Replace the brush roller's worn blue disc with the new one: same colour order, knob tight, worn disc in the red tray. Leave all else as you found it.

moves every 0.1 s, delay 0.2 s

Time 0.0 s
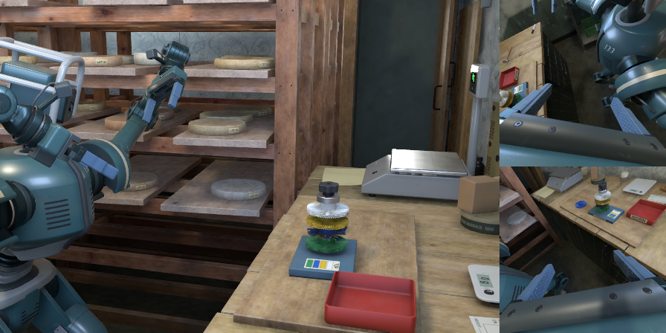C513 R431559487563560549561500421110e367587429 L439548602485571431431542558110e413560683

hold
B505500501
B517500505
B532500509
B546500513
B554500515
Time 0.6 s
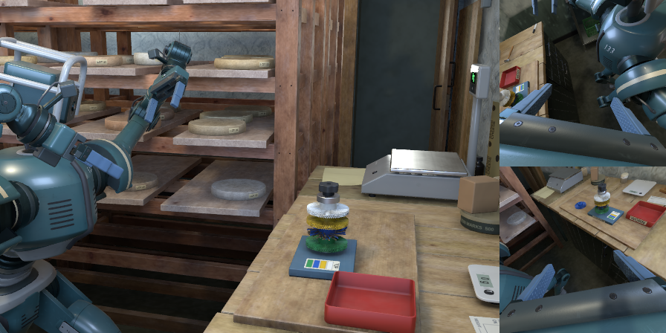C513 R438559486563560550562500422110e375587427 L444548601486571431430542557110e418560682

B557500516
B553500515
B544500513
B531500509
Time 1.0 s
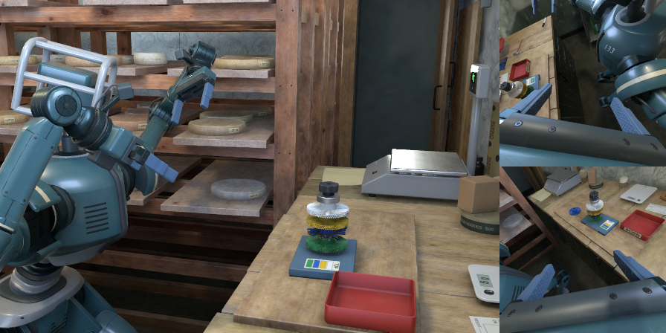C513 R464559481560560552566500425110e403587420 L465548597489571430427542554110e434560676

B514500505
hold
hold
hold
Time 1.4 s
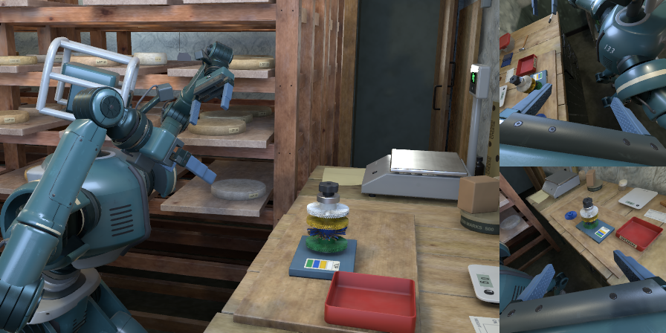C513 R473559480559560554567500426110e414587417 L472548596490571430426542553110e440560675

hold
hold
hold
R500499500 L500499500
R500496500e500496500 L500496500e500496500
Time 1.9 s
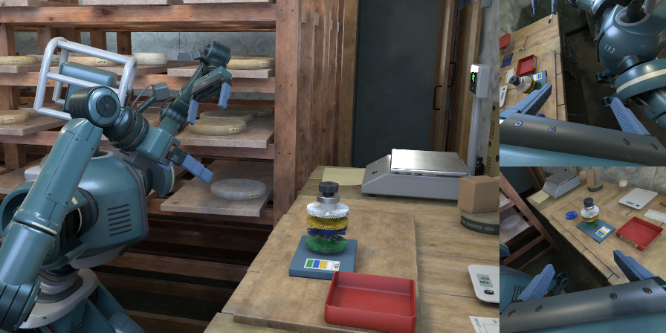C513 R473559480559560554567500426110e413587417 L472548596490571430426542553110e440560675

R500492500e500491500 L500492500e500491500
R500487500e499486500 L500487500e500486500
R500482500e500482500 L500482500e500482500
R500477500e501478500 L500477500e500478499
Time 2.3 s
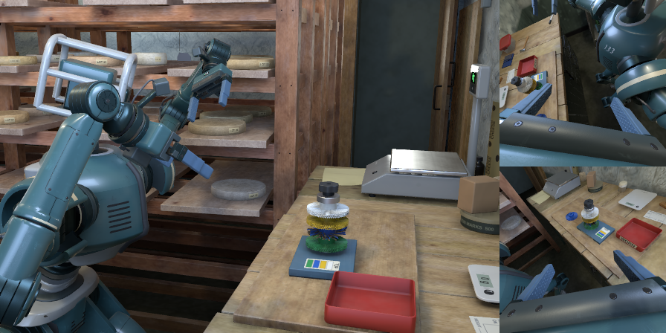C513 R473554480559560554567500426110e414584417 L472543596490571430426542553110e439557675

R500474500e505476501 L500474500e499474498
R500475500e504477501 L500475500e499475499
R500476500e501477500 L500476500e500476500
R500478500e499477500 L500478500e500478500
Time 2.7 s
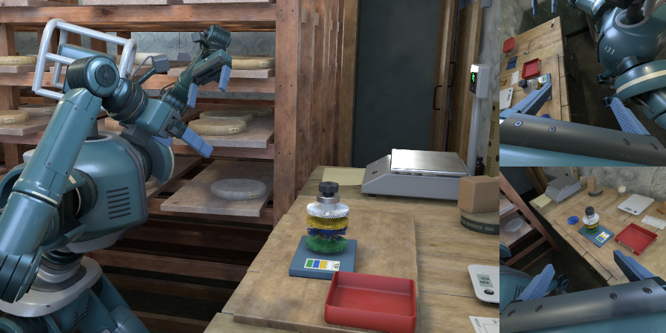C513 R473545480559560554567500426110e415574418 L472534596490571430426542553110e439546674

R500479500e500479500 L500479500e500479500
R500480500e499480500 L500480500e500480500
R500479500e500479500 L500479500e500480500
R500480500e500480500 L500480500e500480500
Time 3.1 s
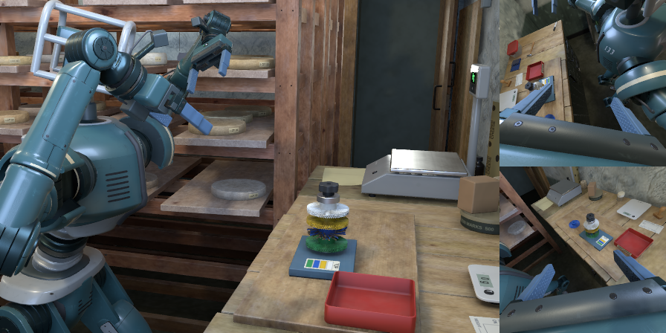C513 R473534480559560554567500426110e415565418 L472523596490571430426542553110e439537674

R500481500e500481500 L500481500e500481500
R500482500e500481500 L500482500e500481500
R500481500e499481500 L500481500e501481500
R500481500e499481500 L500481500e501481501
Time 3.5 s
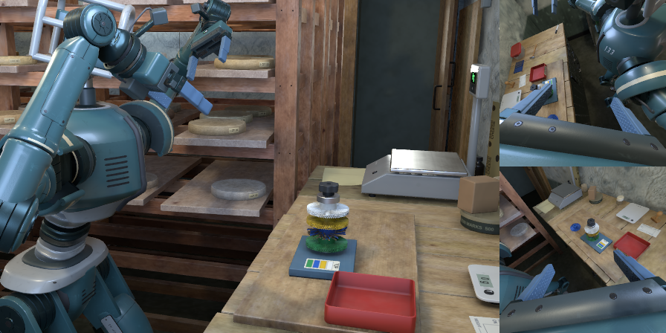C513 R473526480559560554567500426110e415556418 L472515596490571430426542553110e439529674

R500479500e500479500 L500479500e500479500
R500479500e500479500 L500480500e500479500
R500479500e500479500 L500479500e500479500
R500479500e499479500 L500479500e501479500
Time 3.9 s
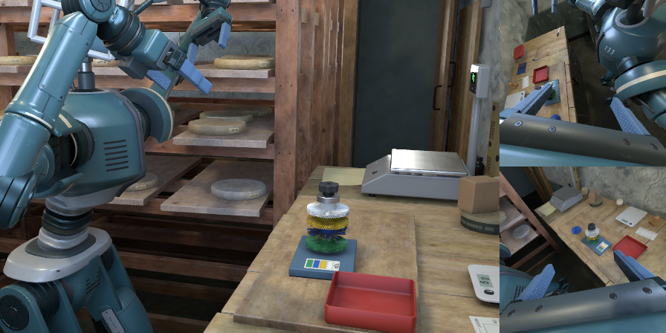C513 R473517480559560554567500426110e415547418 L472506596490571430426542553110e439520674

R500478500e500478500 L500478500e500478500
R500478500e500478500 L500478500e500478500
R500478500e500478500 L500478500e500478500
R500480500e499479500 L500480500e501480500
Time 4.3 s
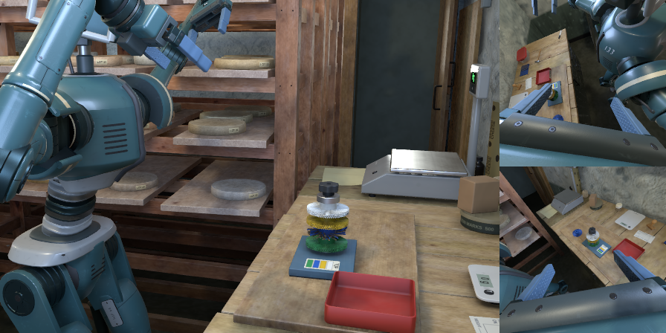C513 R473509480559560554567500426110e415538418 L472498596490571430426542553110e439511674

R500483500e497481499 L500483500e501483501
R500487500e495485499 L500487500e502487502
R500492500e497490499 L500492500e501492502
hold
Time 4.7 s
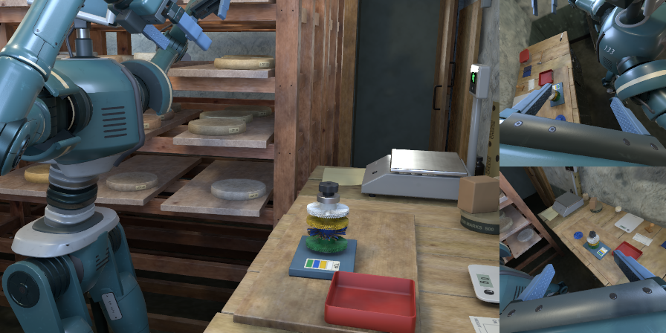C513 R473501480559560554567500426110e414530417 L472490596490571430426542553110e440503675

hold
hold
hold
hold
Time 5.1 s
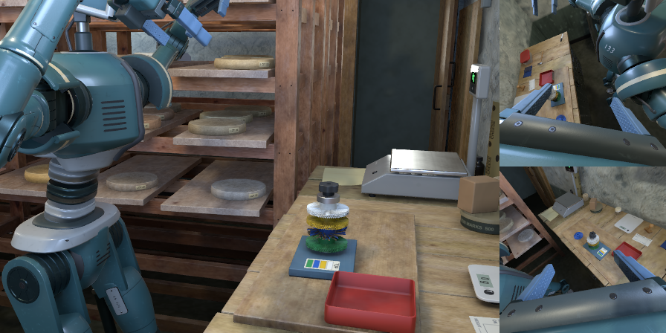C513 R473501480559560554567500426110e414529417 L472490596490571430426542553110e440503675

hold
L502500501
L505501503499499499500
L508503506498498497500
L512505509498497496500e500511504
L516506512498496495500e499514505
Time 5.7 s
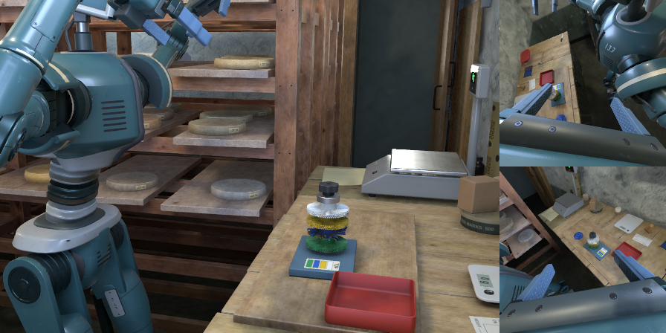C513 R473501480559560554567500426110e414529417 L473490597492570429426544552110e440505676

L519507513497496494500e502517505
L523510514496496493500e505521505
L527513514496496492500e508525505
L530514513497496491500e510526504
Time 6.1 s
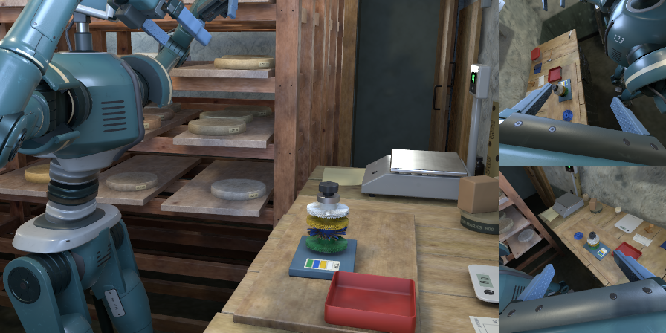C513 R473501480559560554567500426110e414529417 L480493602501567426427551546110e441512678

L532516510498497490500e516525501
L534517507499497490500e519526500
L537517502500498490500
L539518496501499490500e526523493
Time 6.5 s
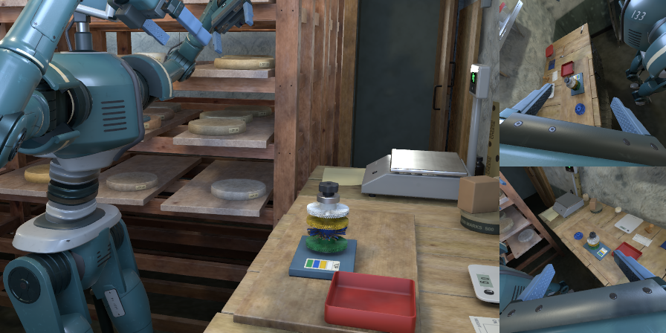C513 R473501480559560554567500426110e414529417 L494500607513563423433563539110e448524678

L540523489501499495500
L542530480500499505500
L539536470502498515500e550523475
L535540461504499519500e552517468
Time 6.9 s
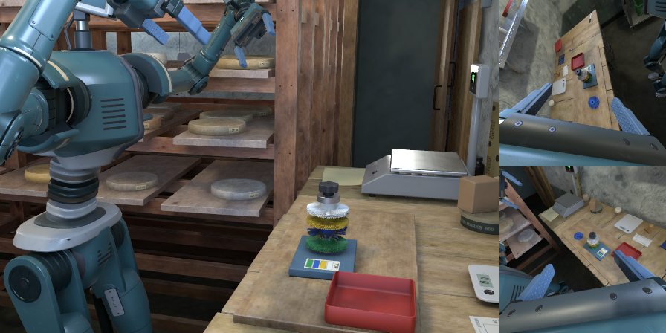C513 R473501480559560553567500426110e413529417 L513511603519562424437567538110e462533673

L529539454508499518500e548510465
L523538449511499516500e545505461
L516536447514499514500e541499459
L511536446516499513500e538497455
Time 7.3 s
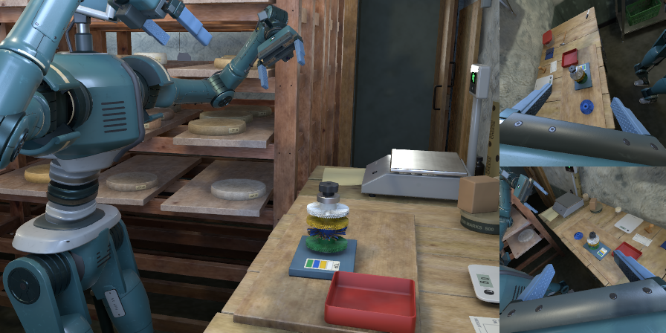C513 R473501480559560553567500426110e414529417 L526528584502572431421544543110e483539658

L506535449518498511500e533493455
L502533452519497509500e528490455
L499529457520496505500
L497526462520496502500
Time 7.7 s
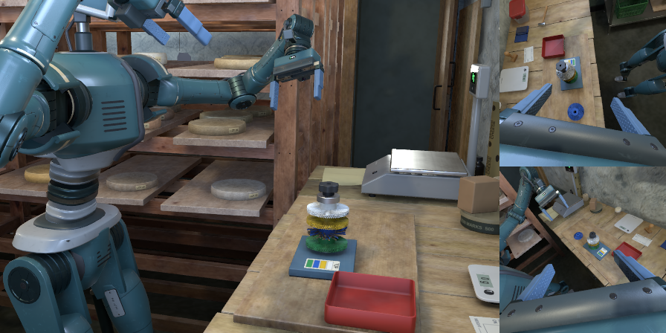C513 R473501480559560553567500426110e414529417 L529541564491585449415520549110e497536639

L496523467519496500500e515487460
L497519472518496498500e511484462
L497515477516496497500e508488466
L497512481514496496500e505489471
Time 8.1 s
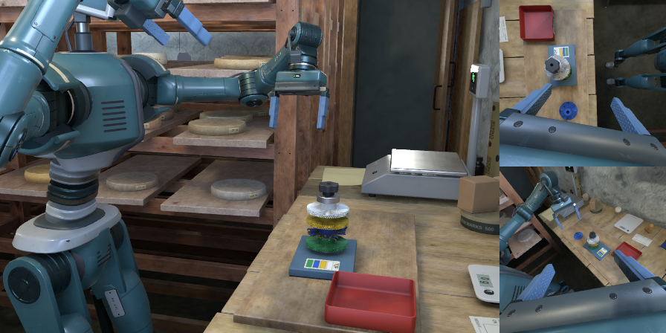C513 R473501480559560553567500426110e414529417 L527552548490596475412503548110e504531621

L498510485512497495500e503490476
L499507489510497495500e502492479
L499505492507498496500e501494485
L500503495504499498500
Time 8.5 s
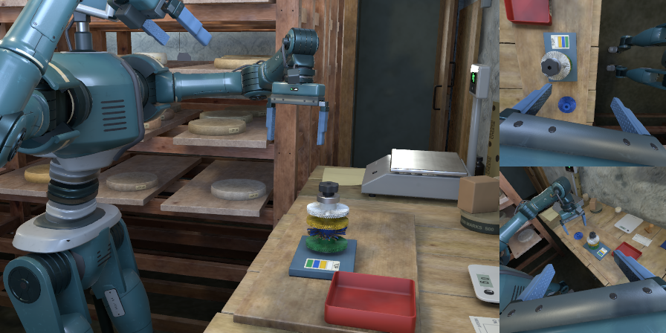C513 R473501480559560554567500426110e414529417 L526557541497600494410499543110e505526609

L500501498502499499500
hold
hold
hold
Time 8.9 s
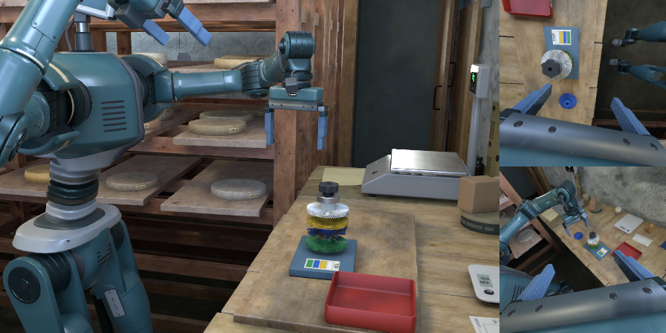C513 R473501480559560554567500426110e414529417 L526558539500600500409500541110e505525607

R503506500500502500460 L504503497500501500460e499495500
R506514499500504501460 L510507493500501500460e499491496
R511527498499507502463 L520513487500500500460e499488487
R516538497499509503500 L528518481500500500460e499493477
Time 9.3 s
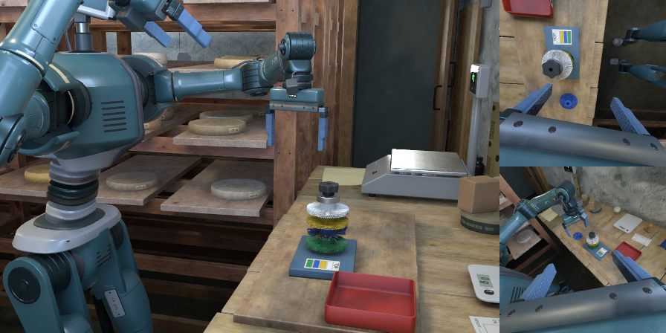C513 R474504480560561552565500424096e412530417 L528559537500600500409500542099e505523606

R520547496499511504500 L532521478
R522551495499513504500 L532521479
R522552496499514503500 L524516484499500499500
R522552496498514503500 L515510490
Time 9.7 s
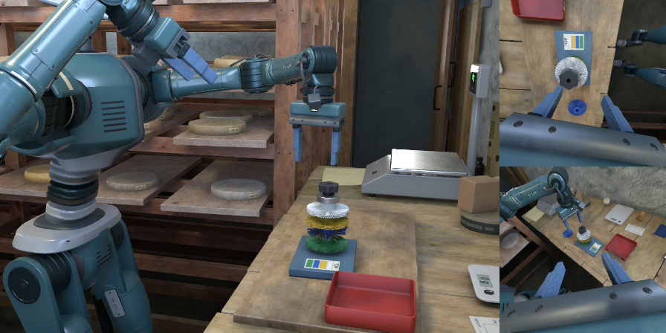C513 R482522479565565541552502415068e406535416 L540568529499600501409499542063e505523594

R521552496498513504500 L508505495
R522552496499513504500
R522552496499514504500 L501501499
R521551496498514503500
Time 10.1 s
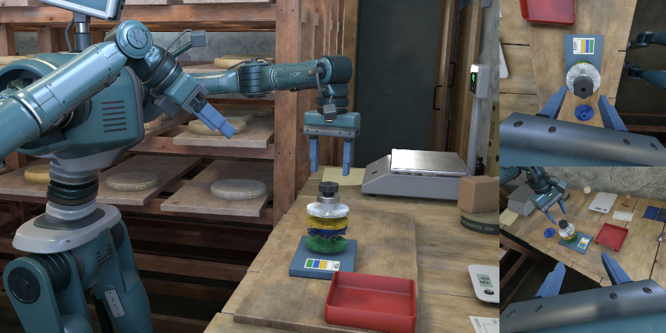C513 R493548476568569524532502405068e405541417 L544571526500600500409500542059e504524589

R521551495498514503500 L500500500
R521551495498513504500
R520548495498512504500
R518542496499511503500
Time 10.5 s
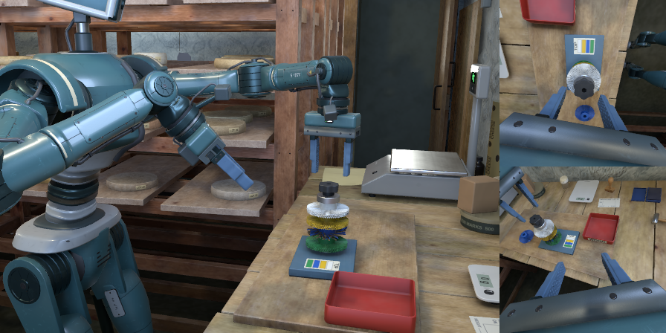C513 R501570475567574510513501401068e412550419 L544571526500600500409500542059e504524589

R512531497499509502500
R507519498499506501500e507508505
R504509499e504501502
R502503500
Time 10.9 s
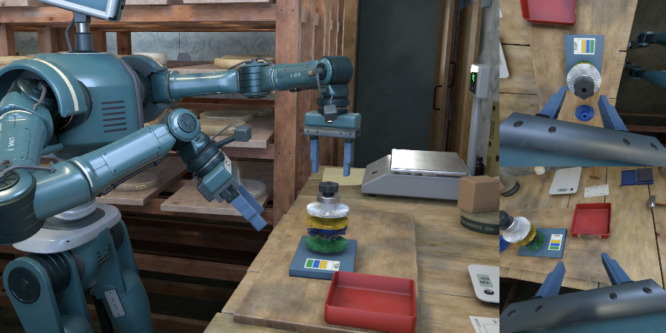C513 R506581474566575501502500400068e417557423 L544571526500600500409500542059e504524589

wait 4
R499500500
hold
hold
hold
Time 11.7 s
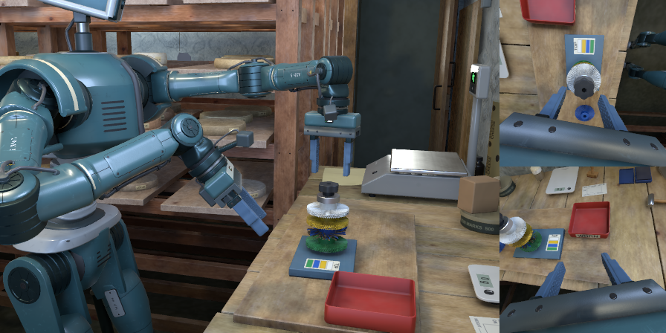C513 R506582474566575501501500400068e417557423 L544571526500600500409500542059e504524589

L500504500
L499509500
L499517500
L498521500
L498519500500500501500
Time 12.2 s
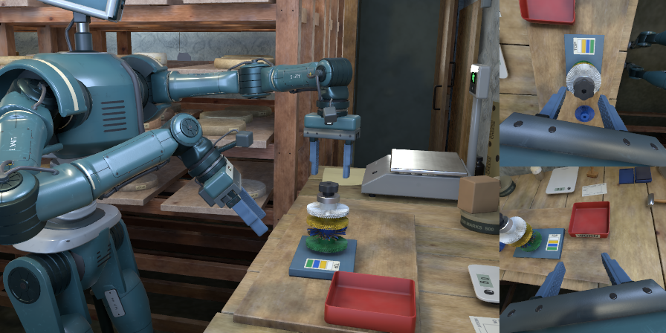C513 R506582474566575501501500400068e417557423 L544573526500600500409500542059e504526589

L499512500500500501460
L500506500500499500460
L500502500500498500460
L500500500500497500500
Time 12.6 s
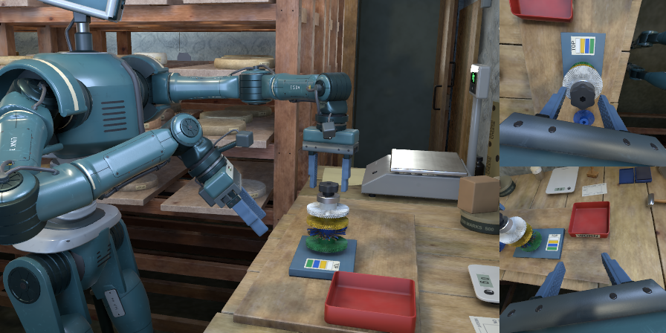C513 R506582474566575501502500400068e417557423 L544580526499600500409499542059e504529590

L500500500500495500500
L500500500500487500460
L500500500500475500460
L500500500500461499490
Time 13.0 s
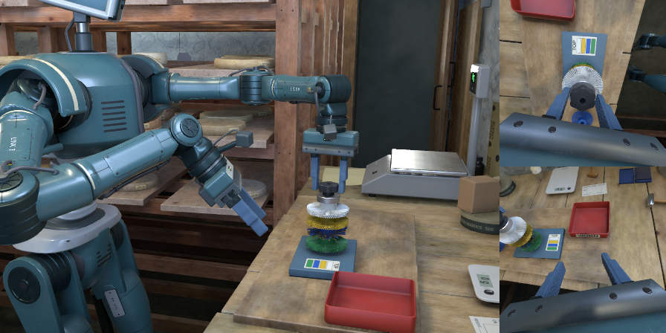C513 R506582474566575501502500400068e417557423 L544580526499600500405500532044e504529590

L500500500500450499490
L500500500500445499490
L500500500501443499500
L500500500501443499500
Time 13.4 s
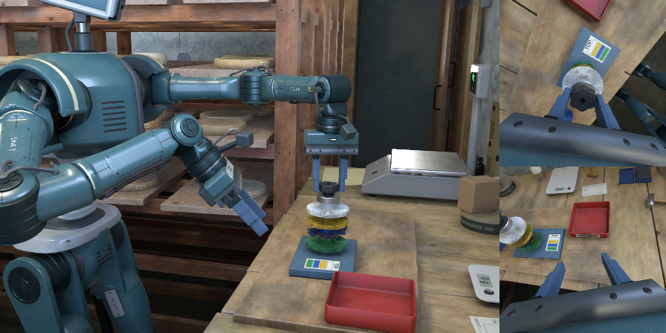C513 R506582474566575501502500400068e417557423 L544580526499600500406499466044e504529590

L500500500501443499500
R500500500 L499500500501443499500
L499500500501443499500
L499500500501444500500
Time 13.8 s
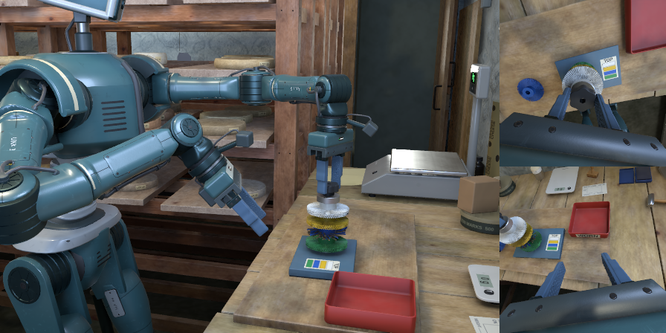C513 R506582474566575501502500400068e417557423 L544580526500600499462499407044e504529590

L499500499501444500500
L499500499501443500500
L499499499501443500500
L499499499501444500500
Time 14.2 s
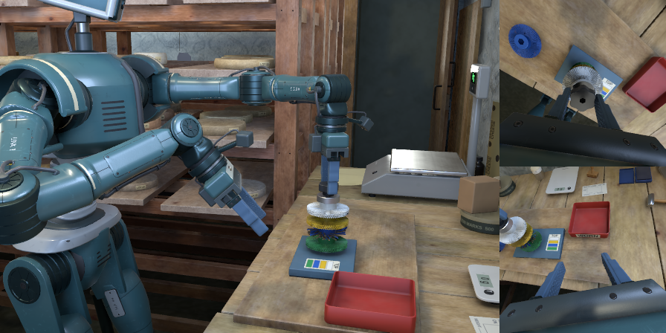C513 R506582474566575501502500400068e417557423 L544580527500600499543499410044e504529590

L499499499501444500500
L499499499500443500500
L499499499500445500500
L500499498500455500500
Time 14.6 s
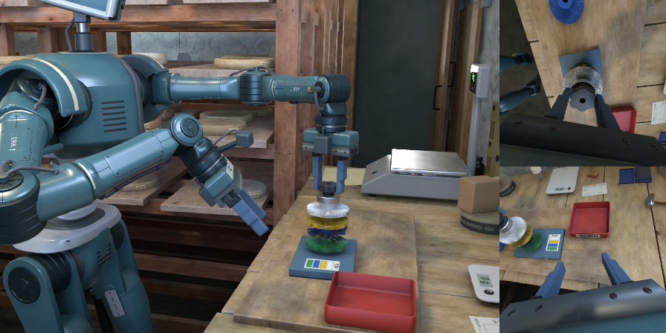C513 R506582474566575501502500400068e417557423 L544580527500600500592500460044e504529590

L500499498500467500500
L500500498500482500500
hold
hold
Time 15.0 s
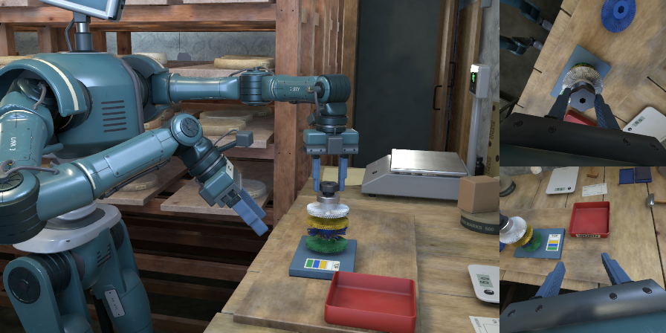C513 R506582474566575501502500400068e417557423 L544580527500600500598500520044e504529590

L500500500500500500500
hold
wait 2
L500500499500512500512
L500500498500525500500
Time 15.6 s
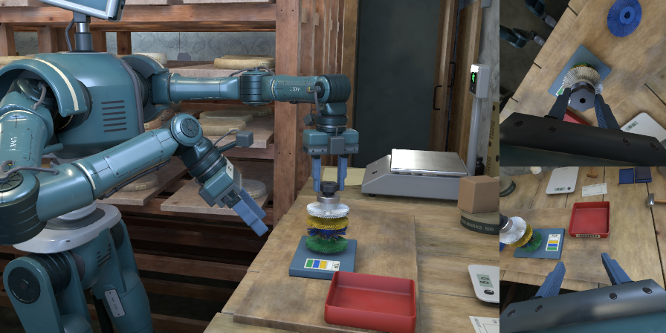C513 R506582474566575501501500400068e417557423 L544580527500600500598500521044e504529590

L500500499500539500500
L500500500500549500500
L500500501500554501500
L500500500500555501500
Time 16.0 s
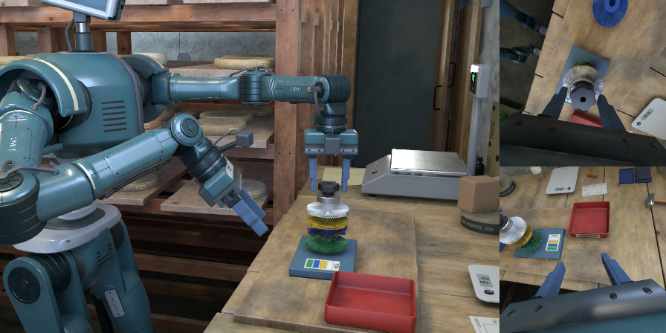C513 R506582474566575501501500400068e417557423 L544580526500600500598500478056e504529590

L500500500500555500500
L500500500500555500500
L500500501500556500500
L500500500500556500500
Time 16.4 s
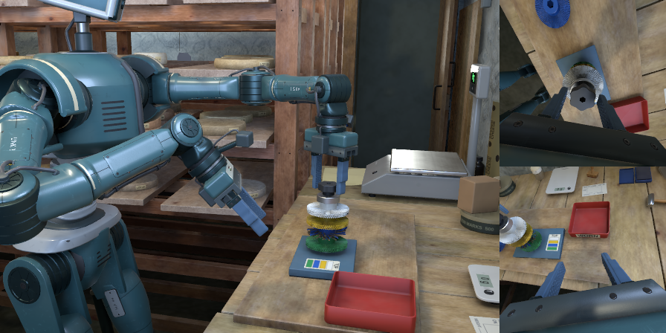C513 R506582474566575501502500400068e417557423 L544580526500600500544500410056e504529590

L500500500500555500500
L500500500500555501500
L500500500500555501500
L500500500500556500500
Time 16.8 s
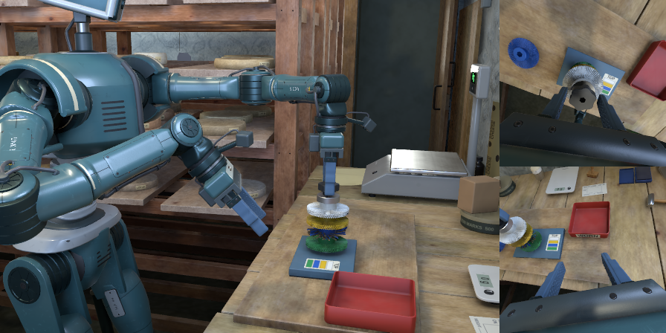C513 R506582474566575501502500400068e417557423 L544580526500600500474500403056e504529590

L500500500499556500500
L500500500500555501500
L500500500500555501500
L500500500500556500500
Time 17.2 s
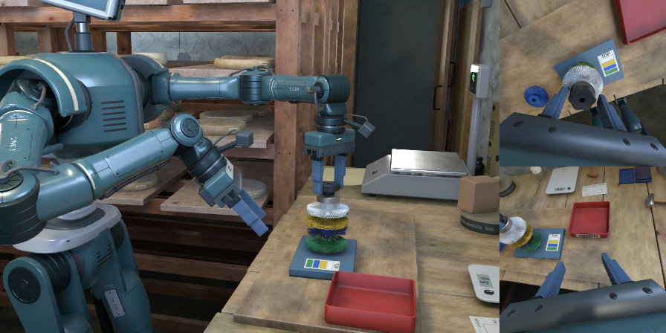C513 R506582474566575501502500400068e417557423 L544580526500600500412500453056e504529590

L500500500499556500500
L500500500500555500500
L500500500500555500500
L500500500500555501500
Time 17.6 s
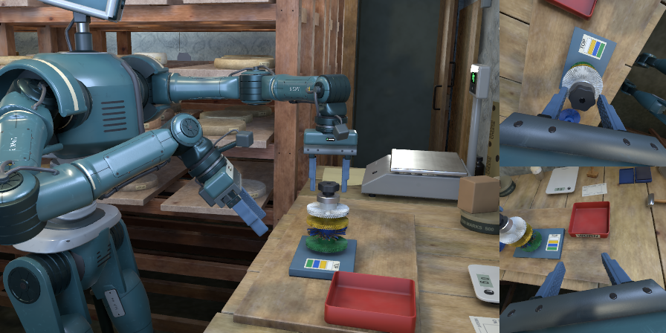C513 R506582474566575501502500400068e417557423 L544580526500600500405500532056e504529590

L500500500500555501500
L500500500500556500500
L500500500500556500500
L500500500500556500500
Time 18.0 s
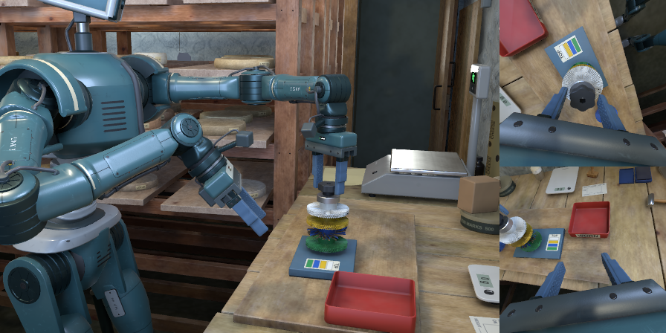C513 R506582474566575501502500400068e417557423 L544580526500600500457500591056e504529590

L500500500500555501500
L500500500500553501500
L500500500500544500500
L500500500500532500460
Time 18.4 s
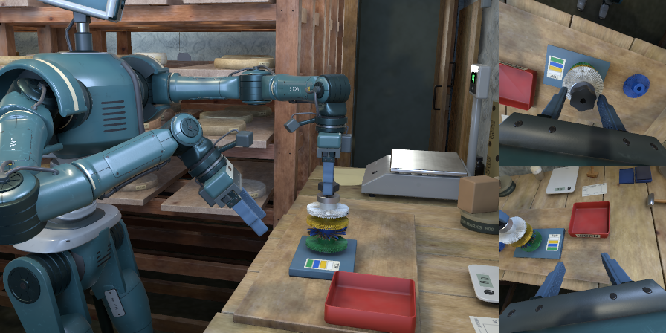C513 R506582474566575501502500400068e417557423 L544580526500600500536500593056e504529590

L500500500500516500460
L500500500500501500460
L500500500500481500490
L500500500500463500490
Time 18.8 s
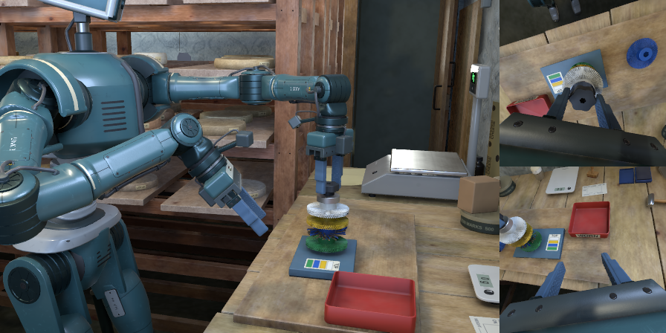C513 R506582474566575501502500400068e417557423 L544580527500600500569500573045e504529590

L500500500500451500490
L500500500500446499500
L500500500500444499500
L500500500500443499500
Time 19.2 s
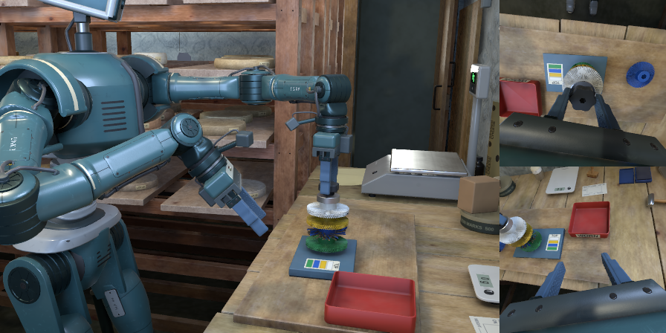C513 R506582474566575501502500400068e417557423 L544580526499600500520500598044e504529590

L500500500500443500500
L500500500500444500500
L500500500501444500500
L500500500501443500500
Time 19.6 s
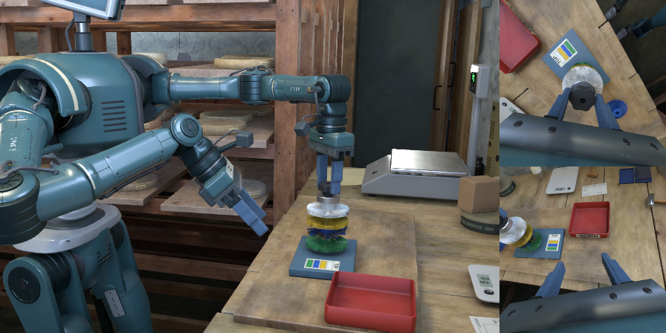C513 R506582474566575501502500400068e417557423 L544580526500600500441500581044e504529590

L500500500501443500500
L500500500501443500500
L500500500501443500500
L500500500501443500500
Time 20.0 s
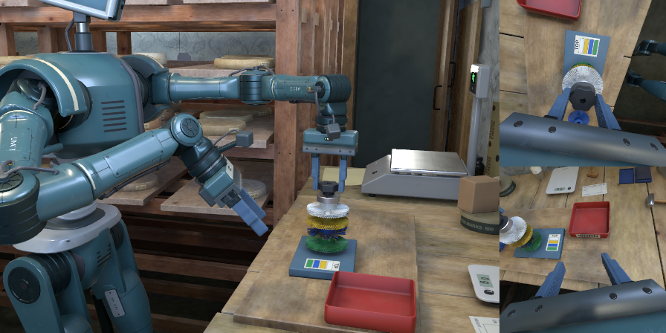C513 R506582474566575501502500400068e417557423 L544580526500600499401500511044e504529590

L500500500501443500500
L499500500501443500500
L499500500501443499500
L499500500501444499500
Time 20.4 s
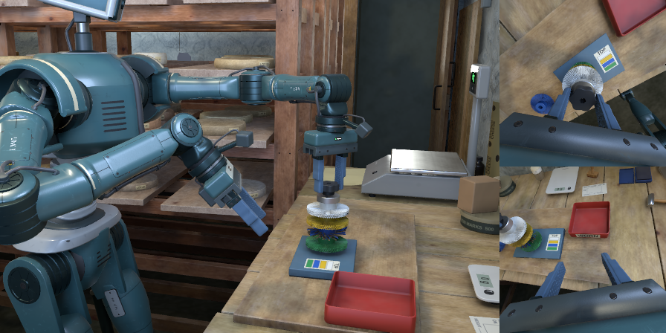C513 R506582474566575501502500400068e417557423 L544580526499600499432499426044e504529590

L499500500501444500500
L499500500501443500500
L499500500501443500500
L499500500501444500500
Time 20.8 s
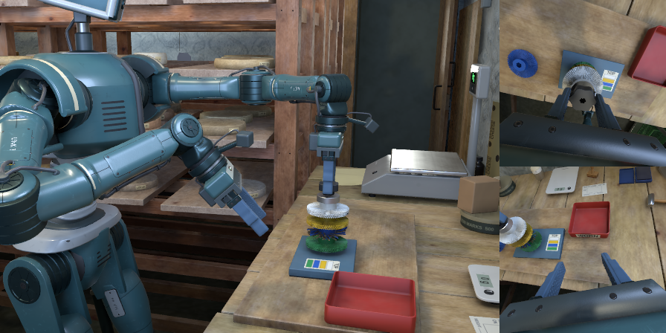C513 R506582474566575501502500400068e417557423 L544580526500600499509499400044e504529590

L499500500501444500500
L499500500501443500500
L499500500501443500500
L499500500501444500500
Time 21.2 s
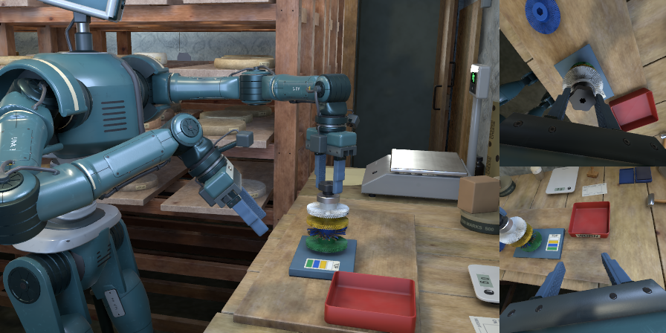C513 R506582474566575501502500400068e417557423 L544580526500600499572499431044e505529591

L499500500501448500500
L499500500501455500500
L500500500501472501500
hold
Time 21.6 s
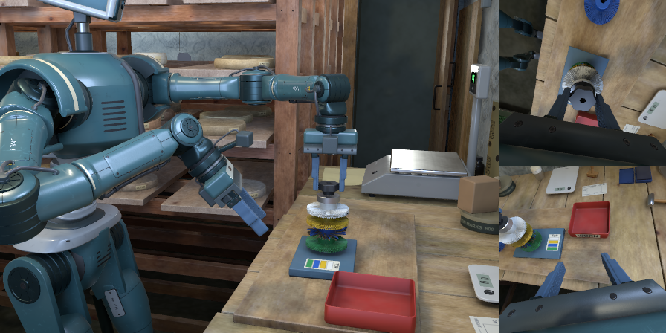C513 R506582474566575501502500400068e417557423 L544580527500600499600500510044e505529591

L500500500500498500500
hold
hold
L500500499500520500511
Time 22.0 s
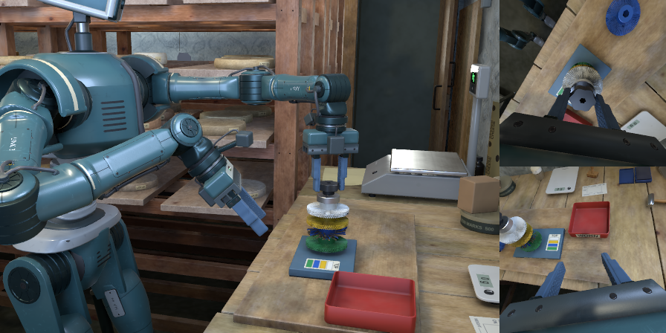C513 R506582474566575501502500400068e417557423 L544580527500600500598500519044e504529590

L500500499500540501500
L500500500500550501500
L500500500500554500500
L500500500500556500500
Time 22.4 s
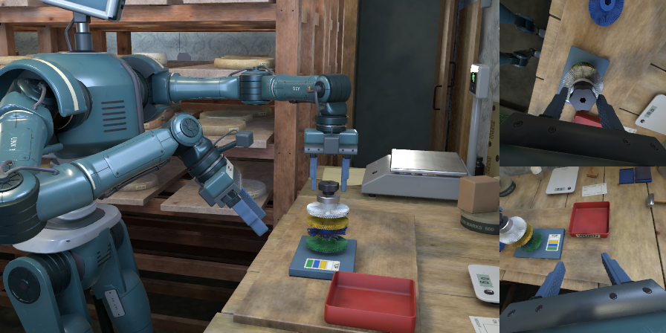C513 R506582474566575501502500400068e417557423 L544580526499600500593501463055e504529590

L500500500500557500500
L500500500500557500500
L500500500500557500500
L500500500500556501500
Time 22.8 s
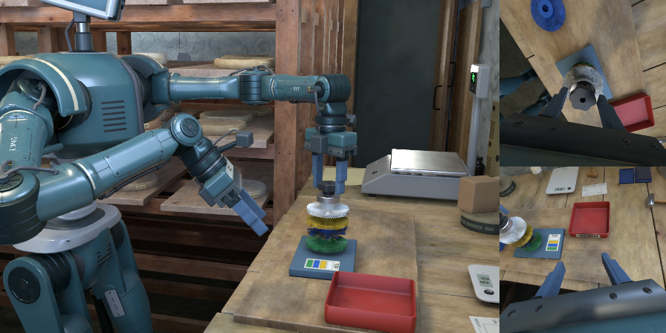C513 R506582474566575501502500400068e417557423 L544580526500600500545500411055e504529590

L500500500500556501500
L500500500499557500500
L500500500499557500500
L500500501500556500500
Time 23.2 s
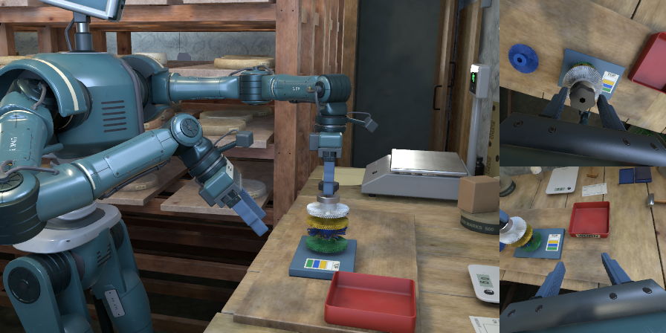C513 R506582474566575501502500400068e417557423 L544580526500600500464500407055e504529590

L500500500500556500500
L500500500500557500500
L500500500500557501500
L500500500500557501500
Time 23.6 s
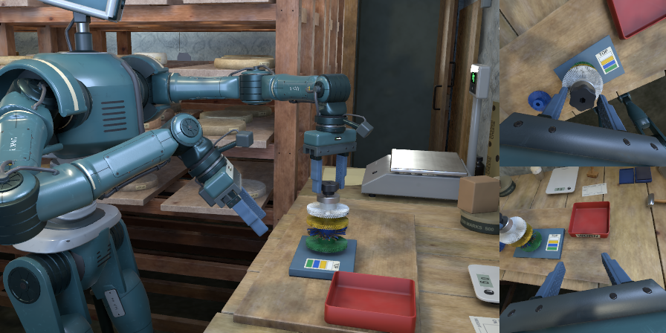C513 R506582474566575501502500400068e417557423 L544580526500600500407500463055e504529590

L500500500500557500500
L500500500500556500500
L500500500500556500500
L500500500500557500500
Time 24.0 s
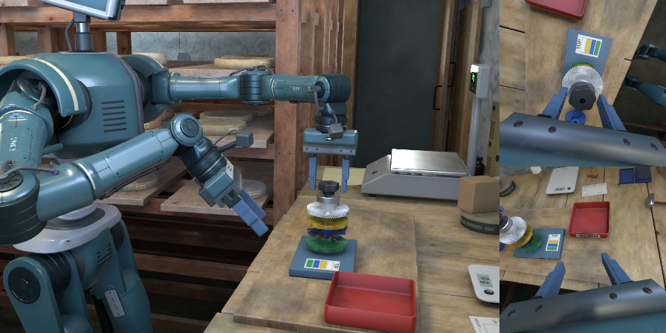C513 R506582474566575501502500400068e417557423 L544580527500600500415500553055e504529590

L500500500500557500500
L500499500500556501500
L500500500500556501500
L500500500500557500500
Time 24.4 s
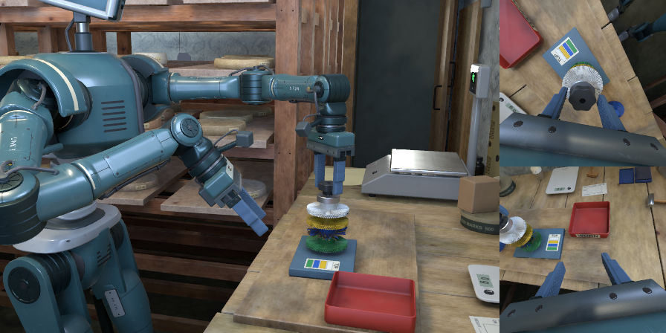C513 R506582474566575501502500400068e417557423 L544580527500600500472500596055e504529590

L500500500500556500500
L500500500500553500500
L500500500500546501460
L500500500500527501460
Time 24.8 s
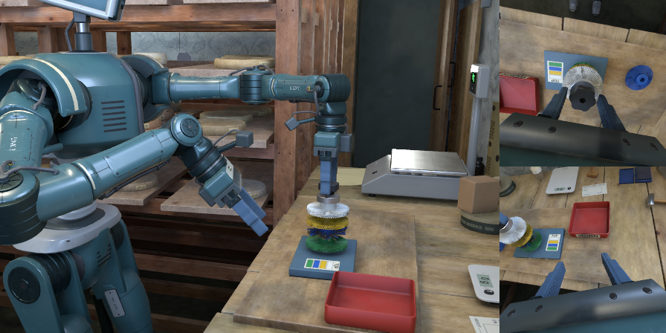C513 R506582474566575501502500400068e417557423 L544580526500600500557500582055e504529590

L500500500500506500460
L500500500500482499460
L500500500500463500490
L500500500500451500490
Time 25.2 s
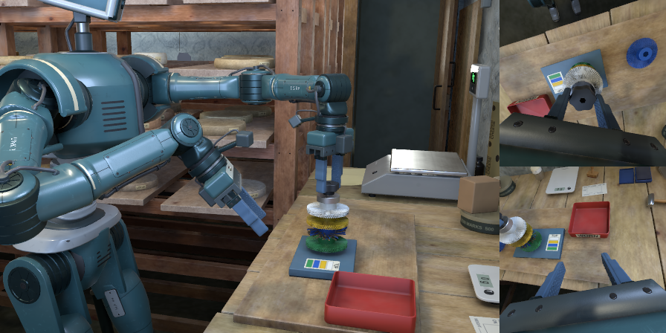C513 R506582474566575501502500400068e417557423 L544580526500600500561501579044e504529590

L500500500501446499490
L500500500501444499500
L500500500501443499500
L500500500501443500500
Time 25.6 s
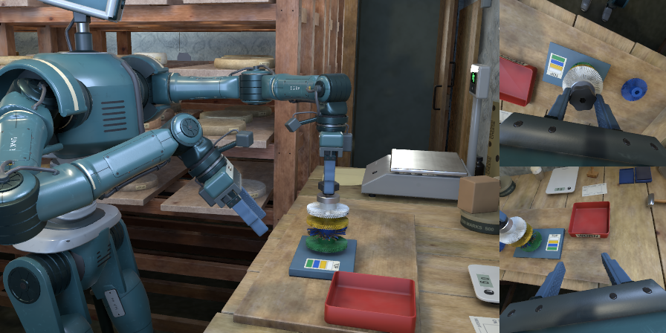C513 R506582474566575501502500400068e417557423 L544580526500600499490501599044e504529590

L500500500501443500500
L500500500501443500500
L500500500501443500500
L500500500501443500500
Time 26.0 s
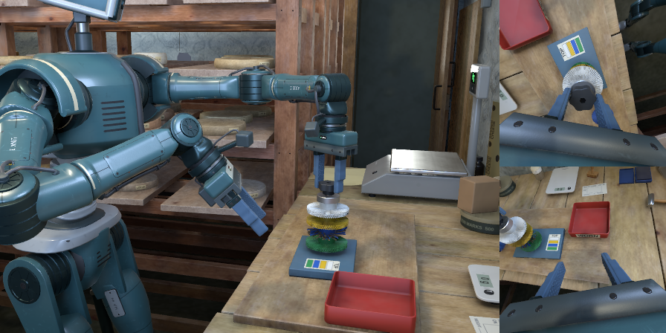C513 R506582474566575501502500400068e417557423 L544580526500600499419500559044e504529590

L500500500501443500500
L500500500501443500500
L500500500501444500500
L500500500500444500500
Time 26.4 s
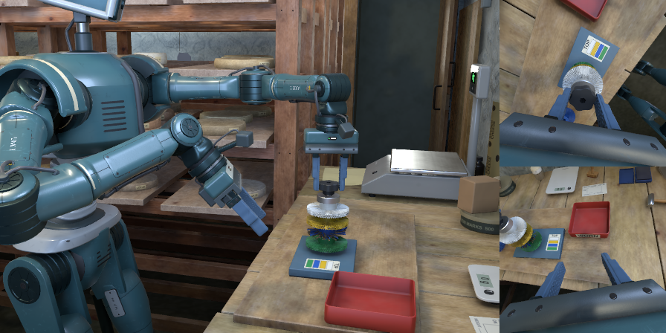C513 R506582474566575501502500400068e417557423 L544580526500600500405500470044e504529590

L499500500500443500500
L499500500500443500500
L499500500500443500500
L499500500500444500500
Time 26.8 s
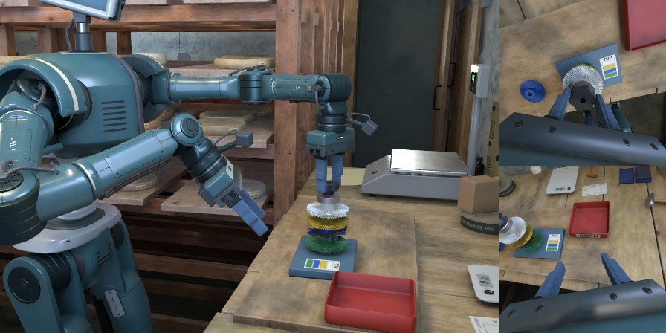C513 R506582474566575501502500400068e417557423 L544580526500600500448500414044e504529590

L499500500501444500500
L499500500501443500500
L499500500501443500500
L499500500501443500500
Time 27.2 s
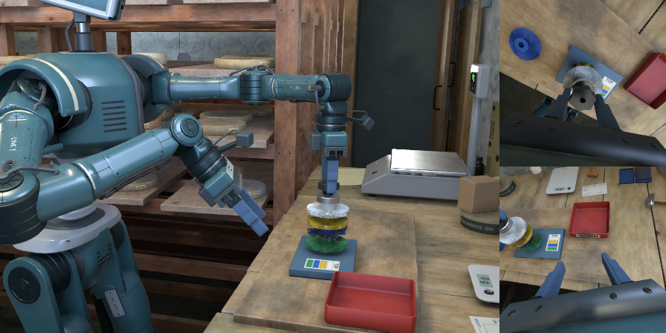C513 R506582474566575501502500400068e417557423 L544579526500600499528500404044e504529590

L499500500501443500500
L499500500501443500500
L499500500501444500500
L499500500501448500500
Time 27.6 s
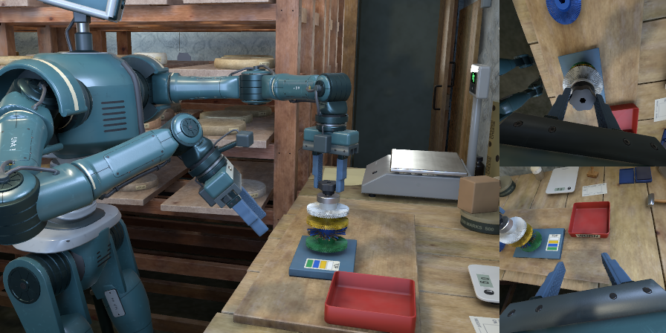C513 R506582474566575501502500400068e417557423 L544579526500600499590500457044e504529590

L500500500501455500500
L500500500500473500500
L500500500500490500500
hold
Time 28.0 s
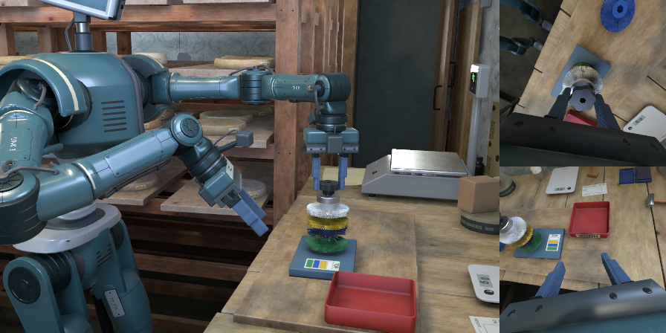C513 R506582474566575501502500400068e417557423 L544579527500600500599500517044e504529590

hold
L500500500500519500512
L500500500500539500500
L500500500500550500500
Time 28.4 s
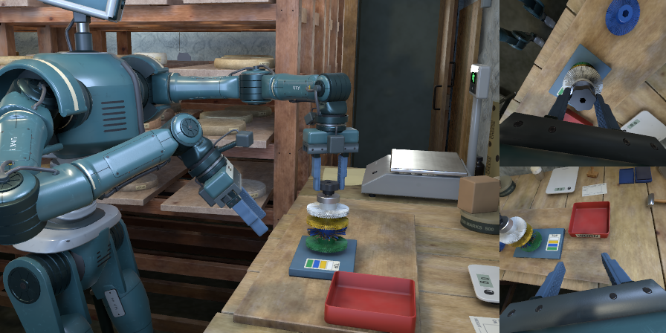C513 R506582474566575501502500400068e417557423 L544579526500600500600500500052e504529590

L500500500500554500500
L500500500500556501500
L500500500500557501500
L500500500500557500500
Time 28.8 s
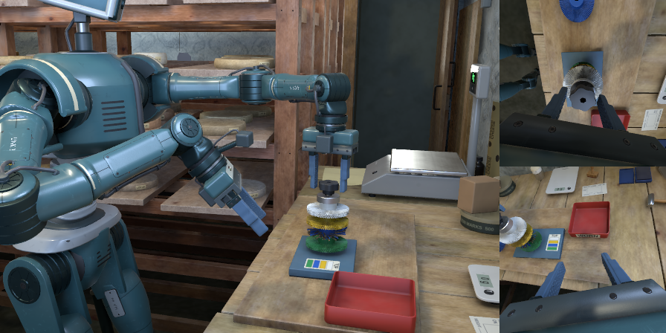C513 R506582474566575501502500400068e417557423 L544579527500600500577500436056e504529590

L500500500500556500500
L500500500500556500500
L500500500500557500500
L500500500500557500500
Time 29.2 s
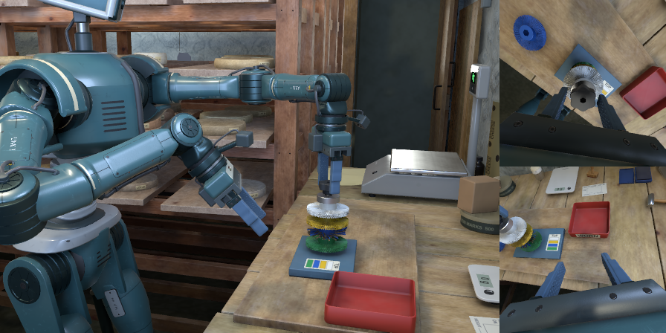C513 R506582474566575501502500400068e417557423 L544579526500600500495500400056e504529590

L500500500500556501500
L500500500500556501500
L500500500499557500500
L500500500499557500500
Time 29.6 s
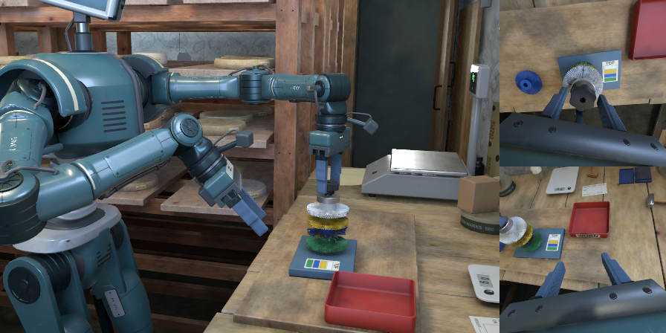C513 R506582474566575501502500400068e417557423 L544579526500600500423500437056e504529590

L500500500500556500500
L500500500500556500500
L500500500500557501500
L500500500500557501500
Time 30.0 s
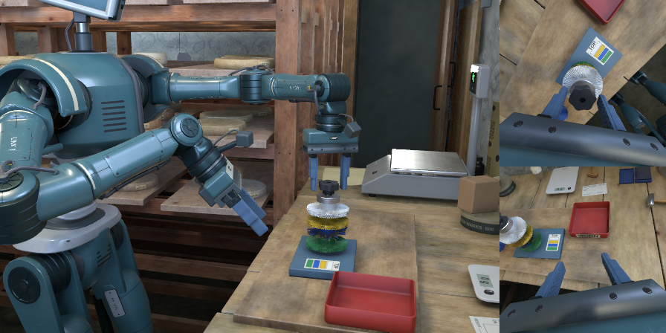C513 R506582474566575501502500400068e417557423 L544579526500600500400500504056e504529590

L500500500500557500500
L500500500500557500500
L500500500500556500500
L500500500500556500500
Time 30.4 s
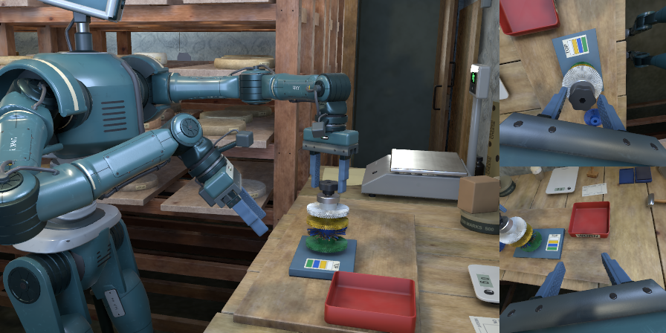C513 R506582474566575501502500400068e417557423 L544579527500600500444500583056e504529590

L500500500500557500500
L500500500500557501500
L500500500500556501500
L500500500500552500500
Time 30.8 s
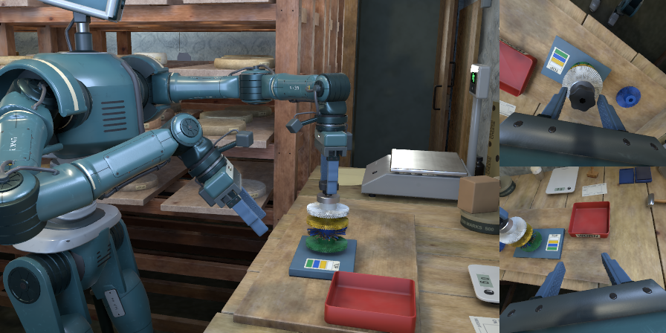C513 R506582474566575501502500400068e417557423 L544579527500600500523500597056e504529590

L500500500500546500460
L500500500500527500460
L500500500500505500460
L500500500500481500460
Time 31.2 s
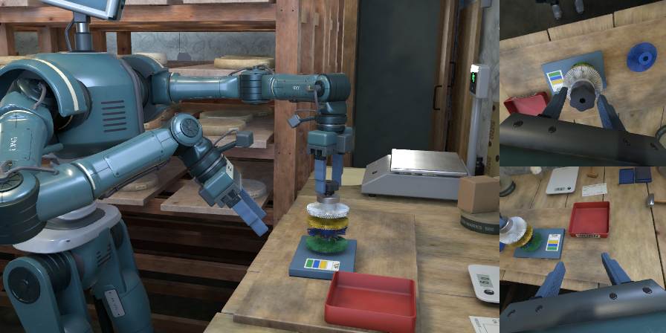C513 R506582474566575501502500400068e417557423 L544579527500600500568500573046e504529590

L500500500500463500490
L500500500500451500490
L500500500500446500490
L500500500500444500500
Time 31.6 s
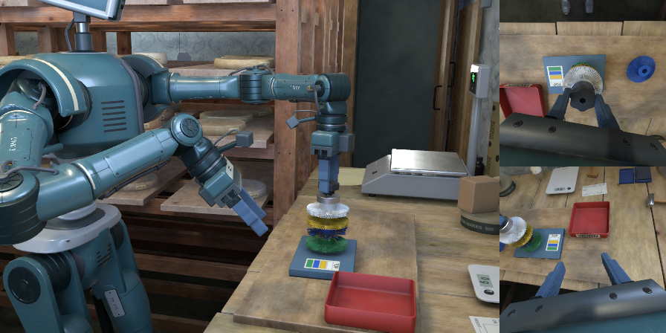C513 R506582474566575501502500400068e417557423 L544579526500600500519500598043e504529590

L500500500501444500500
L500500500501443500500
L500500500501443499500
L500500500501443499500
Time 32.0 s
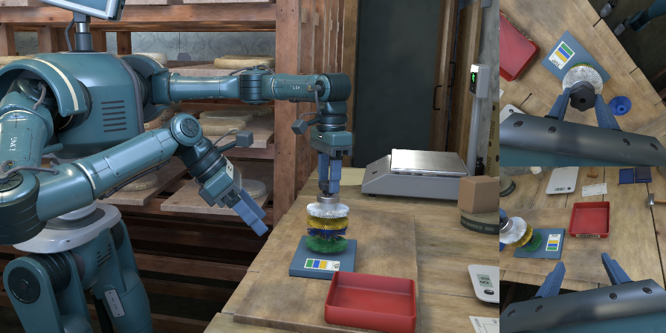C513 R506582474566575501502500400068e417557423 L544579526499600499450500587043e504529590

L500500500500443500500
L500500500500443500500
L500500500500443500500
L500500500500443500500
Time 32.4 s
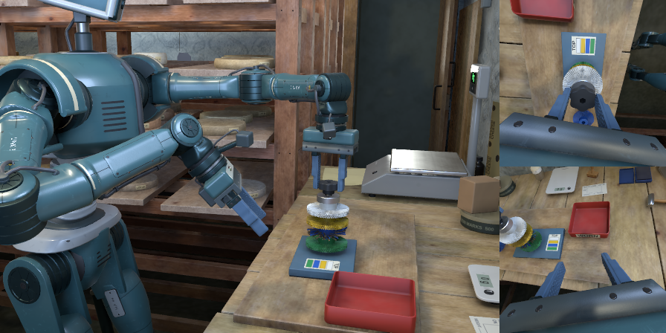C513 R506582474566575501502500400068e417557423 L544579526500600500402500521043e504529590

L500500500500443500500
L500500500501444499500
L499500500501444499500
L499500500500443500500
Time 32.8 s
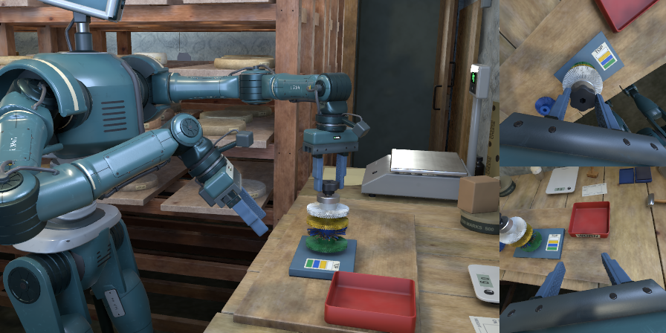C513 R506582474566575501502500400068e417557423 L544579526500600500418499442043e504529590

L499500500501443500500
L499500500501443500500
L499500500501443500500
L499500500501444500500
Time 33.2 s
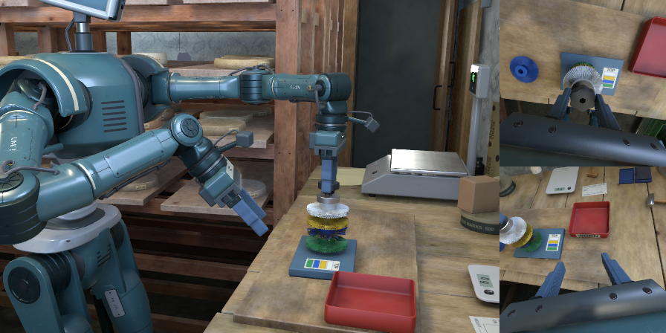C513 R506582474566575501502500400068e417557423 L544579526500600499488499401043e504529590

L499500500501444500500
L499500500501443500500
L499500500501443500500
L499500500501443500500
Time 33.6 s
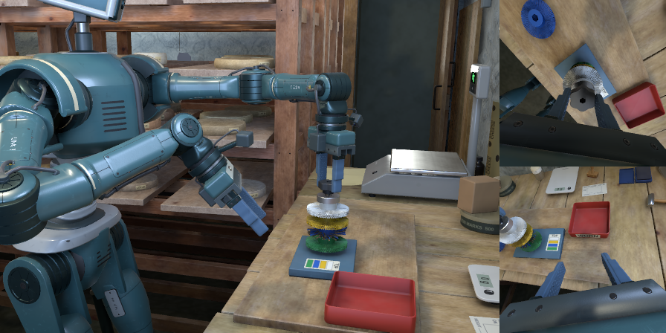C513 R506582474566575501502500400068e417557423 L544579526500600499565500424043e504529590

L499500500501444500500
L499500500500448500500
L499500500500455500500
L500500499500472500500
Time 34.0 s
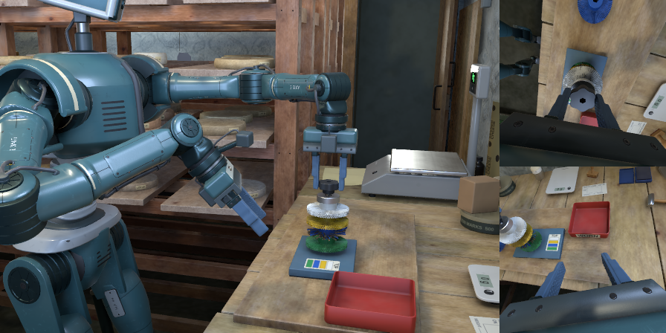C513 R506582474566575501502500400068e417557423 L544579527500600500600500494043e504528590

hold
hold
hold
L500500500500512500512
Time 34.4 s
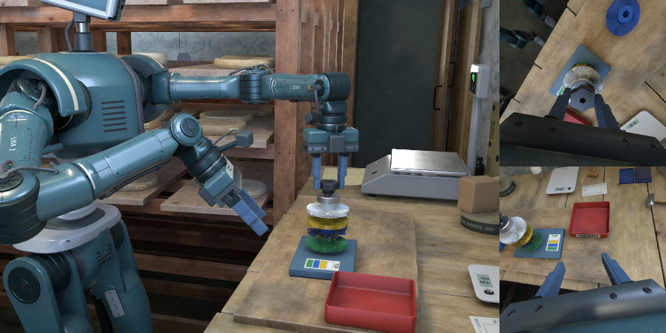C513 R506582474566575501502500400068e417557423 L544579527500600500598500519043e504528590

L500500500500525500500
L500500500500539500500
L500500500500550500500
L500500500500555500500
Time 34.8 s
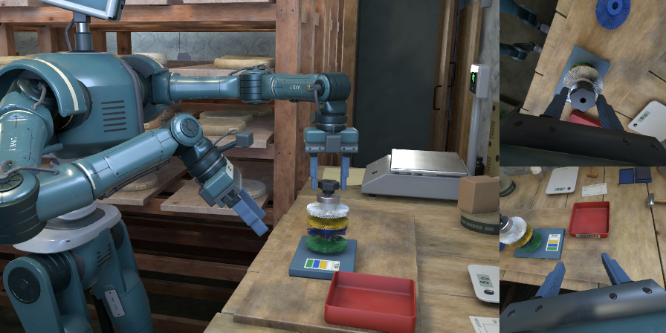C513 R506582474566575501501500400068e417557423 L544579526500600500599500486055e504529590

L500500500500557500500
L500500500500557500500
L500500500500556500500
L500500500500556500500
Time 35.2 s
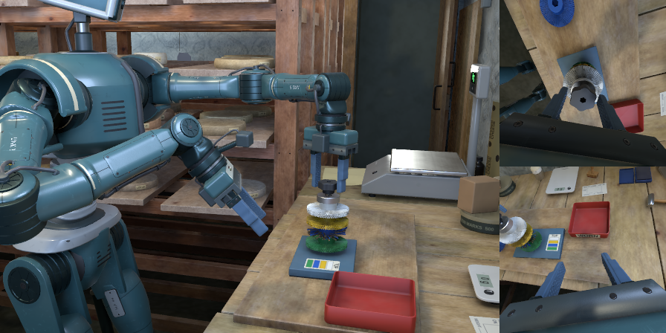C513 R506582474566575501502500400068e417557423 L544579526500600500557500418055e504528590

L500500500500557500500
L500500500500557501500
L500500500500556501500
L500500500500557500500
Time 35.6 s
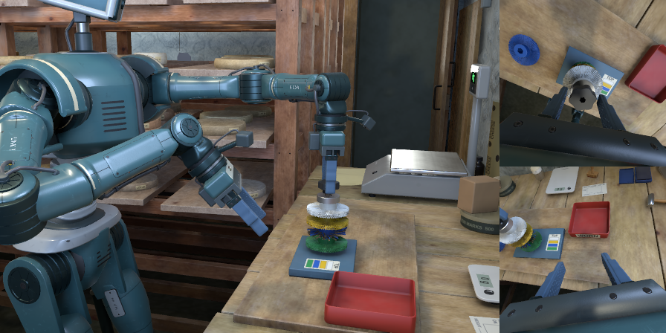C513 R506582474566575501502500400068e417557423 L544579526500600500478500402055e504528590

L500500500500557500500
L500500500500556500500
L500500500500556500500
L500500500500557500500
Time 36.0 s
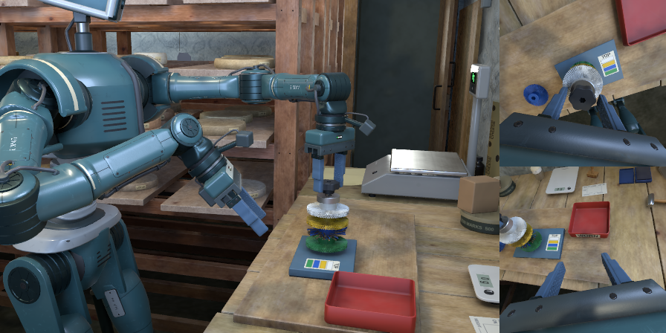C513 R506582474566575501502500400068e417557423 L543579526500600500413500450055e504528590

L501500500500557501500
L500500500500556501500
L500500500500556501500
L500500500499557500500
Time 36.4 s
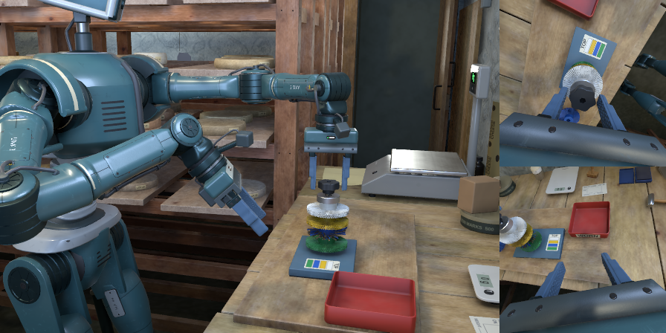C513 R506582474566575501502500400068e417557423 L544579526500600500405500531055e504528590

L500500500499557500500
L500500500500557500500
L500500500500556500500
L500500500500556500500
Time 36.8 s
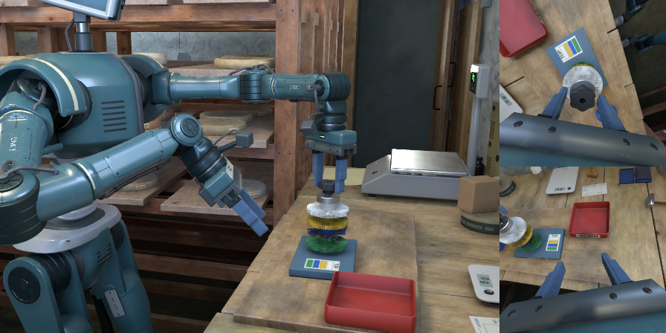C513 R506582474566575501502500400068e417557423 L544579526500600500458500591055e504528590

L500500500500554501500
L500500500501545501500
L500500500500533500460
L500500500500517500460
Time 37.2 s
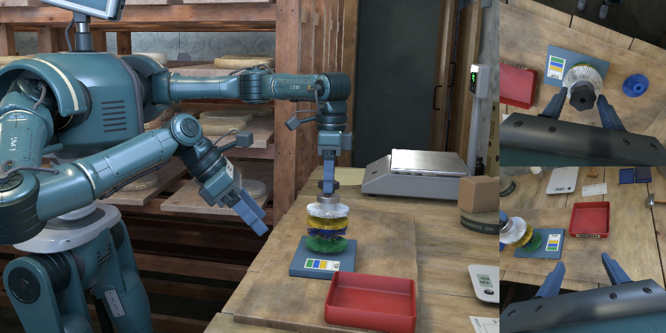C513 R506582474566575501502500400068e417557423 L544579526499600500538500593055e504528590

L500500500500502500460
L500500500500488500460
L500500500500476500490
L500500500500461500490
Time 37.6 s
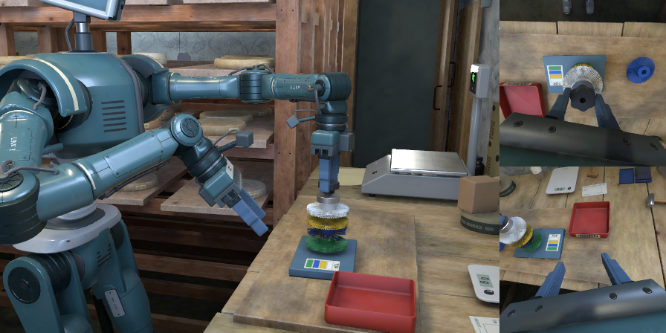C513 R506582474566575501502500400068e417557423 L544579526500600500540500592043e504528590

L500500500500449499490
L500500500500445499500
L500499500500444500500
L500499500501444499500
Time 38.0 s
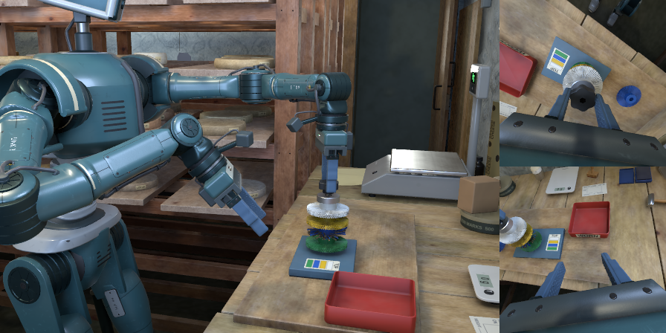C513 R506582474566575501502500400068e417557423 L544579526499600500474500597043e504528590

L500499500501443499500
L500499500501443500500
L500499500501444500500
L500499500501444500500
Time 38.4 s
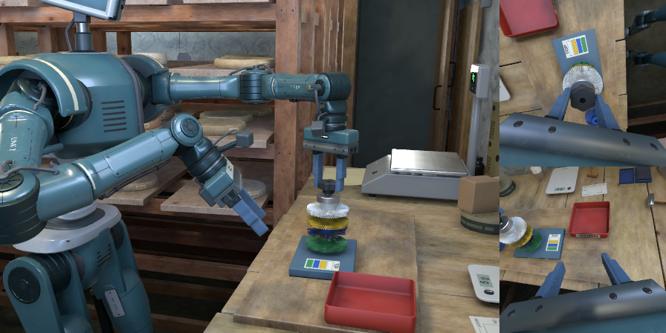C513 R506582474566575501502500400068e417557423 L544579526500600499407500537043e504528590

L500499500501443500500
L500499500501443500500
L500498500501444500500
L500498500501444500500
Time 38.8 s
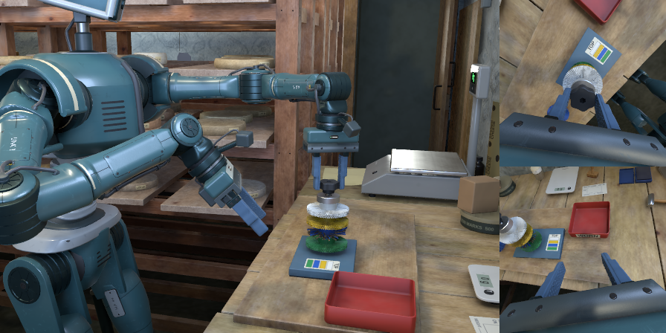C513 R506582474566575501502500400068e417557423 L544579526500600499406499466043e504528590

L500498500501443500500
L500498500501443500500
L499498500501444500500
L499498500501444500500
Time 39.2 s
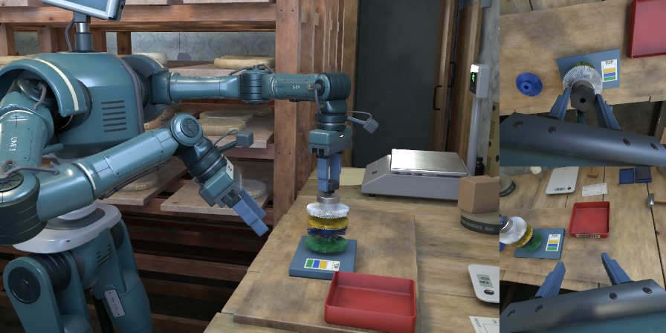C513 R506582474566575501502500400068e417557423 L544579526500600499471499404043e504528590

L499498500501443500500
L500498500501443500500
L500497500501444500500
L500497500501444500500
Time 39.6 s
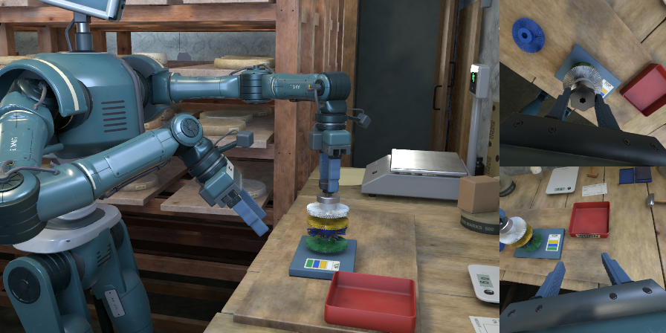C513 R506582474566575501502500400068e417557423 L544579526500600499550499414043e504528590

L499497500501443500500
L499497500501443500500
L499497500501446500500
L499498500501455500500
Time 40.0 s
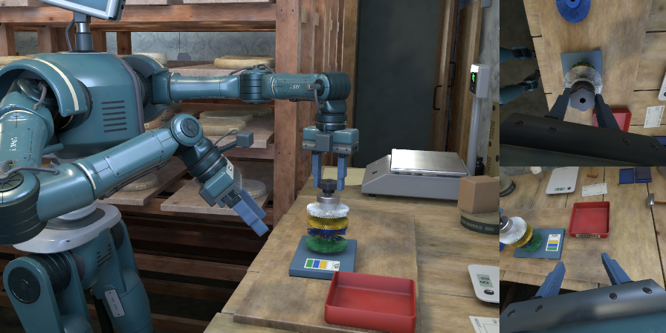C513 R506582474566575501502500400068e417557423 L544578526500600499595500469043e504528590

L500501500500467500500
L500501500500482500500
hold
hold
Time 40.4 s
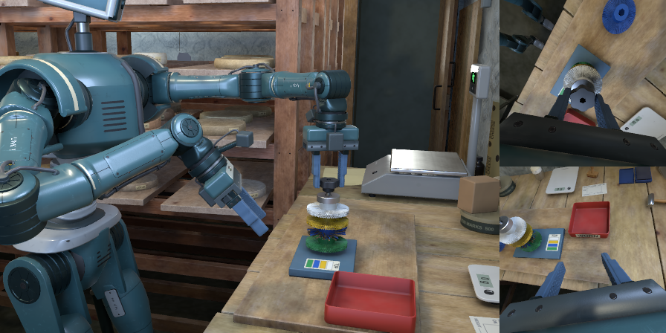C513 R506582474566575501502500400068e417557423 L544578526500600500598500518043e504528590

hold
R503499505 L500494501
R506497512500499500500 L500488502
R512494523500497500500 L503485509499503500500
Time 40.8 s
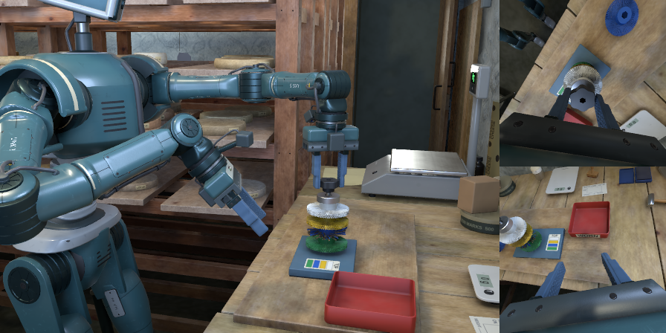C513 R507582474566575501502500400068e418557423 L544577526500600500598500519043e504527590

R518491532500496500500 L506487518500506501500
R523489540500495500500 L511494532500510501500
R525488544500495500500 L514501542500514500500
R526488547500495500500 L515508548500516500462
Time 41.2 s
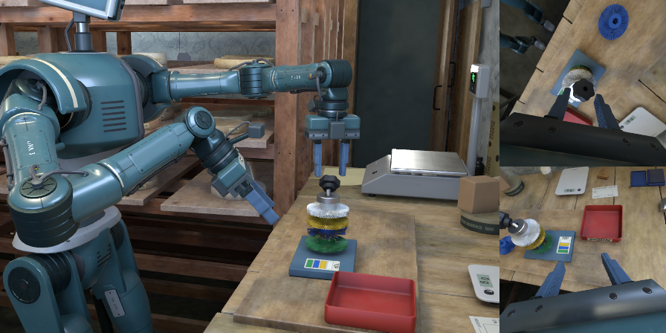C513 R515578489565576506508500400068e432560430 L547572536500600500600500508033e505525596

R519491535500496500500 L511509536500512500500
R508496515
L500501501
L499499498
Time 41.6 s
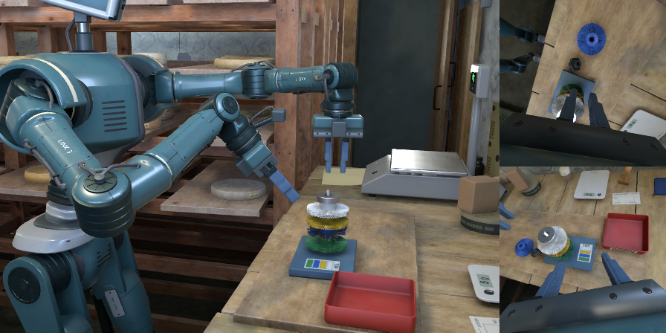C513 R522575501565576508512500401068e445560439 L551575548500600500600500494013e505527607

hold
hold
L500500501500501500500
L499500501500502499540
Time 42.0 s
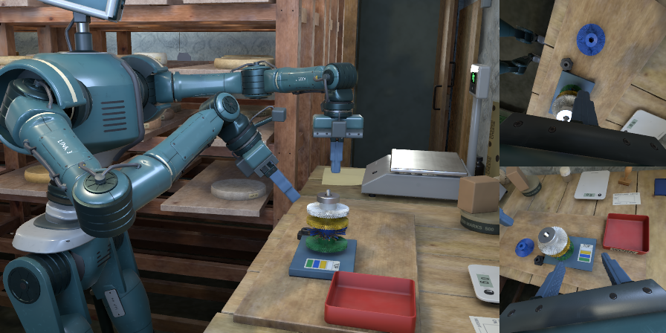C513 R522575501565576508512500401068e445560439 L551575548500600500600500494000e505527607

L499500503500502499540
R501500502 L500500505501503499540
R505499509500499500500 L500500510502507498540
R511497519500498500500 L498500516502511496538
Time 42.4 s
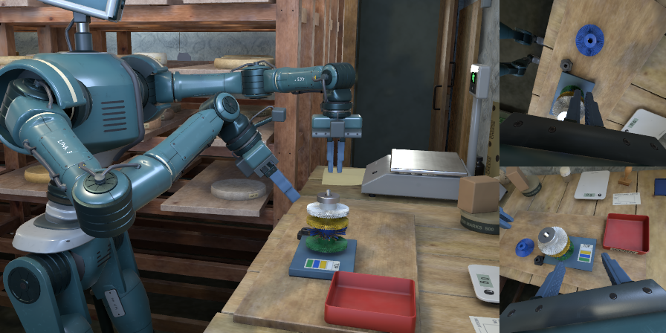C513 R522575501565576509512501401068e445560439 L551575550502600501599498489022e505527609

R517495529499497500500 L498500521502514494500
R521495537499496500500 L498500523503516494500
R522496539500495500500 L497501522504517494500
R521497537500495500500 L497501522503517494500
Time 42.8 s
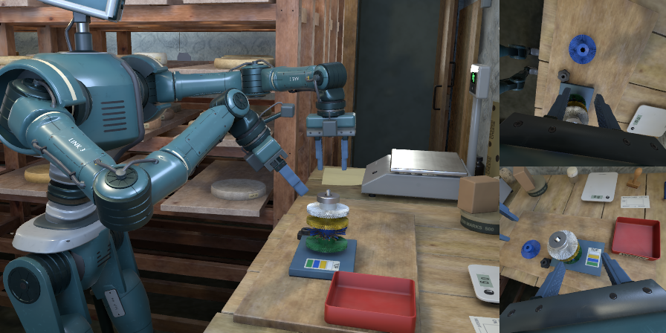C513 R528573512564576510516500401068e454559448 L550575557510600503595492471054e504526618

R515498527500497499500 L498500523503517494500
R509498518500498499500 L498499523503517494500
R505499508 L497500522504517494500
R502499503 L497500522504517494500
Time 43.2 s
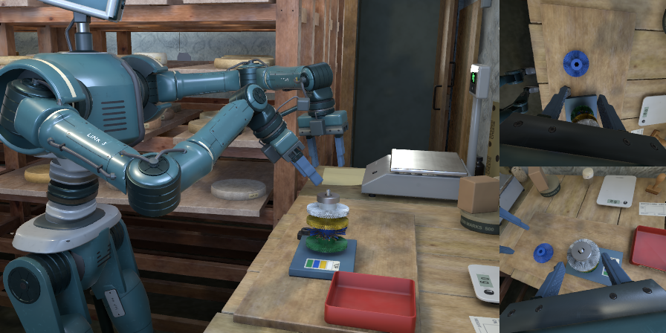C513 R536572524564576514522499402068e461558458 L549575568521598504582484445056e501526630

L498500522503517494500
R500500500 L498499521503517494500
L498499520503515495500
L498500517502513496500
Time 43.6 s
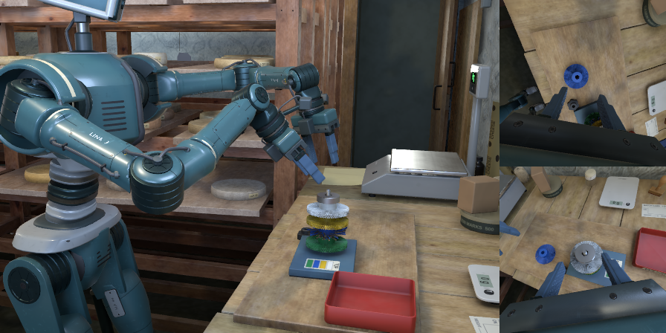C513 R536572525564575514522500402068e462557459 L548575576530595502566481427056e496527641

L498500512501510497500
L499500508501506498500
hold
hold
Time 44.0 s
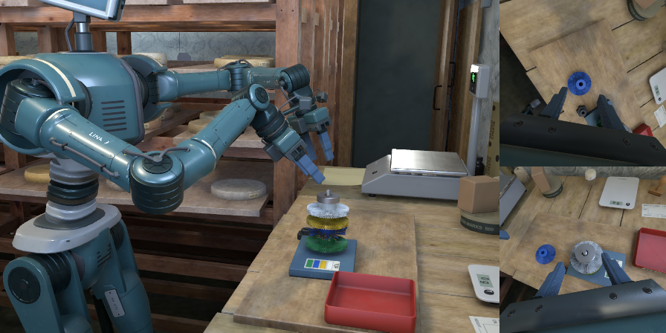C513 R536572525564575514522500402068e462557459 L547574582535594500553480418056e492527647

L500500500500500500500
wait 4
R501500500
hold
R500500500
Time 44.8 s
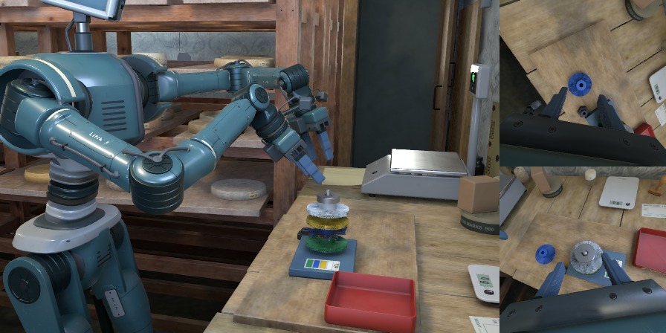C513 R536572525564575514522500402068e462557459 L547574582535594500553480418056e492527648

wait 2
R505505500
R510510501
R516518502501500500500
R520522503
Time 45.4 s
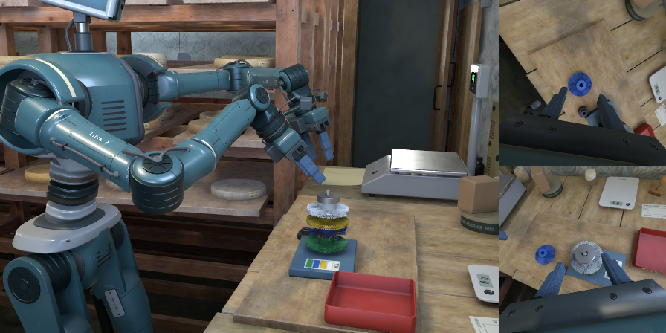C513 R537574525564575514522499402068e462558459 L547574582535594500553480418056e492527648

R517520503
R511514502500500500460
R505507501500500500460
R501502500500500500460
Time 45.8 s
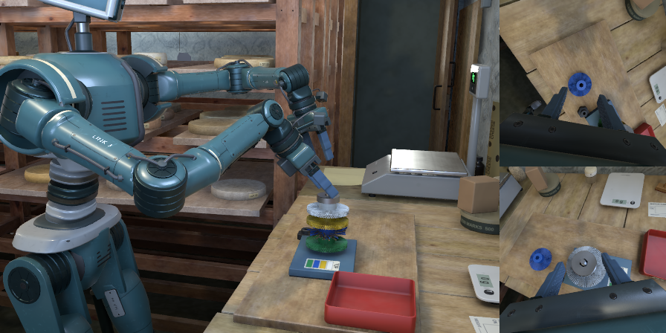C513 R544582526564575515522500402068e463561463 L547574582535594500553480418056e492527648

R500501500500500500460
R500501499500500500460
R500502500500500500490
R500502500500500500490 L500501499
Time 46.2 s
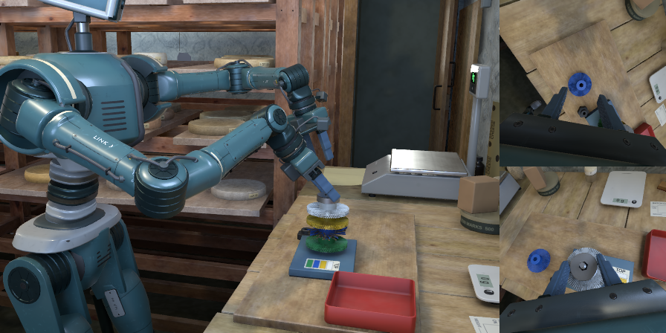C513 R545583526564575515522500402050e463561463 L547574582535594500553480418056e492527648

R500497500500500500490 L499501497501502499500
R500490499 L499501493501505498500
R500477499 L497502486502509496500
R499469497500500500500 L496503479503513495500
R494475490500501500500 L495503474503516493500
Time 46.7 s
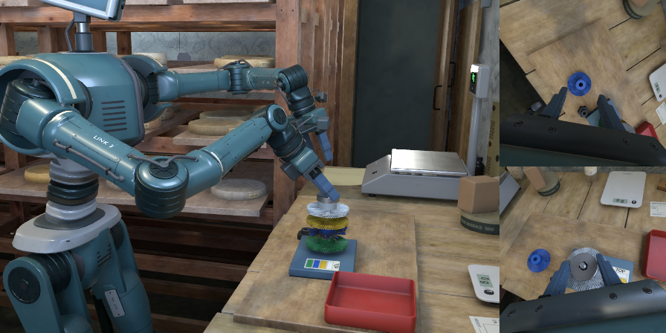C513 R545581525564575515522500402050e463559463 L547575580537593499549480415056e493528647

R490486479500502500500 L495503472503518493500e506497490
R485496467500503500500 L494504471503518493500
R481503459500504500500 L494503470503518493500
R480514456500505500500 L494503471503518492500
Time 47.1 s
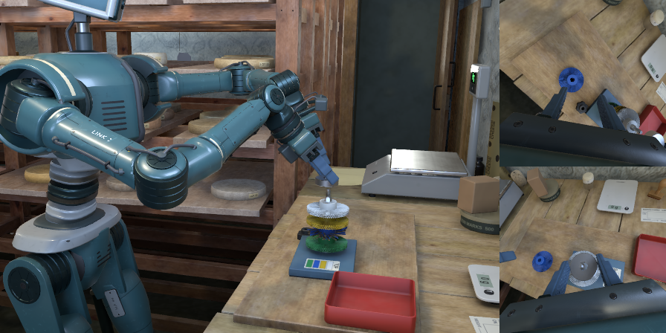C513 R542572519564576513520500402050e461556456 L545576569545589494525480405056e495527642

R481523459500504500500 L494502471503518492500
R483531463500504500500 L494502472503518493500
R485536467500504500500 L495501472504518493500
R486540469500503500500 L494500471503518493500
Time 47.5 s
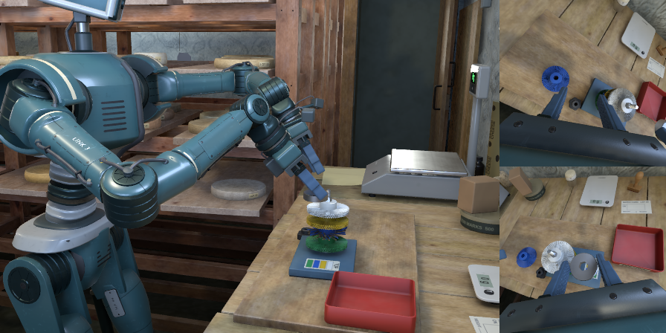C513 R534579502565575509514500401050e448562443 L542577556552584485497484401056e498528637

R486540470500503500500 L494500471503518493500
R487536472500503500500 L494499471503518493500e506498485
R489531476500503500500 L494498472503517492500e505495487
R492522483 L494498474503516493500
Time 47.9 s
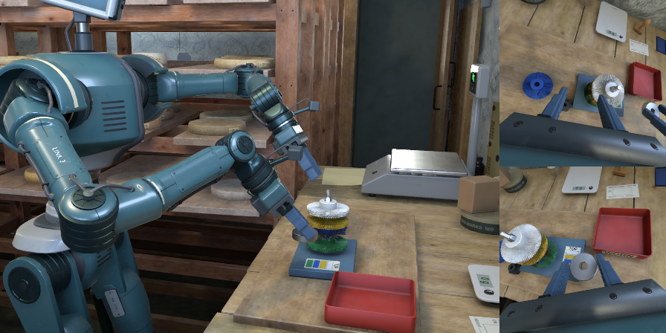C513 R527597487565575506509500400050e434567436 L539577542556579473466492406056e500528632

R494514490 L494499476503515494500
R498504495 L496498483502511496500
R499503497 L497500490501507497500
L499499494
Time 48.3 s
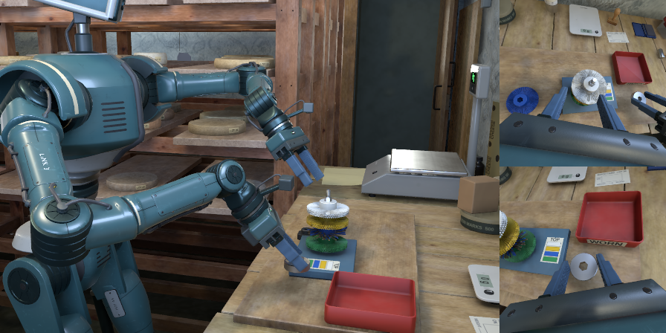C513 R524604482566575505507500400050e429569433 L537577533556575465448499415056e502527627

L499500497
hold
hold
hold
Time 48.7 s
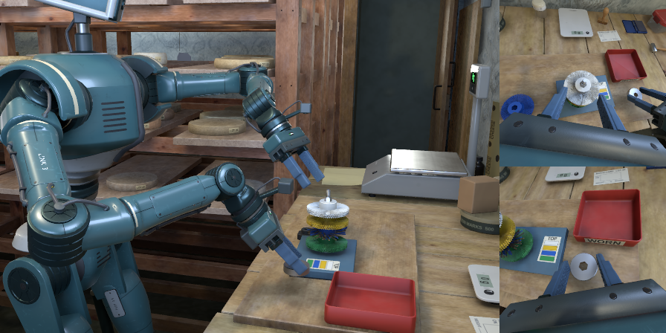C513 R524605482565575505507500400050e429569433 L537576531556574463445500417056e502528626

hold
R500505501 L504504497
R500511501 L509508494
R501518501500501500500 L516515490
R501521500 L519518487
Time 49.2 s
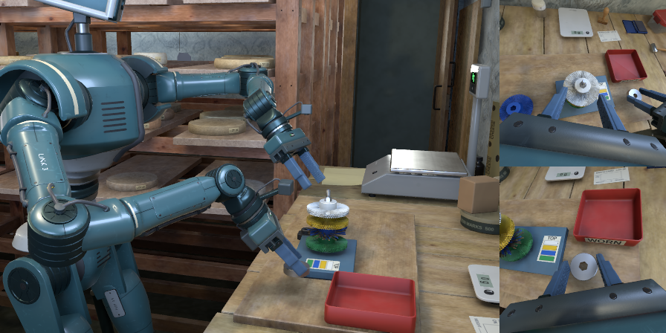C513 R524607482565576505507500400050e429570434 L538578530556574463445500417056e503529624

R500520500 L516517489
R500514500 L510512493499500500460
R500507500 L505507497499500500460
R500503501500500500518 L501503499500500500460
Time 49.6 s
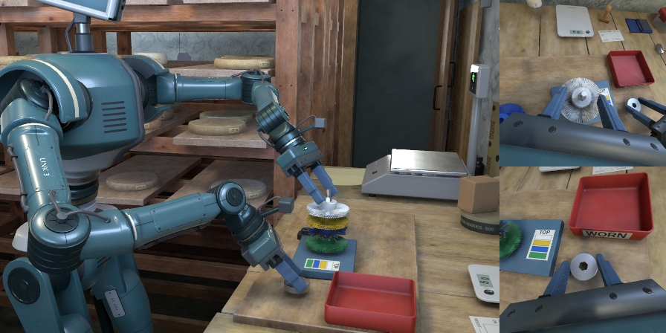C513 R524615482565575504506500400050e428574435 L545585525556574463445500417052e504533619

L500501500500500500460
L500501500500500500490
R500499499 L500501500500500500490
R500498499 L500501500500500500490
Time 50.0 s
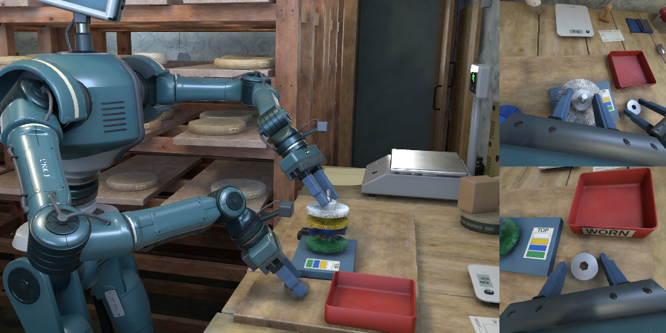C513 R524616482566575504506500400068e428574436 L545586525556574463445500417037e504533619

R499495500 L500496500
R497491500 L500488500
R495484500 L500473500e499482500
R493479499e499488493 L500463500
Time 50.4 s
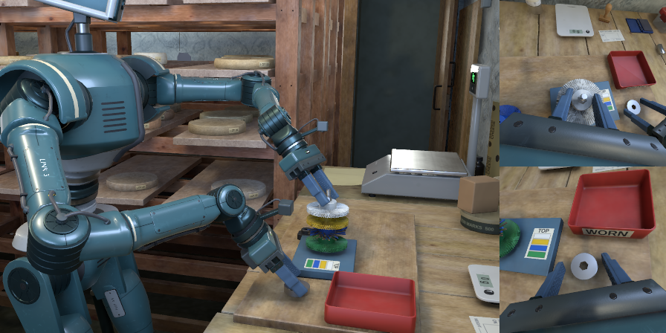C513 R524614482565576504506500400068e428573435 L545584525556574463445500417037e504532619

R494482499 L502463502
R496487500500500500488 L507470507
R499490505500499500500 L517483517500498500500
R503487511 L526494526500496500500
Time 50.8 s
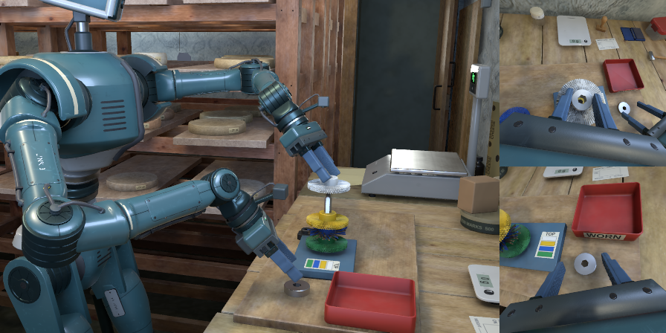C513 R521607482566575504506500400068e427569433 L546570526556574463445500417037e503524621

R507479520500498500500 L532506533500495500500
R510470529500497500500 L534516537500495500500
R511464535500496500500 L532527534500496500500
R512463539500495500500 L528536530500497500500
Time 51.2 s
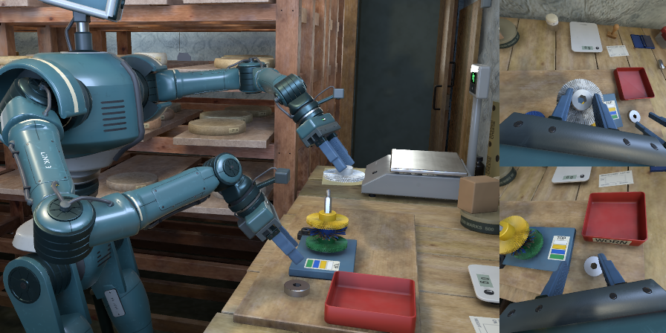C513 R524598490566575506509500400056e434568436 L559571539558574466450500413036e502526628

R514468544499495500500 L525542526500497500500
R516476548500495500500 L523543524500496500500e498518504
R516486549500495500500 L521541522e499516501
R514493544500495500500 L518536519500497499500e499515500
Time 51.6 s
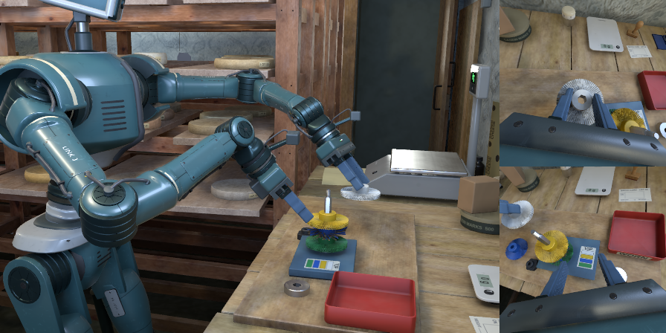C513 R530584508565575511516500401056e449565447 L570588551559575470454500411037e500534631

R510497533 L513526514e499512500
R507498521500498499500 L508515508500499500500e499506500
R503499510 L504507504
R501500504 L501503501
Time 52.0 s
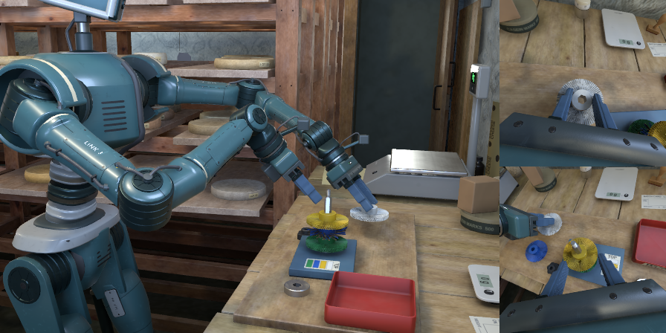C513 R535582523564575513521500402056e458564457 L576600558560574471457500410037e500539631

hold
hold
hold
R504505501 L500505500
R510510502 L500511499
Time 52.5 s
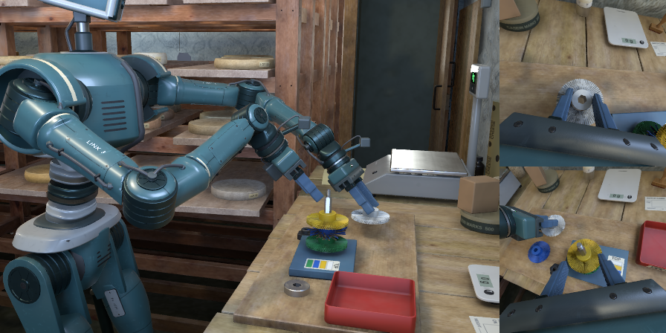C513 R536582524565575514521500402056e458564458 L577601558560574471457500410037e500539631

R517518504501499500500 L501519499
R521523505 L501522500500499500500
R517521503 L500520500
R510514503500500500460 L500514500
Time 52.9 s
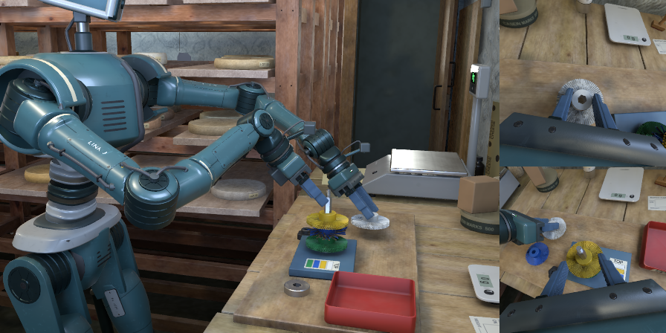C513 R541588525564575515522501402056e459566461 L577606558560575471457500410037e500543629

R505507501500500500460 L500508500
R502503500500500500460 L500503500500500499519
R500501500500500500460
R499501500500500500462
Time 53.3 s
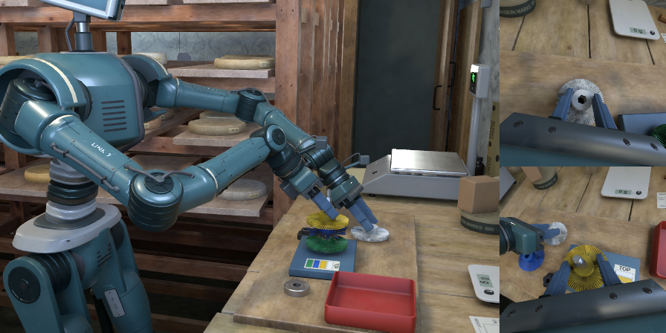C513 R545593526564575515522501403040e460567463 L577612558561574472458500409037e500545629

R500502500 L500499500
R500501500 L500498500
R500496500 L499493501
R500488500 L496487503
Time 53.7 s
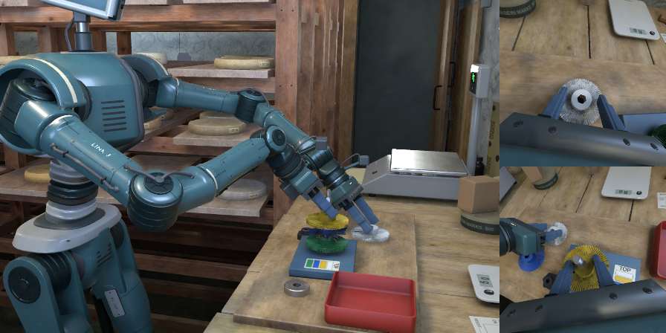C513 R545593526565575515522501403037e460567463 L577611557561574472458500409055e500545629

R500472500 L488480507
R499461500 L481476512500499501500e493484522
R499455500 L470483521
R499457498 L462493527500498502500
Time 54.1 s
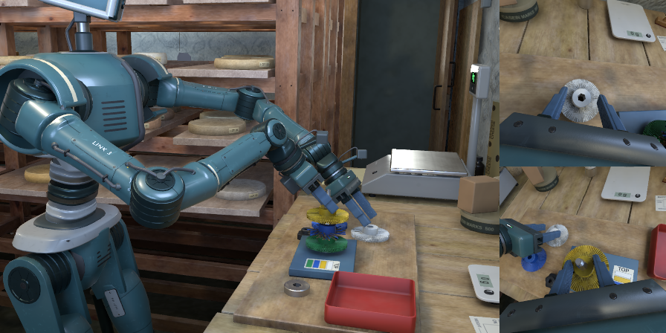C513 R545586526564575515522501403037e462562463 L573605560561574472458500409055e498541635

R497467490500501500500 L460499530
R495480480500502500500 L464500527501498501500
R492493465500504500500 L473501520
R488501454500505500500 L483501512500499501500
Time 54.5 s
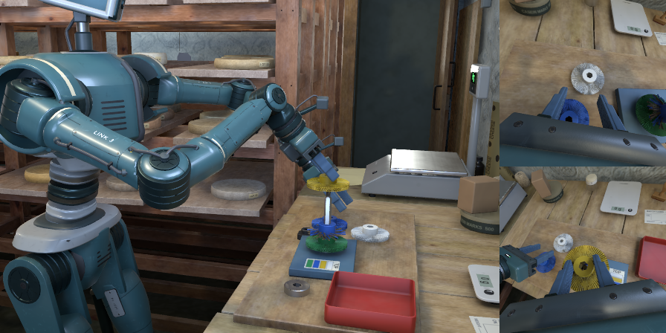C513 R544569522565575514521501402037e463556460 L557601572560575474460500408055e490539650

R486509448500505500500 L491501506
R486514447500505500500
R487518448500506500500 L499500501
R487522449500506500500
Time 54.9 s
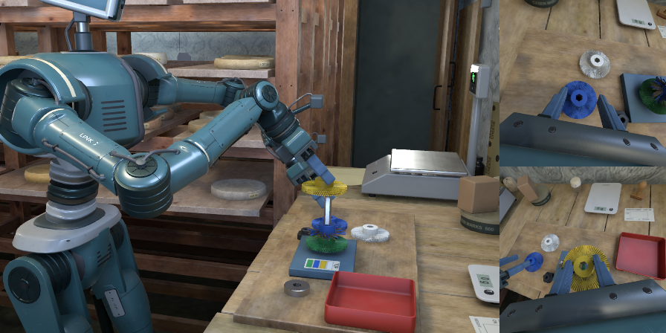C513 R539571504566575510515501401037e453558446 L552602576560576474461500408055e486539654

R487524450500505500500 L500500500
R486524451500505500500
R486524451500506500500
R487524450500506500500
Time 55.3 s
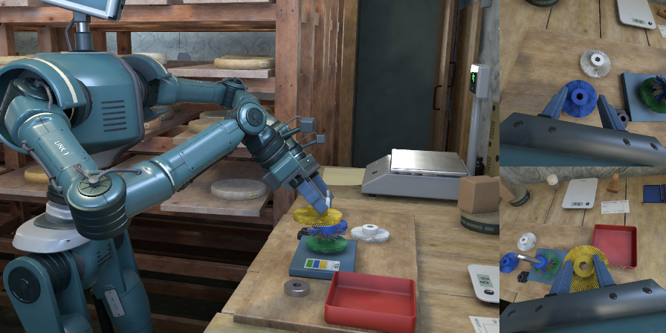C513 R533581482566575505507501400037e437562434 L552602576560576474461500408055e486539654

R487524450499505500500
R487524449499505500500
R487524450500506500500
R487524451501506500500e471492487
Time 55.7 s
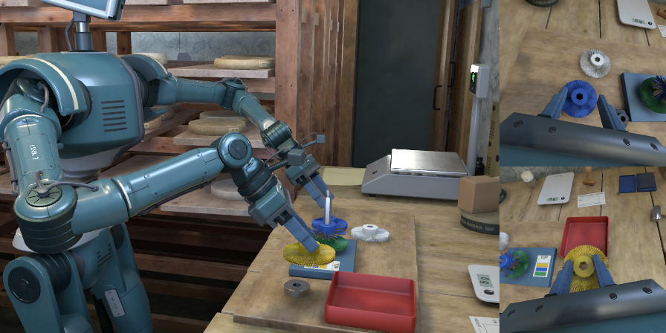C513 R526591461566575499499500400037e422562427 L552602576560576474461500408055e486539654

R488522453500505500500 Le501495500
R489519458500504500500
R492515470500503500500
R495509481500502500500
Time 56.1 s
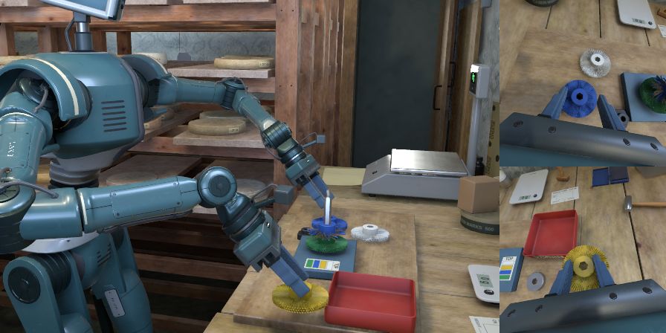C513 R521601440566575494491500400037e411559422 L552602576560576474461500408055e487538654

R497504491
hold
R500500499
R500500500
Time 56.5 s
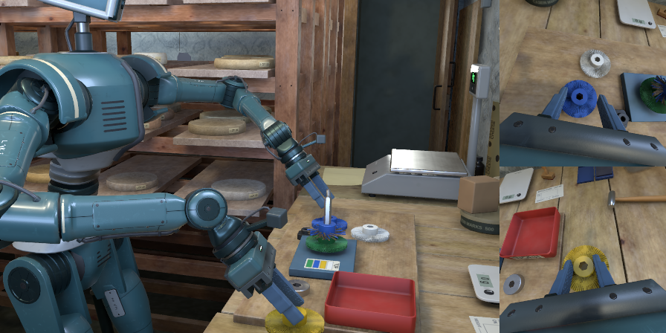C513 R518604433566575493489501401037e409559422 L552602576560576474461500408055e487538654

hold
hold
R500506500
R500514500499501500500
R500523501
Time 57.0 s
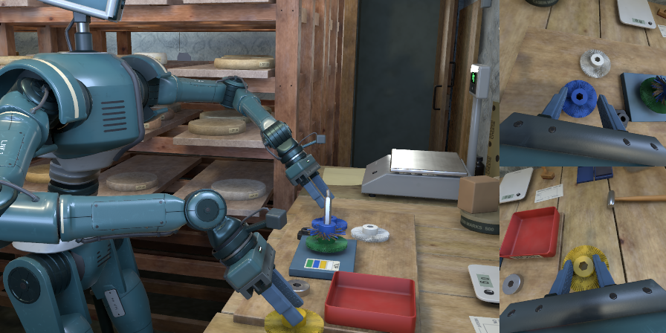C513 R518604433566575493489501401037e409559422 L552602576560576474461500408055e487538654

R500526501
R500524500
R500517500
R500510500
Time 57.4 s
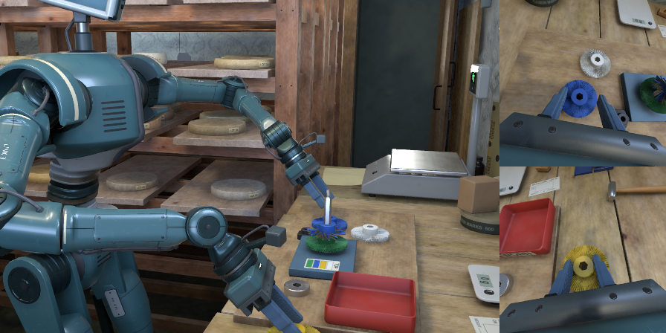C513 R518614433566575492488500401037e409563424 L552602576560576474461500408055e487538654

R500504499500501501519
R500501499
R500500500500500500500
hold
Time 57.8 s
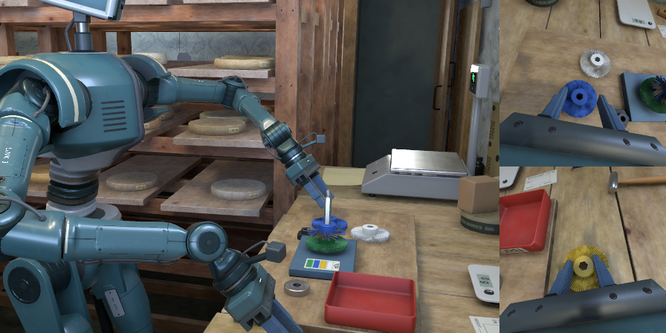C513 R518618433565575491487500401044e410564424 L552602576560576474461500408055e487538654

R500497500
R498493500
R497488501
R495480505
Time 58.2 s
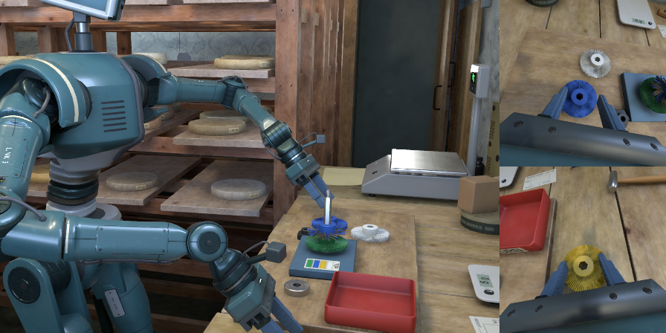C513 R518616433566575492488500401056e409564424 L552602576560576474461500408055e487538654

R495474513500499500500
R500476526500497500500
R505482538500495500500
R509486547500495500500
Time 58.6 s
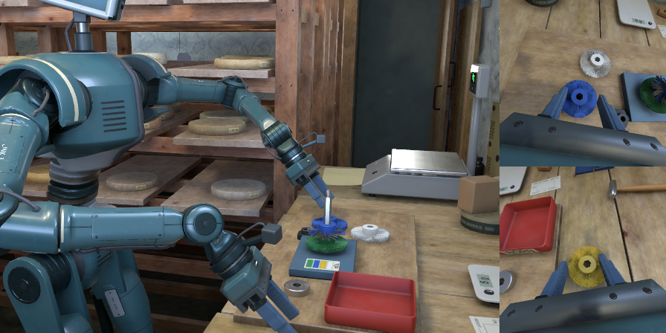C513 R517607439566575493489500401056e409561423 L552602576560576474461500408055e487538654

R510488551500495500500e524509510
R511488551500494500500e527507511
R511487551500494499500
R510487552500494499500
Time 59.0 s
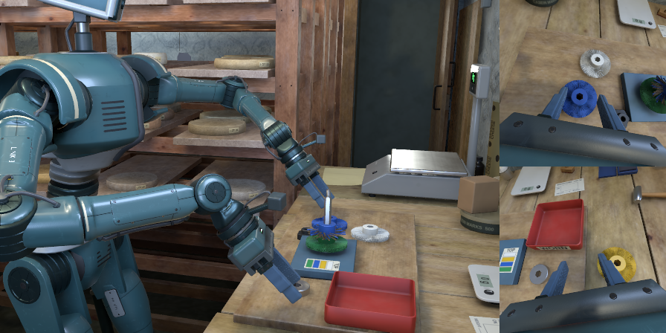C513 R521602457566575497496500400056e418565426 L552602576560576475461500408055e487538654

R510487552500494500500
R510487551500494500500
R511488551500494500500
R511488551500494499500
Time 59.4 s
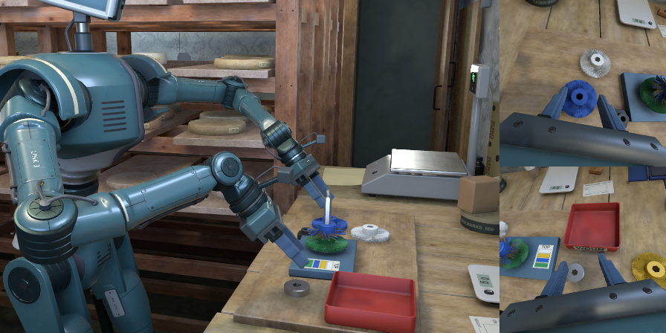C513 R526596481567574504506500400056e431569434 L552602576560576475461500408055e487538654

R511489551500495499500
R510491552500495500500
R510493552500494500500
R509496548500494500500
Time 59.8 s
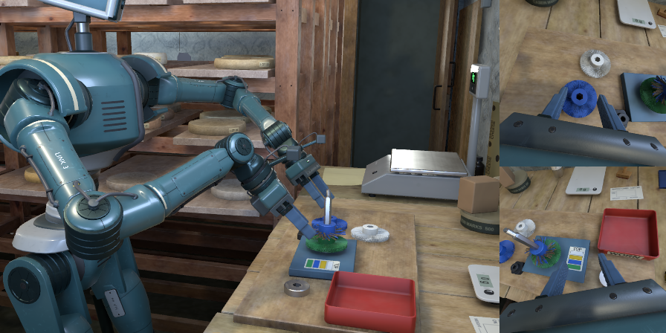C513 R530591500567574508513499401056e445570446 L552602576560576475461500408055e487538654

R508497541501495499500
R506498530501497499500
R504499518500498500500
R502500509500499500500
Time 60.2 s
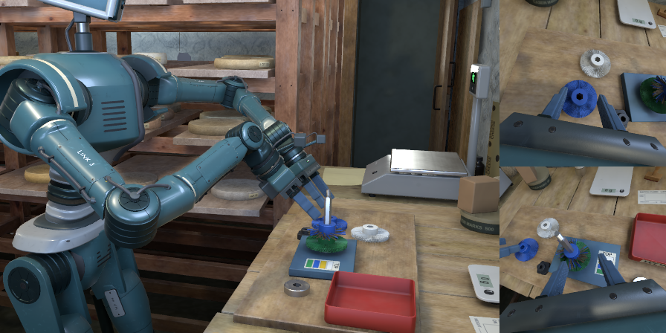C513 R535590520566573514520500402056e454571457 L552602576560576475461500408055e487538654

hold
R500500501
hold
hold
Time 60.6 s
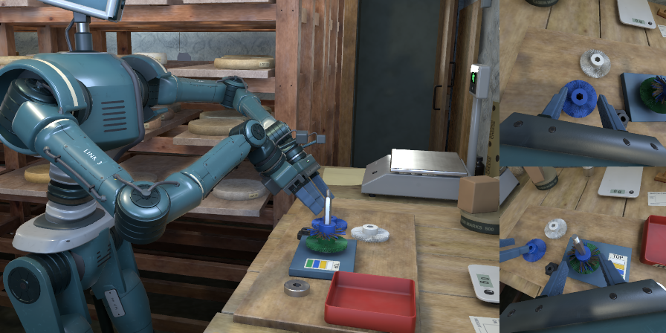C513 R535589523566573514521500402056e455570459 L552602576560576474461500408055e487538654

hold
R505504501
R510510502
R517517504 L502505500
R521521505 L503510499
R518519504 L505517499
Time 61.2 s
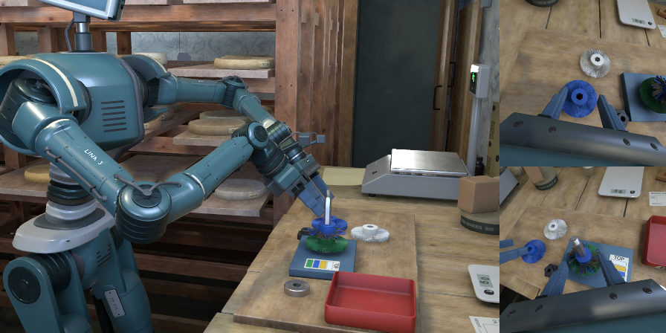C513 R538592524566573514521500402056e456571461 L552602576560576474461500408055e487538654

R511513502500499499460 L506522499
R505507501500499499460 L505519499
R501503501500500500460 L503513499501500501460
R500501501500500500460 L502507499501500500460
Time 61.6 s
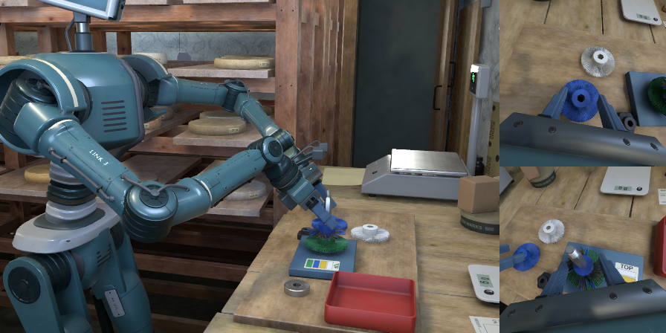C513 R545599525567573515522500402051e457572464 L554610575560576475461500408055e488542651

R500502499500500500462 L501503500500500500460
L500501500500500500460
L500501500500500500500
R500496499
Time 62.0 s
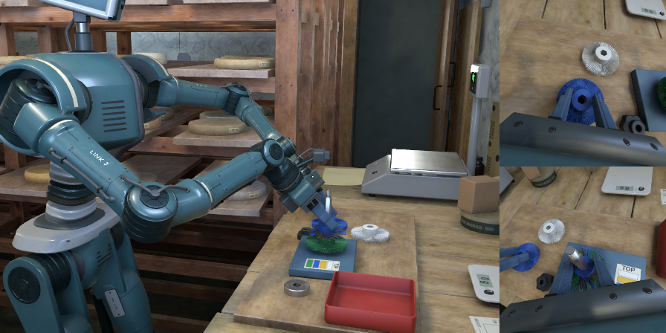C513 R545600526567573515522500403037e457572465 L555612575560576475461500408036e489543650

R500488499
R500472499 L500495500
R500461499 L500487500
R500454499 L500472498
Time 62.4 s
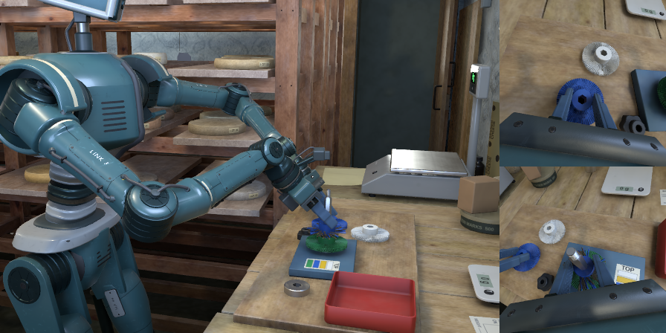C513 R545597526566573515522500403037e458570464 L555612575560576475461500408036e489543651

R499453499 L498462495
R500456498 L497456485e505482496
R501463494 L495456474e511481488
R503476483500502500500 L494457465e515482482
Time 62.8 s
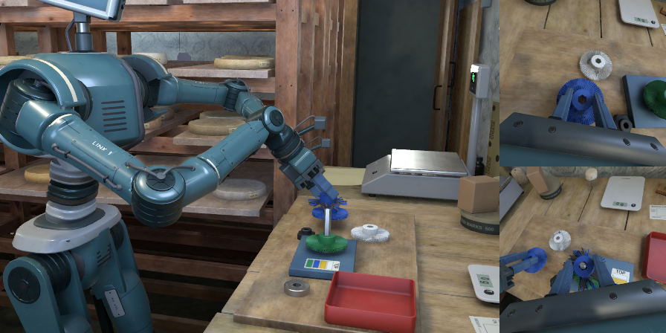C513 R545578526567573515522500402037e463561464 L554600574560576475461500408036e489537651

R506490470500503500500 L493459462
R509500457500504500500 L493460461
R511507449500505500500 L492461460
R511517448501505500500 L492469456
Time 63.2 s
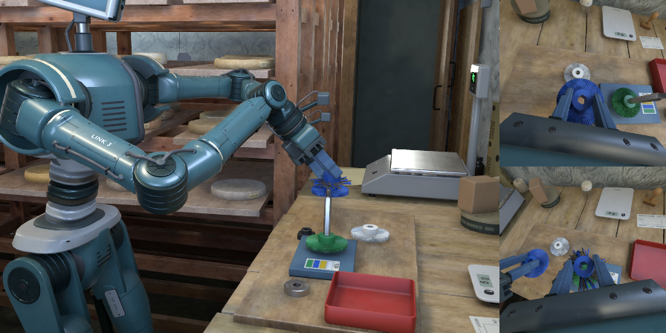C513 R547569516567573513519500402037e461558458 L551581559560576475461500408036e496530642

R510525451500505500500 L491478451e517486458
R510531453500504500500 L491490450
R509534455500504500500 L492497455
R509535456500504499500 L494501467
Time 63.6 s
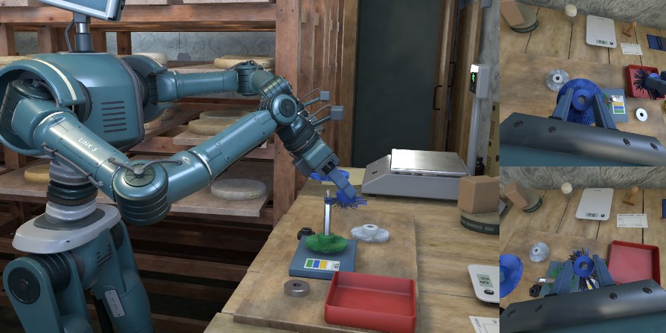C513 R551577495567573508512500401037e454562450 L548570539559576475461500408036e502525625

R509534457500505499500 L496501479500500499500
R509532459500504500500 L498501490
R508529464500504500500 L499501496
R505521474
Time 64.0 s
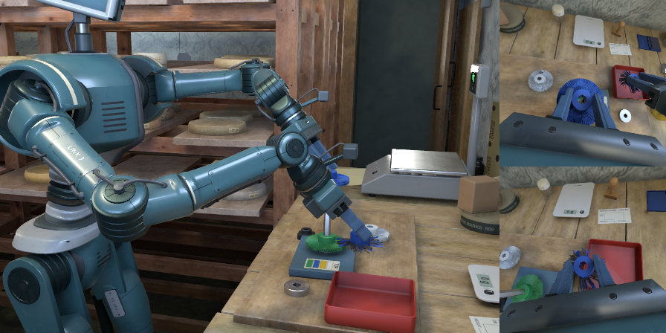C513 R555594474568573504506500400037e448566446 L545570526560576475461500408036e505525615

R503512484
R501505492500501500500
R501502497
R500501499
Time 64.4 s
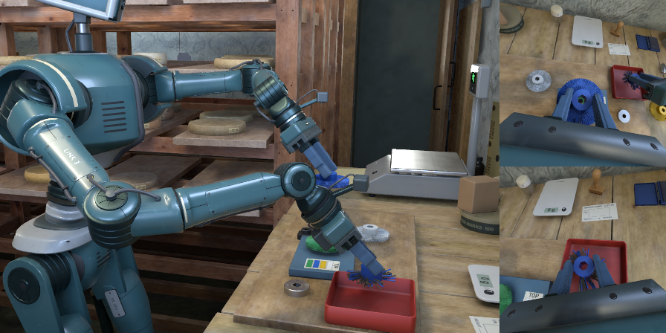C513 R556600466568573502503500400037e447567445 L545570526560576475461500408036e505525615

R500500500
hold
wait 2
R500504500 L501503499
R500511499 L502507497
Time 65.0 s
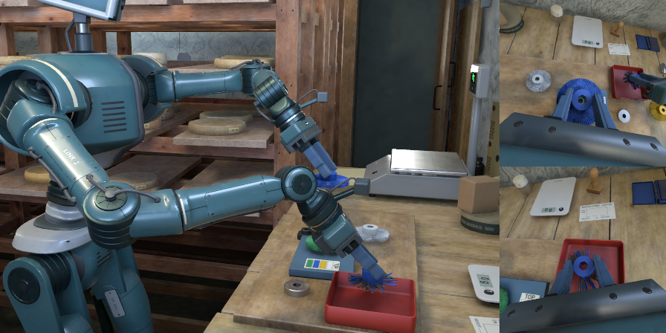C513 R556601465568573502503500400037e447567445 L545570526560576475461500408036e505525615

R500519497 L501512497
R500523497 L500514499
R499521499 L500514500
R499515500 L500514500
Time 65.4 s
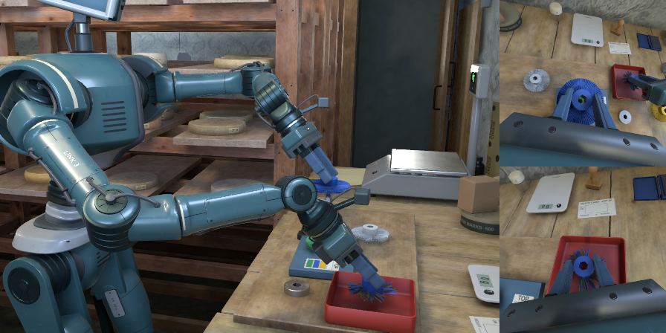C513 R556607464568573502503500400037e446569446 L545574525560576475461500408036e505528614

R500508500 L500515500
R500504500499500500519 L499519500
L499526500
R500499500500500500500 L500530500500500501500e500512498
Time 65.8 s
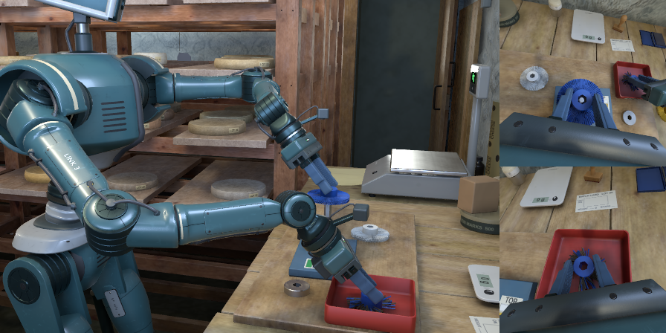C513 R556612464568573501503499400045e446571447 L545583525560576475461500408036e505531613

L500532500e500512496
R500497499 L500530500
R499494499 L499524500
R497487500 L499515500
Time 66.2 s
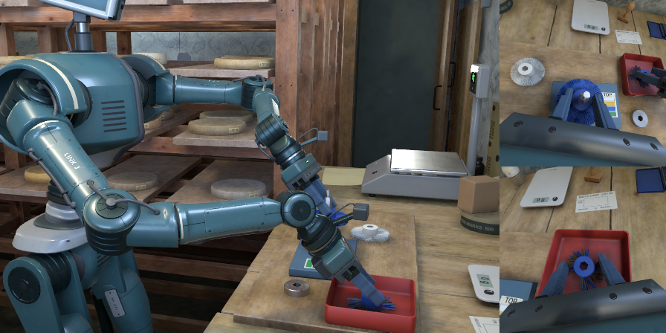C513 R556611464568573502503500400056e446571447 L545594525560576475461500408036e505537612

R494478500 L499508500
R491471498 L500504500500500500519
R487474494500501500500 L500501500
R481483487 L500499500
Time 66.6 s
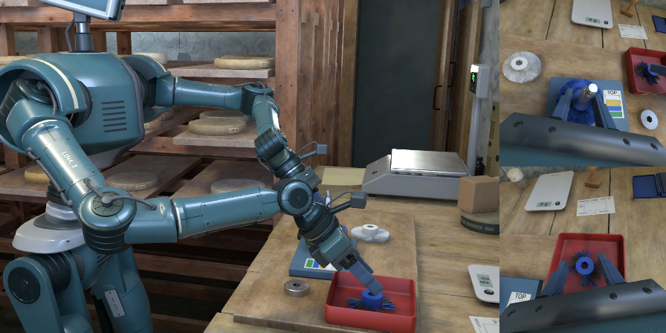C513 R554603464568573502503500400056e444568444 L545599525560576475461500408040e505540612

R473496479500502501500 L500498500
R466505472500504501500 L500497500
R462511468500505501500 L499494501
R461511467500504501500 L496489502
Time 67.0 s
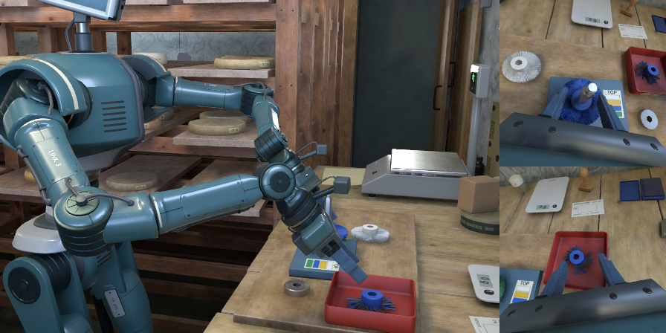C513 R541600454568574498498499400056e434568435 L545598525560576475461500408055e505540612

R461512467501504501500e460492478 L488482505
R462511468501504501500 L481477509
R465510471500504501500 L482477513
R470508475500504501500 L488482517
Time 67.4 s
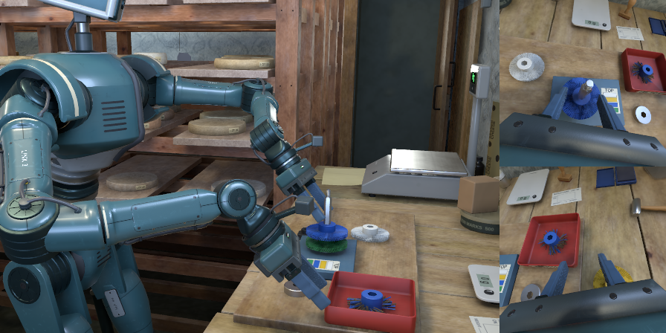C513 R526604442567574495492500400056e417565426 L541591528560576475461500408055e505536615

R479507481 L499491526500501500500
R487504488500501500500 L509498535e491494534
R494502495 L518503541500501500500
R497501498 L524506541500501500500
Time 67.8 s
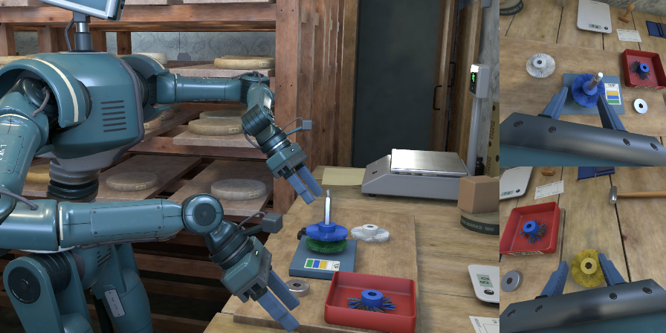C513 R516607434566575492489500401056e407562422 L540587540560576474460500408055e502533626

L531511535499501500500
L537516528499501499500
L542520519500501499500e498507503
L543522513500501499500e503507493
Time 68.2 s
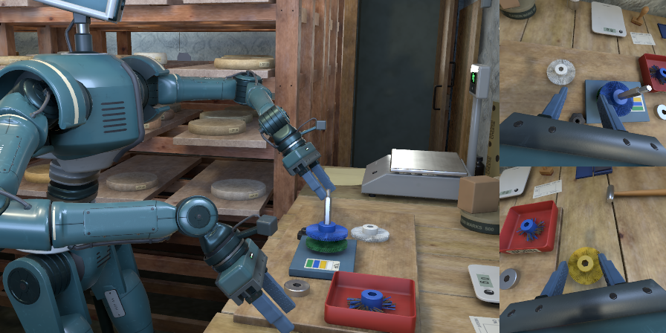C513 R515607433566575492489500401056e406561422 L552591553560575473459500409055e497535638

L540520509e505506489
L535518508500501499500
L526511506
L515508504
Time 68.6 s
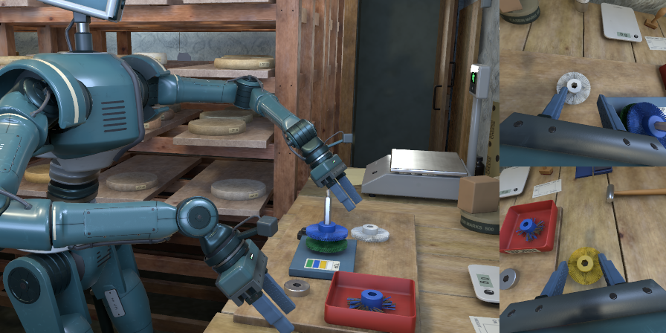C513 R515607433566575492489500401056e406561422 L571600558560575472458500409055e499537635

L507503501
L503501500
hold
hold
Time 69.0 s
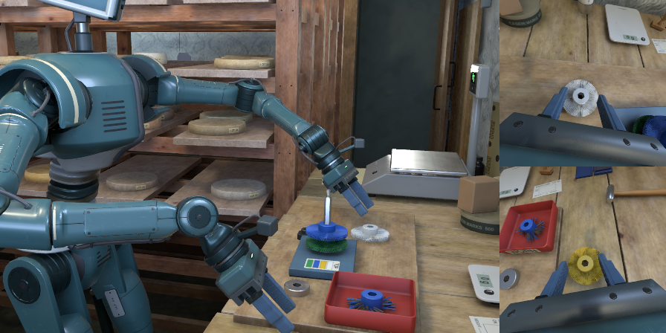C513 R515607433566575492489500401056e406561422 L574601559561575472458500409055e499539633

R501504500 L500500500
R503510500
R506518499
R507522499
R506520499
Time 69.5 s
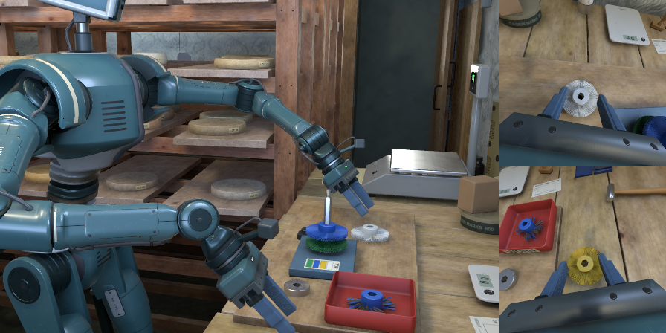C513 R517611433566575493489500401056e407563423 L574601559561574472458500409055e499539633

R504514500500501500460
R501507500500501501460
R500503500500500501460
R500501499500500500460
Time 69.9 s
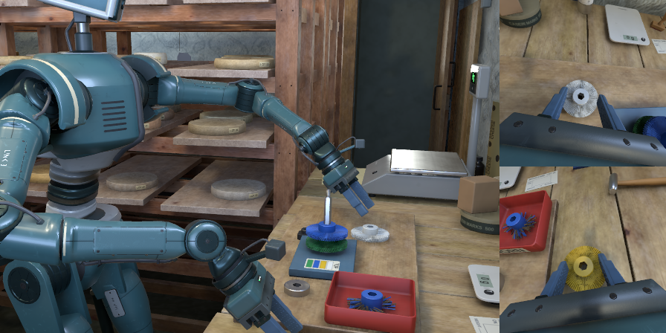C513 R518617433566575492488500401049e409566425 L574601559561574472458500409055e499539633

R500501500500500500462
R500502500
R500501500
R500496500
R500488500
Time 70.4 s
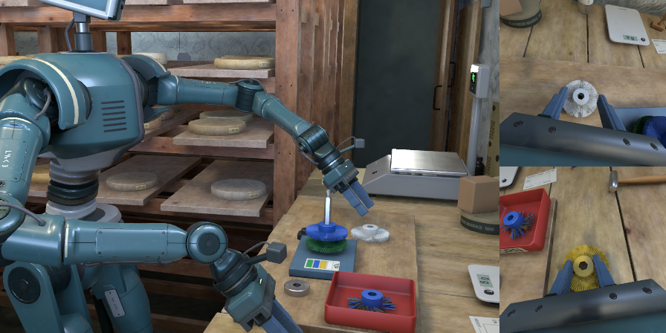C513 R518617433565575492488500401037e409566425 L574601559561574472458500409055e499539633

R500474501
R501465505500499500500
R505463517500498500500
R508466530500497500500
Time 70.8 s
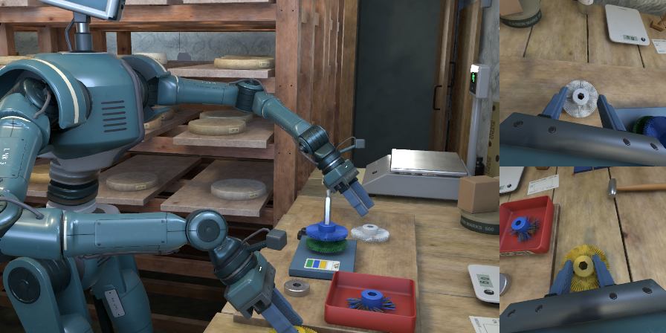C513 R519606434565575493489500401037e409563424 L574601559561574472458500409055e499539633

R511470541500496500500e521498504
R513472545500495500500
R513473547500495500500
R512473547500495500500
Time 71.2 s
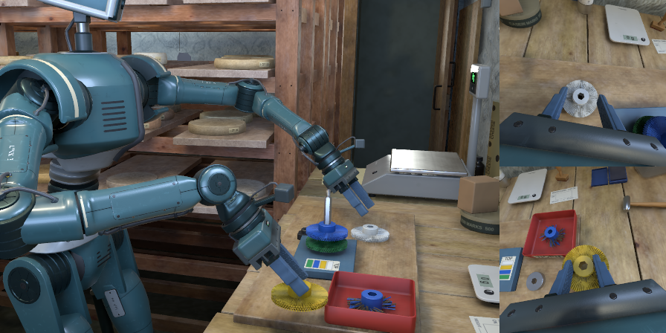C513 R523595449566575496494500400037e417562425 L574601559561574472458501409055e499539633

R512473547500495500500
R513473547500494500500
R513473547500494499500
R513473546500495499500
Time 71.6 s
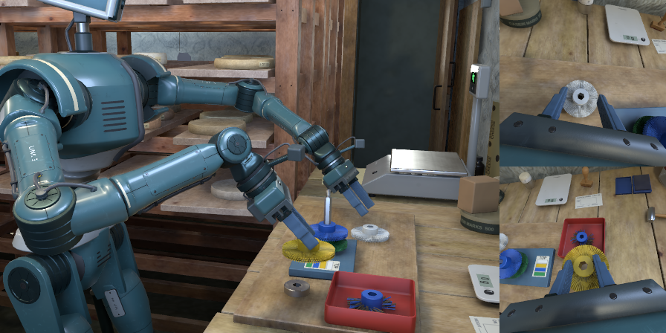C513 R529583469566575501502500400037e431563431 L574601559561574472458501409055e499539633

R512473546500495500500
R512474547500495500500
R513476548500495500500
R513479548500495500500
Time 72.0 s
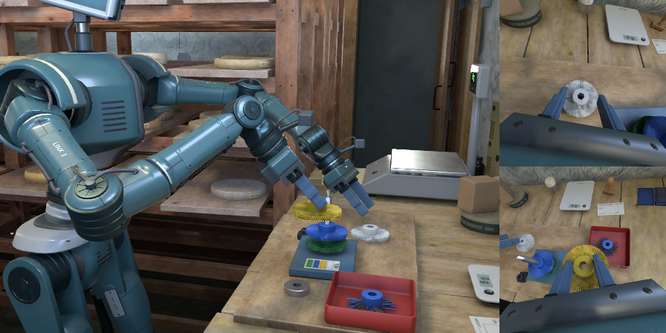C513 R535572489566575506509500400037e447560441 L574601559561574472458501409055e499539633

R513488550500495500500
R513498551500495500500
R513507548501495500500
R512511541501495499500
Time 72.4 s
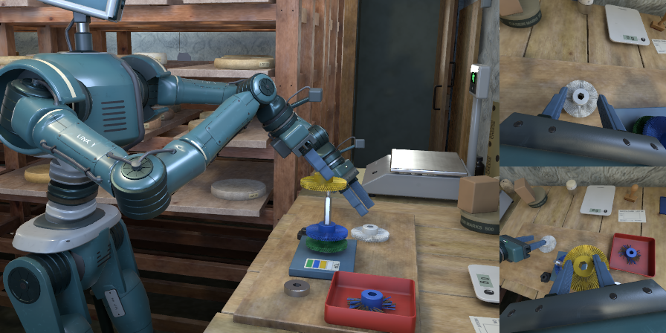C513 R541567510565575510516500401037e459557454 L574601559561574472458501409055e499539633

R508511529
R504507518500498500500
R502503509
R501501504
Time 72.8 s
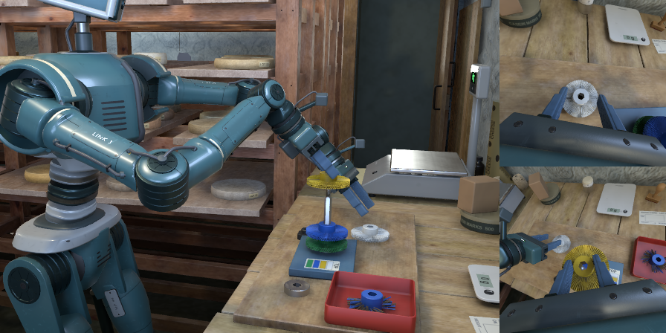C513 R544571524565575514521500402037e464557463 L574601559561574472458501409055e499539633

hold
hold
hold
R500504502
R501508503
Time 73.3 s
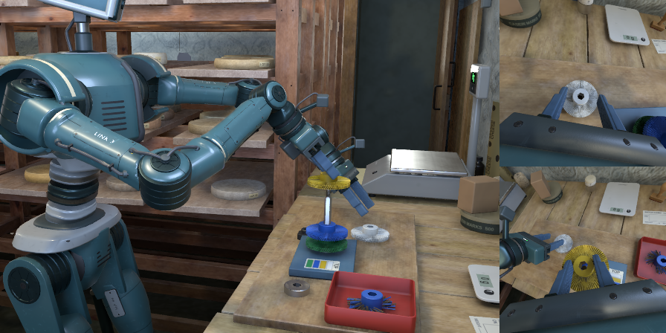C513 R545571525565575514522500402037e464557464 L574601559561574472458500409055e499539633

R501511503
R500513501 L500501500
R500515500 L501505499
R500516500 L503510498
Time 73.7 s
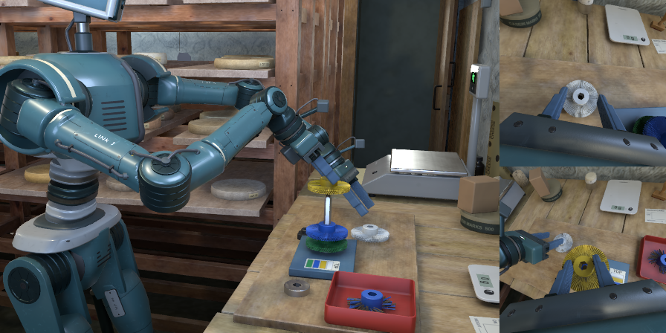C513 R545575526564575514522500402037e464559464 L574602559561574472458500409055e499539633

R500516500 L505517497499501500500
R500518500 L507522496
R500525499 L506519497
R500529499 L503513498500499500460
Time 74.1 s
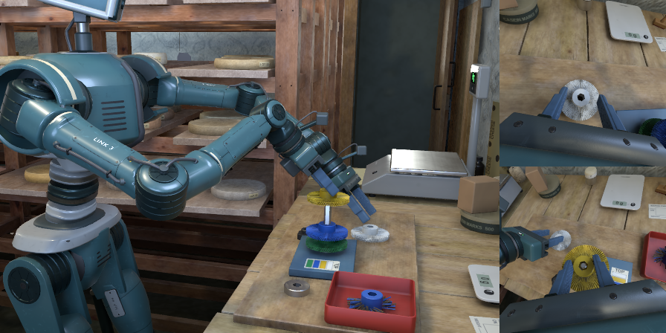C513 R545583526564575514522500402037e462563464 L576608558560574471457500410055e500542630

R500524499 L501507499500499500460
R500515500 L500503499500500500460
R500509500 L501501500500500500460
R500504500500500500519 L500501501500500500462
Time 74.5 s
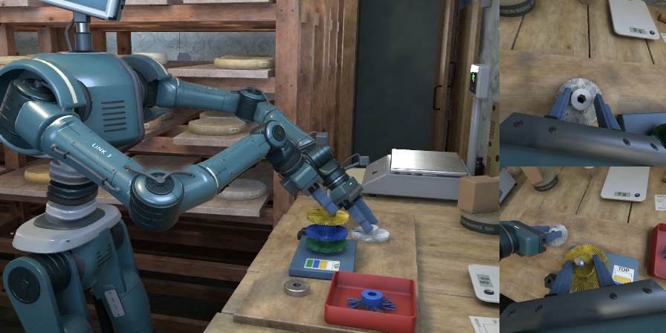C513 R545592526564575514522500402037e460567464 L577612557560574471457500410037e500545628

hold
R500499500 L500501500
L500495500
R500497500 L500487500
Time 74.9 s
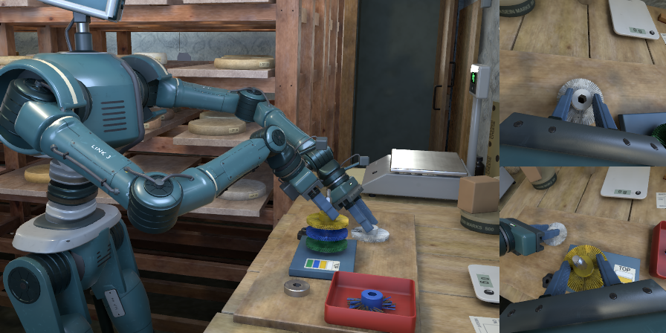C513 R545593526565575514522500402056e459568464 L577612557560574471457500410036e500545628

R498493500 L500472500e501483505
R494487499 L496461498e501477506
R485480496 L489454493500501500500
R476475493499500500512 L482453488500502500500
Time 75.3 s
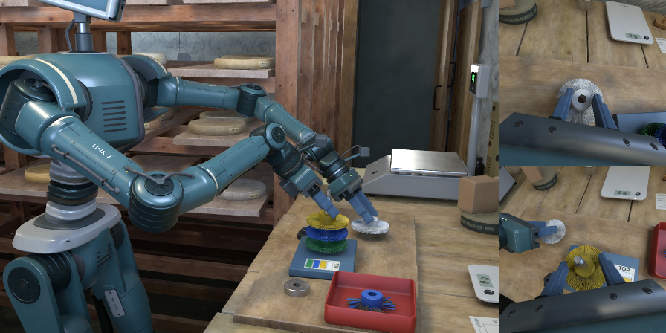C513 R543589525565575514522500402056e460567463 L576599557560574471457500410036e500539631

R475478485499501500500 L477452484500503500500
R478486476500502500500 L474452483500503500500
R482496464500504500500 L473454481500503501500e499478501
R484504455500505501500 L472457479500503501500e500478497
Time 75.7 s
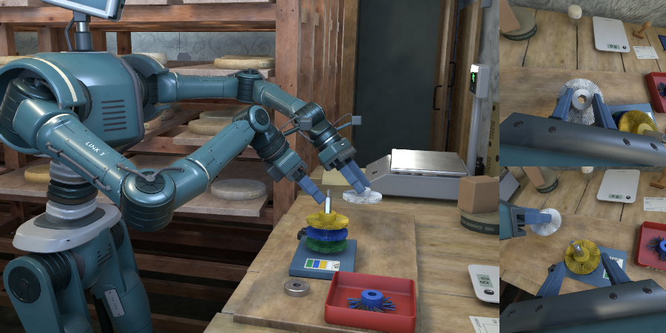C513 R534582519565575513520499402068e456565455 L567581551560574469454500411036e500530634

R484513451500505501500 L470467472500504500500e503482489
R485523453500505501500 L468481465500505500500e505488484
R487532457500504500500 L469496461500505500500e508495476
R489537462500504500500 L474506463500504500500e508499475
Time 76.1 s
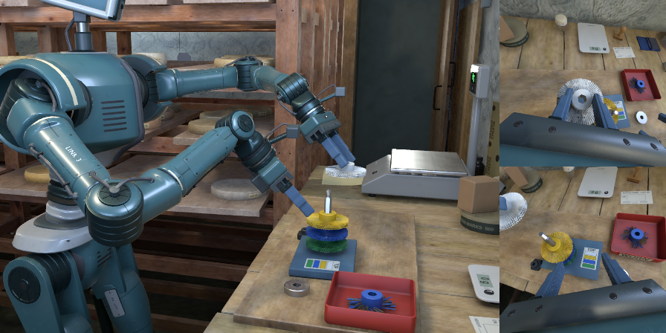C513 R527587500565575508513500401068e443567442 L554567540557574465449499414036e500522630

R490536466500504500500 L481508472500503500500e506501480
R491532470500503500500 L488506482500502500500
R493523479500502500500 L494503491
R496515487
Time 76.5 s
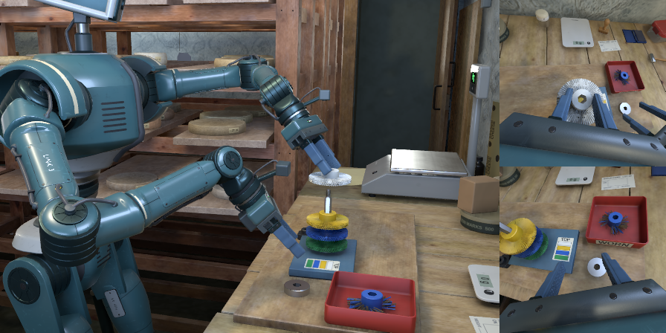C513 R522603484566575505508500400068e430571434 L545570527556574463445499416036e503522621

R498508493500501500500 L500500500
L500500500
hold
R500500500
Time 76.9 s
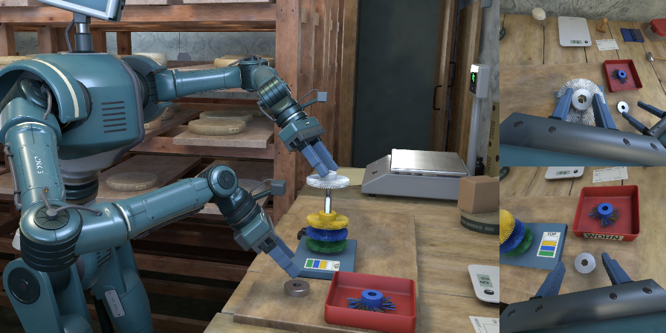C513 R521606481566575504507500400068e426571433 L545570526556574463445499416036e503523621

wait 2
L501503498
L502507496501498499500
L502512497
R500501500 L501514499
R502504501 L500515500
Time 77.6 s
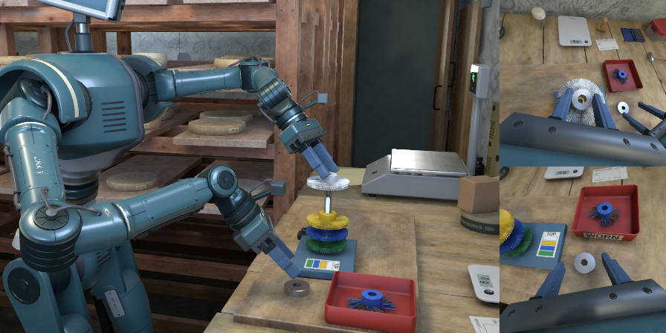C513 R521606481566575504507500400068e426571433 L545572525557574464446500416036e504524619

R504509501 L500516500
R506517500 L500518500
R507522501500500501500 L500518500
R506519501 L500517500
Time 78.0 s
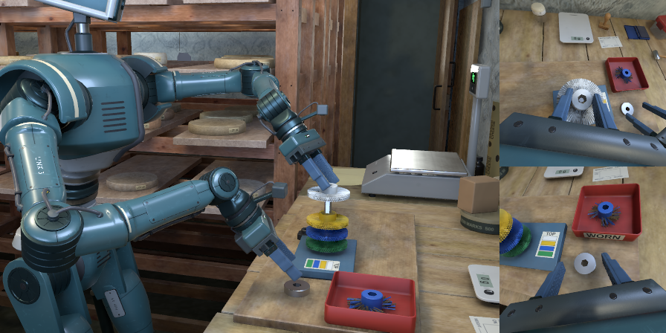C513 R522608481566575504507500400068e426573434 L545579525557574464447500416037e504528618

R504513501500500500460 L500514500
R502507500500500500460 L500509500
R501503499500500500460 L500504500500500500519
R500500500500500500460
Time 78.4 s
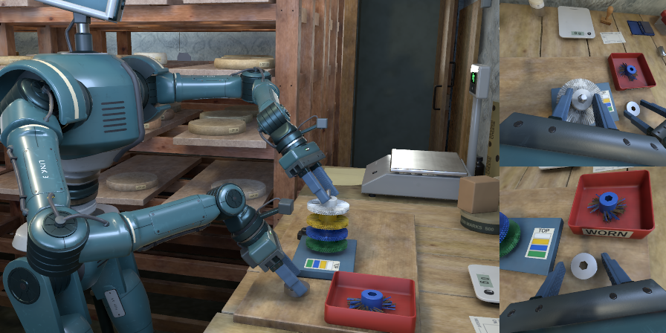C513 R524616482565576504507500400054e427575436 L545586525557574464447500416036e504531618

R500501500500500500490
R500501500500500500490 L500499500
R500501500500500500490 L500498500
R500495500 L498493501
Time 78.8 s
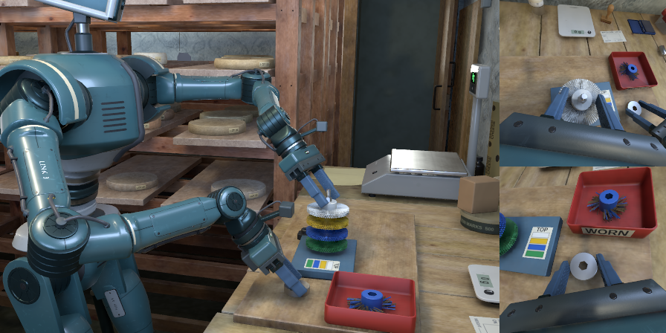C513 R524616482565576504507500400050e427575436 L545586525557574464446500416055e504531618

R500487500 L495488503
R501472501 L487481508e497485511
R501462504e509486496 L481476514e496483516
R505456513500499499500e517484501 L481478521500498500500
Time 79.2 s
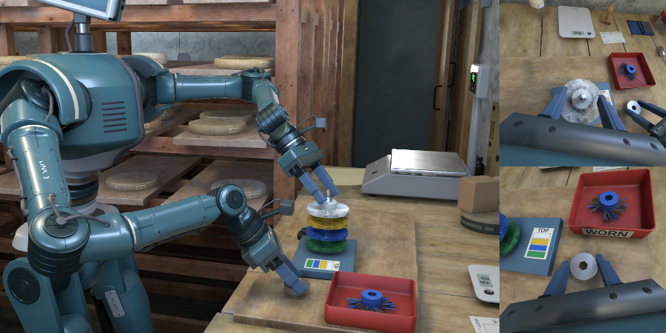C513 R524613482565576504507500400050e428574436 L544582526557574464447500416055e504528620

R510455522500498499500 L487484527500496501500
R513457529500497500500 L495494537500493501500
R515457532500496500500 L502499547500490501500
R516458535500496500500 L504501553501488501500
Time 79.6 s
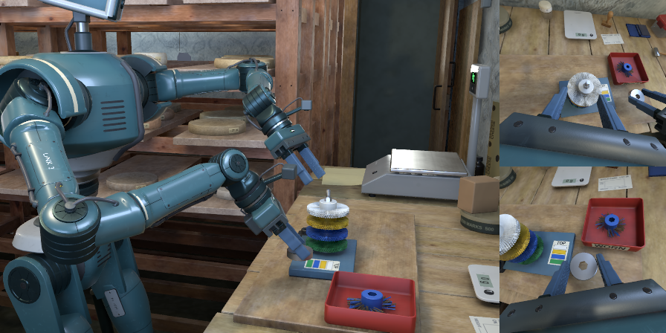C513 R527595488565576506509500400050e438568438 L537574536558574466450500413055e500524631

R516460537500496500500 L504500555501488501500e480499537
R518468540500496500500 L504498555500488501500e477498536
R520477544500495499500 L504497555500487501500e475499536
R520489545500495499500 L505497554500487501500
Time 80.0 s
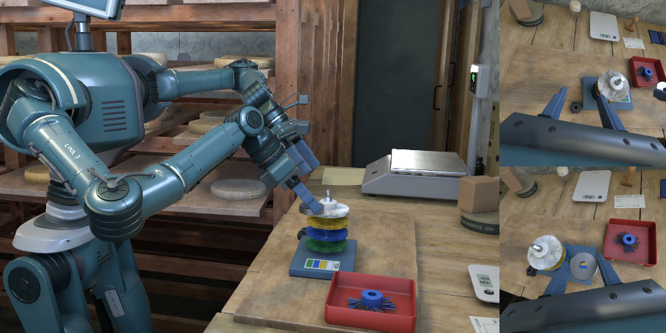C513 R536576505564576510515500401050e453561449 L539574562562575478467500405055e492525647

R518497542500496499500 L505496554501488501500
R513502531500497500500 L504496554501488501500
R508501519 L503496554500488500500
R504500508 L503497550500489500500
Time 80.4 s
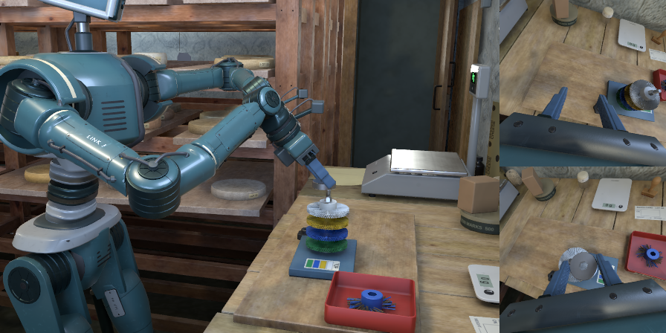C513 R543574521564576513521500402050e463558462 L541572582564576489483500401055e481526661

R502500503 L503497544500490501500
L502498531501492501500
L502498519501495500500
R499499500 L501499509
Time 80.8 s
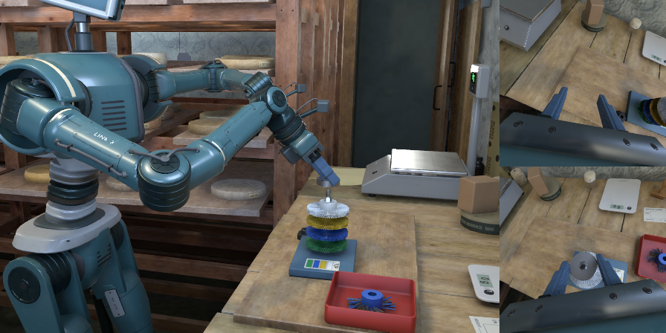C513 R545574525564576514521500402050e464558464 L542571603564576499499500400055e470528669

hold
hold
hold
hold
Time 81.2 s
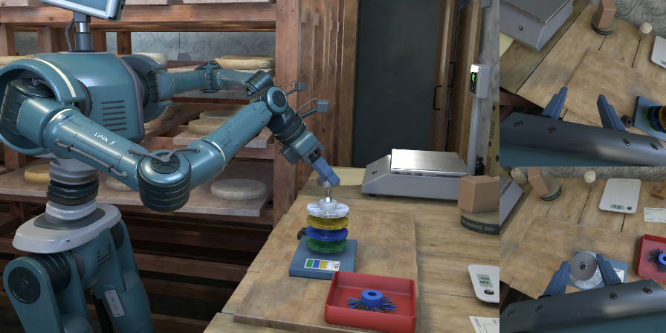C513 R545574525564576514521500402050e464558464 L543571606565576501501500400055e469528670

R501502501500501499500
R501505502500502499500
R501509502500503500500
R501511501
R500513501
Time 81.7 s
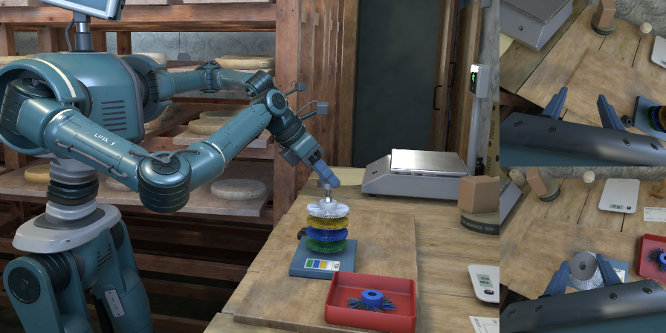C513 R545576525564575512519500402050e464559465 L543571606565576501501501400055e469528670

R500513500
R500512499
R500509500
R499506500
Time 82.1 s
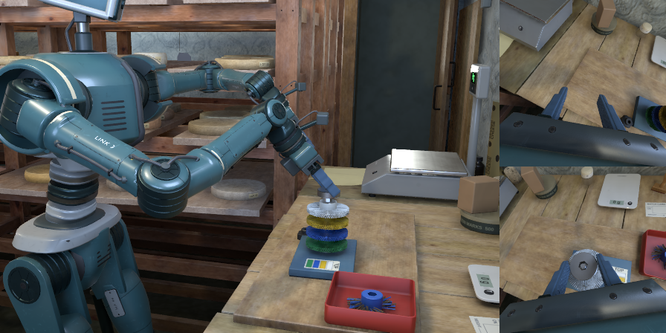C513 R545582526564575512518500402050e463562465 L543571606565576501501500400055e469528670

R500505499500500500518
hold
R500499500
R500498500
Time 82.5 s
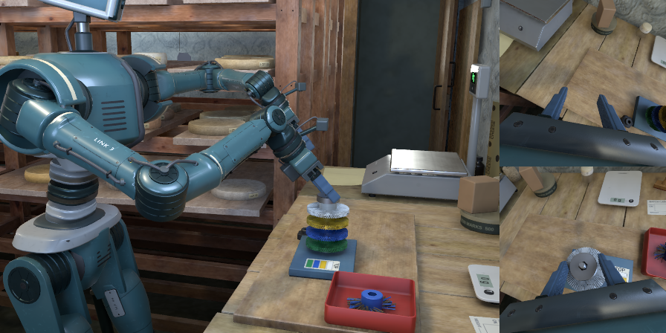C513 R545584525565575512519500402065e462563464 L543571606565576501501500400055e469528670

R500497500
R498493500
R494488499
R485481497
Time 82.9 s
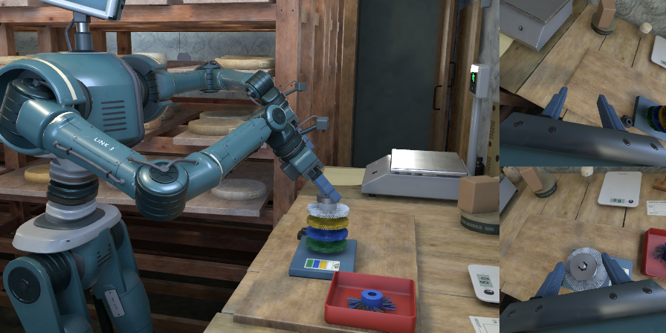C513 R545582525565575512519500402068e463562464 L543571606565576501501500400055e469528670

R478476497
R478478502500501501500
R483485511500503502477
R491495526499505504500
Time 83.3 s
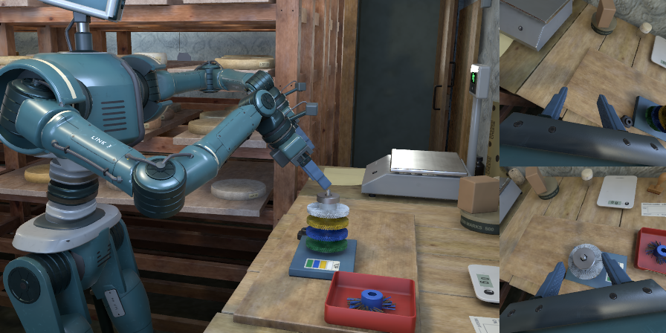C513 R537573525565575512518500402068e462559461 L543570606565576501501501400055e469528670

R496504538499507505500
R499517541499508506500
R499530538499507506500
R499541530500505504500e504505526
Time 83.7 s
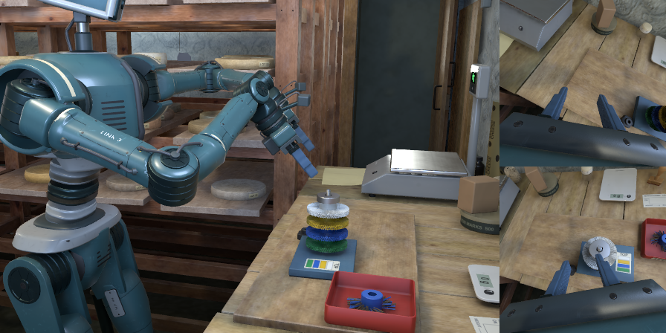C513 R535574539560580505509500400045e468558475 L543571606565576501501500400055e469528670

R499547523500504503500e500507517
R500546518500504502500e498510516
R499541516500503502500e499506514
R499530512500502502500e500502510
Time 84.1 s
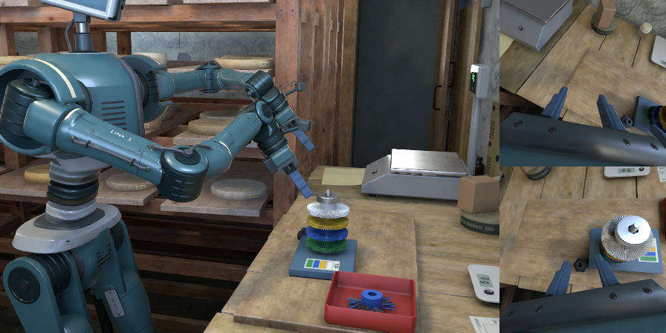C513 R535593550556583501501500400045e469561485 L543570606565576501501501400055e469528670

R500518507e499502505
R500509504
R500504501
R500501500
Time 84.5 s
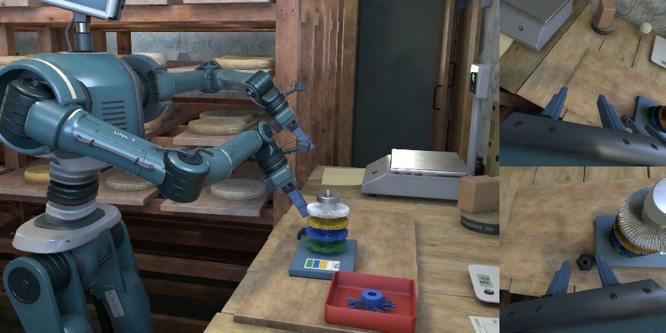C513 R535602553555584500499500400045e469562488 L543571606565576501501501400055e469528670

hold
hold
R501504500
R503509500
R505517500e500500502
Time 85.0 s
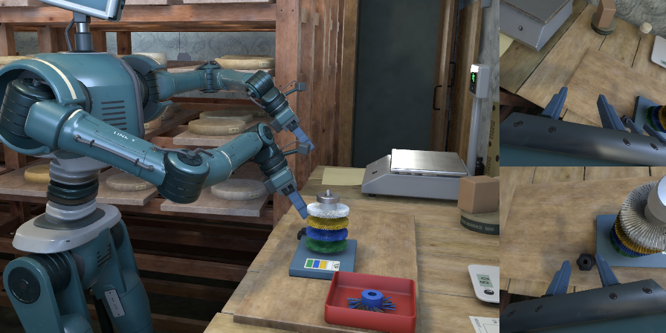C513 R535603553555584500500500400045e468562488 L543571606565576501501500400055e469528670

R506521500500501500500e501497502
R505518500e500499502
R503512500500500500460
R501507500500500500460
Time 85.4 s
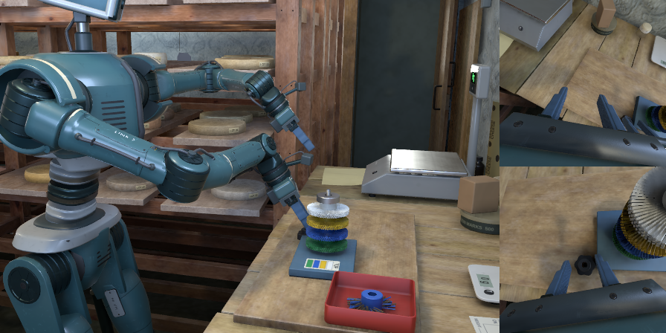C513 R537611553555584499499500400045e469562489 L543571606565576501501500400055e469528670

R500503500500500500460
R500502500501500500465
L500500500499500500504
R500502500 L500499497498501501500
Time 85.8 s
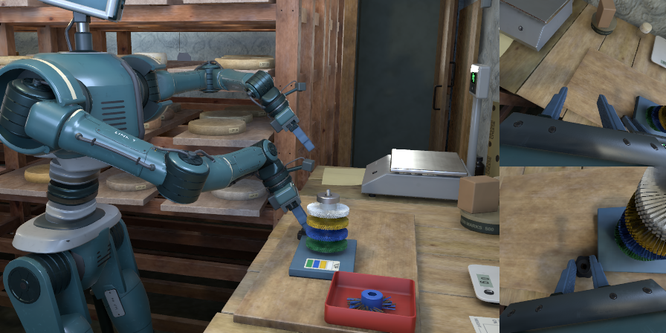C513 R537613553555584500499500400025e468563489 L543571606565576501501500400055e469528670

R500501500 L499499494496502502500
R500497500 L498498488493504504500
R499489500 L497497484490505506500
R498474500503500500500 L496495480487507507500
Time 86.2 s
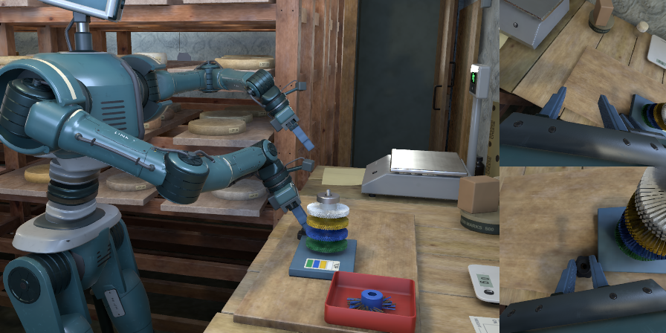C513 R537612553555584500499500400025e468563489 L542570603562578495498494400059e469528670

R496463501507501499500 L496494479485508507500
R494457502512502498500 L495494478485508507500
R492457502516502498500 L495494477485508508500
R492460500518502498500 L495494477485508508500e501496498
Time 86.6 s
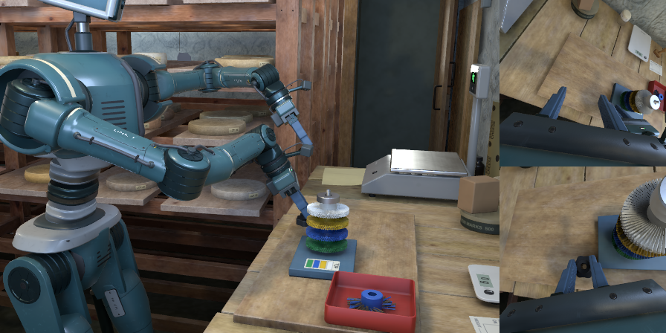C513 R535599554556583507498511401025e469560484 L540568595552581472490474404059e468528670

R493466497518502498500 L495493478485508507500
R494471495518502498500 L495492478485508507500
R494475493518502498500 L494493478485508508500
R495479491518503498500 L495493478485508508500
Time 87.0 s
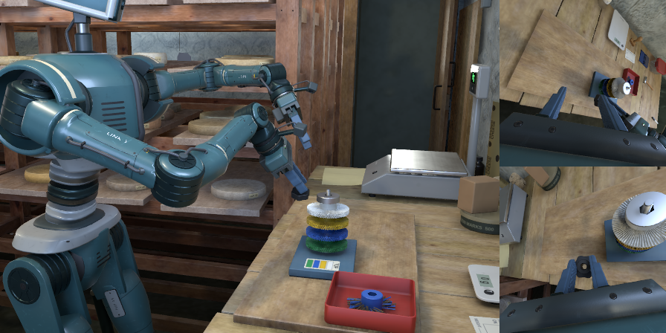C513 R532582553560575529495540408025e467561474 L538565584536576447482450415059e469527670

R496481490518503498500 L495492478485508508500
R496482489518502497500 L494492478485508508500
R496483488519502497500 L494492478485507508500
R496483487519502498500 L495491479485507507500
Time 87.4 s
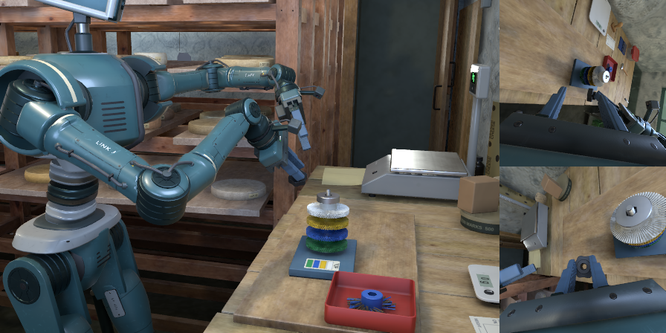C513 R530574548564562545494563422025e460567465 L535561574520566428480430431059e472528668

R496483487518502498500 L495491479485508507500
R497484487518503497500e480512484 L494491480485508508500
R497484487518503497500e480513485 L494491480485508508500
R496483487518502498500 L494490480485508508500
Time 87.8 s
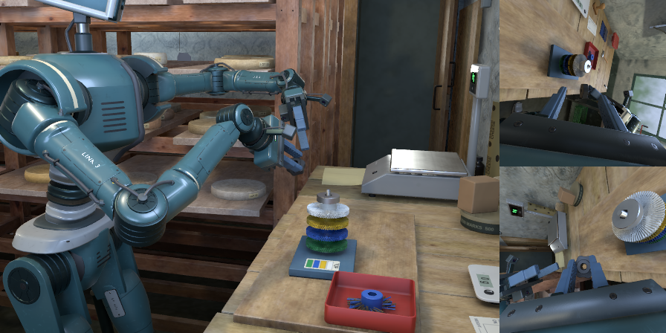C513 R529568543567548556494579440025e452573457 L533558567507552415482417447059e476531665

R496483487518502498500 L495490479485508508500
R497483486519502498500 L495490479485508507500
R496483486519502498500 L494491478484508507500
R496482485518503497500 L493491476484507508500
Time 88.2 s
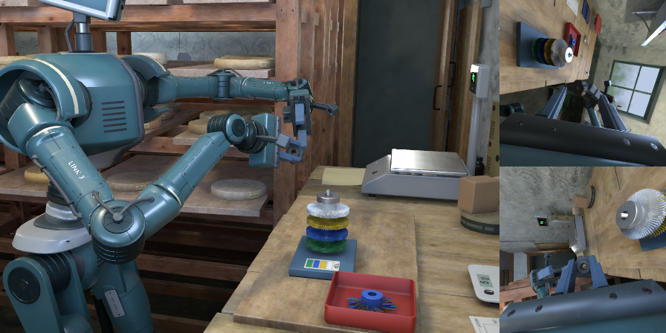C513 R527560538571529565495593463025e444579453 L531554558491532406487406469059e481535660

R496483486518503497500 L492492474485507508500
R496485486517502498500e482510496 L491493473487507507500
R497486488515502498500e485507497 L491494474488507506500
R498489491511501498500e490506499 L494496480491505504500
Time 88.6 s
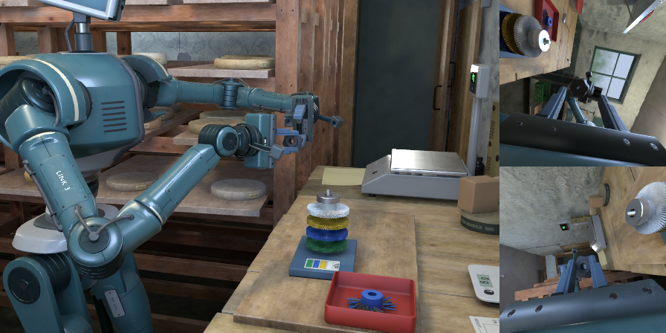C513 R525553531574507567499600491025e435585451 L527550546477507403497400493059e487542653

R499494495507501499500e494505501 L496499487495502503500
R499497497e497502500 L498499493498501501500
R499498499 L498500496
hold
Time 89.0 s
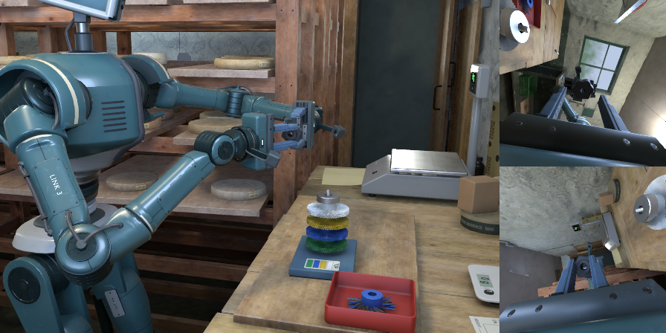C513 R524550529575500566500600500025e432586451 L526550541473500404500400500059e490546648

hold
hold
R500500500 L499499497
L498499492
L496499487
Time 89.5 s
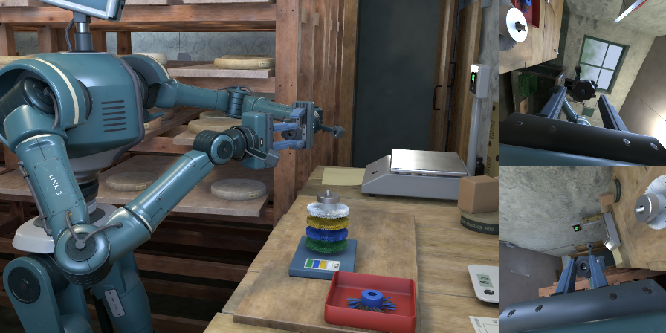C513 R524550529575500566500600500025e432586451 L525550540473500404500400500059e490546648

L495499484
L495499486
L497499490
L499500495
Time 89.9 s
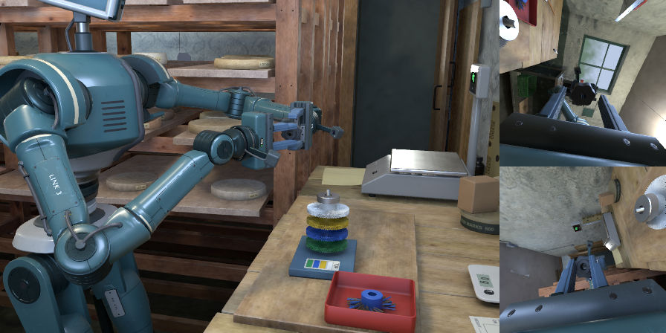C513 R524550528575500566500600500025e432586451 L524549534473500404500400500059e492546645

L499500498
hold
L500500500500499500460
L500500500500499500460
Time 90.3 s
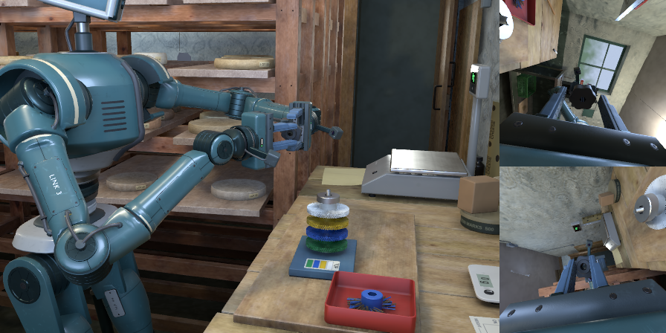C513 R524550529575500566500600500025e432586451 L523549533473500404500400500059e492546645

L500500500500500500460
L500500500500500500460
L500500500500500500490
L500500500500500500490
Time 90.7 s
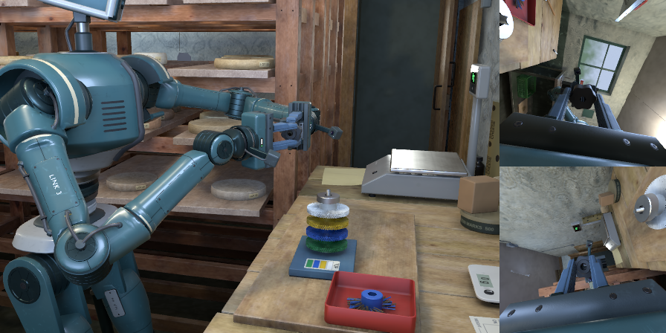C513 R524550528575500566500600500025e432586451 L523549533474500404500400500043e492546645

L500500500500500500490
hold
R500500500500500500520
hold
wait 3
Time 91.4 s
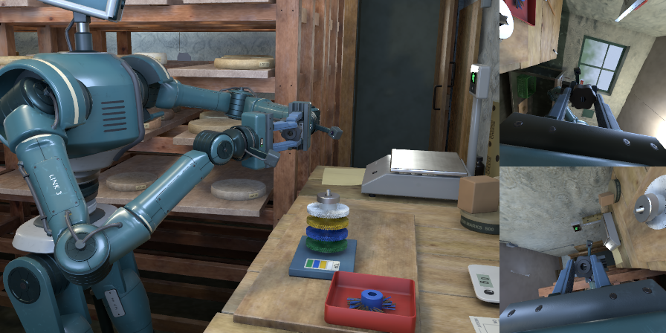C513 R524550528575500566500600500039e432586451 L523549533474500404500400500043e492546645

hold
R498500497
R495500492
R490500485499500500500 L501500500501500500500
R486501477498500500500 L502501500503499500500e501493501
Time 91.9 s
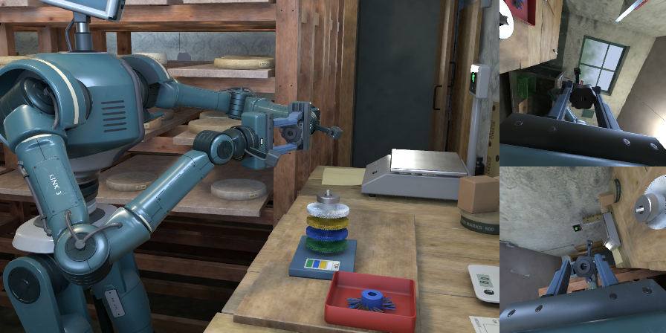C513 R523550527575500566500600500045e431586450 L523549533474500404500400500043e492546645

R485503473494500501500 L503503499506498501500e502487501
R487507473489500502500 L505504498511497501500
R490509475485500503515 L507506497515496501500
R492510478482500503500 L509507498517495501500
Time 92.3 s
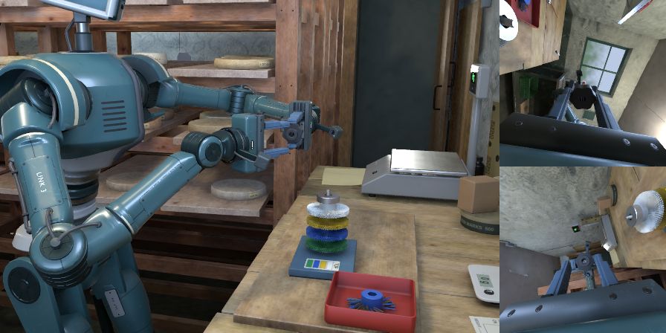C513 R517551516575507566498600491045e423580439 L524550532476508403501400491043e493541645

R494511481481500503500 L509507498517494501500
R495511482481501503500e498477484 L509507498518494500500
R496510482481501503500 L509507498518495500500
R496510481481500503500 L509507499518495501500
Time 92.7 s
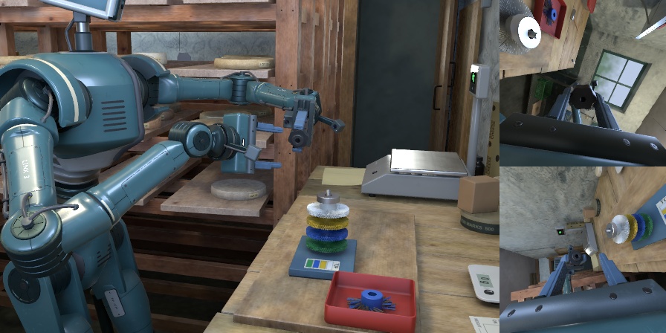C513 R515555509575525562494595468060e421570430 L528553531483529406504405470043e495531644

R496510481482500503500 L509507500518494501500
R495510481482501503500 L509507500518494501500
R495510481481501503500 L509507500518494501500
R495510480481500503500 L509507500518494501500
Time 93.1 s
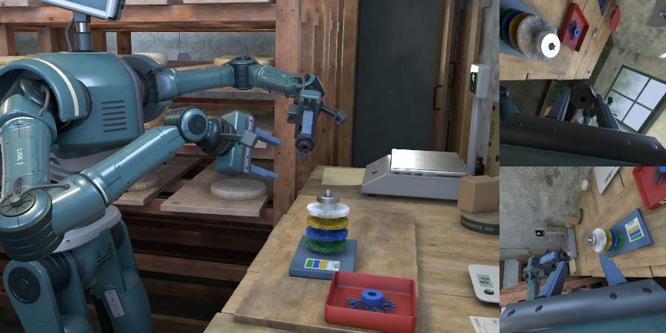C513 R512560500573546550489580441060e420563426 L532556531490555417509418444043e496518638

R496510480481500503500 L509506500518494501500
R496510480481501503500 L509506500518494501500
R495509480481501503500 L509506500518495501500
R495509480481501504500 L508507500518495501500
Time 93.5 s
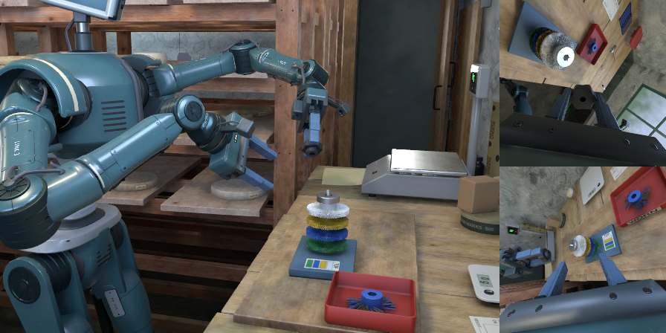C513 R511564492571560536486563424060e421557424 L535558530495573431515433428043e497507629

R495509480481500503500 L508509499518494501500
R495508480482500503500 L508510499518494501500
R495508479482501503500 L507511498517495500500
R496508479481501503500 L507512497517495500500
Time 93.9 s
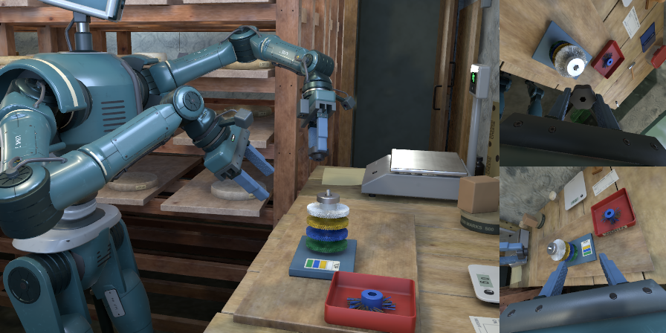C513 R508568482568572515482535408060e422554423 L539562530498590456523457413043e498500615

R496508480482501503500 L507513496518494501500
R496507482483500503500 L506514495518494501500
R496505485486500502500 L505514495517495501500
R497503490491500502500 L505513496515495501500e501513465
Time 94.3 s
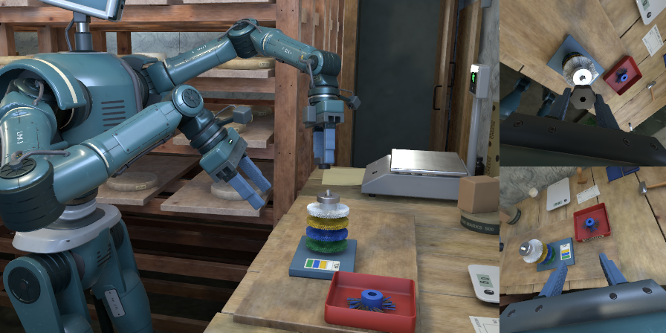C513 R506571475565576497480512403060e424552423 L542567529500597477530478407043e498499598

R499502495495501501500 L504510497512496500500e501513473
L502507498508498500500e500510482
R500500500500500500500e500497499 L501503498505499500500e501508490
L501502499
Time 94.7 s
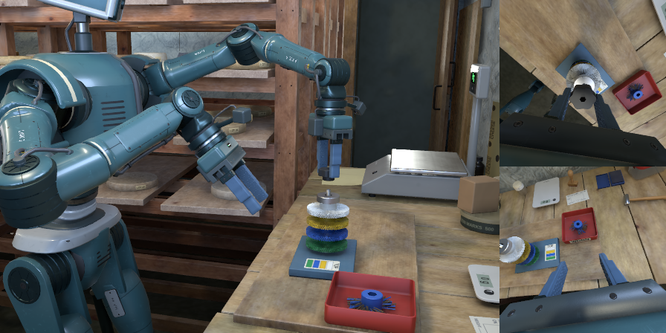C513 R505572471563577487480500402060e424551423 L544572527500600497536497407043e498503586

L501501499
hold
hold
hold
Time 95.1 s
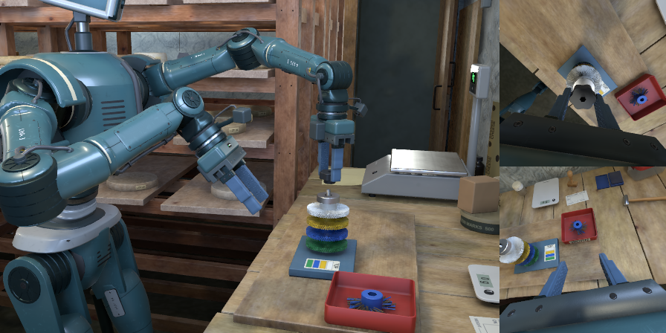C513 R505572471563577487480500402060e424550423 L544573527500600500537500407043e499505585

L499503499
L499506498
L498509498
L499510498499500499500
L499510499
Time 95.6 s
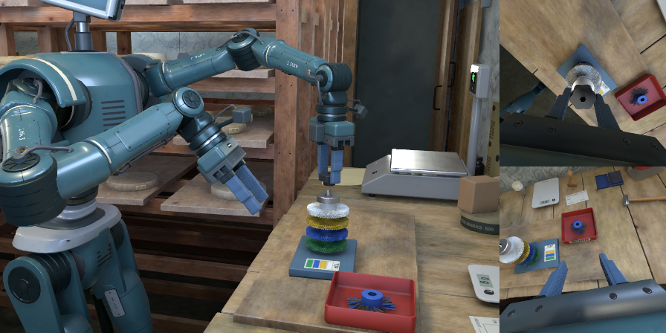C513 R505572471563577487480500402060e424550423 L543575526500600500537500407043e499506585

L500508500500502500500
L500507500500513501500
L500503499500526501500
L499502499500541500500
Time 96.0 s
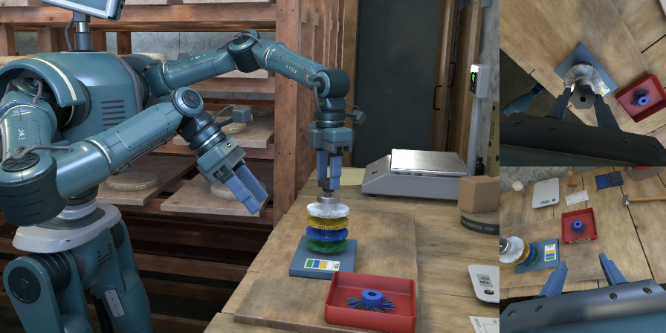C513 R505572471563577487480500402060e424550423 L543578526500600499534499406043e500507585

L499502499500551500500
L499502499500556500500
L499502498500558500500
L499502498501558500500
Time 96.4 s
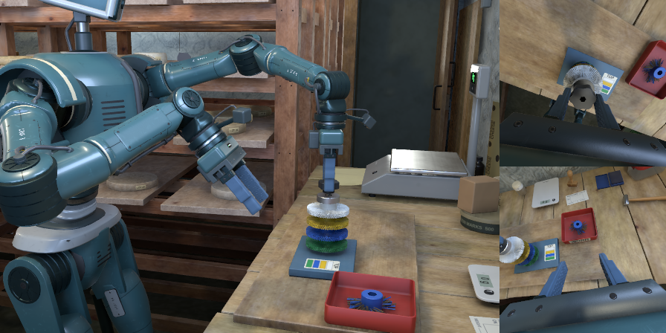C513 R505572471563577487480500402060e424550423 L543578526500600499473499404043e501510587

L499502498501558500500
L499501498501557500500
L499501497501558500500
L498501497501558500500
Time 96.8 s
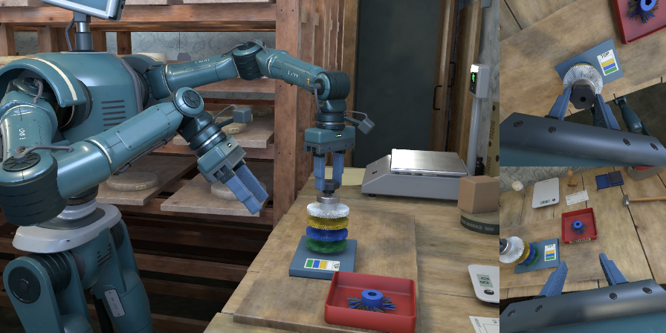C513 R505572471563577487480500402060e424550423 L543578526500600499411500455043e502513588

L498501497500558500500e501503499
L498501497500558500500
L498501497500558500500
L497501497500558500500
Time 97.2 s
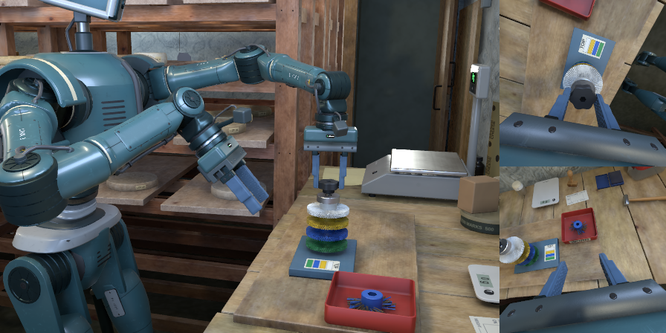C513 R505572471563577487480500402060e424551423 L544578526500600499407501535043e502515589

L497501497500558500500
L497501497501558500500
L497501497501558500500
L497500497500558500500e500501500
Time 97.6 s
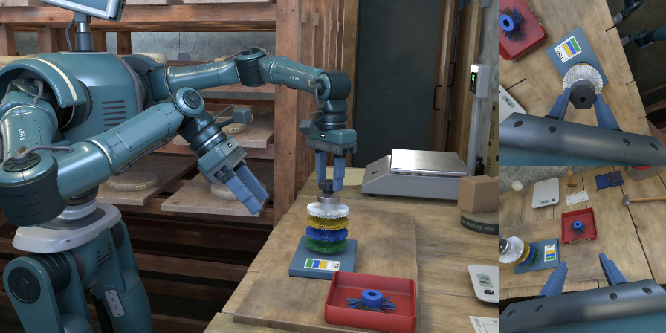C513 R505572471563577487480500402060e424550423 L544578526500600499463501593043e503517589

L497500498501556501500
L497500498501547501500
L497500498501535501500
L497500498501520500500
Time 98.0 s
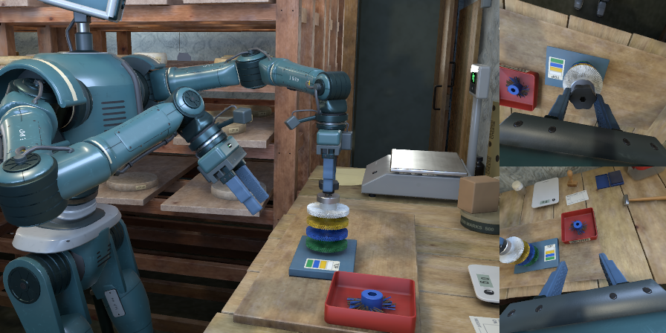C513 R505572471563577487480500402060e424551423 L544579526501600499548500588043e503518589

L497500498501508500500
hold
hold
L499500500500500500500
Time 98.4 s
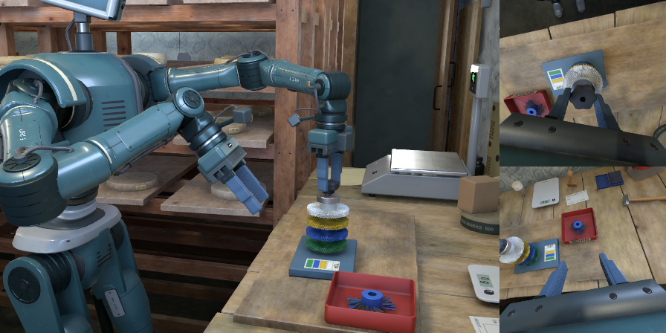C513 R505572471563577487480500402060e424551423 L544579526501600499562500578043e503519590

hold
hold
hold
L500500500
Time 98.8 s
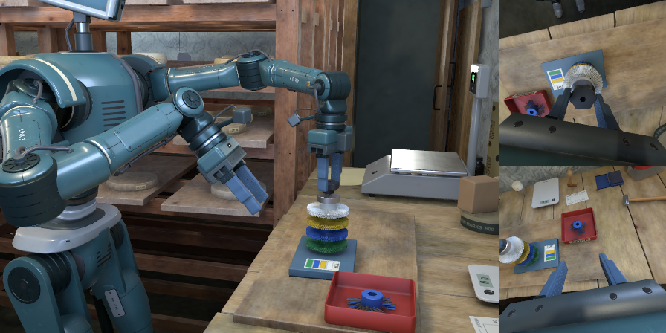C513 R505572471563577487480500402060e424551423 L544579526501600499562500578043e503519590

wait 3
L498500500501484500512
L497500499501467500500
L498500499500455500500
L500500500500448500500
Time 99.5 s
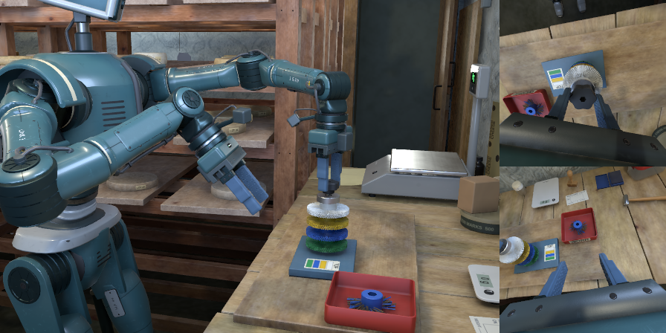C513 R505572471563577487480500402060e424551423 L543579526500600500543500590055e503518589

L501500500500444500500
L500500500500443500500
L500500500499443500500
L500501501500443499500e499493498
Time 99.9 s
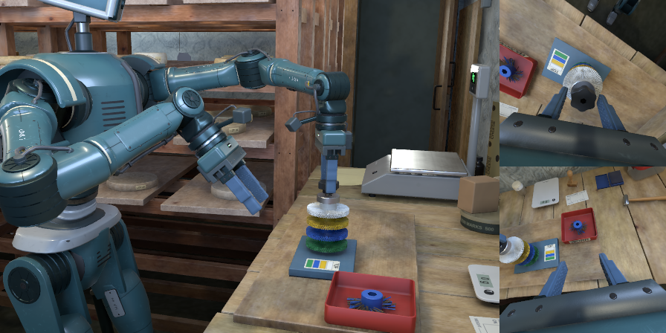C513 R505572471563577487480500402060e424551423 L543579526500600500465500594055e503517589

L501501501500443499500
L501500500500444500500
L500500500499444500500
L500500500500443500500
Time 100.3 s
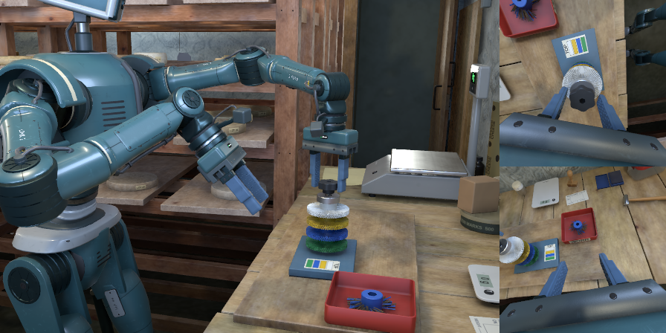C513 R505572471563577487480500402060e424551423 L543579526500600500407500538055e502515588

L500500500500443500500
L501500500500444499500
L500500500500444499500e498492497
L500501501500443500500
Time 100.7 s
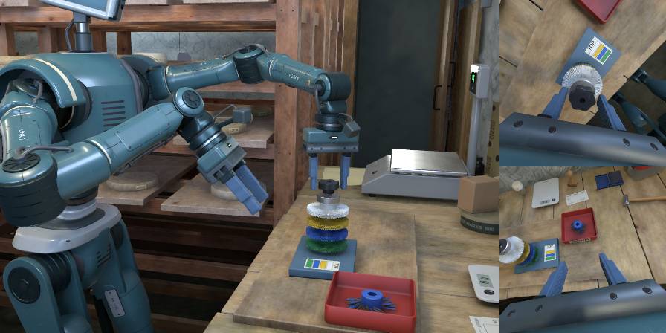C513 R505572471563577487480500402060e424551423 L544579526500600500410500457055e502514588

L500500500500443500500
L501500500500443500500
L501500500500444499500
L500500501500444499500
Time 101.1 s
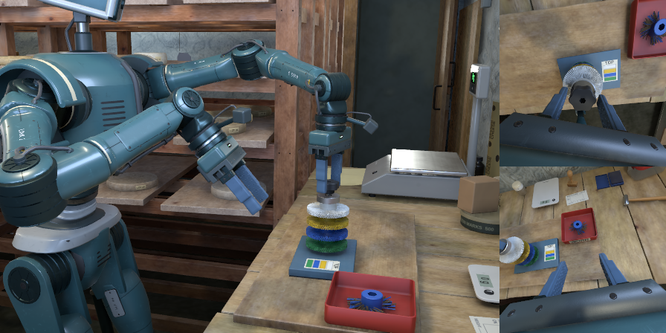C513 R505572471563577487480500402060e424551423 L544579526500600500471500404055e501511587

L500500501500443500500
L500500500499443500500e497492496
L500501500500443500500
L500500500500444500500e499498498
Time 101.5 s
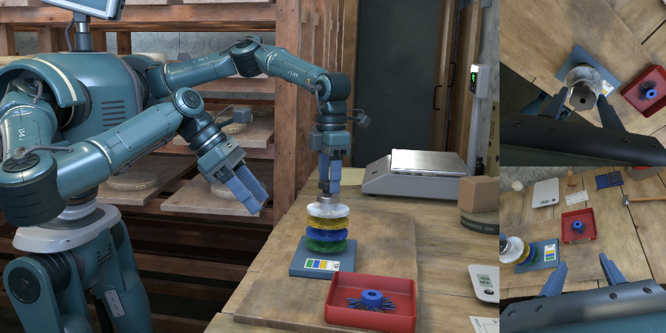C513 R505572471563577487480500402060e424551423 L544579526500600500542500409055e500509586

L500500500500444500500
L501501501500444500500
L500500500500450499500
L500500500500459499460
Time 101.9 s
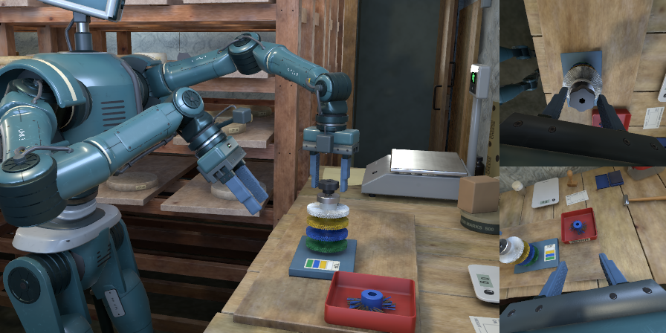C513 R505572471563577487480500402060e424551423 L544579526500600500598500479055e499507584

L500500500500477500460
L501500500500497501460
L502500500500519500460
L502500500500537500490
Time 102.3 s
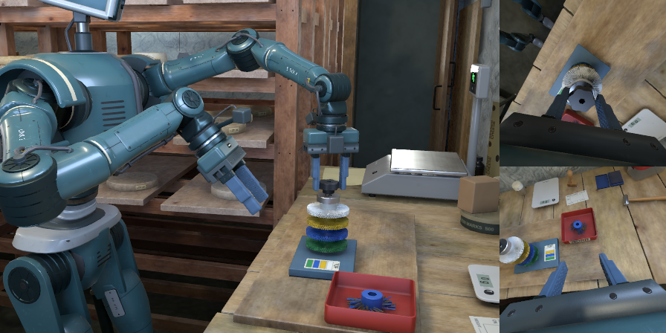C513 R505572471563577487480500402060e424551423 L543579526500600500599500516045e499506584

L502500500500549500490
L501500500500555500490
L501500500500558500500
L501500500500558500500
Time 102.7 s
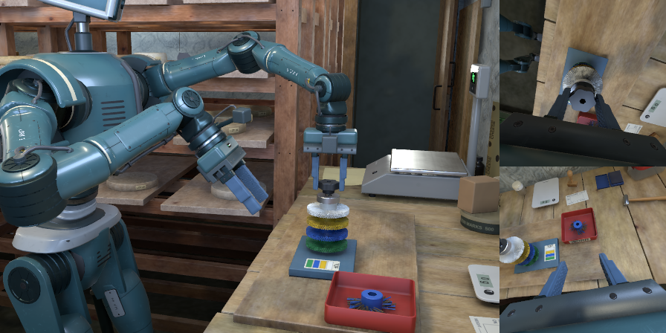C513 R505572471563577487480500402060e424551423 L544579526500600500593500463044e500508585

L501500500500558501500
L501500500500557501500
L501500500500557500500
L501500500501557500500
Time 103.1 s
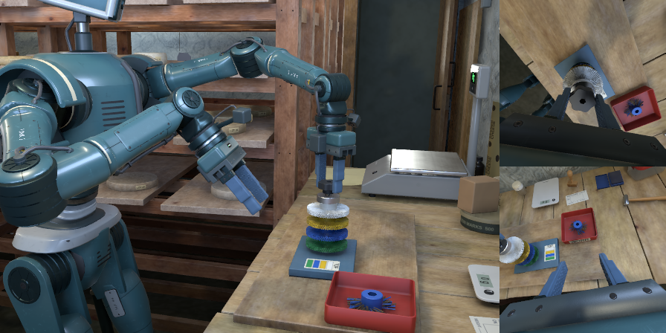C513 R505572471563577487480500402060e424551423 L544579526500600499533499406044e501511587

L501500501501556500500
L501500501501556500500
L501500501501557500500e500502500
L501500501501557500500
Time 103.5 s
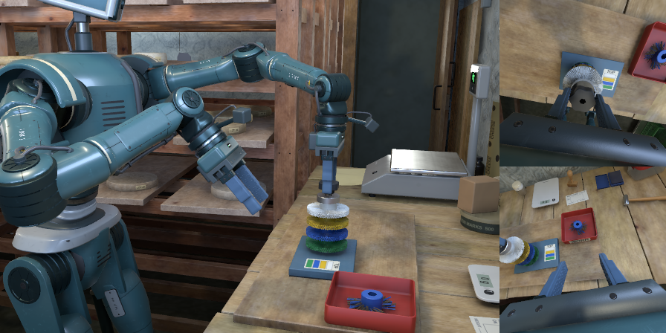C513 R505572471563577487480500402060e424551423 L544579526500600499445499417044e502514588

L501500501501557500500
L501500501501557500500
L501500501501556500500
L501500501500556500500
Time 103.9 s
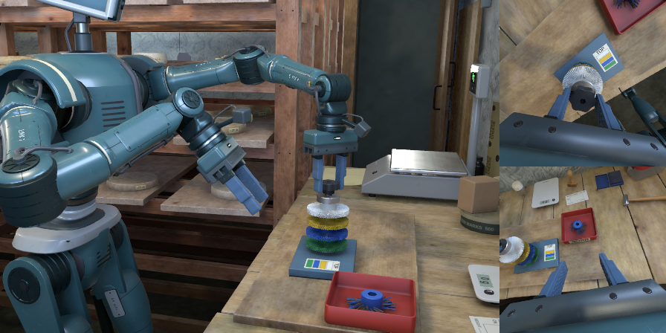C513 R505572471563577487480500402060e424551423 L544580526500600499401500486044e503516589

L501500501500557500500
L501500501501557500500
L502500501500556500500e500501500
L502500501500556500500
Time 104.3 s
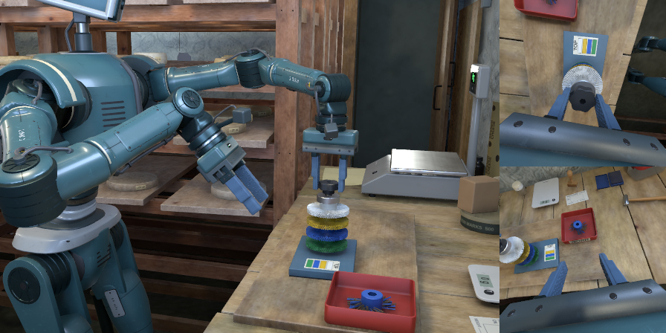C513 R505572471563577487480500402060e424551423 L544580526500600499416500555044e503518589

L502500501500557499500
L502500500500557500500
L502500500500557500500
L502500500500556499500
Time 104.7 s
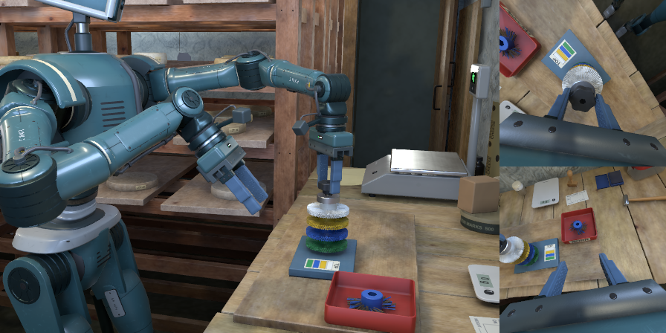C513 R505572471563577487480500402060e424551423 L543580526500600499484501599044e503519589

L502500500500552499500
L502499500500545500500
L502499500500528500500
hold
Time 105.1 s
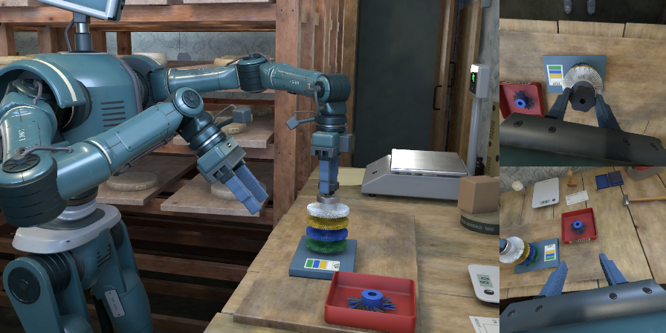C513 R505572471563577487480500402060e424551423 L544580526500600500558501581044e504521590

hold
L502499499500500499500
hold
L500500500500500500500
hold
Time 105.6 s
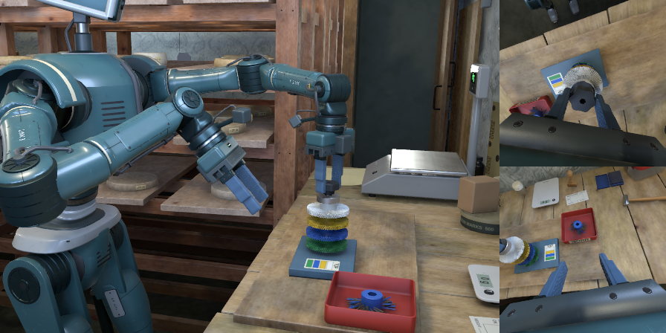C513 R505572471563577487480500402060e424551423 L544580526500600500571500570044e504521590

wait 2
L501500500500480499511
L501499499500460499500
L501499499500449500500
L500500499500445500500
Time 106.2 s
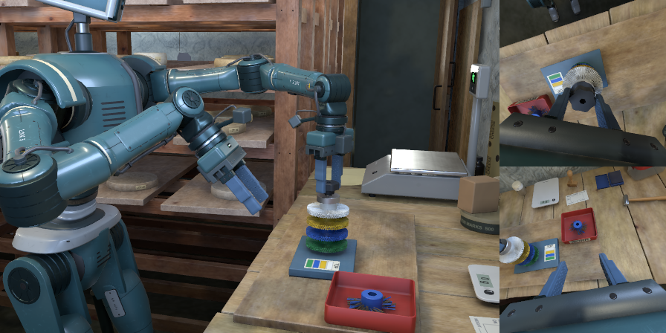C513 R505572471563577487480500402060e424551423 L544580526501600500556500583052e504521590

L500500500500443500500
L500500501500444500500
L500500501500444500500
L500501500500443499500
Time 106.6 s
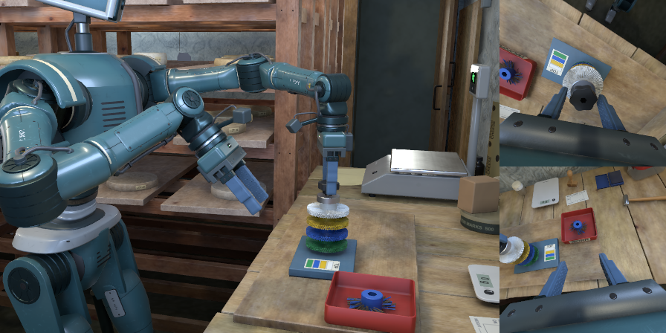C513 R505572471563577487480500402060e424551423 L544579526500600500480500598055e503520589

L500500500500443499500e499495500
L499500500499443500500
L500500500499443500500
L500500500500443500500
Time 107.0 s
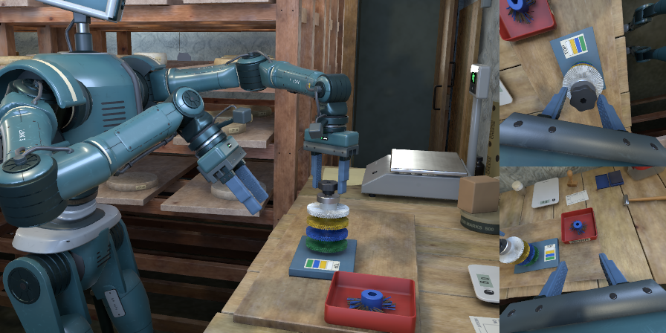C513 R505572471563577487480500402060e424551423 L544580526500600500414500551055e503518589

L500500500500444500500e498492498
L500500500500444499500
L500500500500444499500
L500500500500443500500
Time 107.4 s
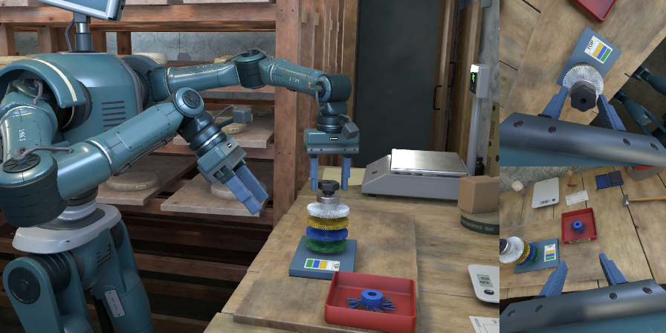C513 R505572471563577487480500402060e424551423 L544580526500600499404500471055e503516589

L500500500500443500500
L500500500500443500500
L500500500500444500500
L500500500500444500500
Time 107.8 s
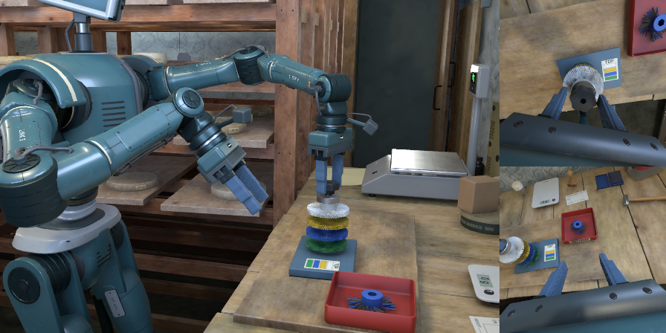C513 R505572471563577487480500402060e424551423 L544580526500600500457500410055e502514588

L500500500500443499500
L500500500500443499500
L500500501500444500500
L500499500500444500500
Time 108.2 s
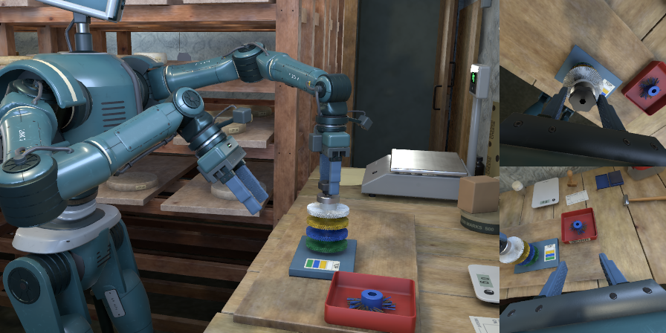C513 R505572471563577487480500402060e424551423 L544580526501600500538500407055e501512587

L500500500500443500500e496491496
L499500500500444500500
L500500500500447500500
L500500500500454500460
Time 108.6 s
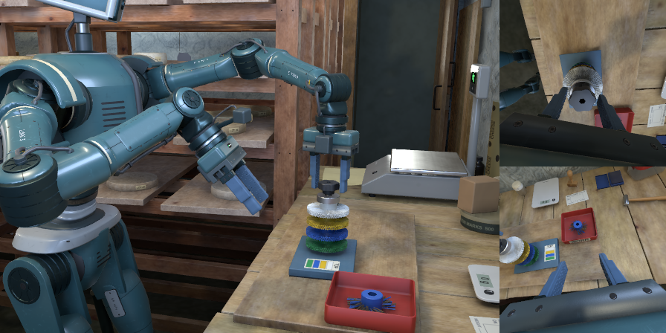C513 R505572471563577487480500402060e424551423 L544580526500600500594500465055e500509586

L500500500500472500460
L500500500500494500460
L501500500500519499460
L501500500500537500490
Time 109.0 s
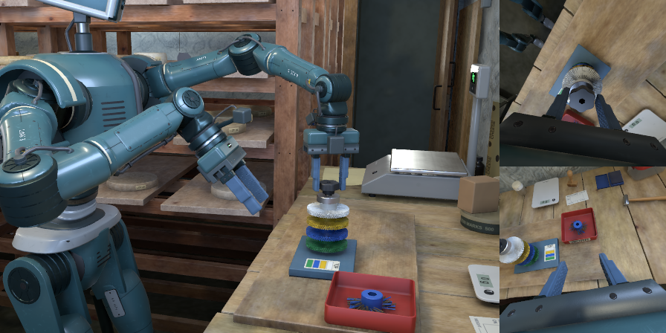C513 R505572471563577487480500402060e424551423 L543580526500600500598500517044e500508585

L501500500500549500490
L500500500500554500490
L500500500500556500500
L500500500500557500500
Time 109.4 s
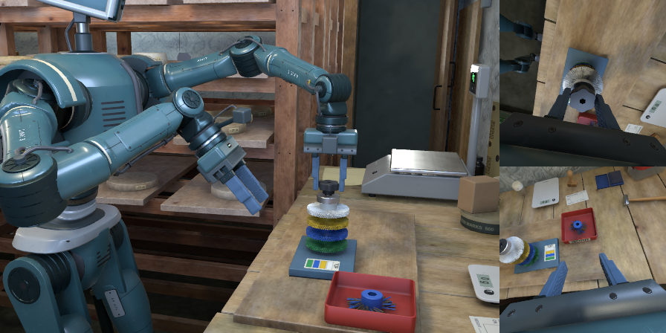C513 R505572471563577487480500402060e424551423 L544580526500600500593500462044e501511586

L500500500500557500500
L500500500500557500500
L500500500500557501500
L500500500500557501500
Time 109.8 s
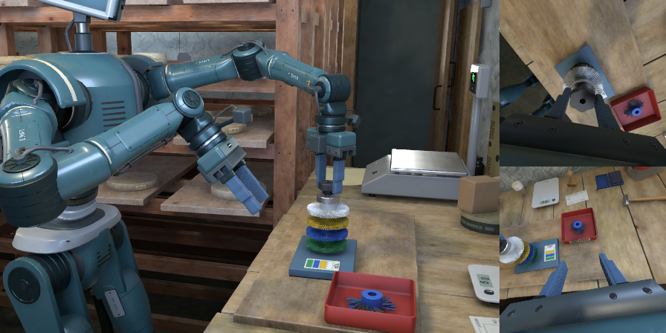C513 R505572471563577487480500402060e424551423 L544580526501600500525499403044e502513588

L499500500500556500500e501502501
L499500501500556500500
L499500501501557500500
L500500501501557500500
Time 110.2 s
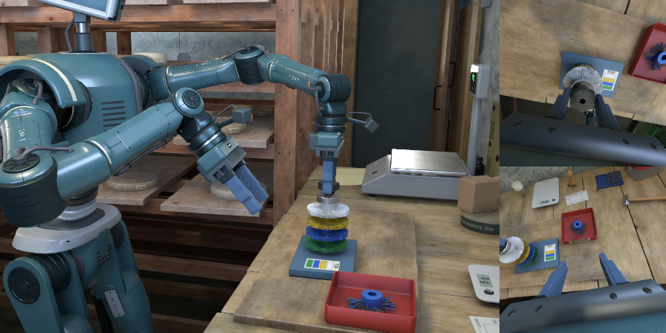C513 R505572471563577487480500402060e424551423 L544580526501600499445499416044e502515589

L500500501501557500500
L500500501501557500500
L500500501501557500500
L500500501501556500500
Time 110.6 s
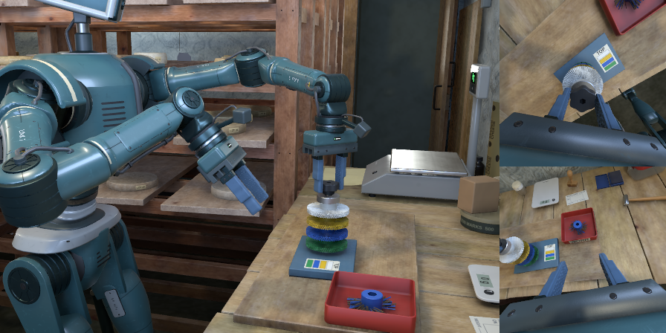C513 R505572471563577487480500402060e424551423 L544580526500600499403500474044e503517589

L500500501501556500500
L500500501501557500500e500501500
L500500501500557500500
L501500501500557500500
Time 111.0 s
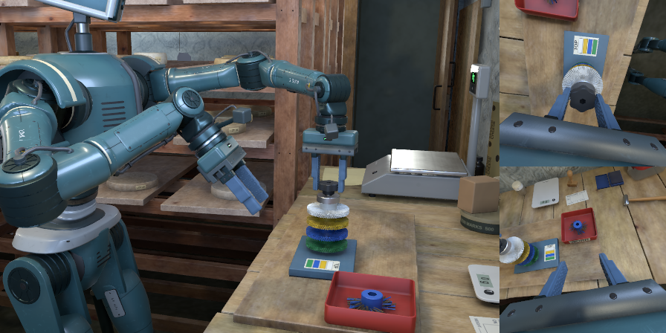C513 R505572471563577487480500402060e424551423 L544580526500600499416501554044e503519590

L501500501501557500500
L501500500501556500500
L501500500501556500500
L501500500501556500500
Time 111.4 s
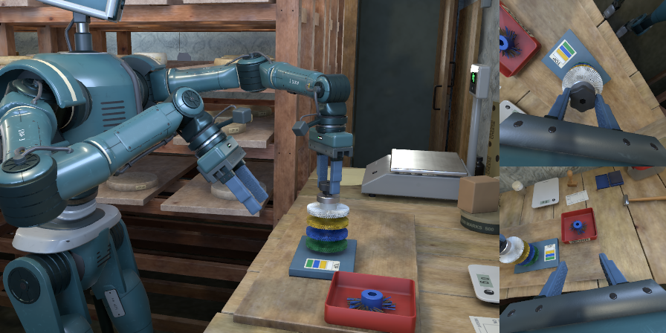C513 R505572471563577487480500402060e424551423 L544580526500600499493501600044e504521590

L501500500501553500500
L501500500501545500500
L501500500501527500500
L501500500500510500500
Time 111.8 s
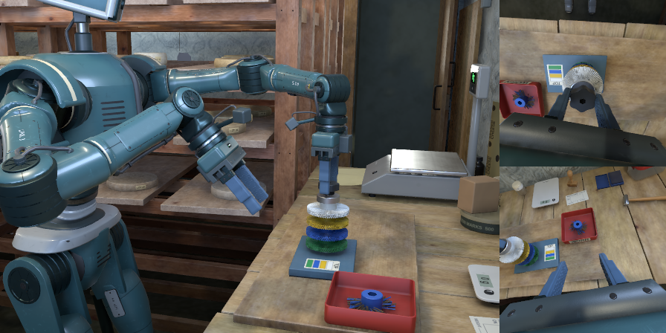C513 R505572471563577487480500402060e424551423 L544580526500600499563501578044e504522590

hold
hold
L501500499500481499512e499495499
L501500499500461499500
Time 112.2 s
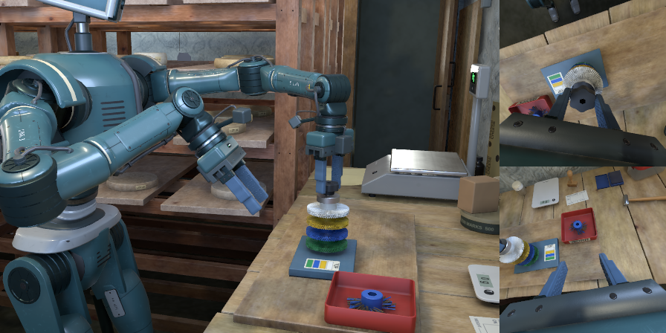C513 R505572471563577487480500402060e424551423 L544580526500600499570501571044e504522590

L501500500500449500500
L499500500500445500500
L499499499500444500500
L500499499500444500500
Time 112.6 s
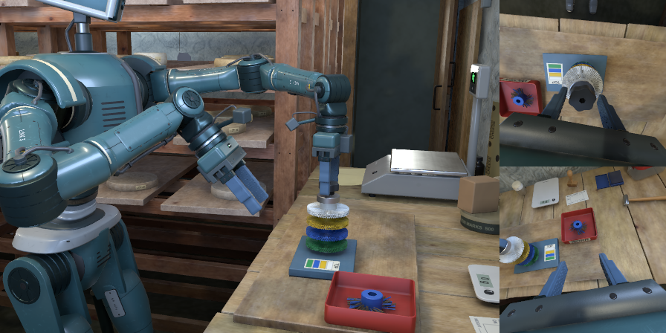C513 R505572471563577487480500402060e424551423 L544580527500600499521501598056e504521590

L500500500500444500500
L500501500500443500500
L500500500500443500500e498494500
L500500500500443499500
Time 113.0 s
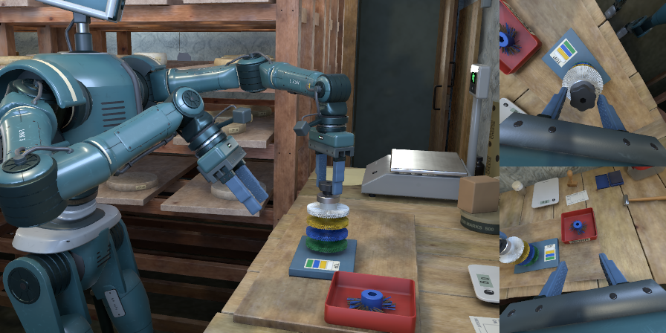C513 R505572471563577487480500402060e424551423 L544580526500600500434500575056e503520590

L500500500500444499500
L500500500500444500500
L500500500500443500500
L500500500500443500500
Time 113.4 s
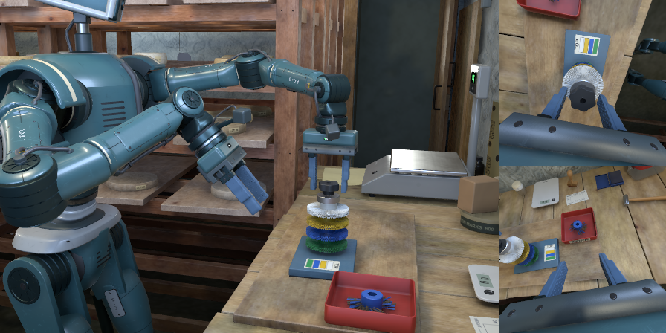C513 R505572471563577487480500402060e424551423 L544580526500600500400500502056e503518589

L500500500500443499500
L500500500500443499500
L499500500499444500500e499493499
L500500500499444500500
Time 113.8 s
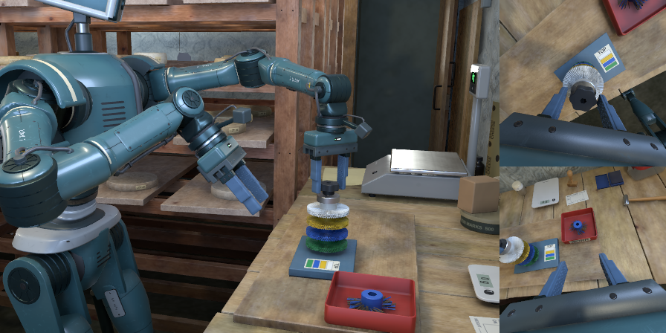C513 R505572471563577487480500402060e424551423 L544580526501600500424500435056e503516589

L500500500500443500500
L500500500500443500500
L500500500500444500500
L500500500500444500500
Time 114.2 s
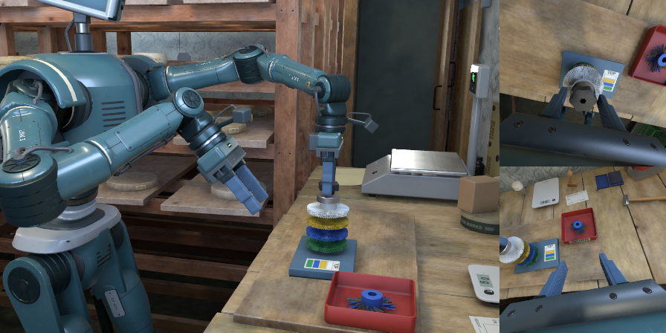C513 R505572471563577487480500402060e424551423 L544580526500600499507499400056e502514588

L500500500500443500500
L501499500500443500500
L500500501500443500500e497491496
L500500500500444500500
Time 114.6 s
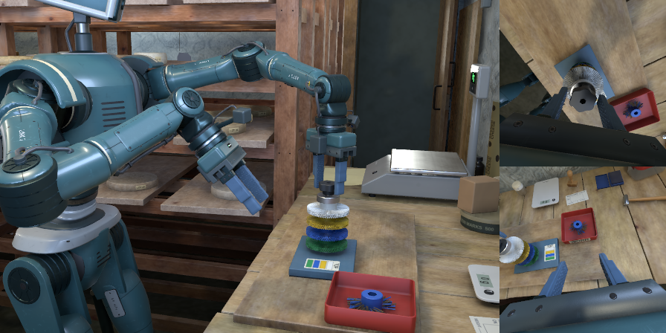C513 R505572471563577487480500402060e424551423 L544580526500600499578500438056e501512587

L500500500500448500500
L500500500500455500460
L500500500500473500460
L500500500500494500460
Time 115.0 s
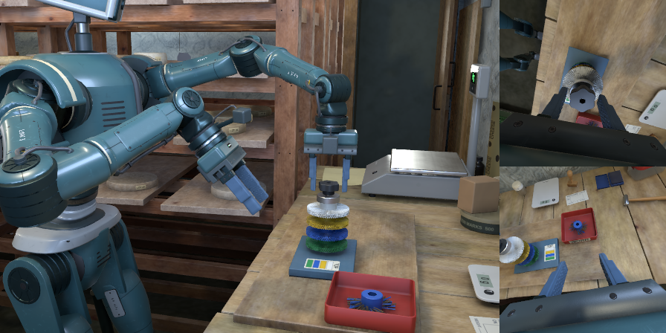C513 R505572471563577487480500402060e424551423 L544580526500600499600500509054e500509586

L500500500500519500460
L501500500500537500490
L500500500500549500490
L500500500500554500490
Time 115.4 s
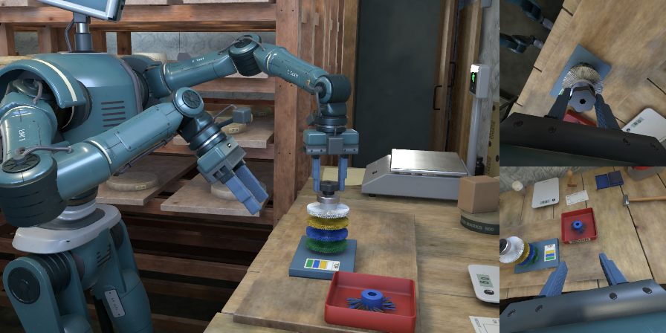C513 R505572471563577487480500402060e424551423 L544580526500600499600500498044e500510586

L500500500500557500500
L500500500500557500500
L500500500500557500500
L500500500500557500500
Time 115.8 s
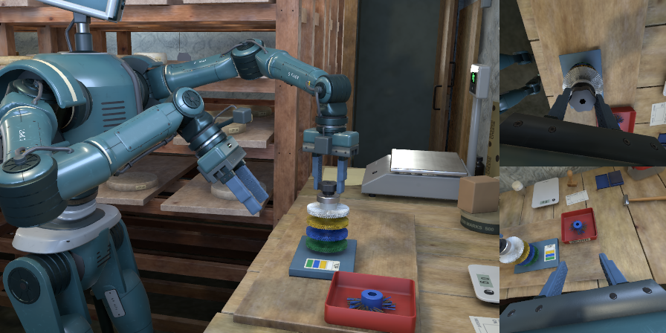C513 R505572471563577487480500402060e424551423 L544580526500600499569500427044e501512587

L500500500500556500500
L499500500500556500500
L499500500500557500500e501502501
L499500501500557500500
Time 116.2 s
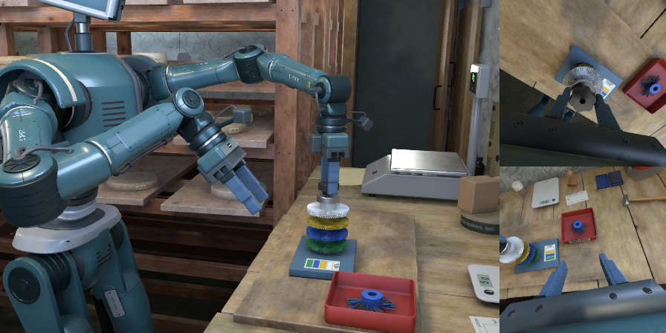C513 R505572471563577487480500402060e424551423 L544580526500600499483499401044e502515588

L499500501501557500500
L499500501501557500500
L500500501501557500500
L500500501501557500500
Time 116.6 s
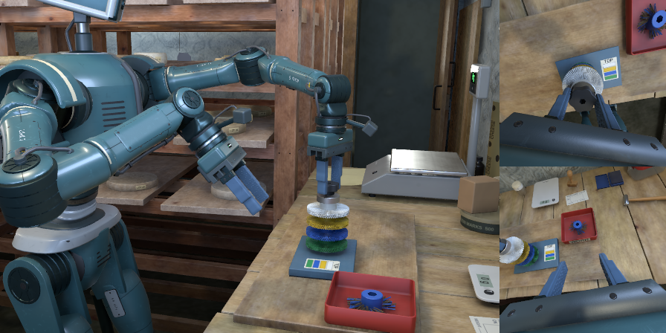C513 R505572471563577487480500402060e424551423 L544580526500600499416500446044e503517589

L500500501501556500500
L500500501501556500500
L500500501500557500500
L500500501500557500500e501501500
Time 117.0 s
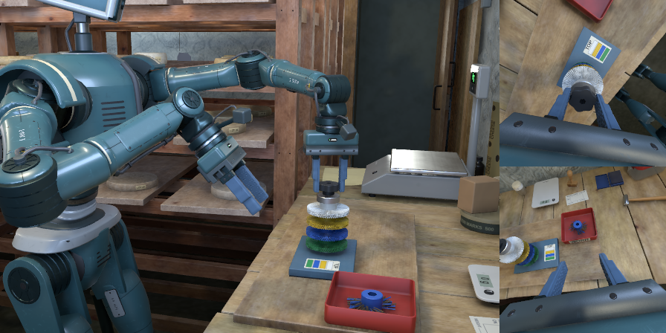C513 R505572471563577487480500402060e424551423 L544580526500600499401500516044e503519589

L500500501500557500500
L501500501501557500500
L501500501501557500500
L501500500501556500500
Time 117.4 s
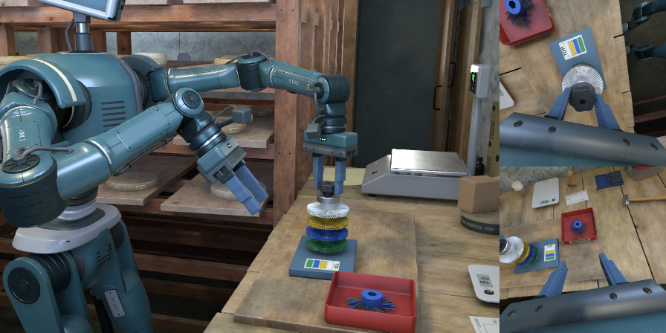C513 R505572471563577487480500402060e424551423 L543580526500600499445501584044e504520590

L501499500501556500500
L501499500501556500500
L501499500501553500500
L501499500501545500500
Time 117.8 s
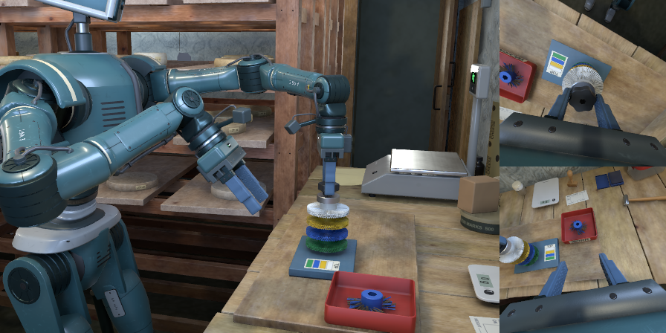C513 R505572471563577487480500402060e424551423 L543580526500600499524501597044e504522590

L501499500501527500500
L501499499500511500500
hold
hold
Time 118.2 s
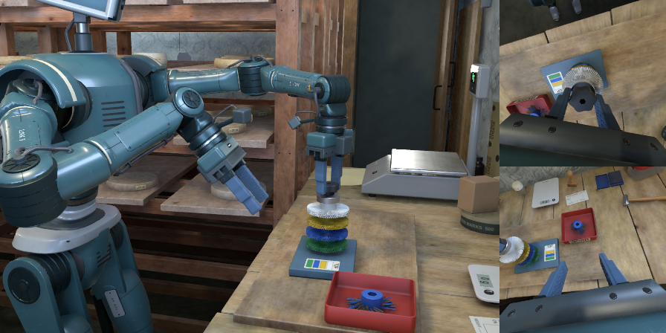C513 R505572471563577487480500402060e424551423 L544580526500600499570501571044e504523590

L501499499500486499512
L501499499500471499500e499494499
L500500499500457500500
L499500499500448500500
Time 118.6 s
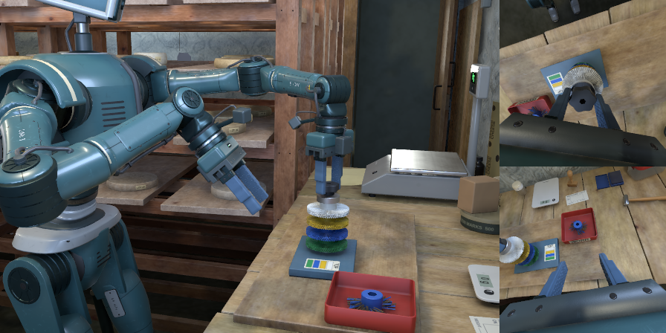C513 R505572471563577487480500402060e424551423 L544580526501600500556500583056e504522590

L500500500500444500500
L500500500500444500500
L500500500500443500500
L500500500500443499500
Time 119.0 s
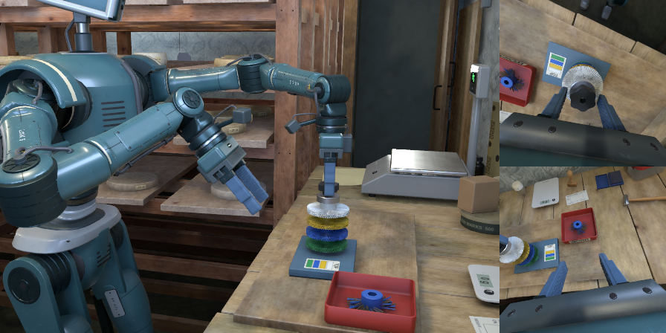C513 R505572471563577487480500402060e424551423 L544580526500600500491500600056e504521589

L500500500500444499500
L500500500499444500500
L500500500499443500500e499494500
L500500501500443500500
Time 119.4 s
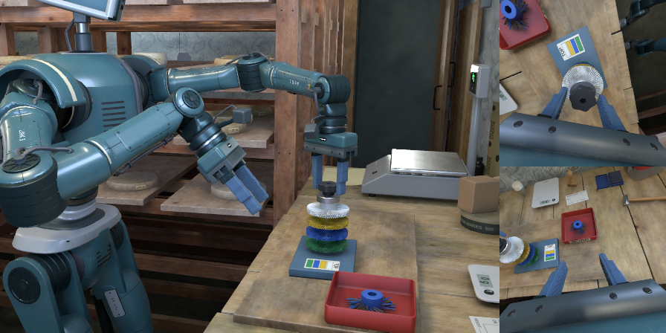C513 R505572471563577487480500402060e424551423 L544580526500600500420500560056e503520589

L499500500500443500500
L500500500500443500500
L500500500500444500500
L500500500500444499500
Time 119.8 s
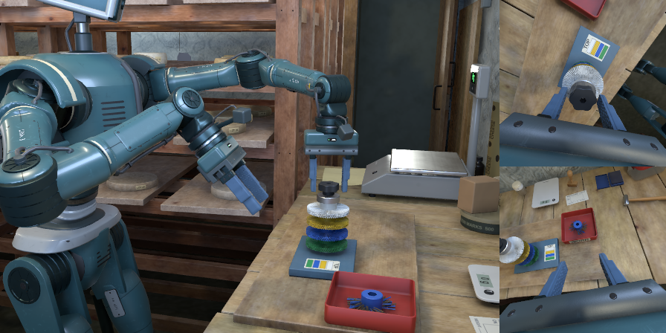C513 R505572471563577487480500402060e424551423 L544580526500600500402500481056e503517589

L500500500500443499500
L500499500500443500500
L500500500500443500500e498493496
L500500500500443500500
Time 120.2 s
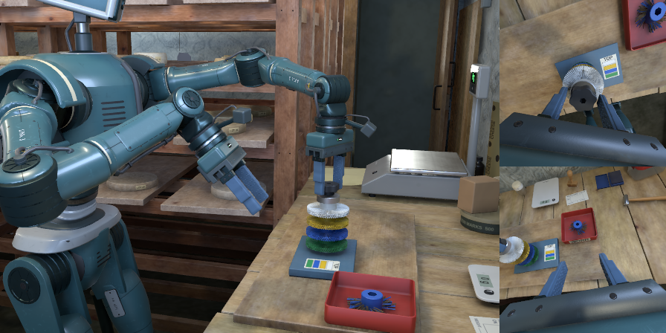C513 R505572471563577487480500402060e424551423 L544580526500600500447500415056e503516589

L500500500500444500500
L500500500500444499500
L500500500500443499500
L500500500500443500500
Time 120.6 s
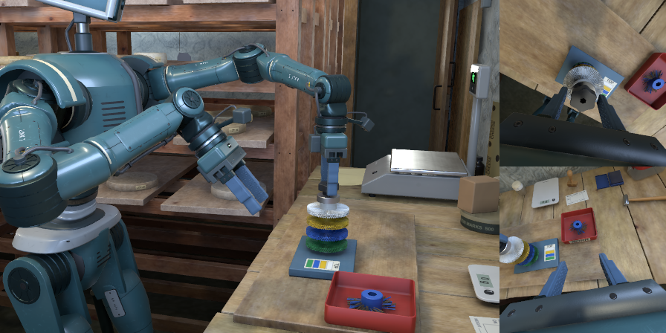C513 R505572471563577487480500402060e424551423 L544580526500600500527500404056e502513588

L500500500500443500500
L500500500500445500500
L500500500500453500500
L500500500500464500460e497494497
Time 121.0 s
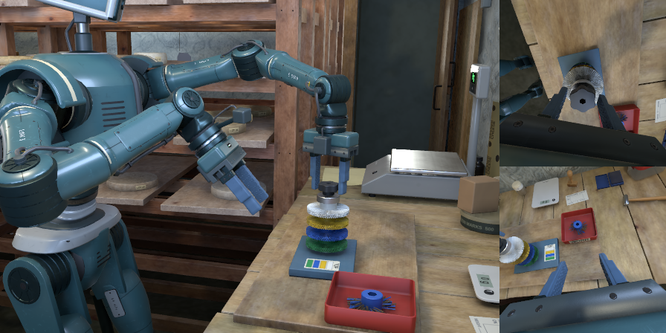C513 R505572471563577487480500402060e424551423 L544580526500600500589500455056e501511587

L500500500500481500460
L500500500500498500460
L500500500500516500460
L500500500500531500490
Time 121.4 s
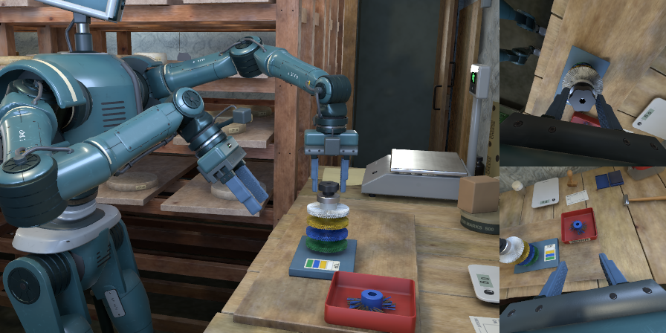C513 R505572471563577487480500402060e424551423 L544580526500600500600500496044e500510586

L500500500500544500490
L500500500500553500490
L500500500500556500500
L500500500500557500500
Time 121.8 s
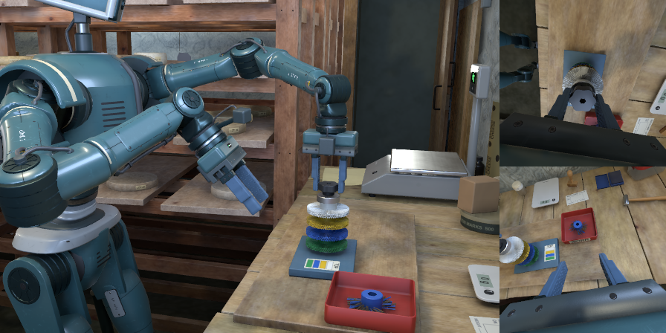C513 R505572471563577487480500402060e424551423 L544580526500600500586500449044e501512587

L500500500500557501500
L500500500500557501500
L500500500500556501500
L500500500501556500500e500502501
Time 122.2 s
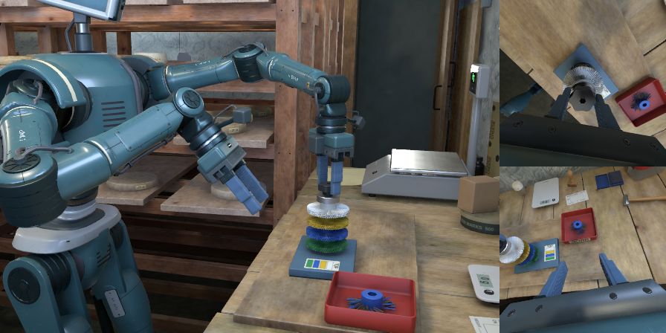C513 R505572471563577487480500402060e424551423 L544580526500600499520499402044e502515588

L500500501501557500500
L500500501501557500500
L500500501501557500500
L500500501501557500500
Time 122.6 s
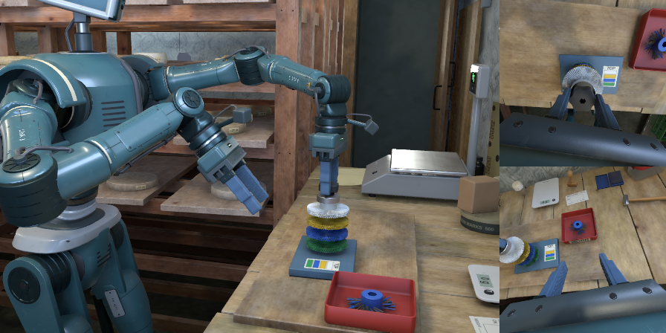C513 R505572471563577487480500402060e424551423 L544580526500600499441499419044e503516589

L500500501501556500500
L500500501501556500500
L500500501501557500500
L500500501500556500500
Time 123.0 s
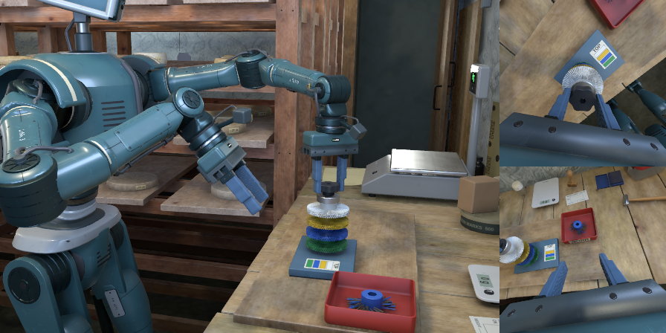C513 R505572471563577487480500402060e424551423 L544580526500600499401500489044e503519589

L500500501500549500500e500500501
L500500501500541500500
L500500500500531500500
L500500500500523500500
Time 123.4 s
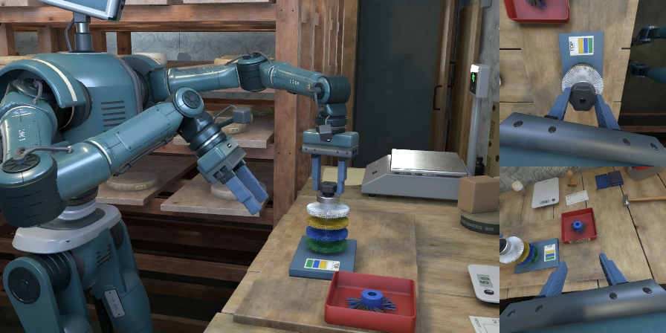C513 R505572471563577487480500402060e424551423 L544580526500600499420500560044e503519590

L500500500500520500500
L500500500500520500500
L500500500500519500500
L500500500500519500500
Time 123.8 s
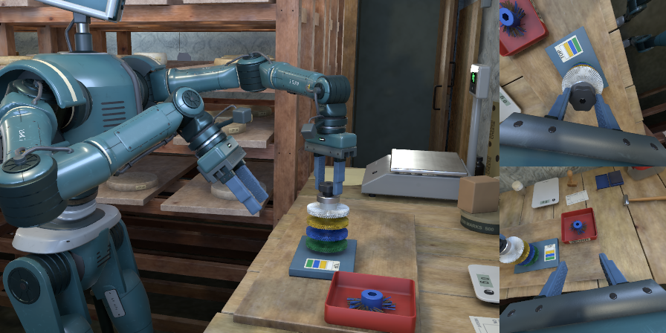C513 R505572471563577487480500402060e424551423 L544580526500600499449501586044e504520590

L500500500500519500500
L500500500500520500500
L500500500500520500500
L500500500500520500500
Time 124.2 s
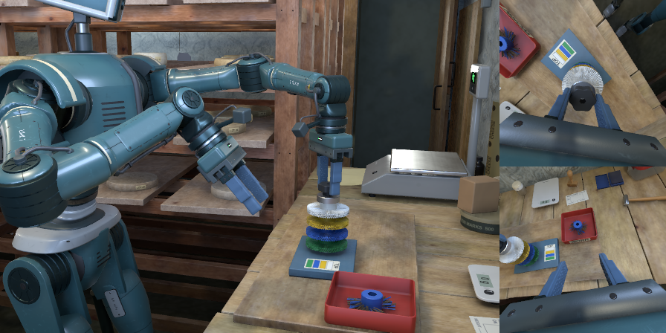C513 R505572471563577487480500402060e424551423 L544581526500600499471501596044e504521590

L500500500500520500500
L500500500500520500500
L500500500500499500500
hold
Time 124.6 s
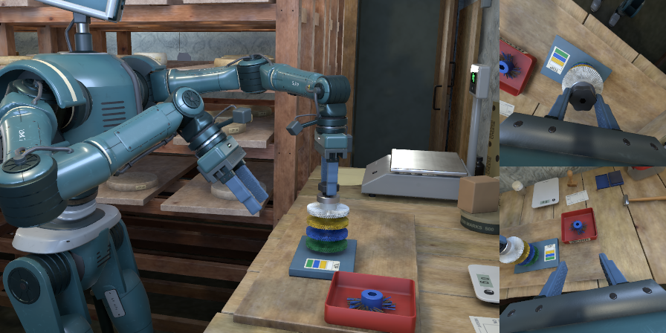C513 R505572471563577487480500402060e424551423 L544581526500600499498501600043e504521590

hold
hold
hold
L500500500500498500526
L500499500
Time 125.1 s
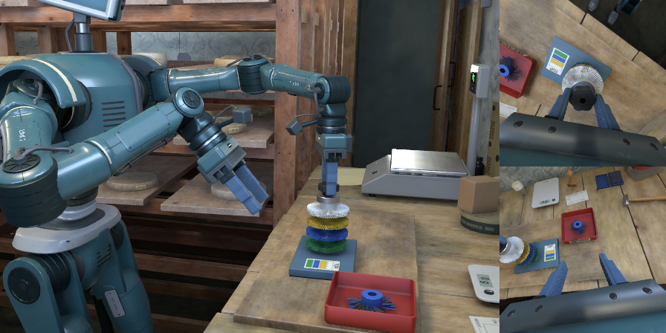C513 R505572471563577487480500402060e424551423 L544581526500600499495501600043e504521590

hold
L500497500
L500493500
L499486500
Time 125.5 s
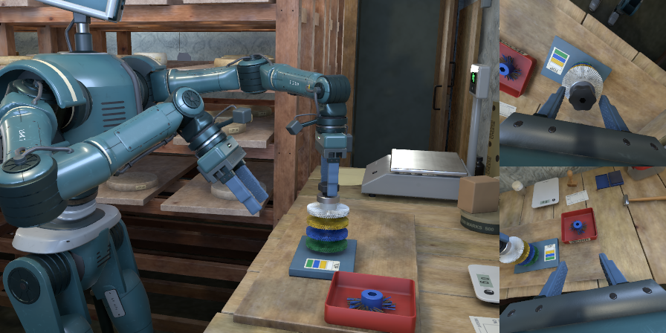C513 R505572471563577487480500402060e424551423 L544580526500600499494501600069e504521590

L498476501500499500500
L494469503499497500500
L487472508497492501500
L481480512495488502500
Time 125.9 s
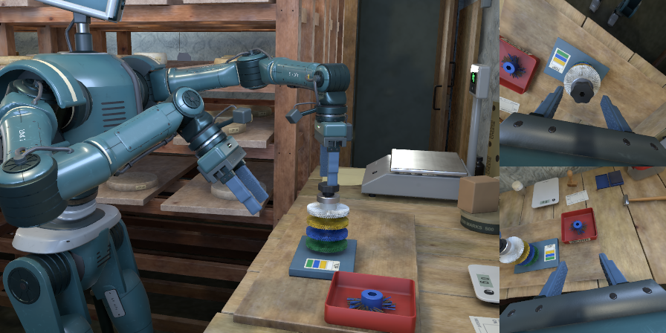C513 R505572471563577487480500402060e424551423 L543571527500600499492501600069e503516591

L476487515494485502500
L474491515494483502500
L472493515494482502500
L472494515494482502500
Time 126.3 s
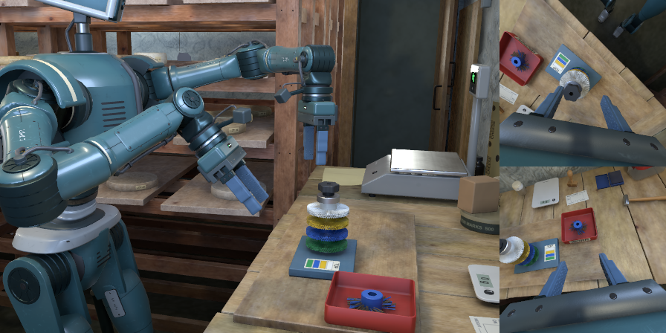C513 R505572471563577487480500402060e424551423 L533564533499600490471509595069e503512606

L473494516494483502500
L474494516494483502500e491493533
L476494514494484502500
L478494512495486502500
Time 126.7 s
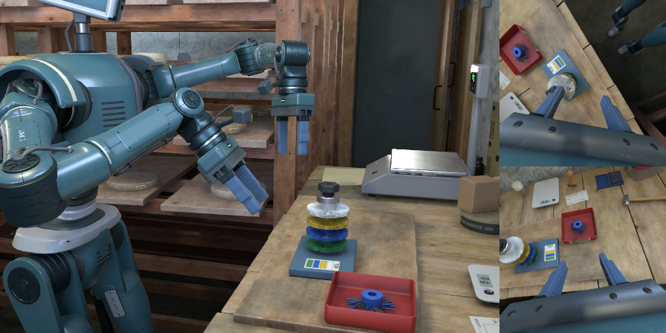C513 R505572471563577487480500402060e424551423 L520561540501598480445517582069e501510621

L484496509496490502500
L491498506498494501500
L496499503
hold
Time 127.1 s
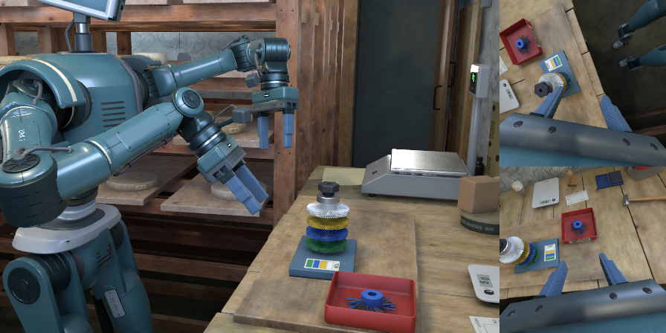C513 R505572471563577487480500402060e424551423 L515559543502597475435520573069e498509630

hold
hold
hold
hold
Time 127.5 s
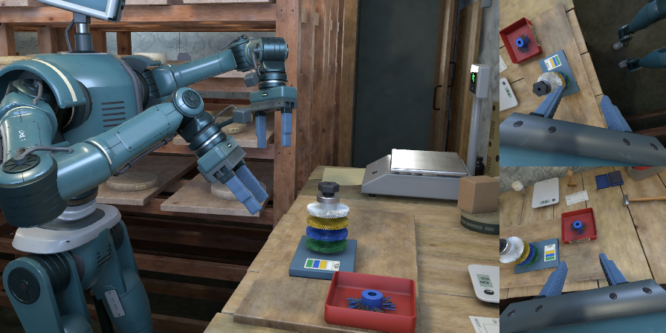C513 R505572471563577487480500402060e424551423 L514559544502597476435520573069e497509630

hold
hold
hold
hold
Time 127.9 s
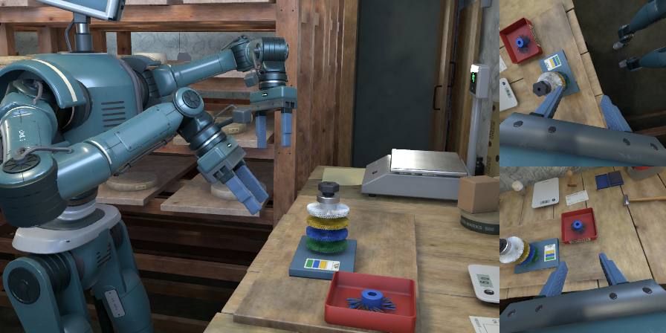C513 R505572471563577487480500402060e424551423 L514559544502597476435520573069e498509630

done
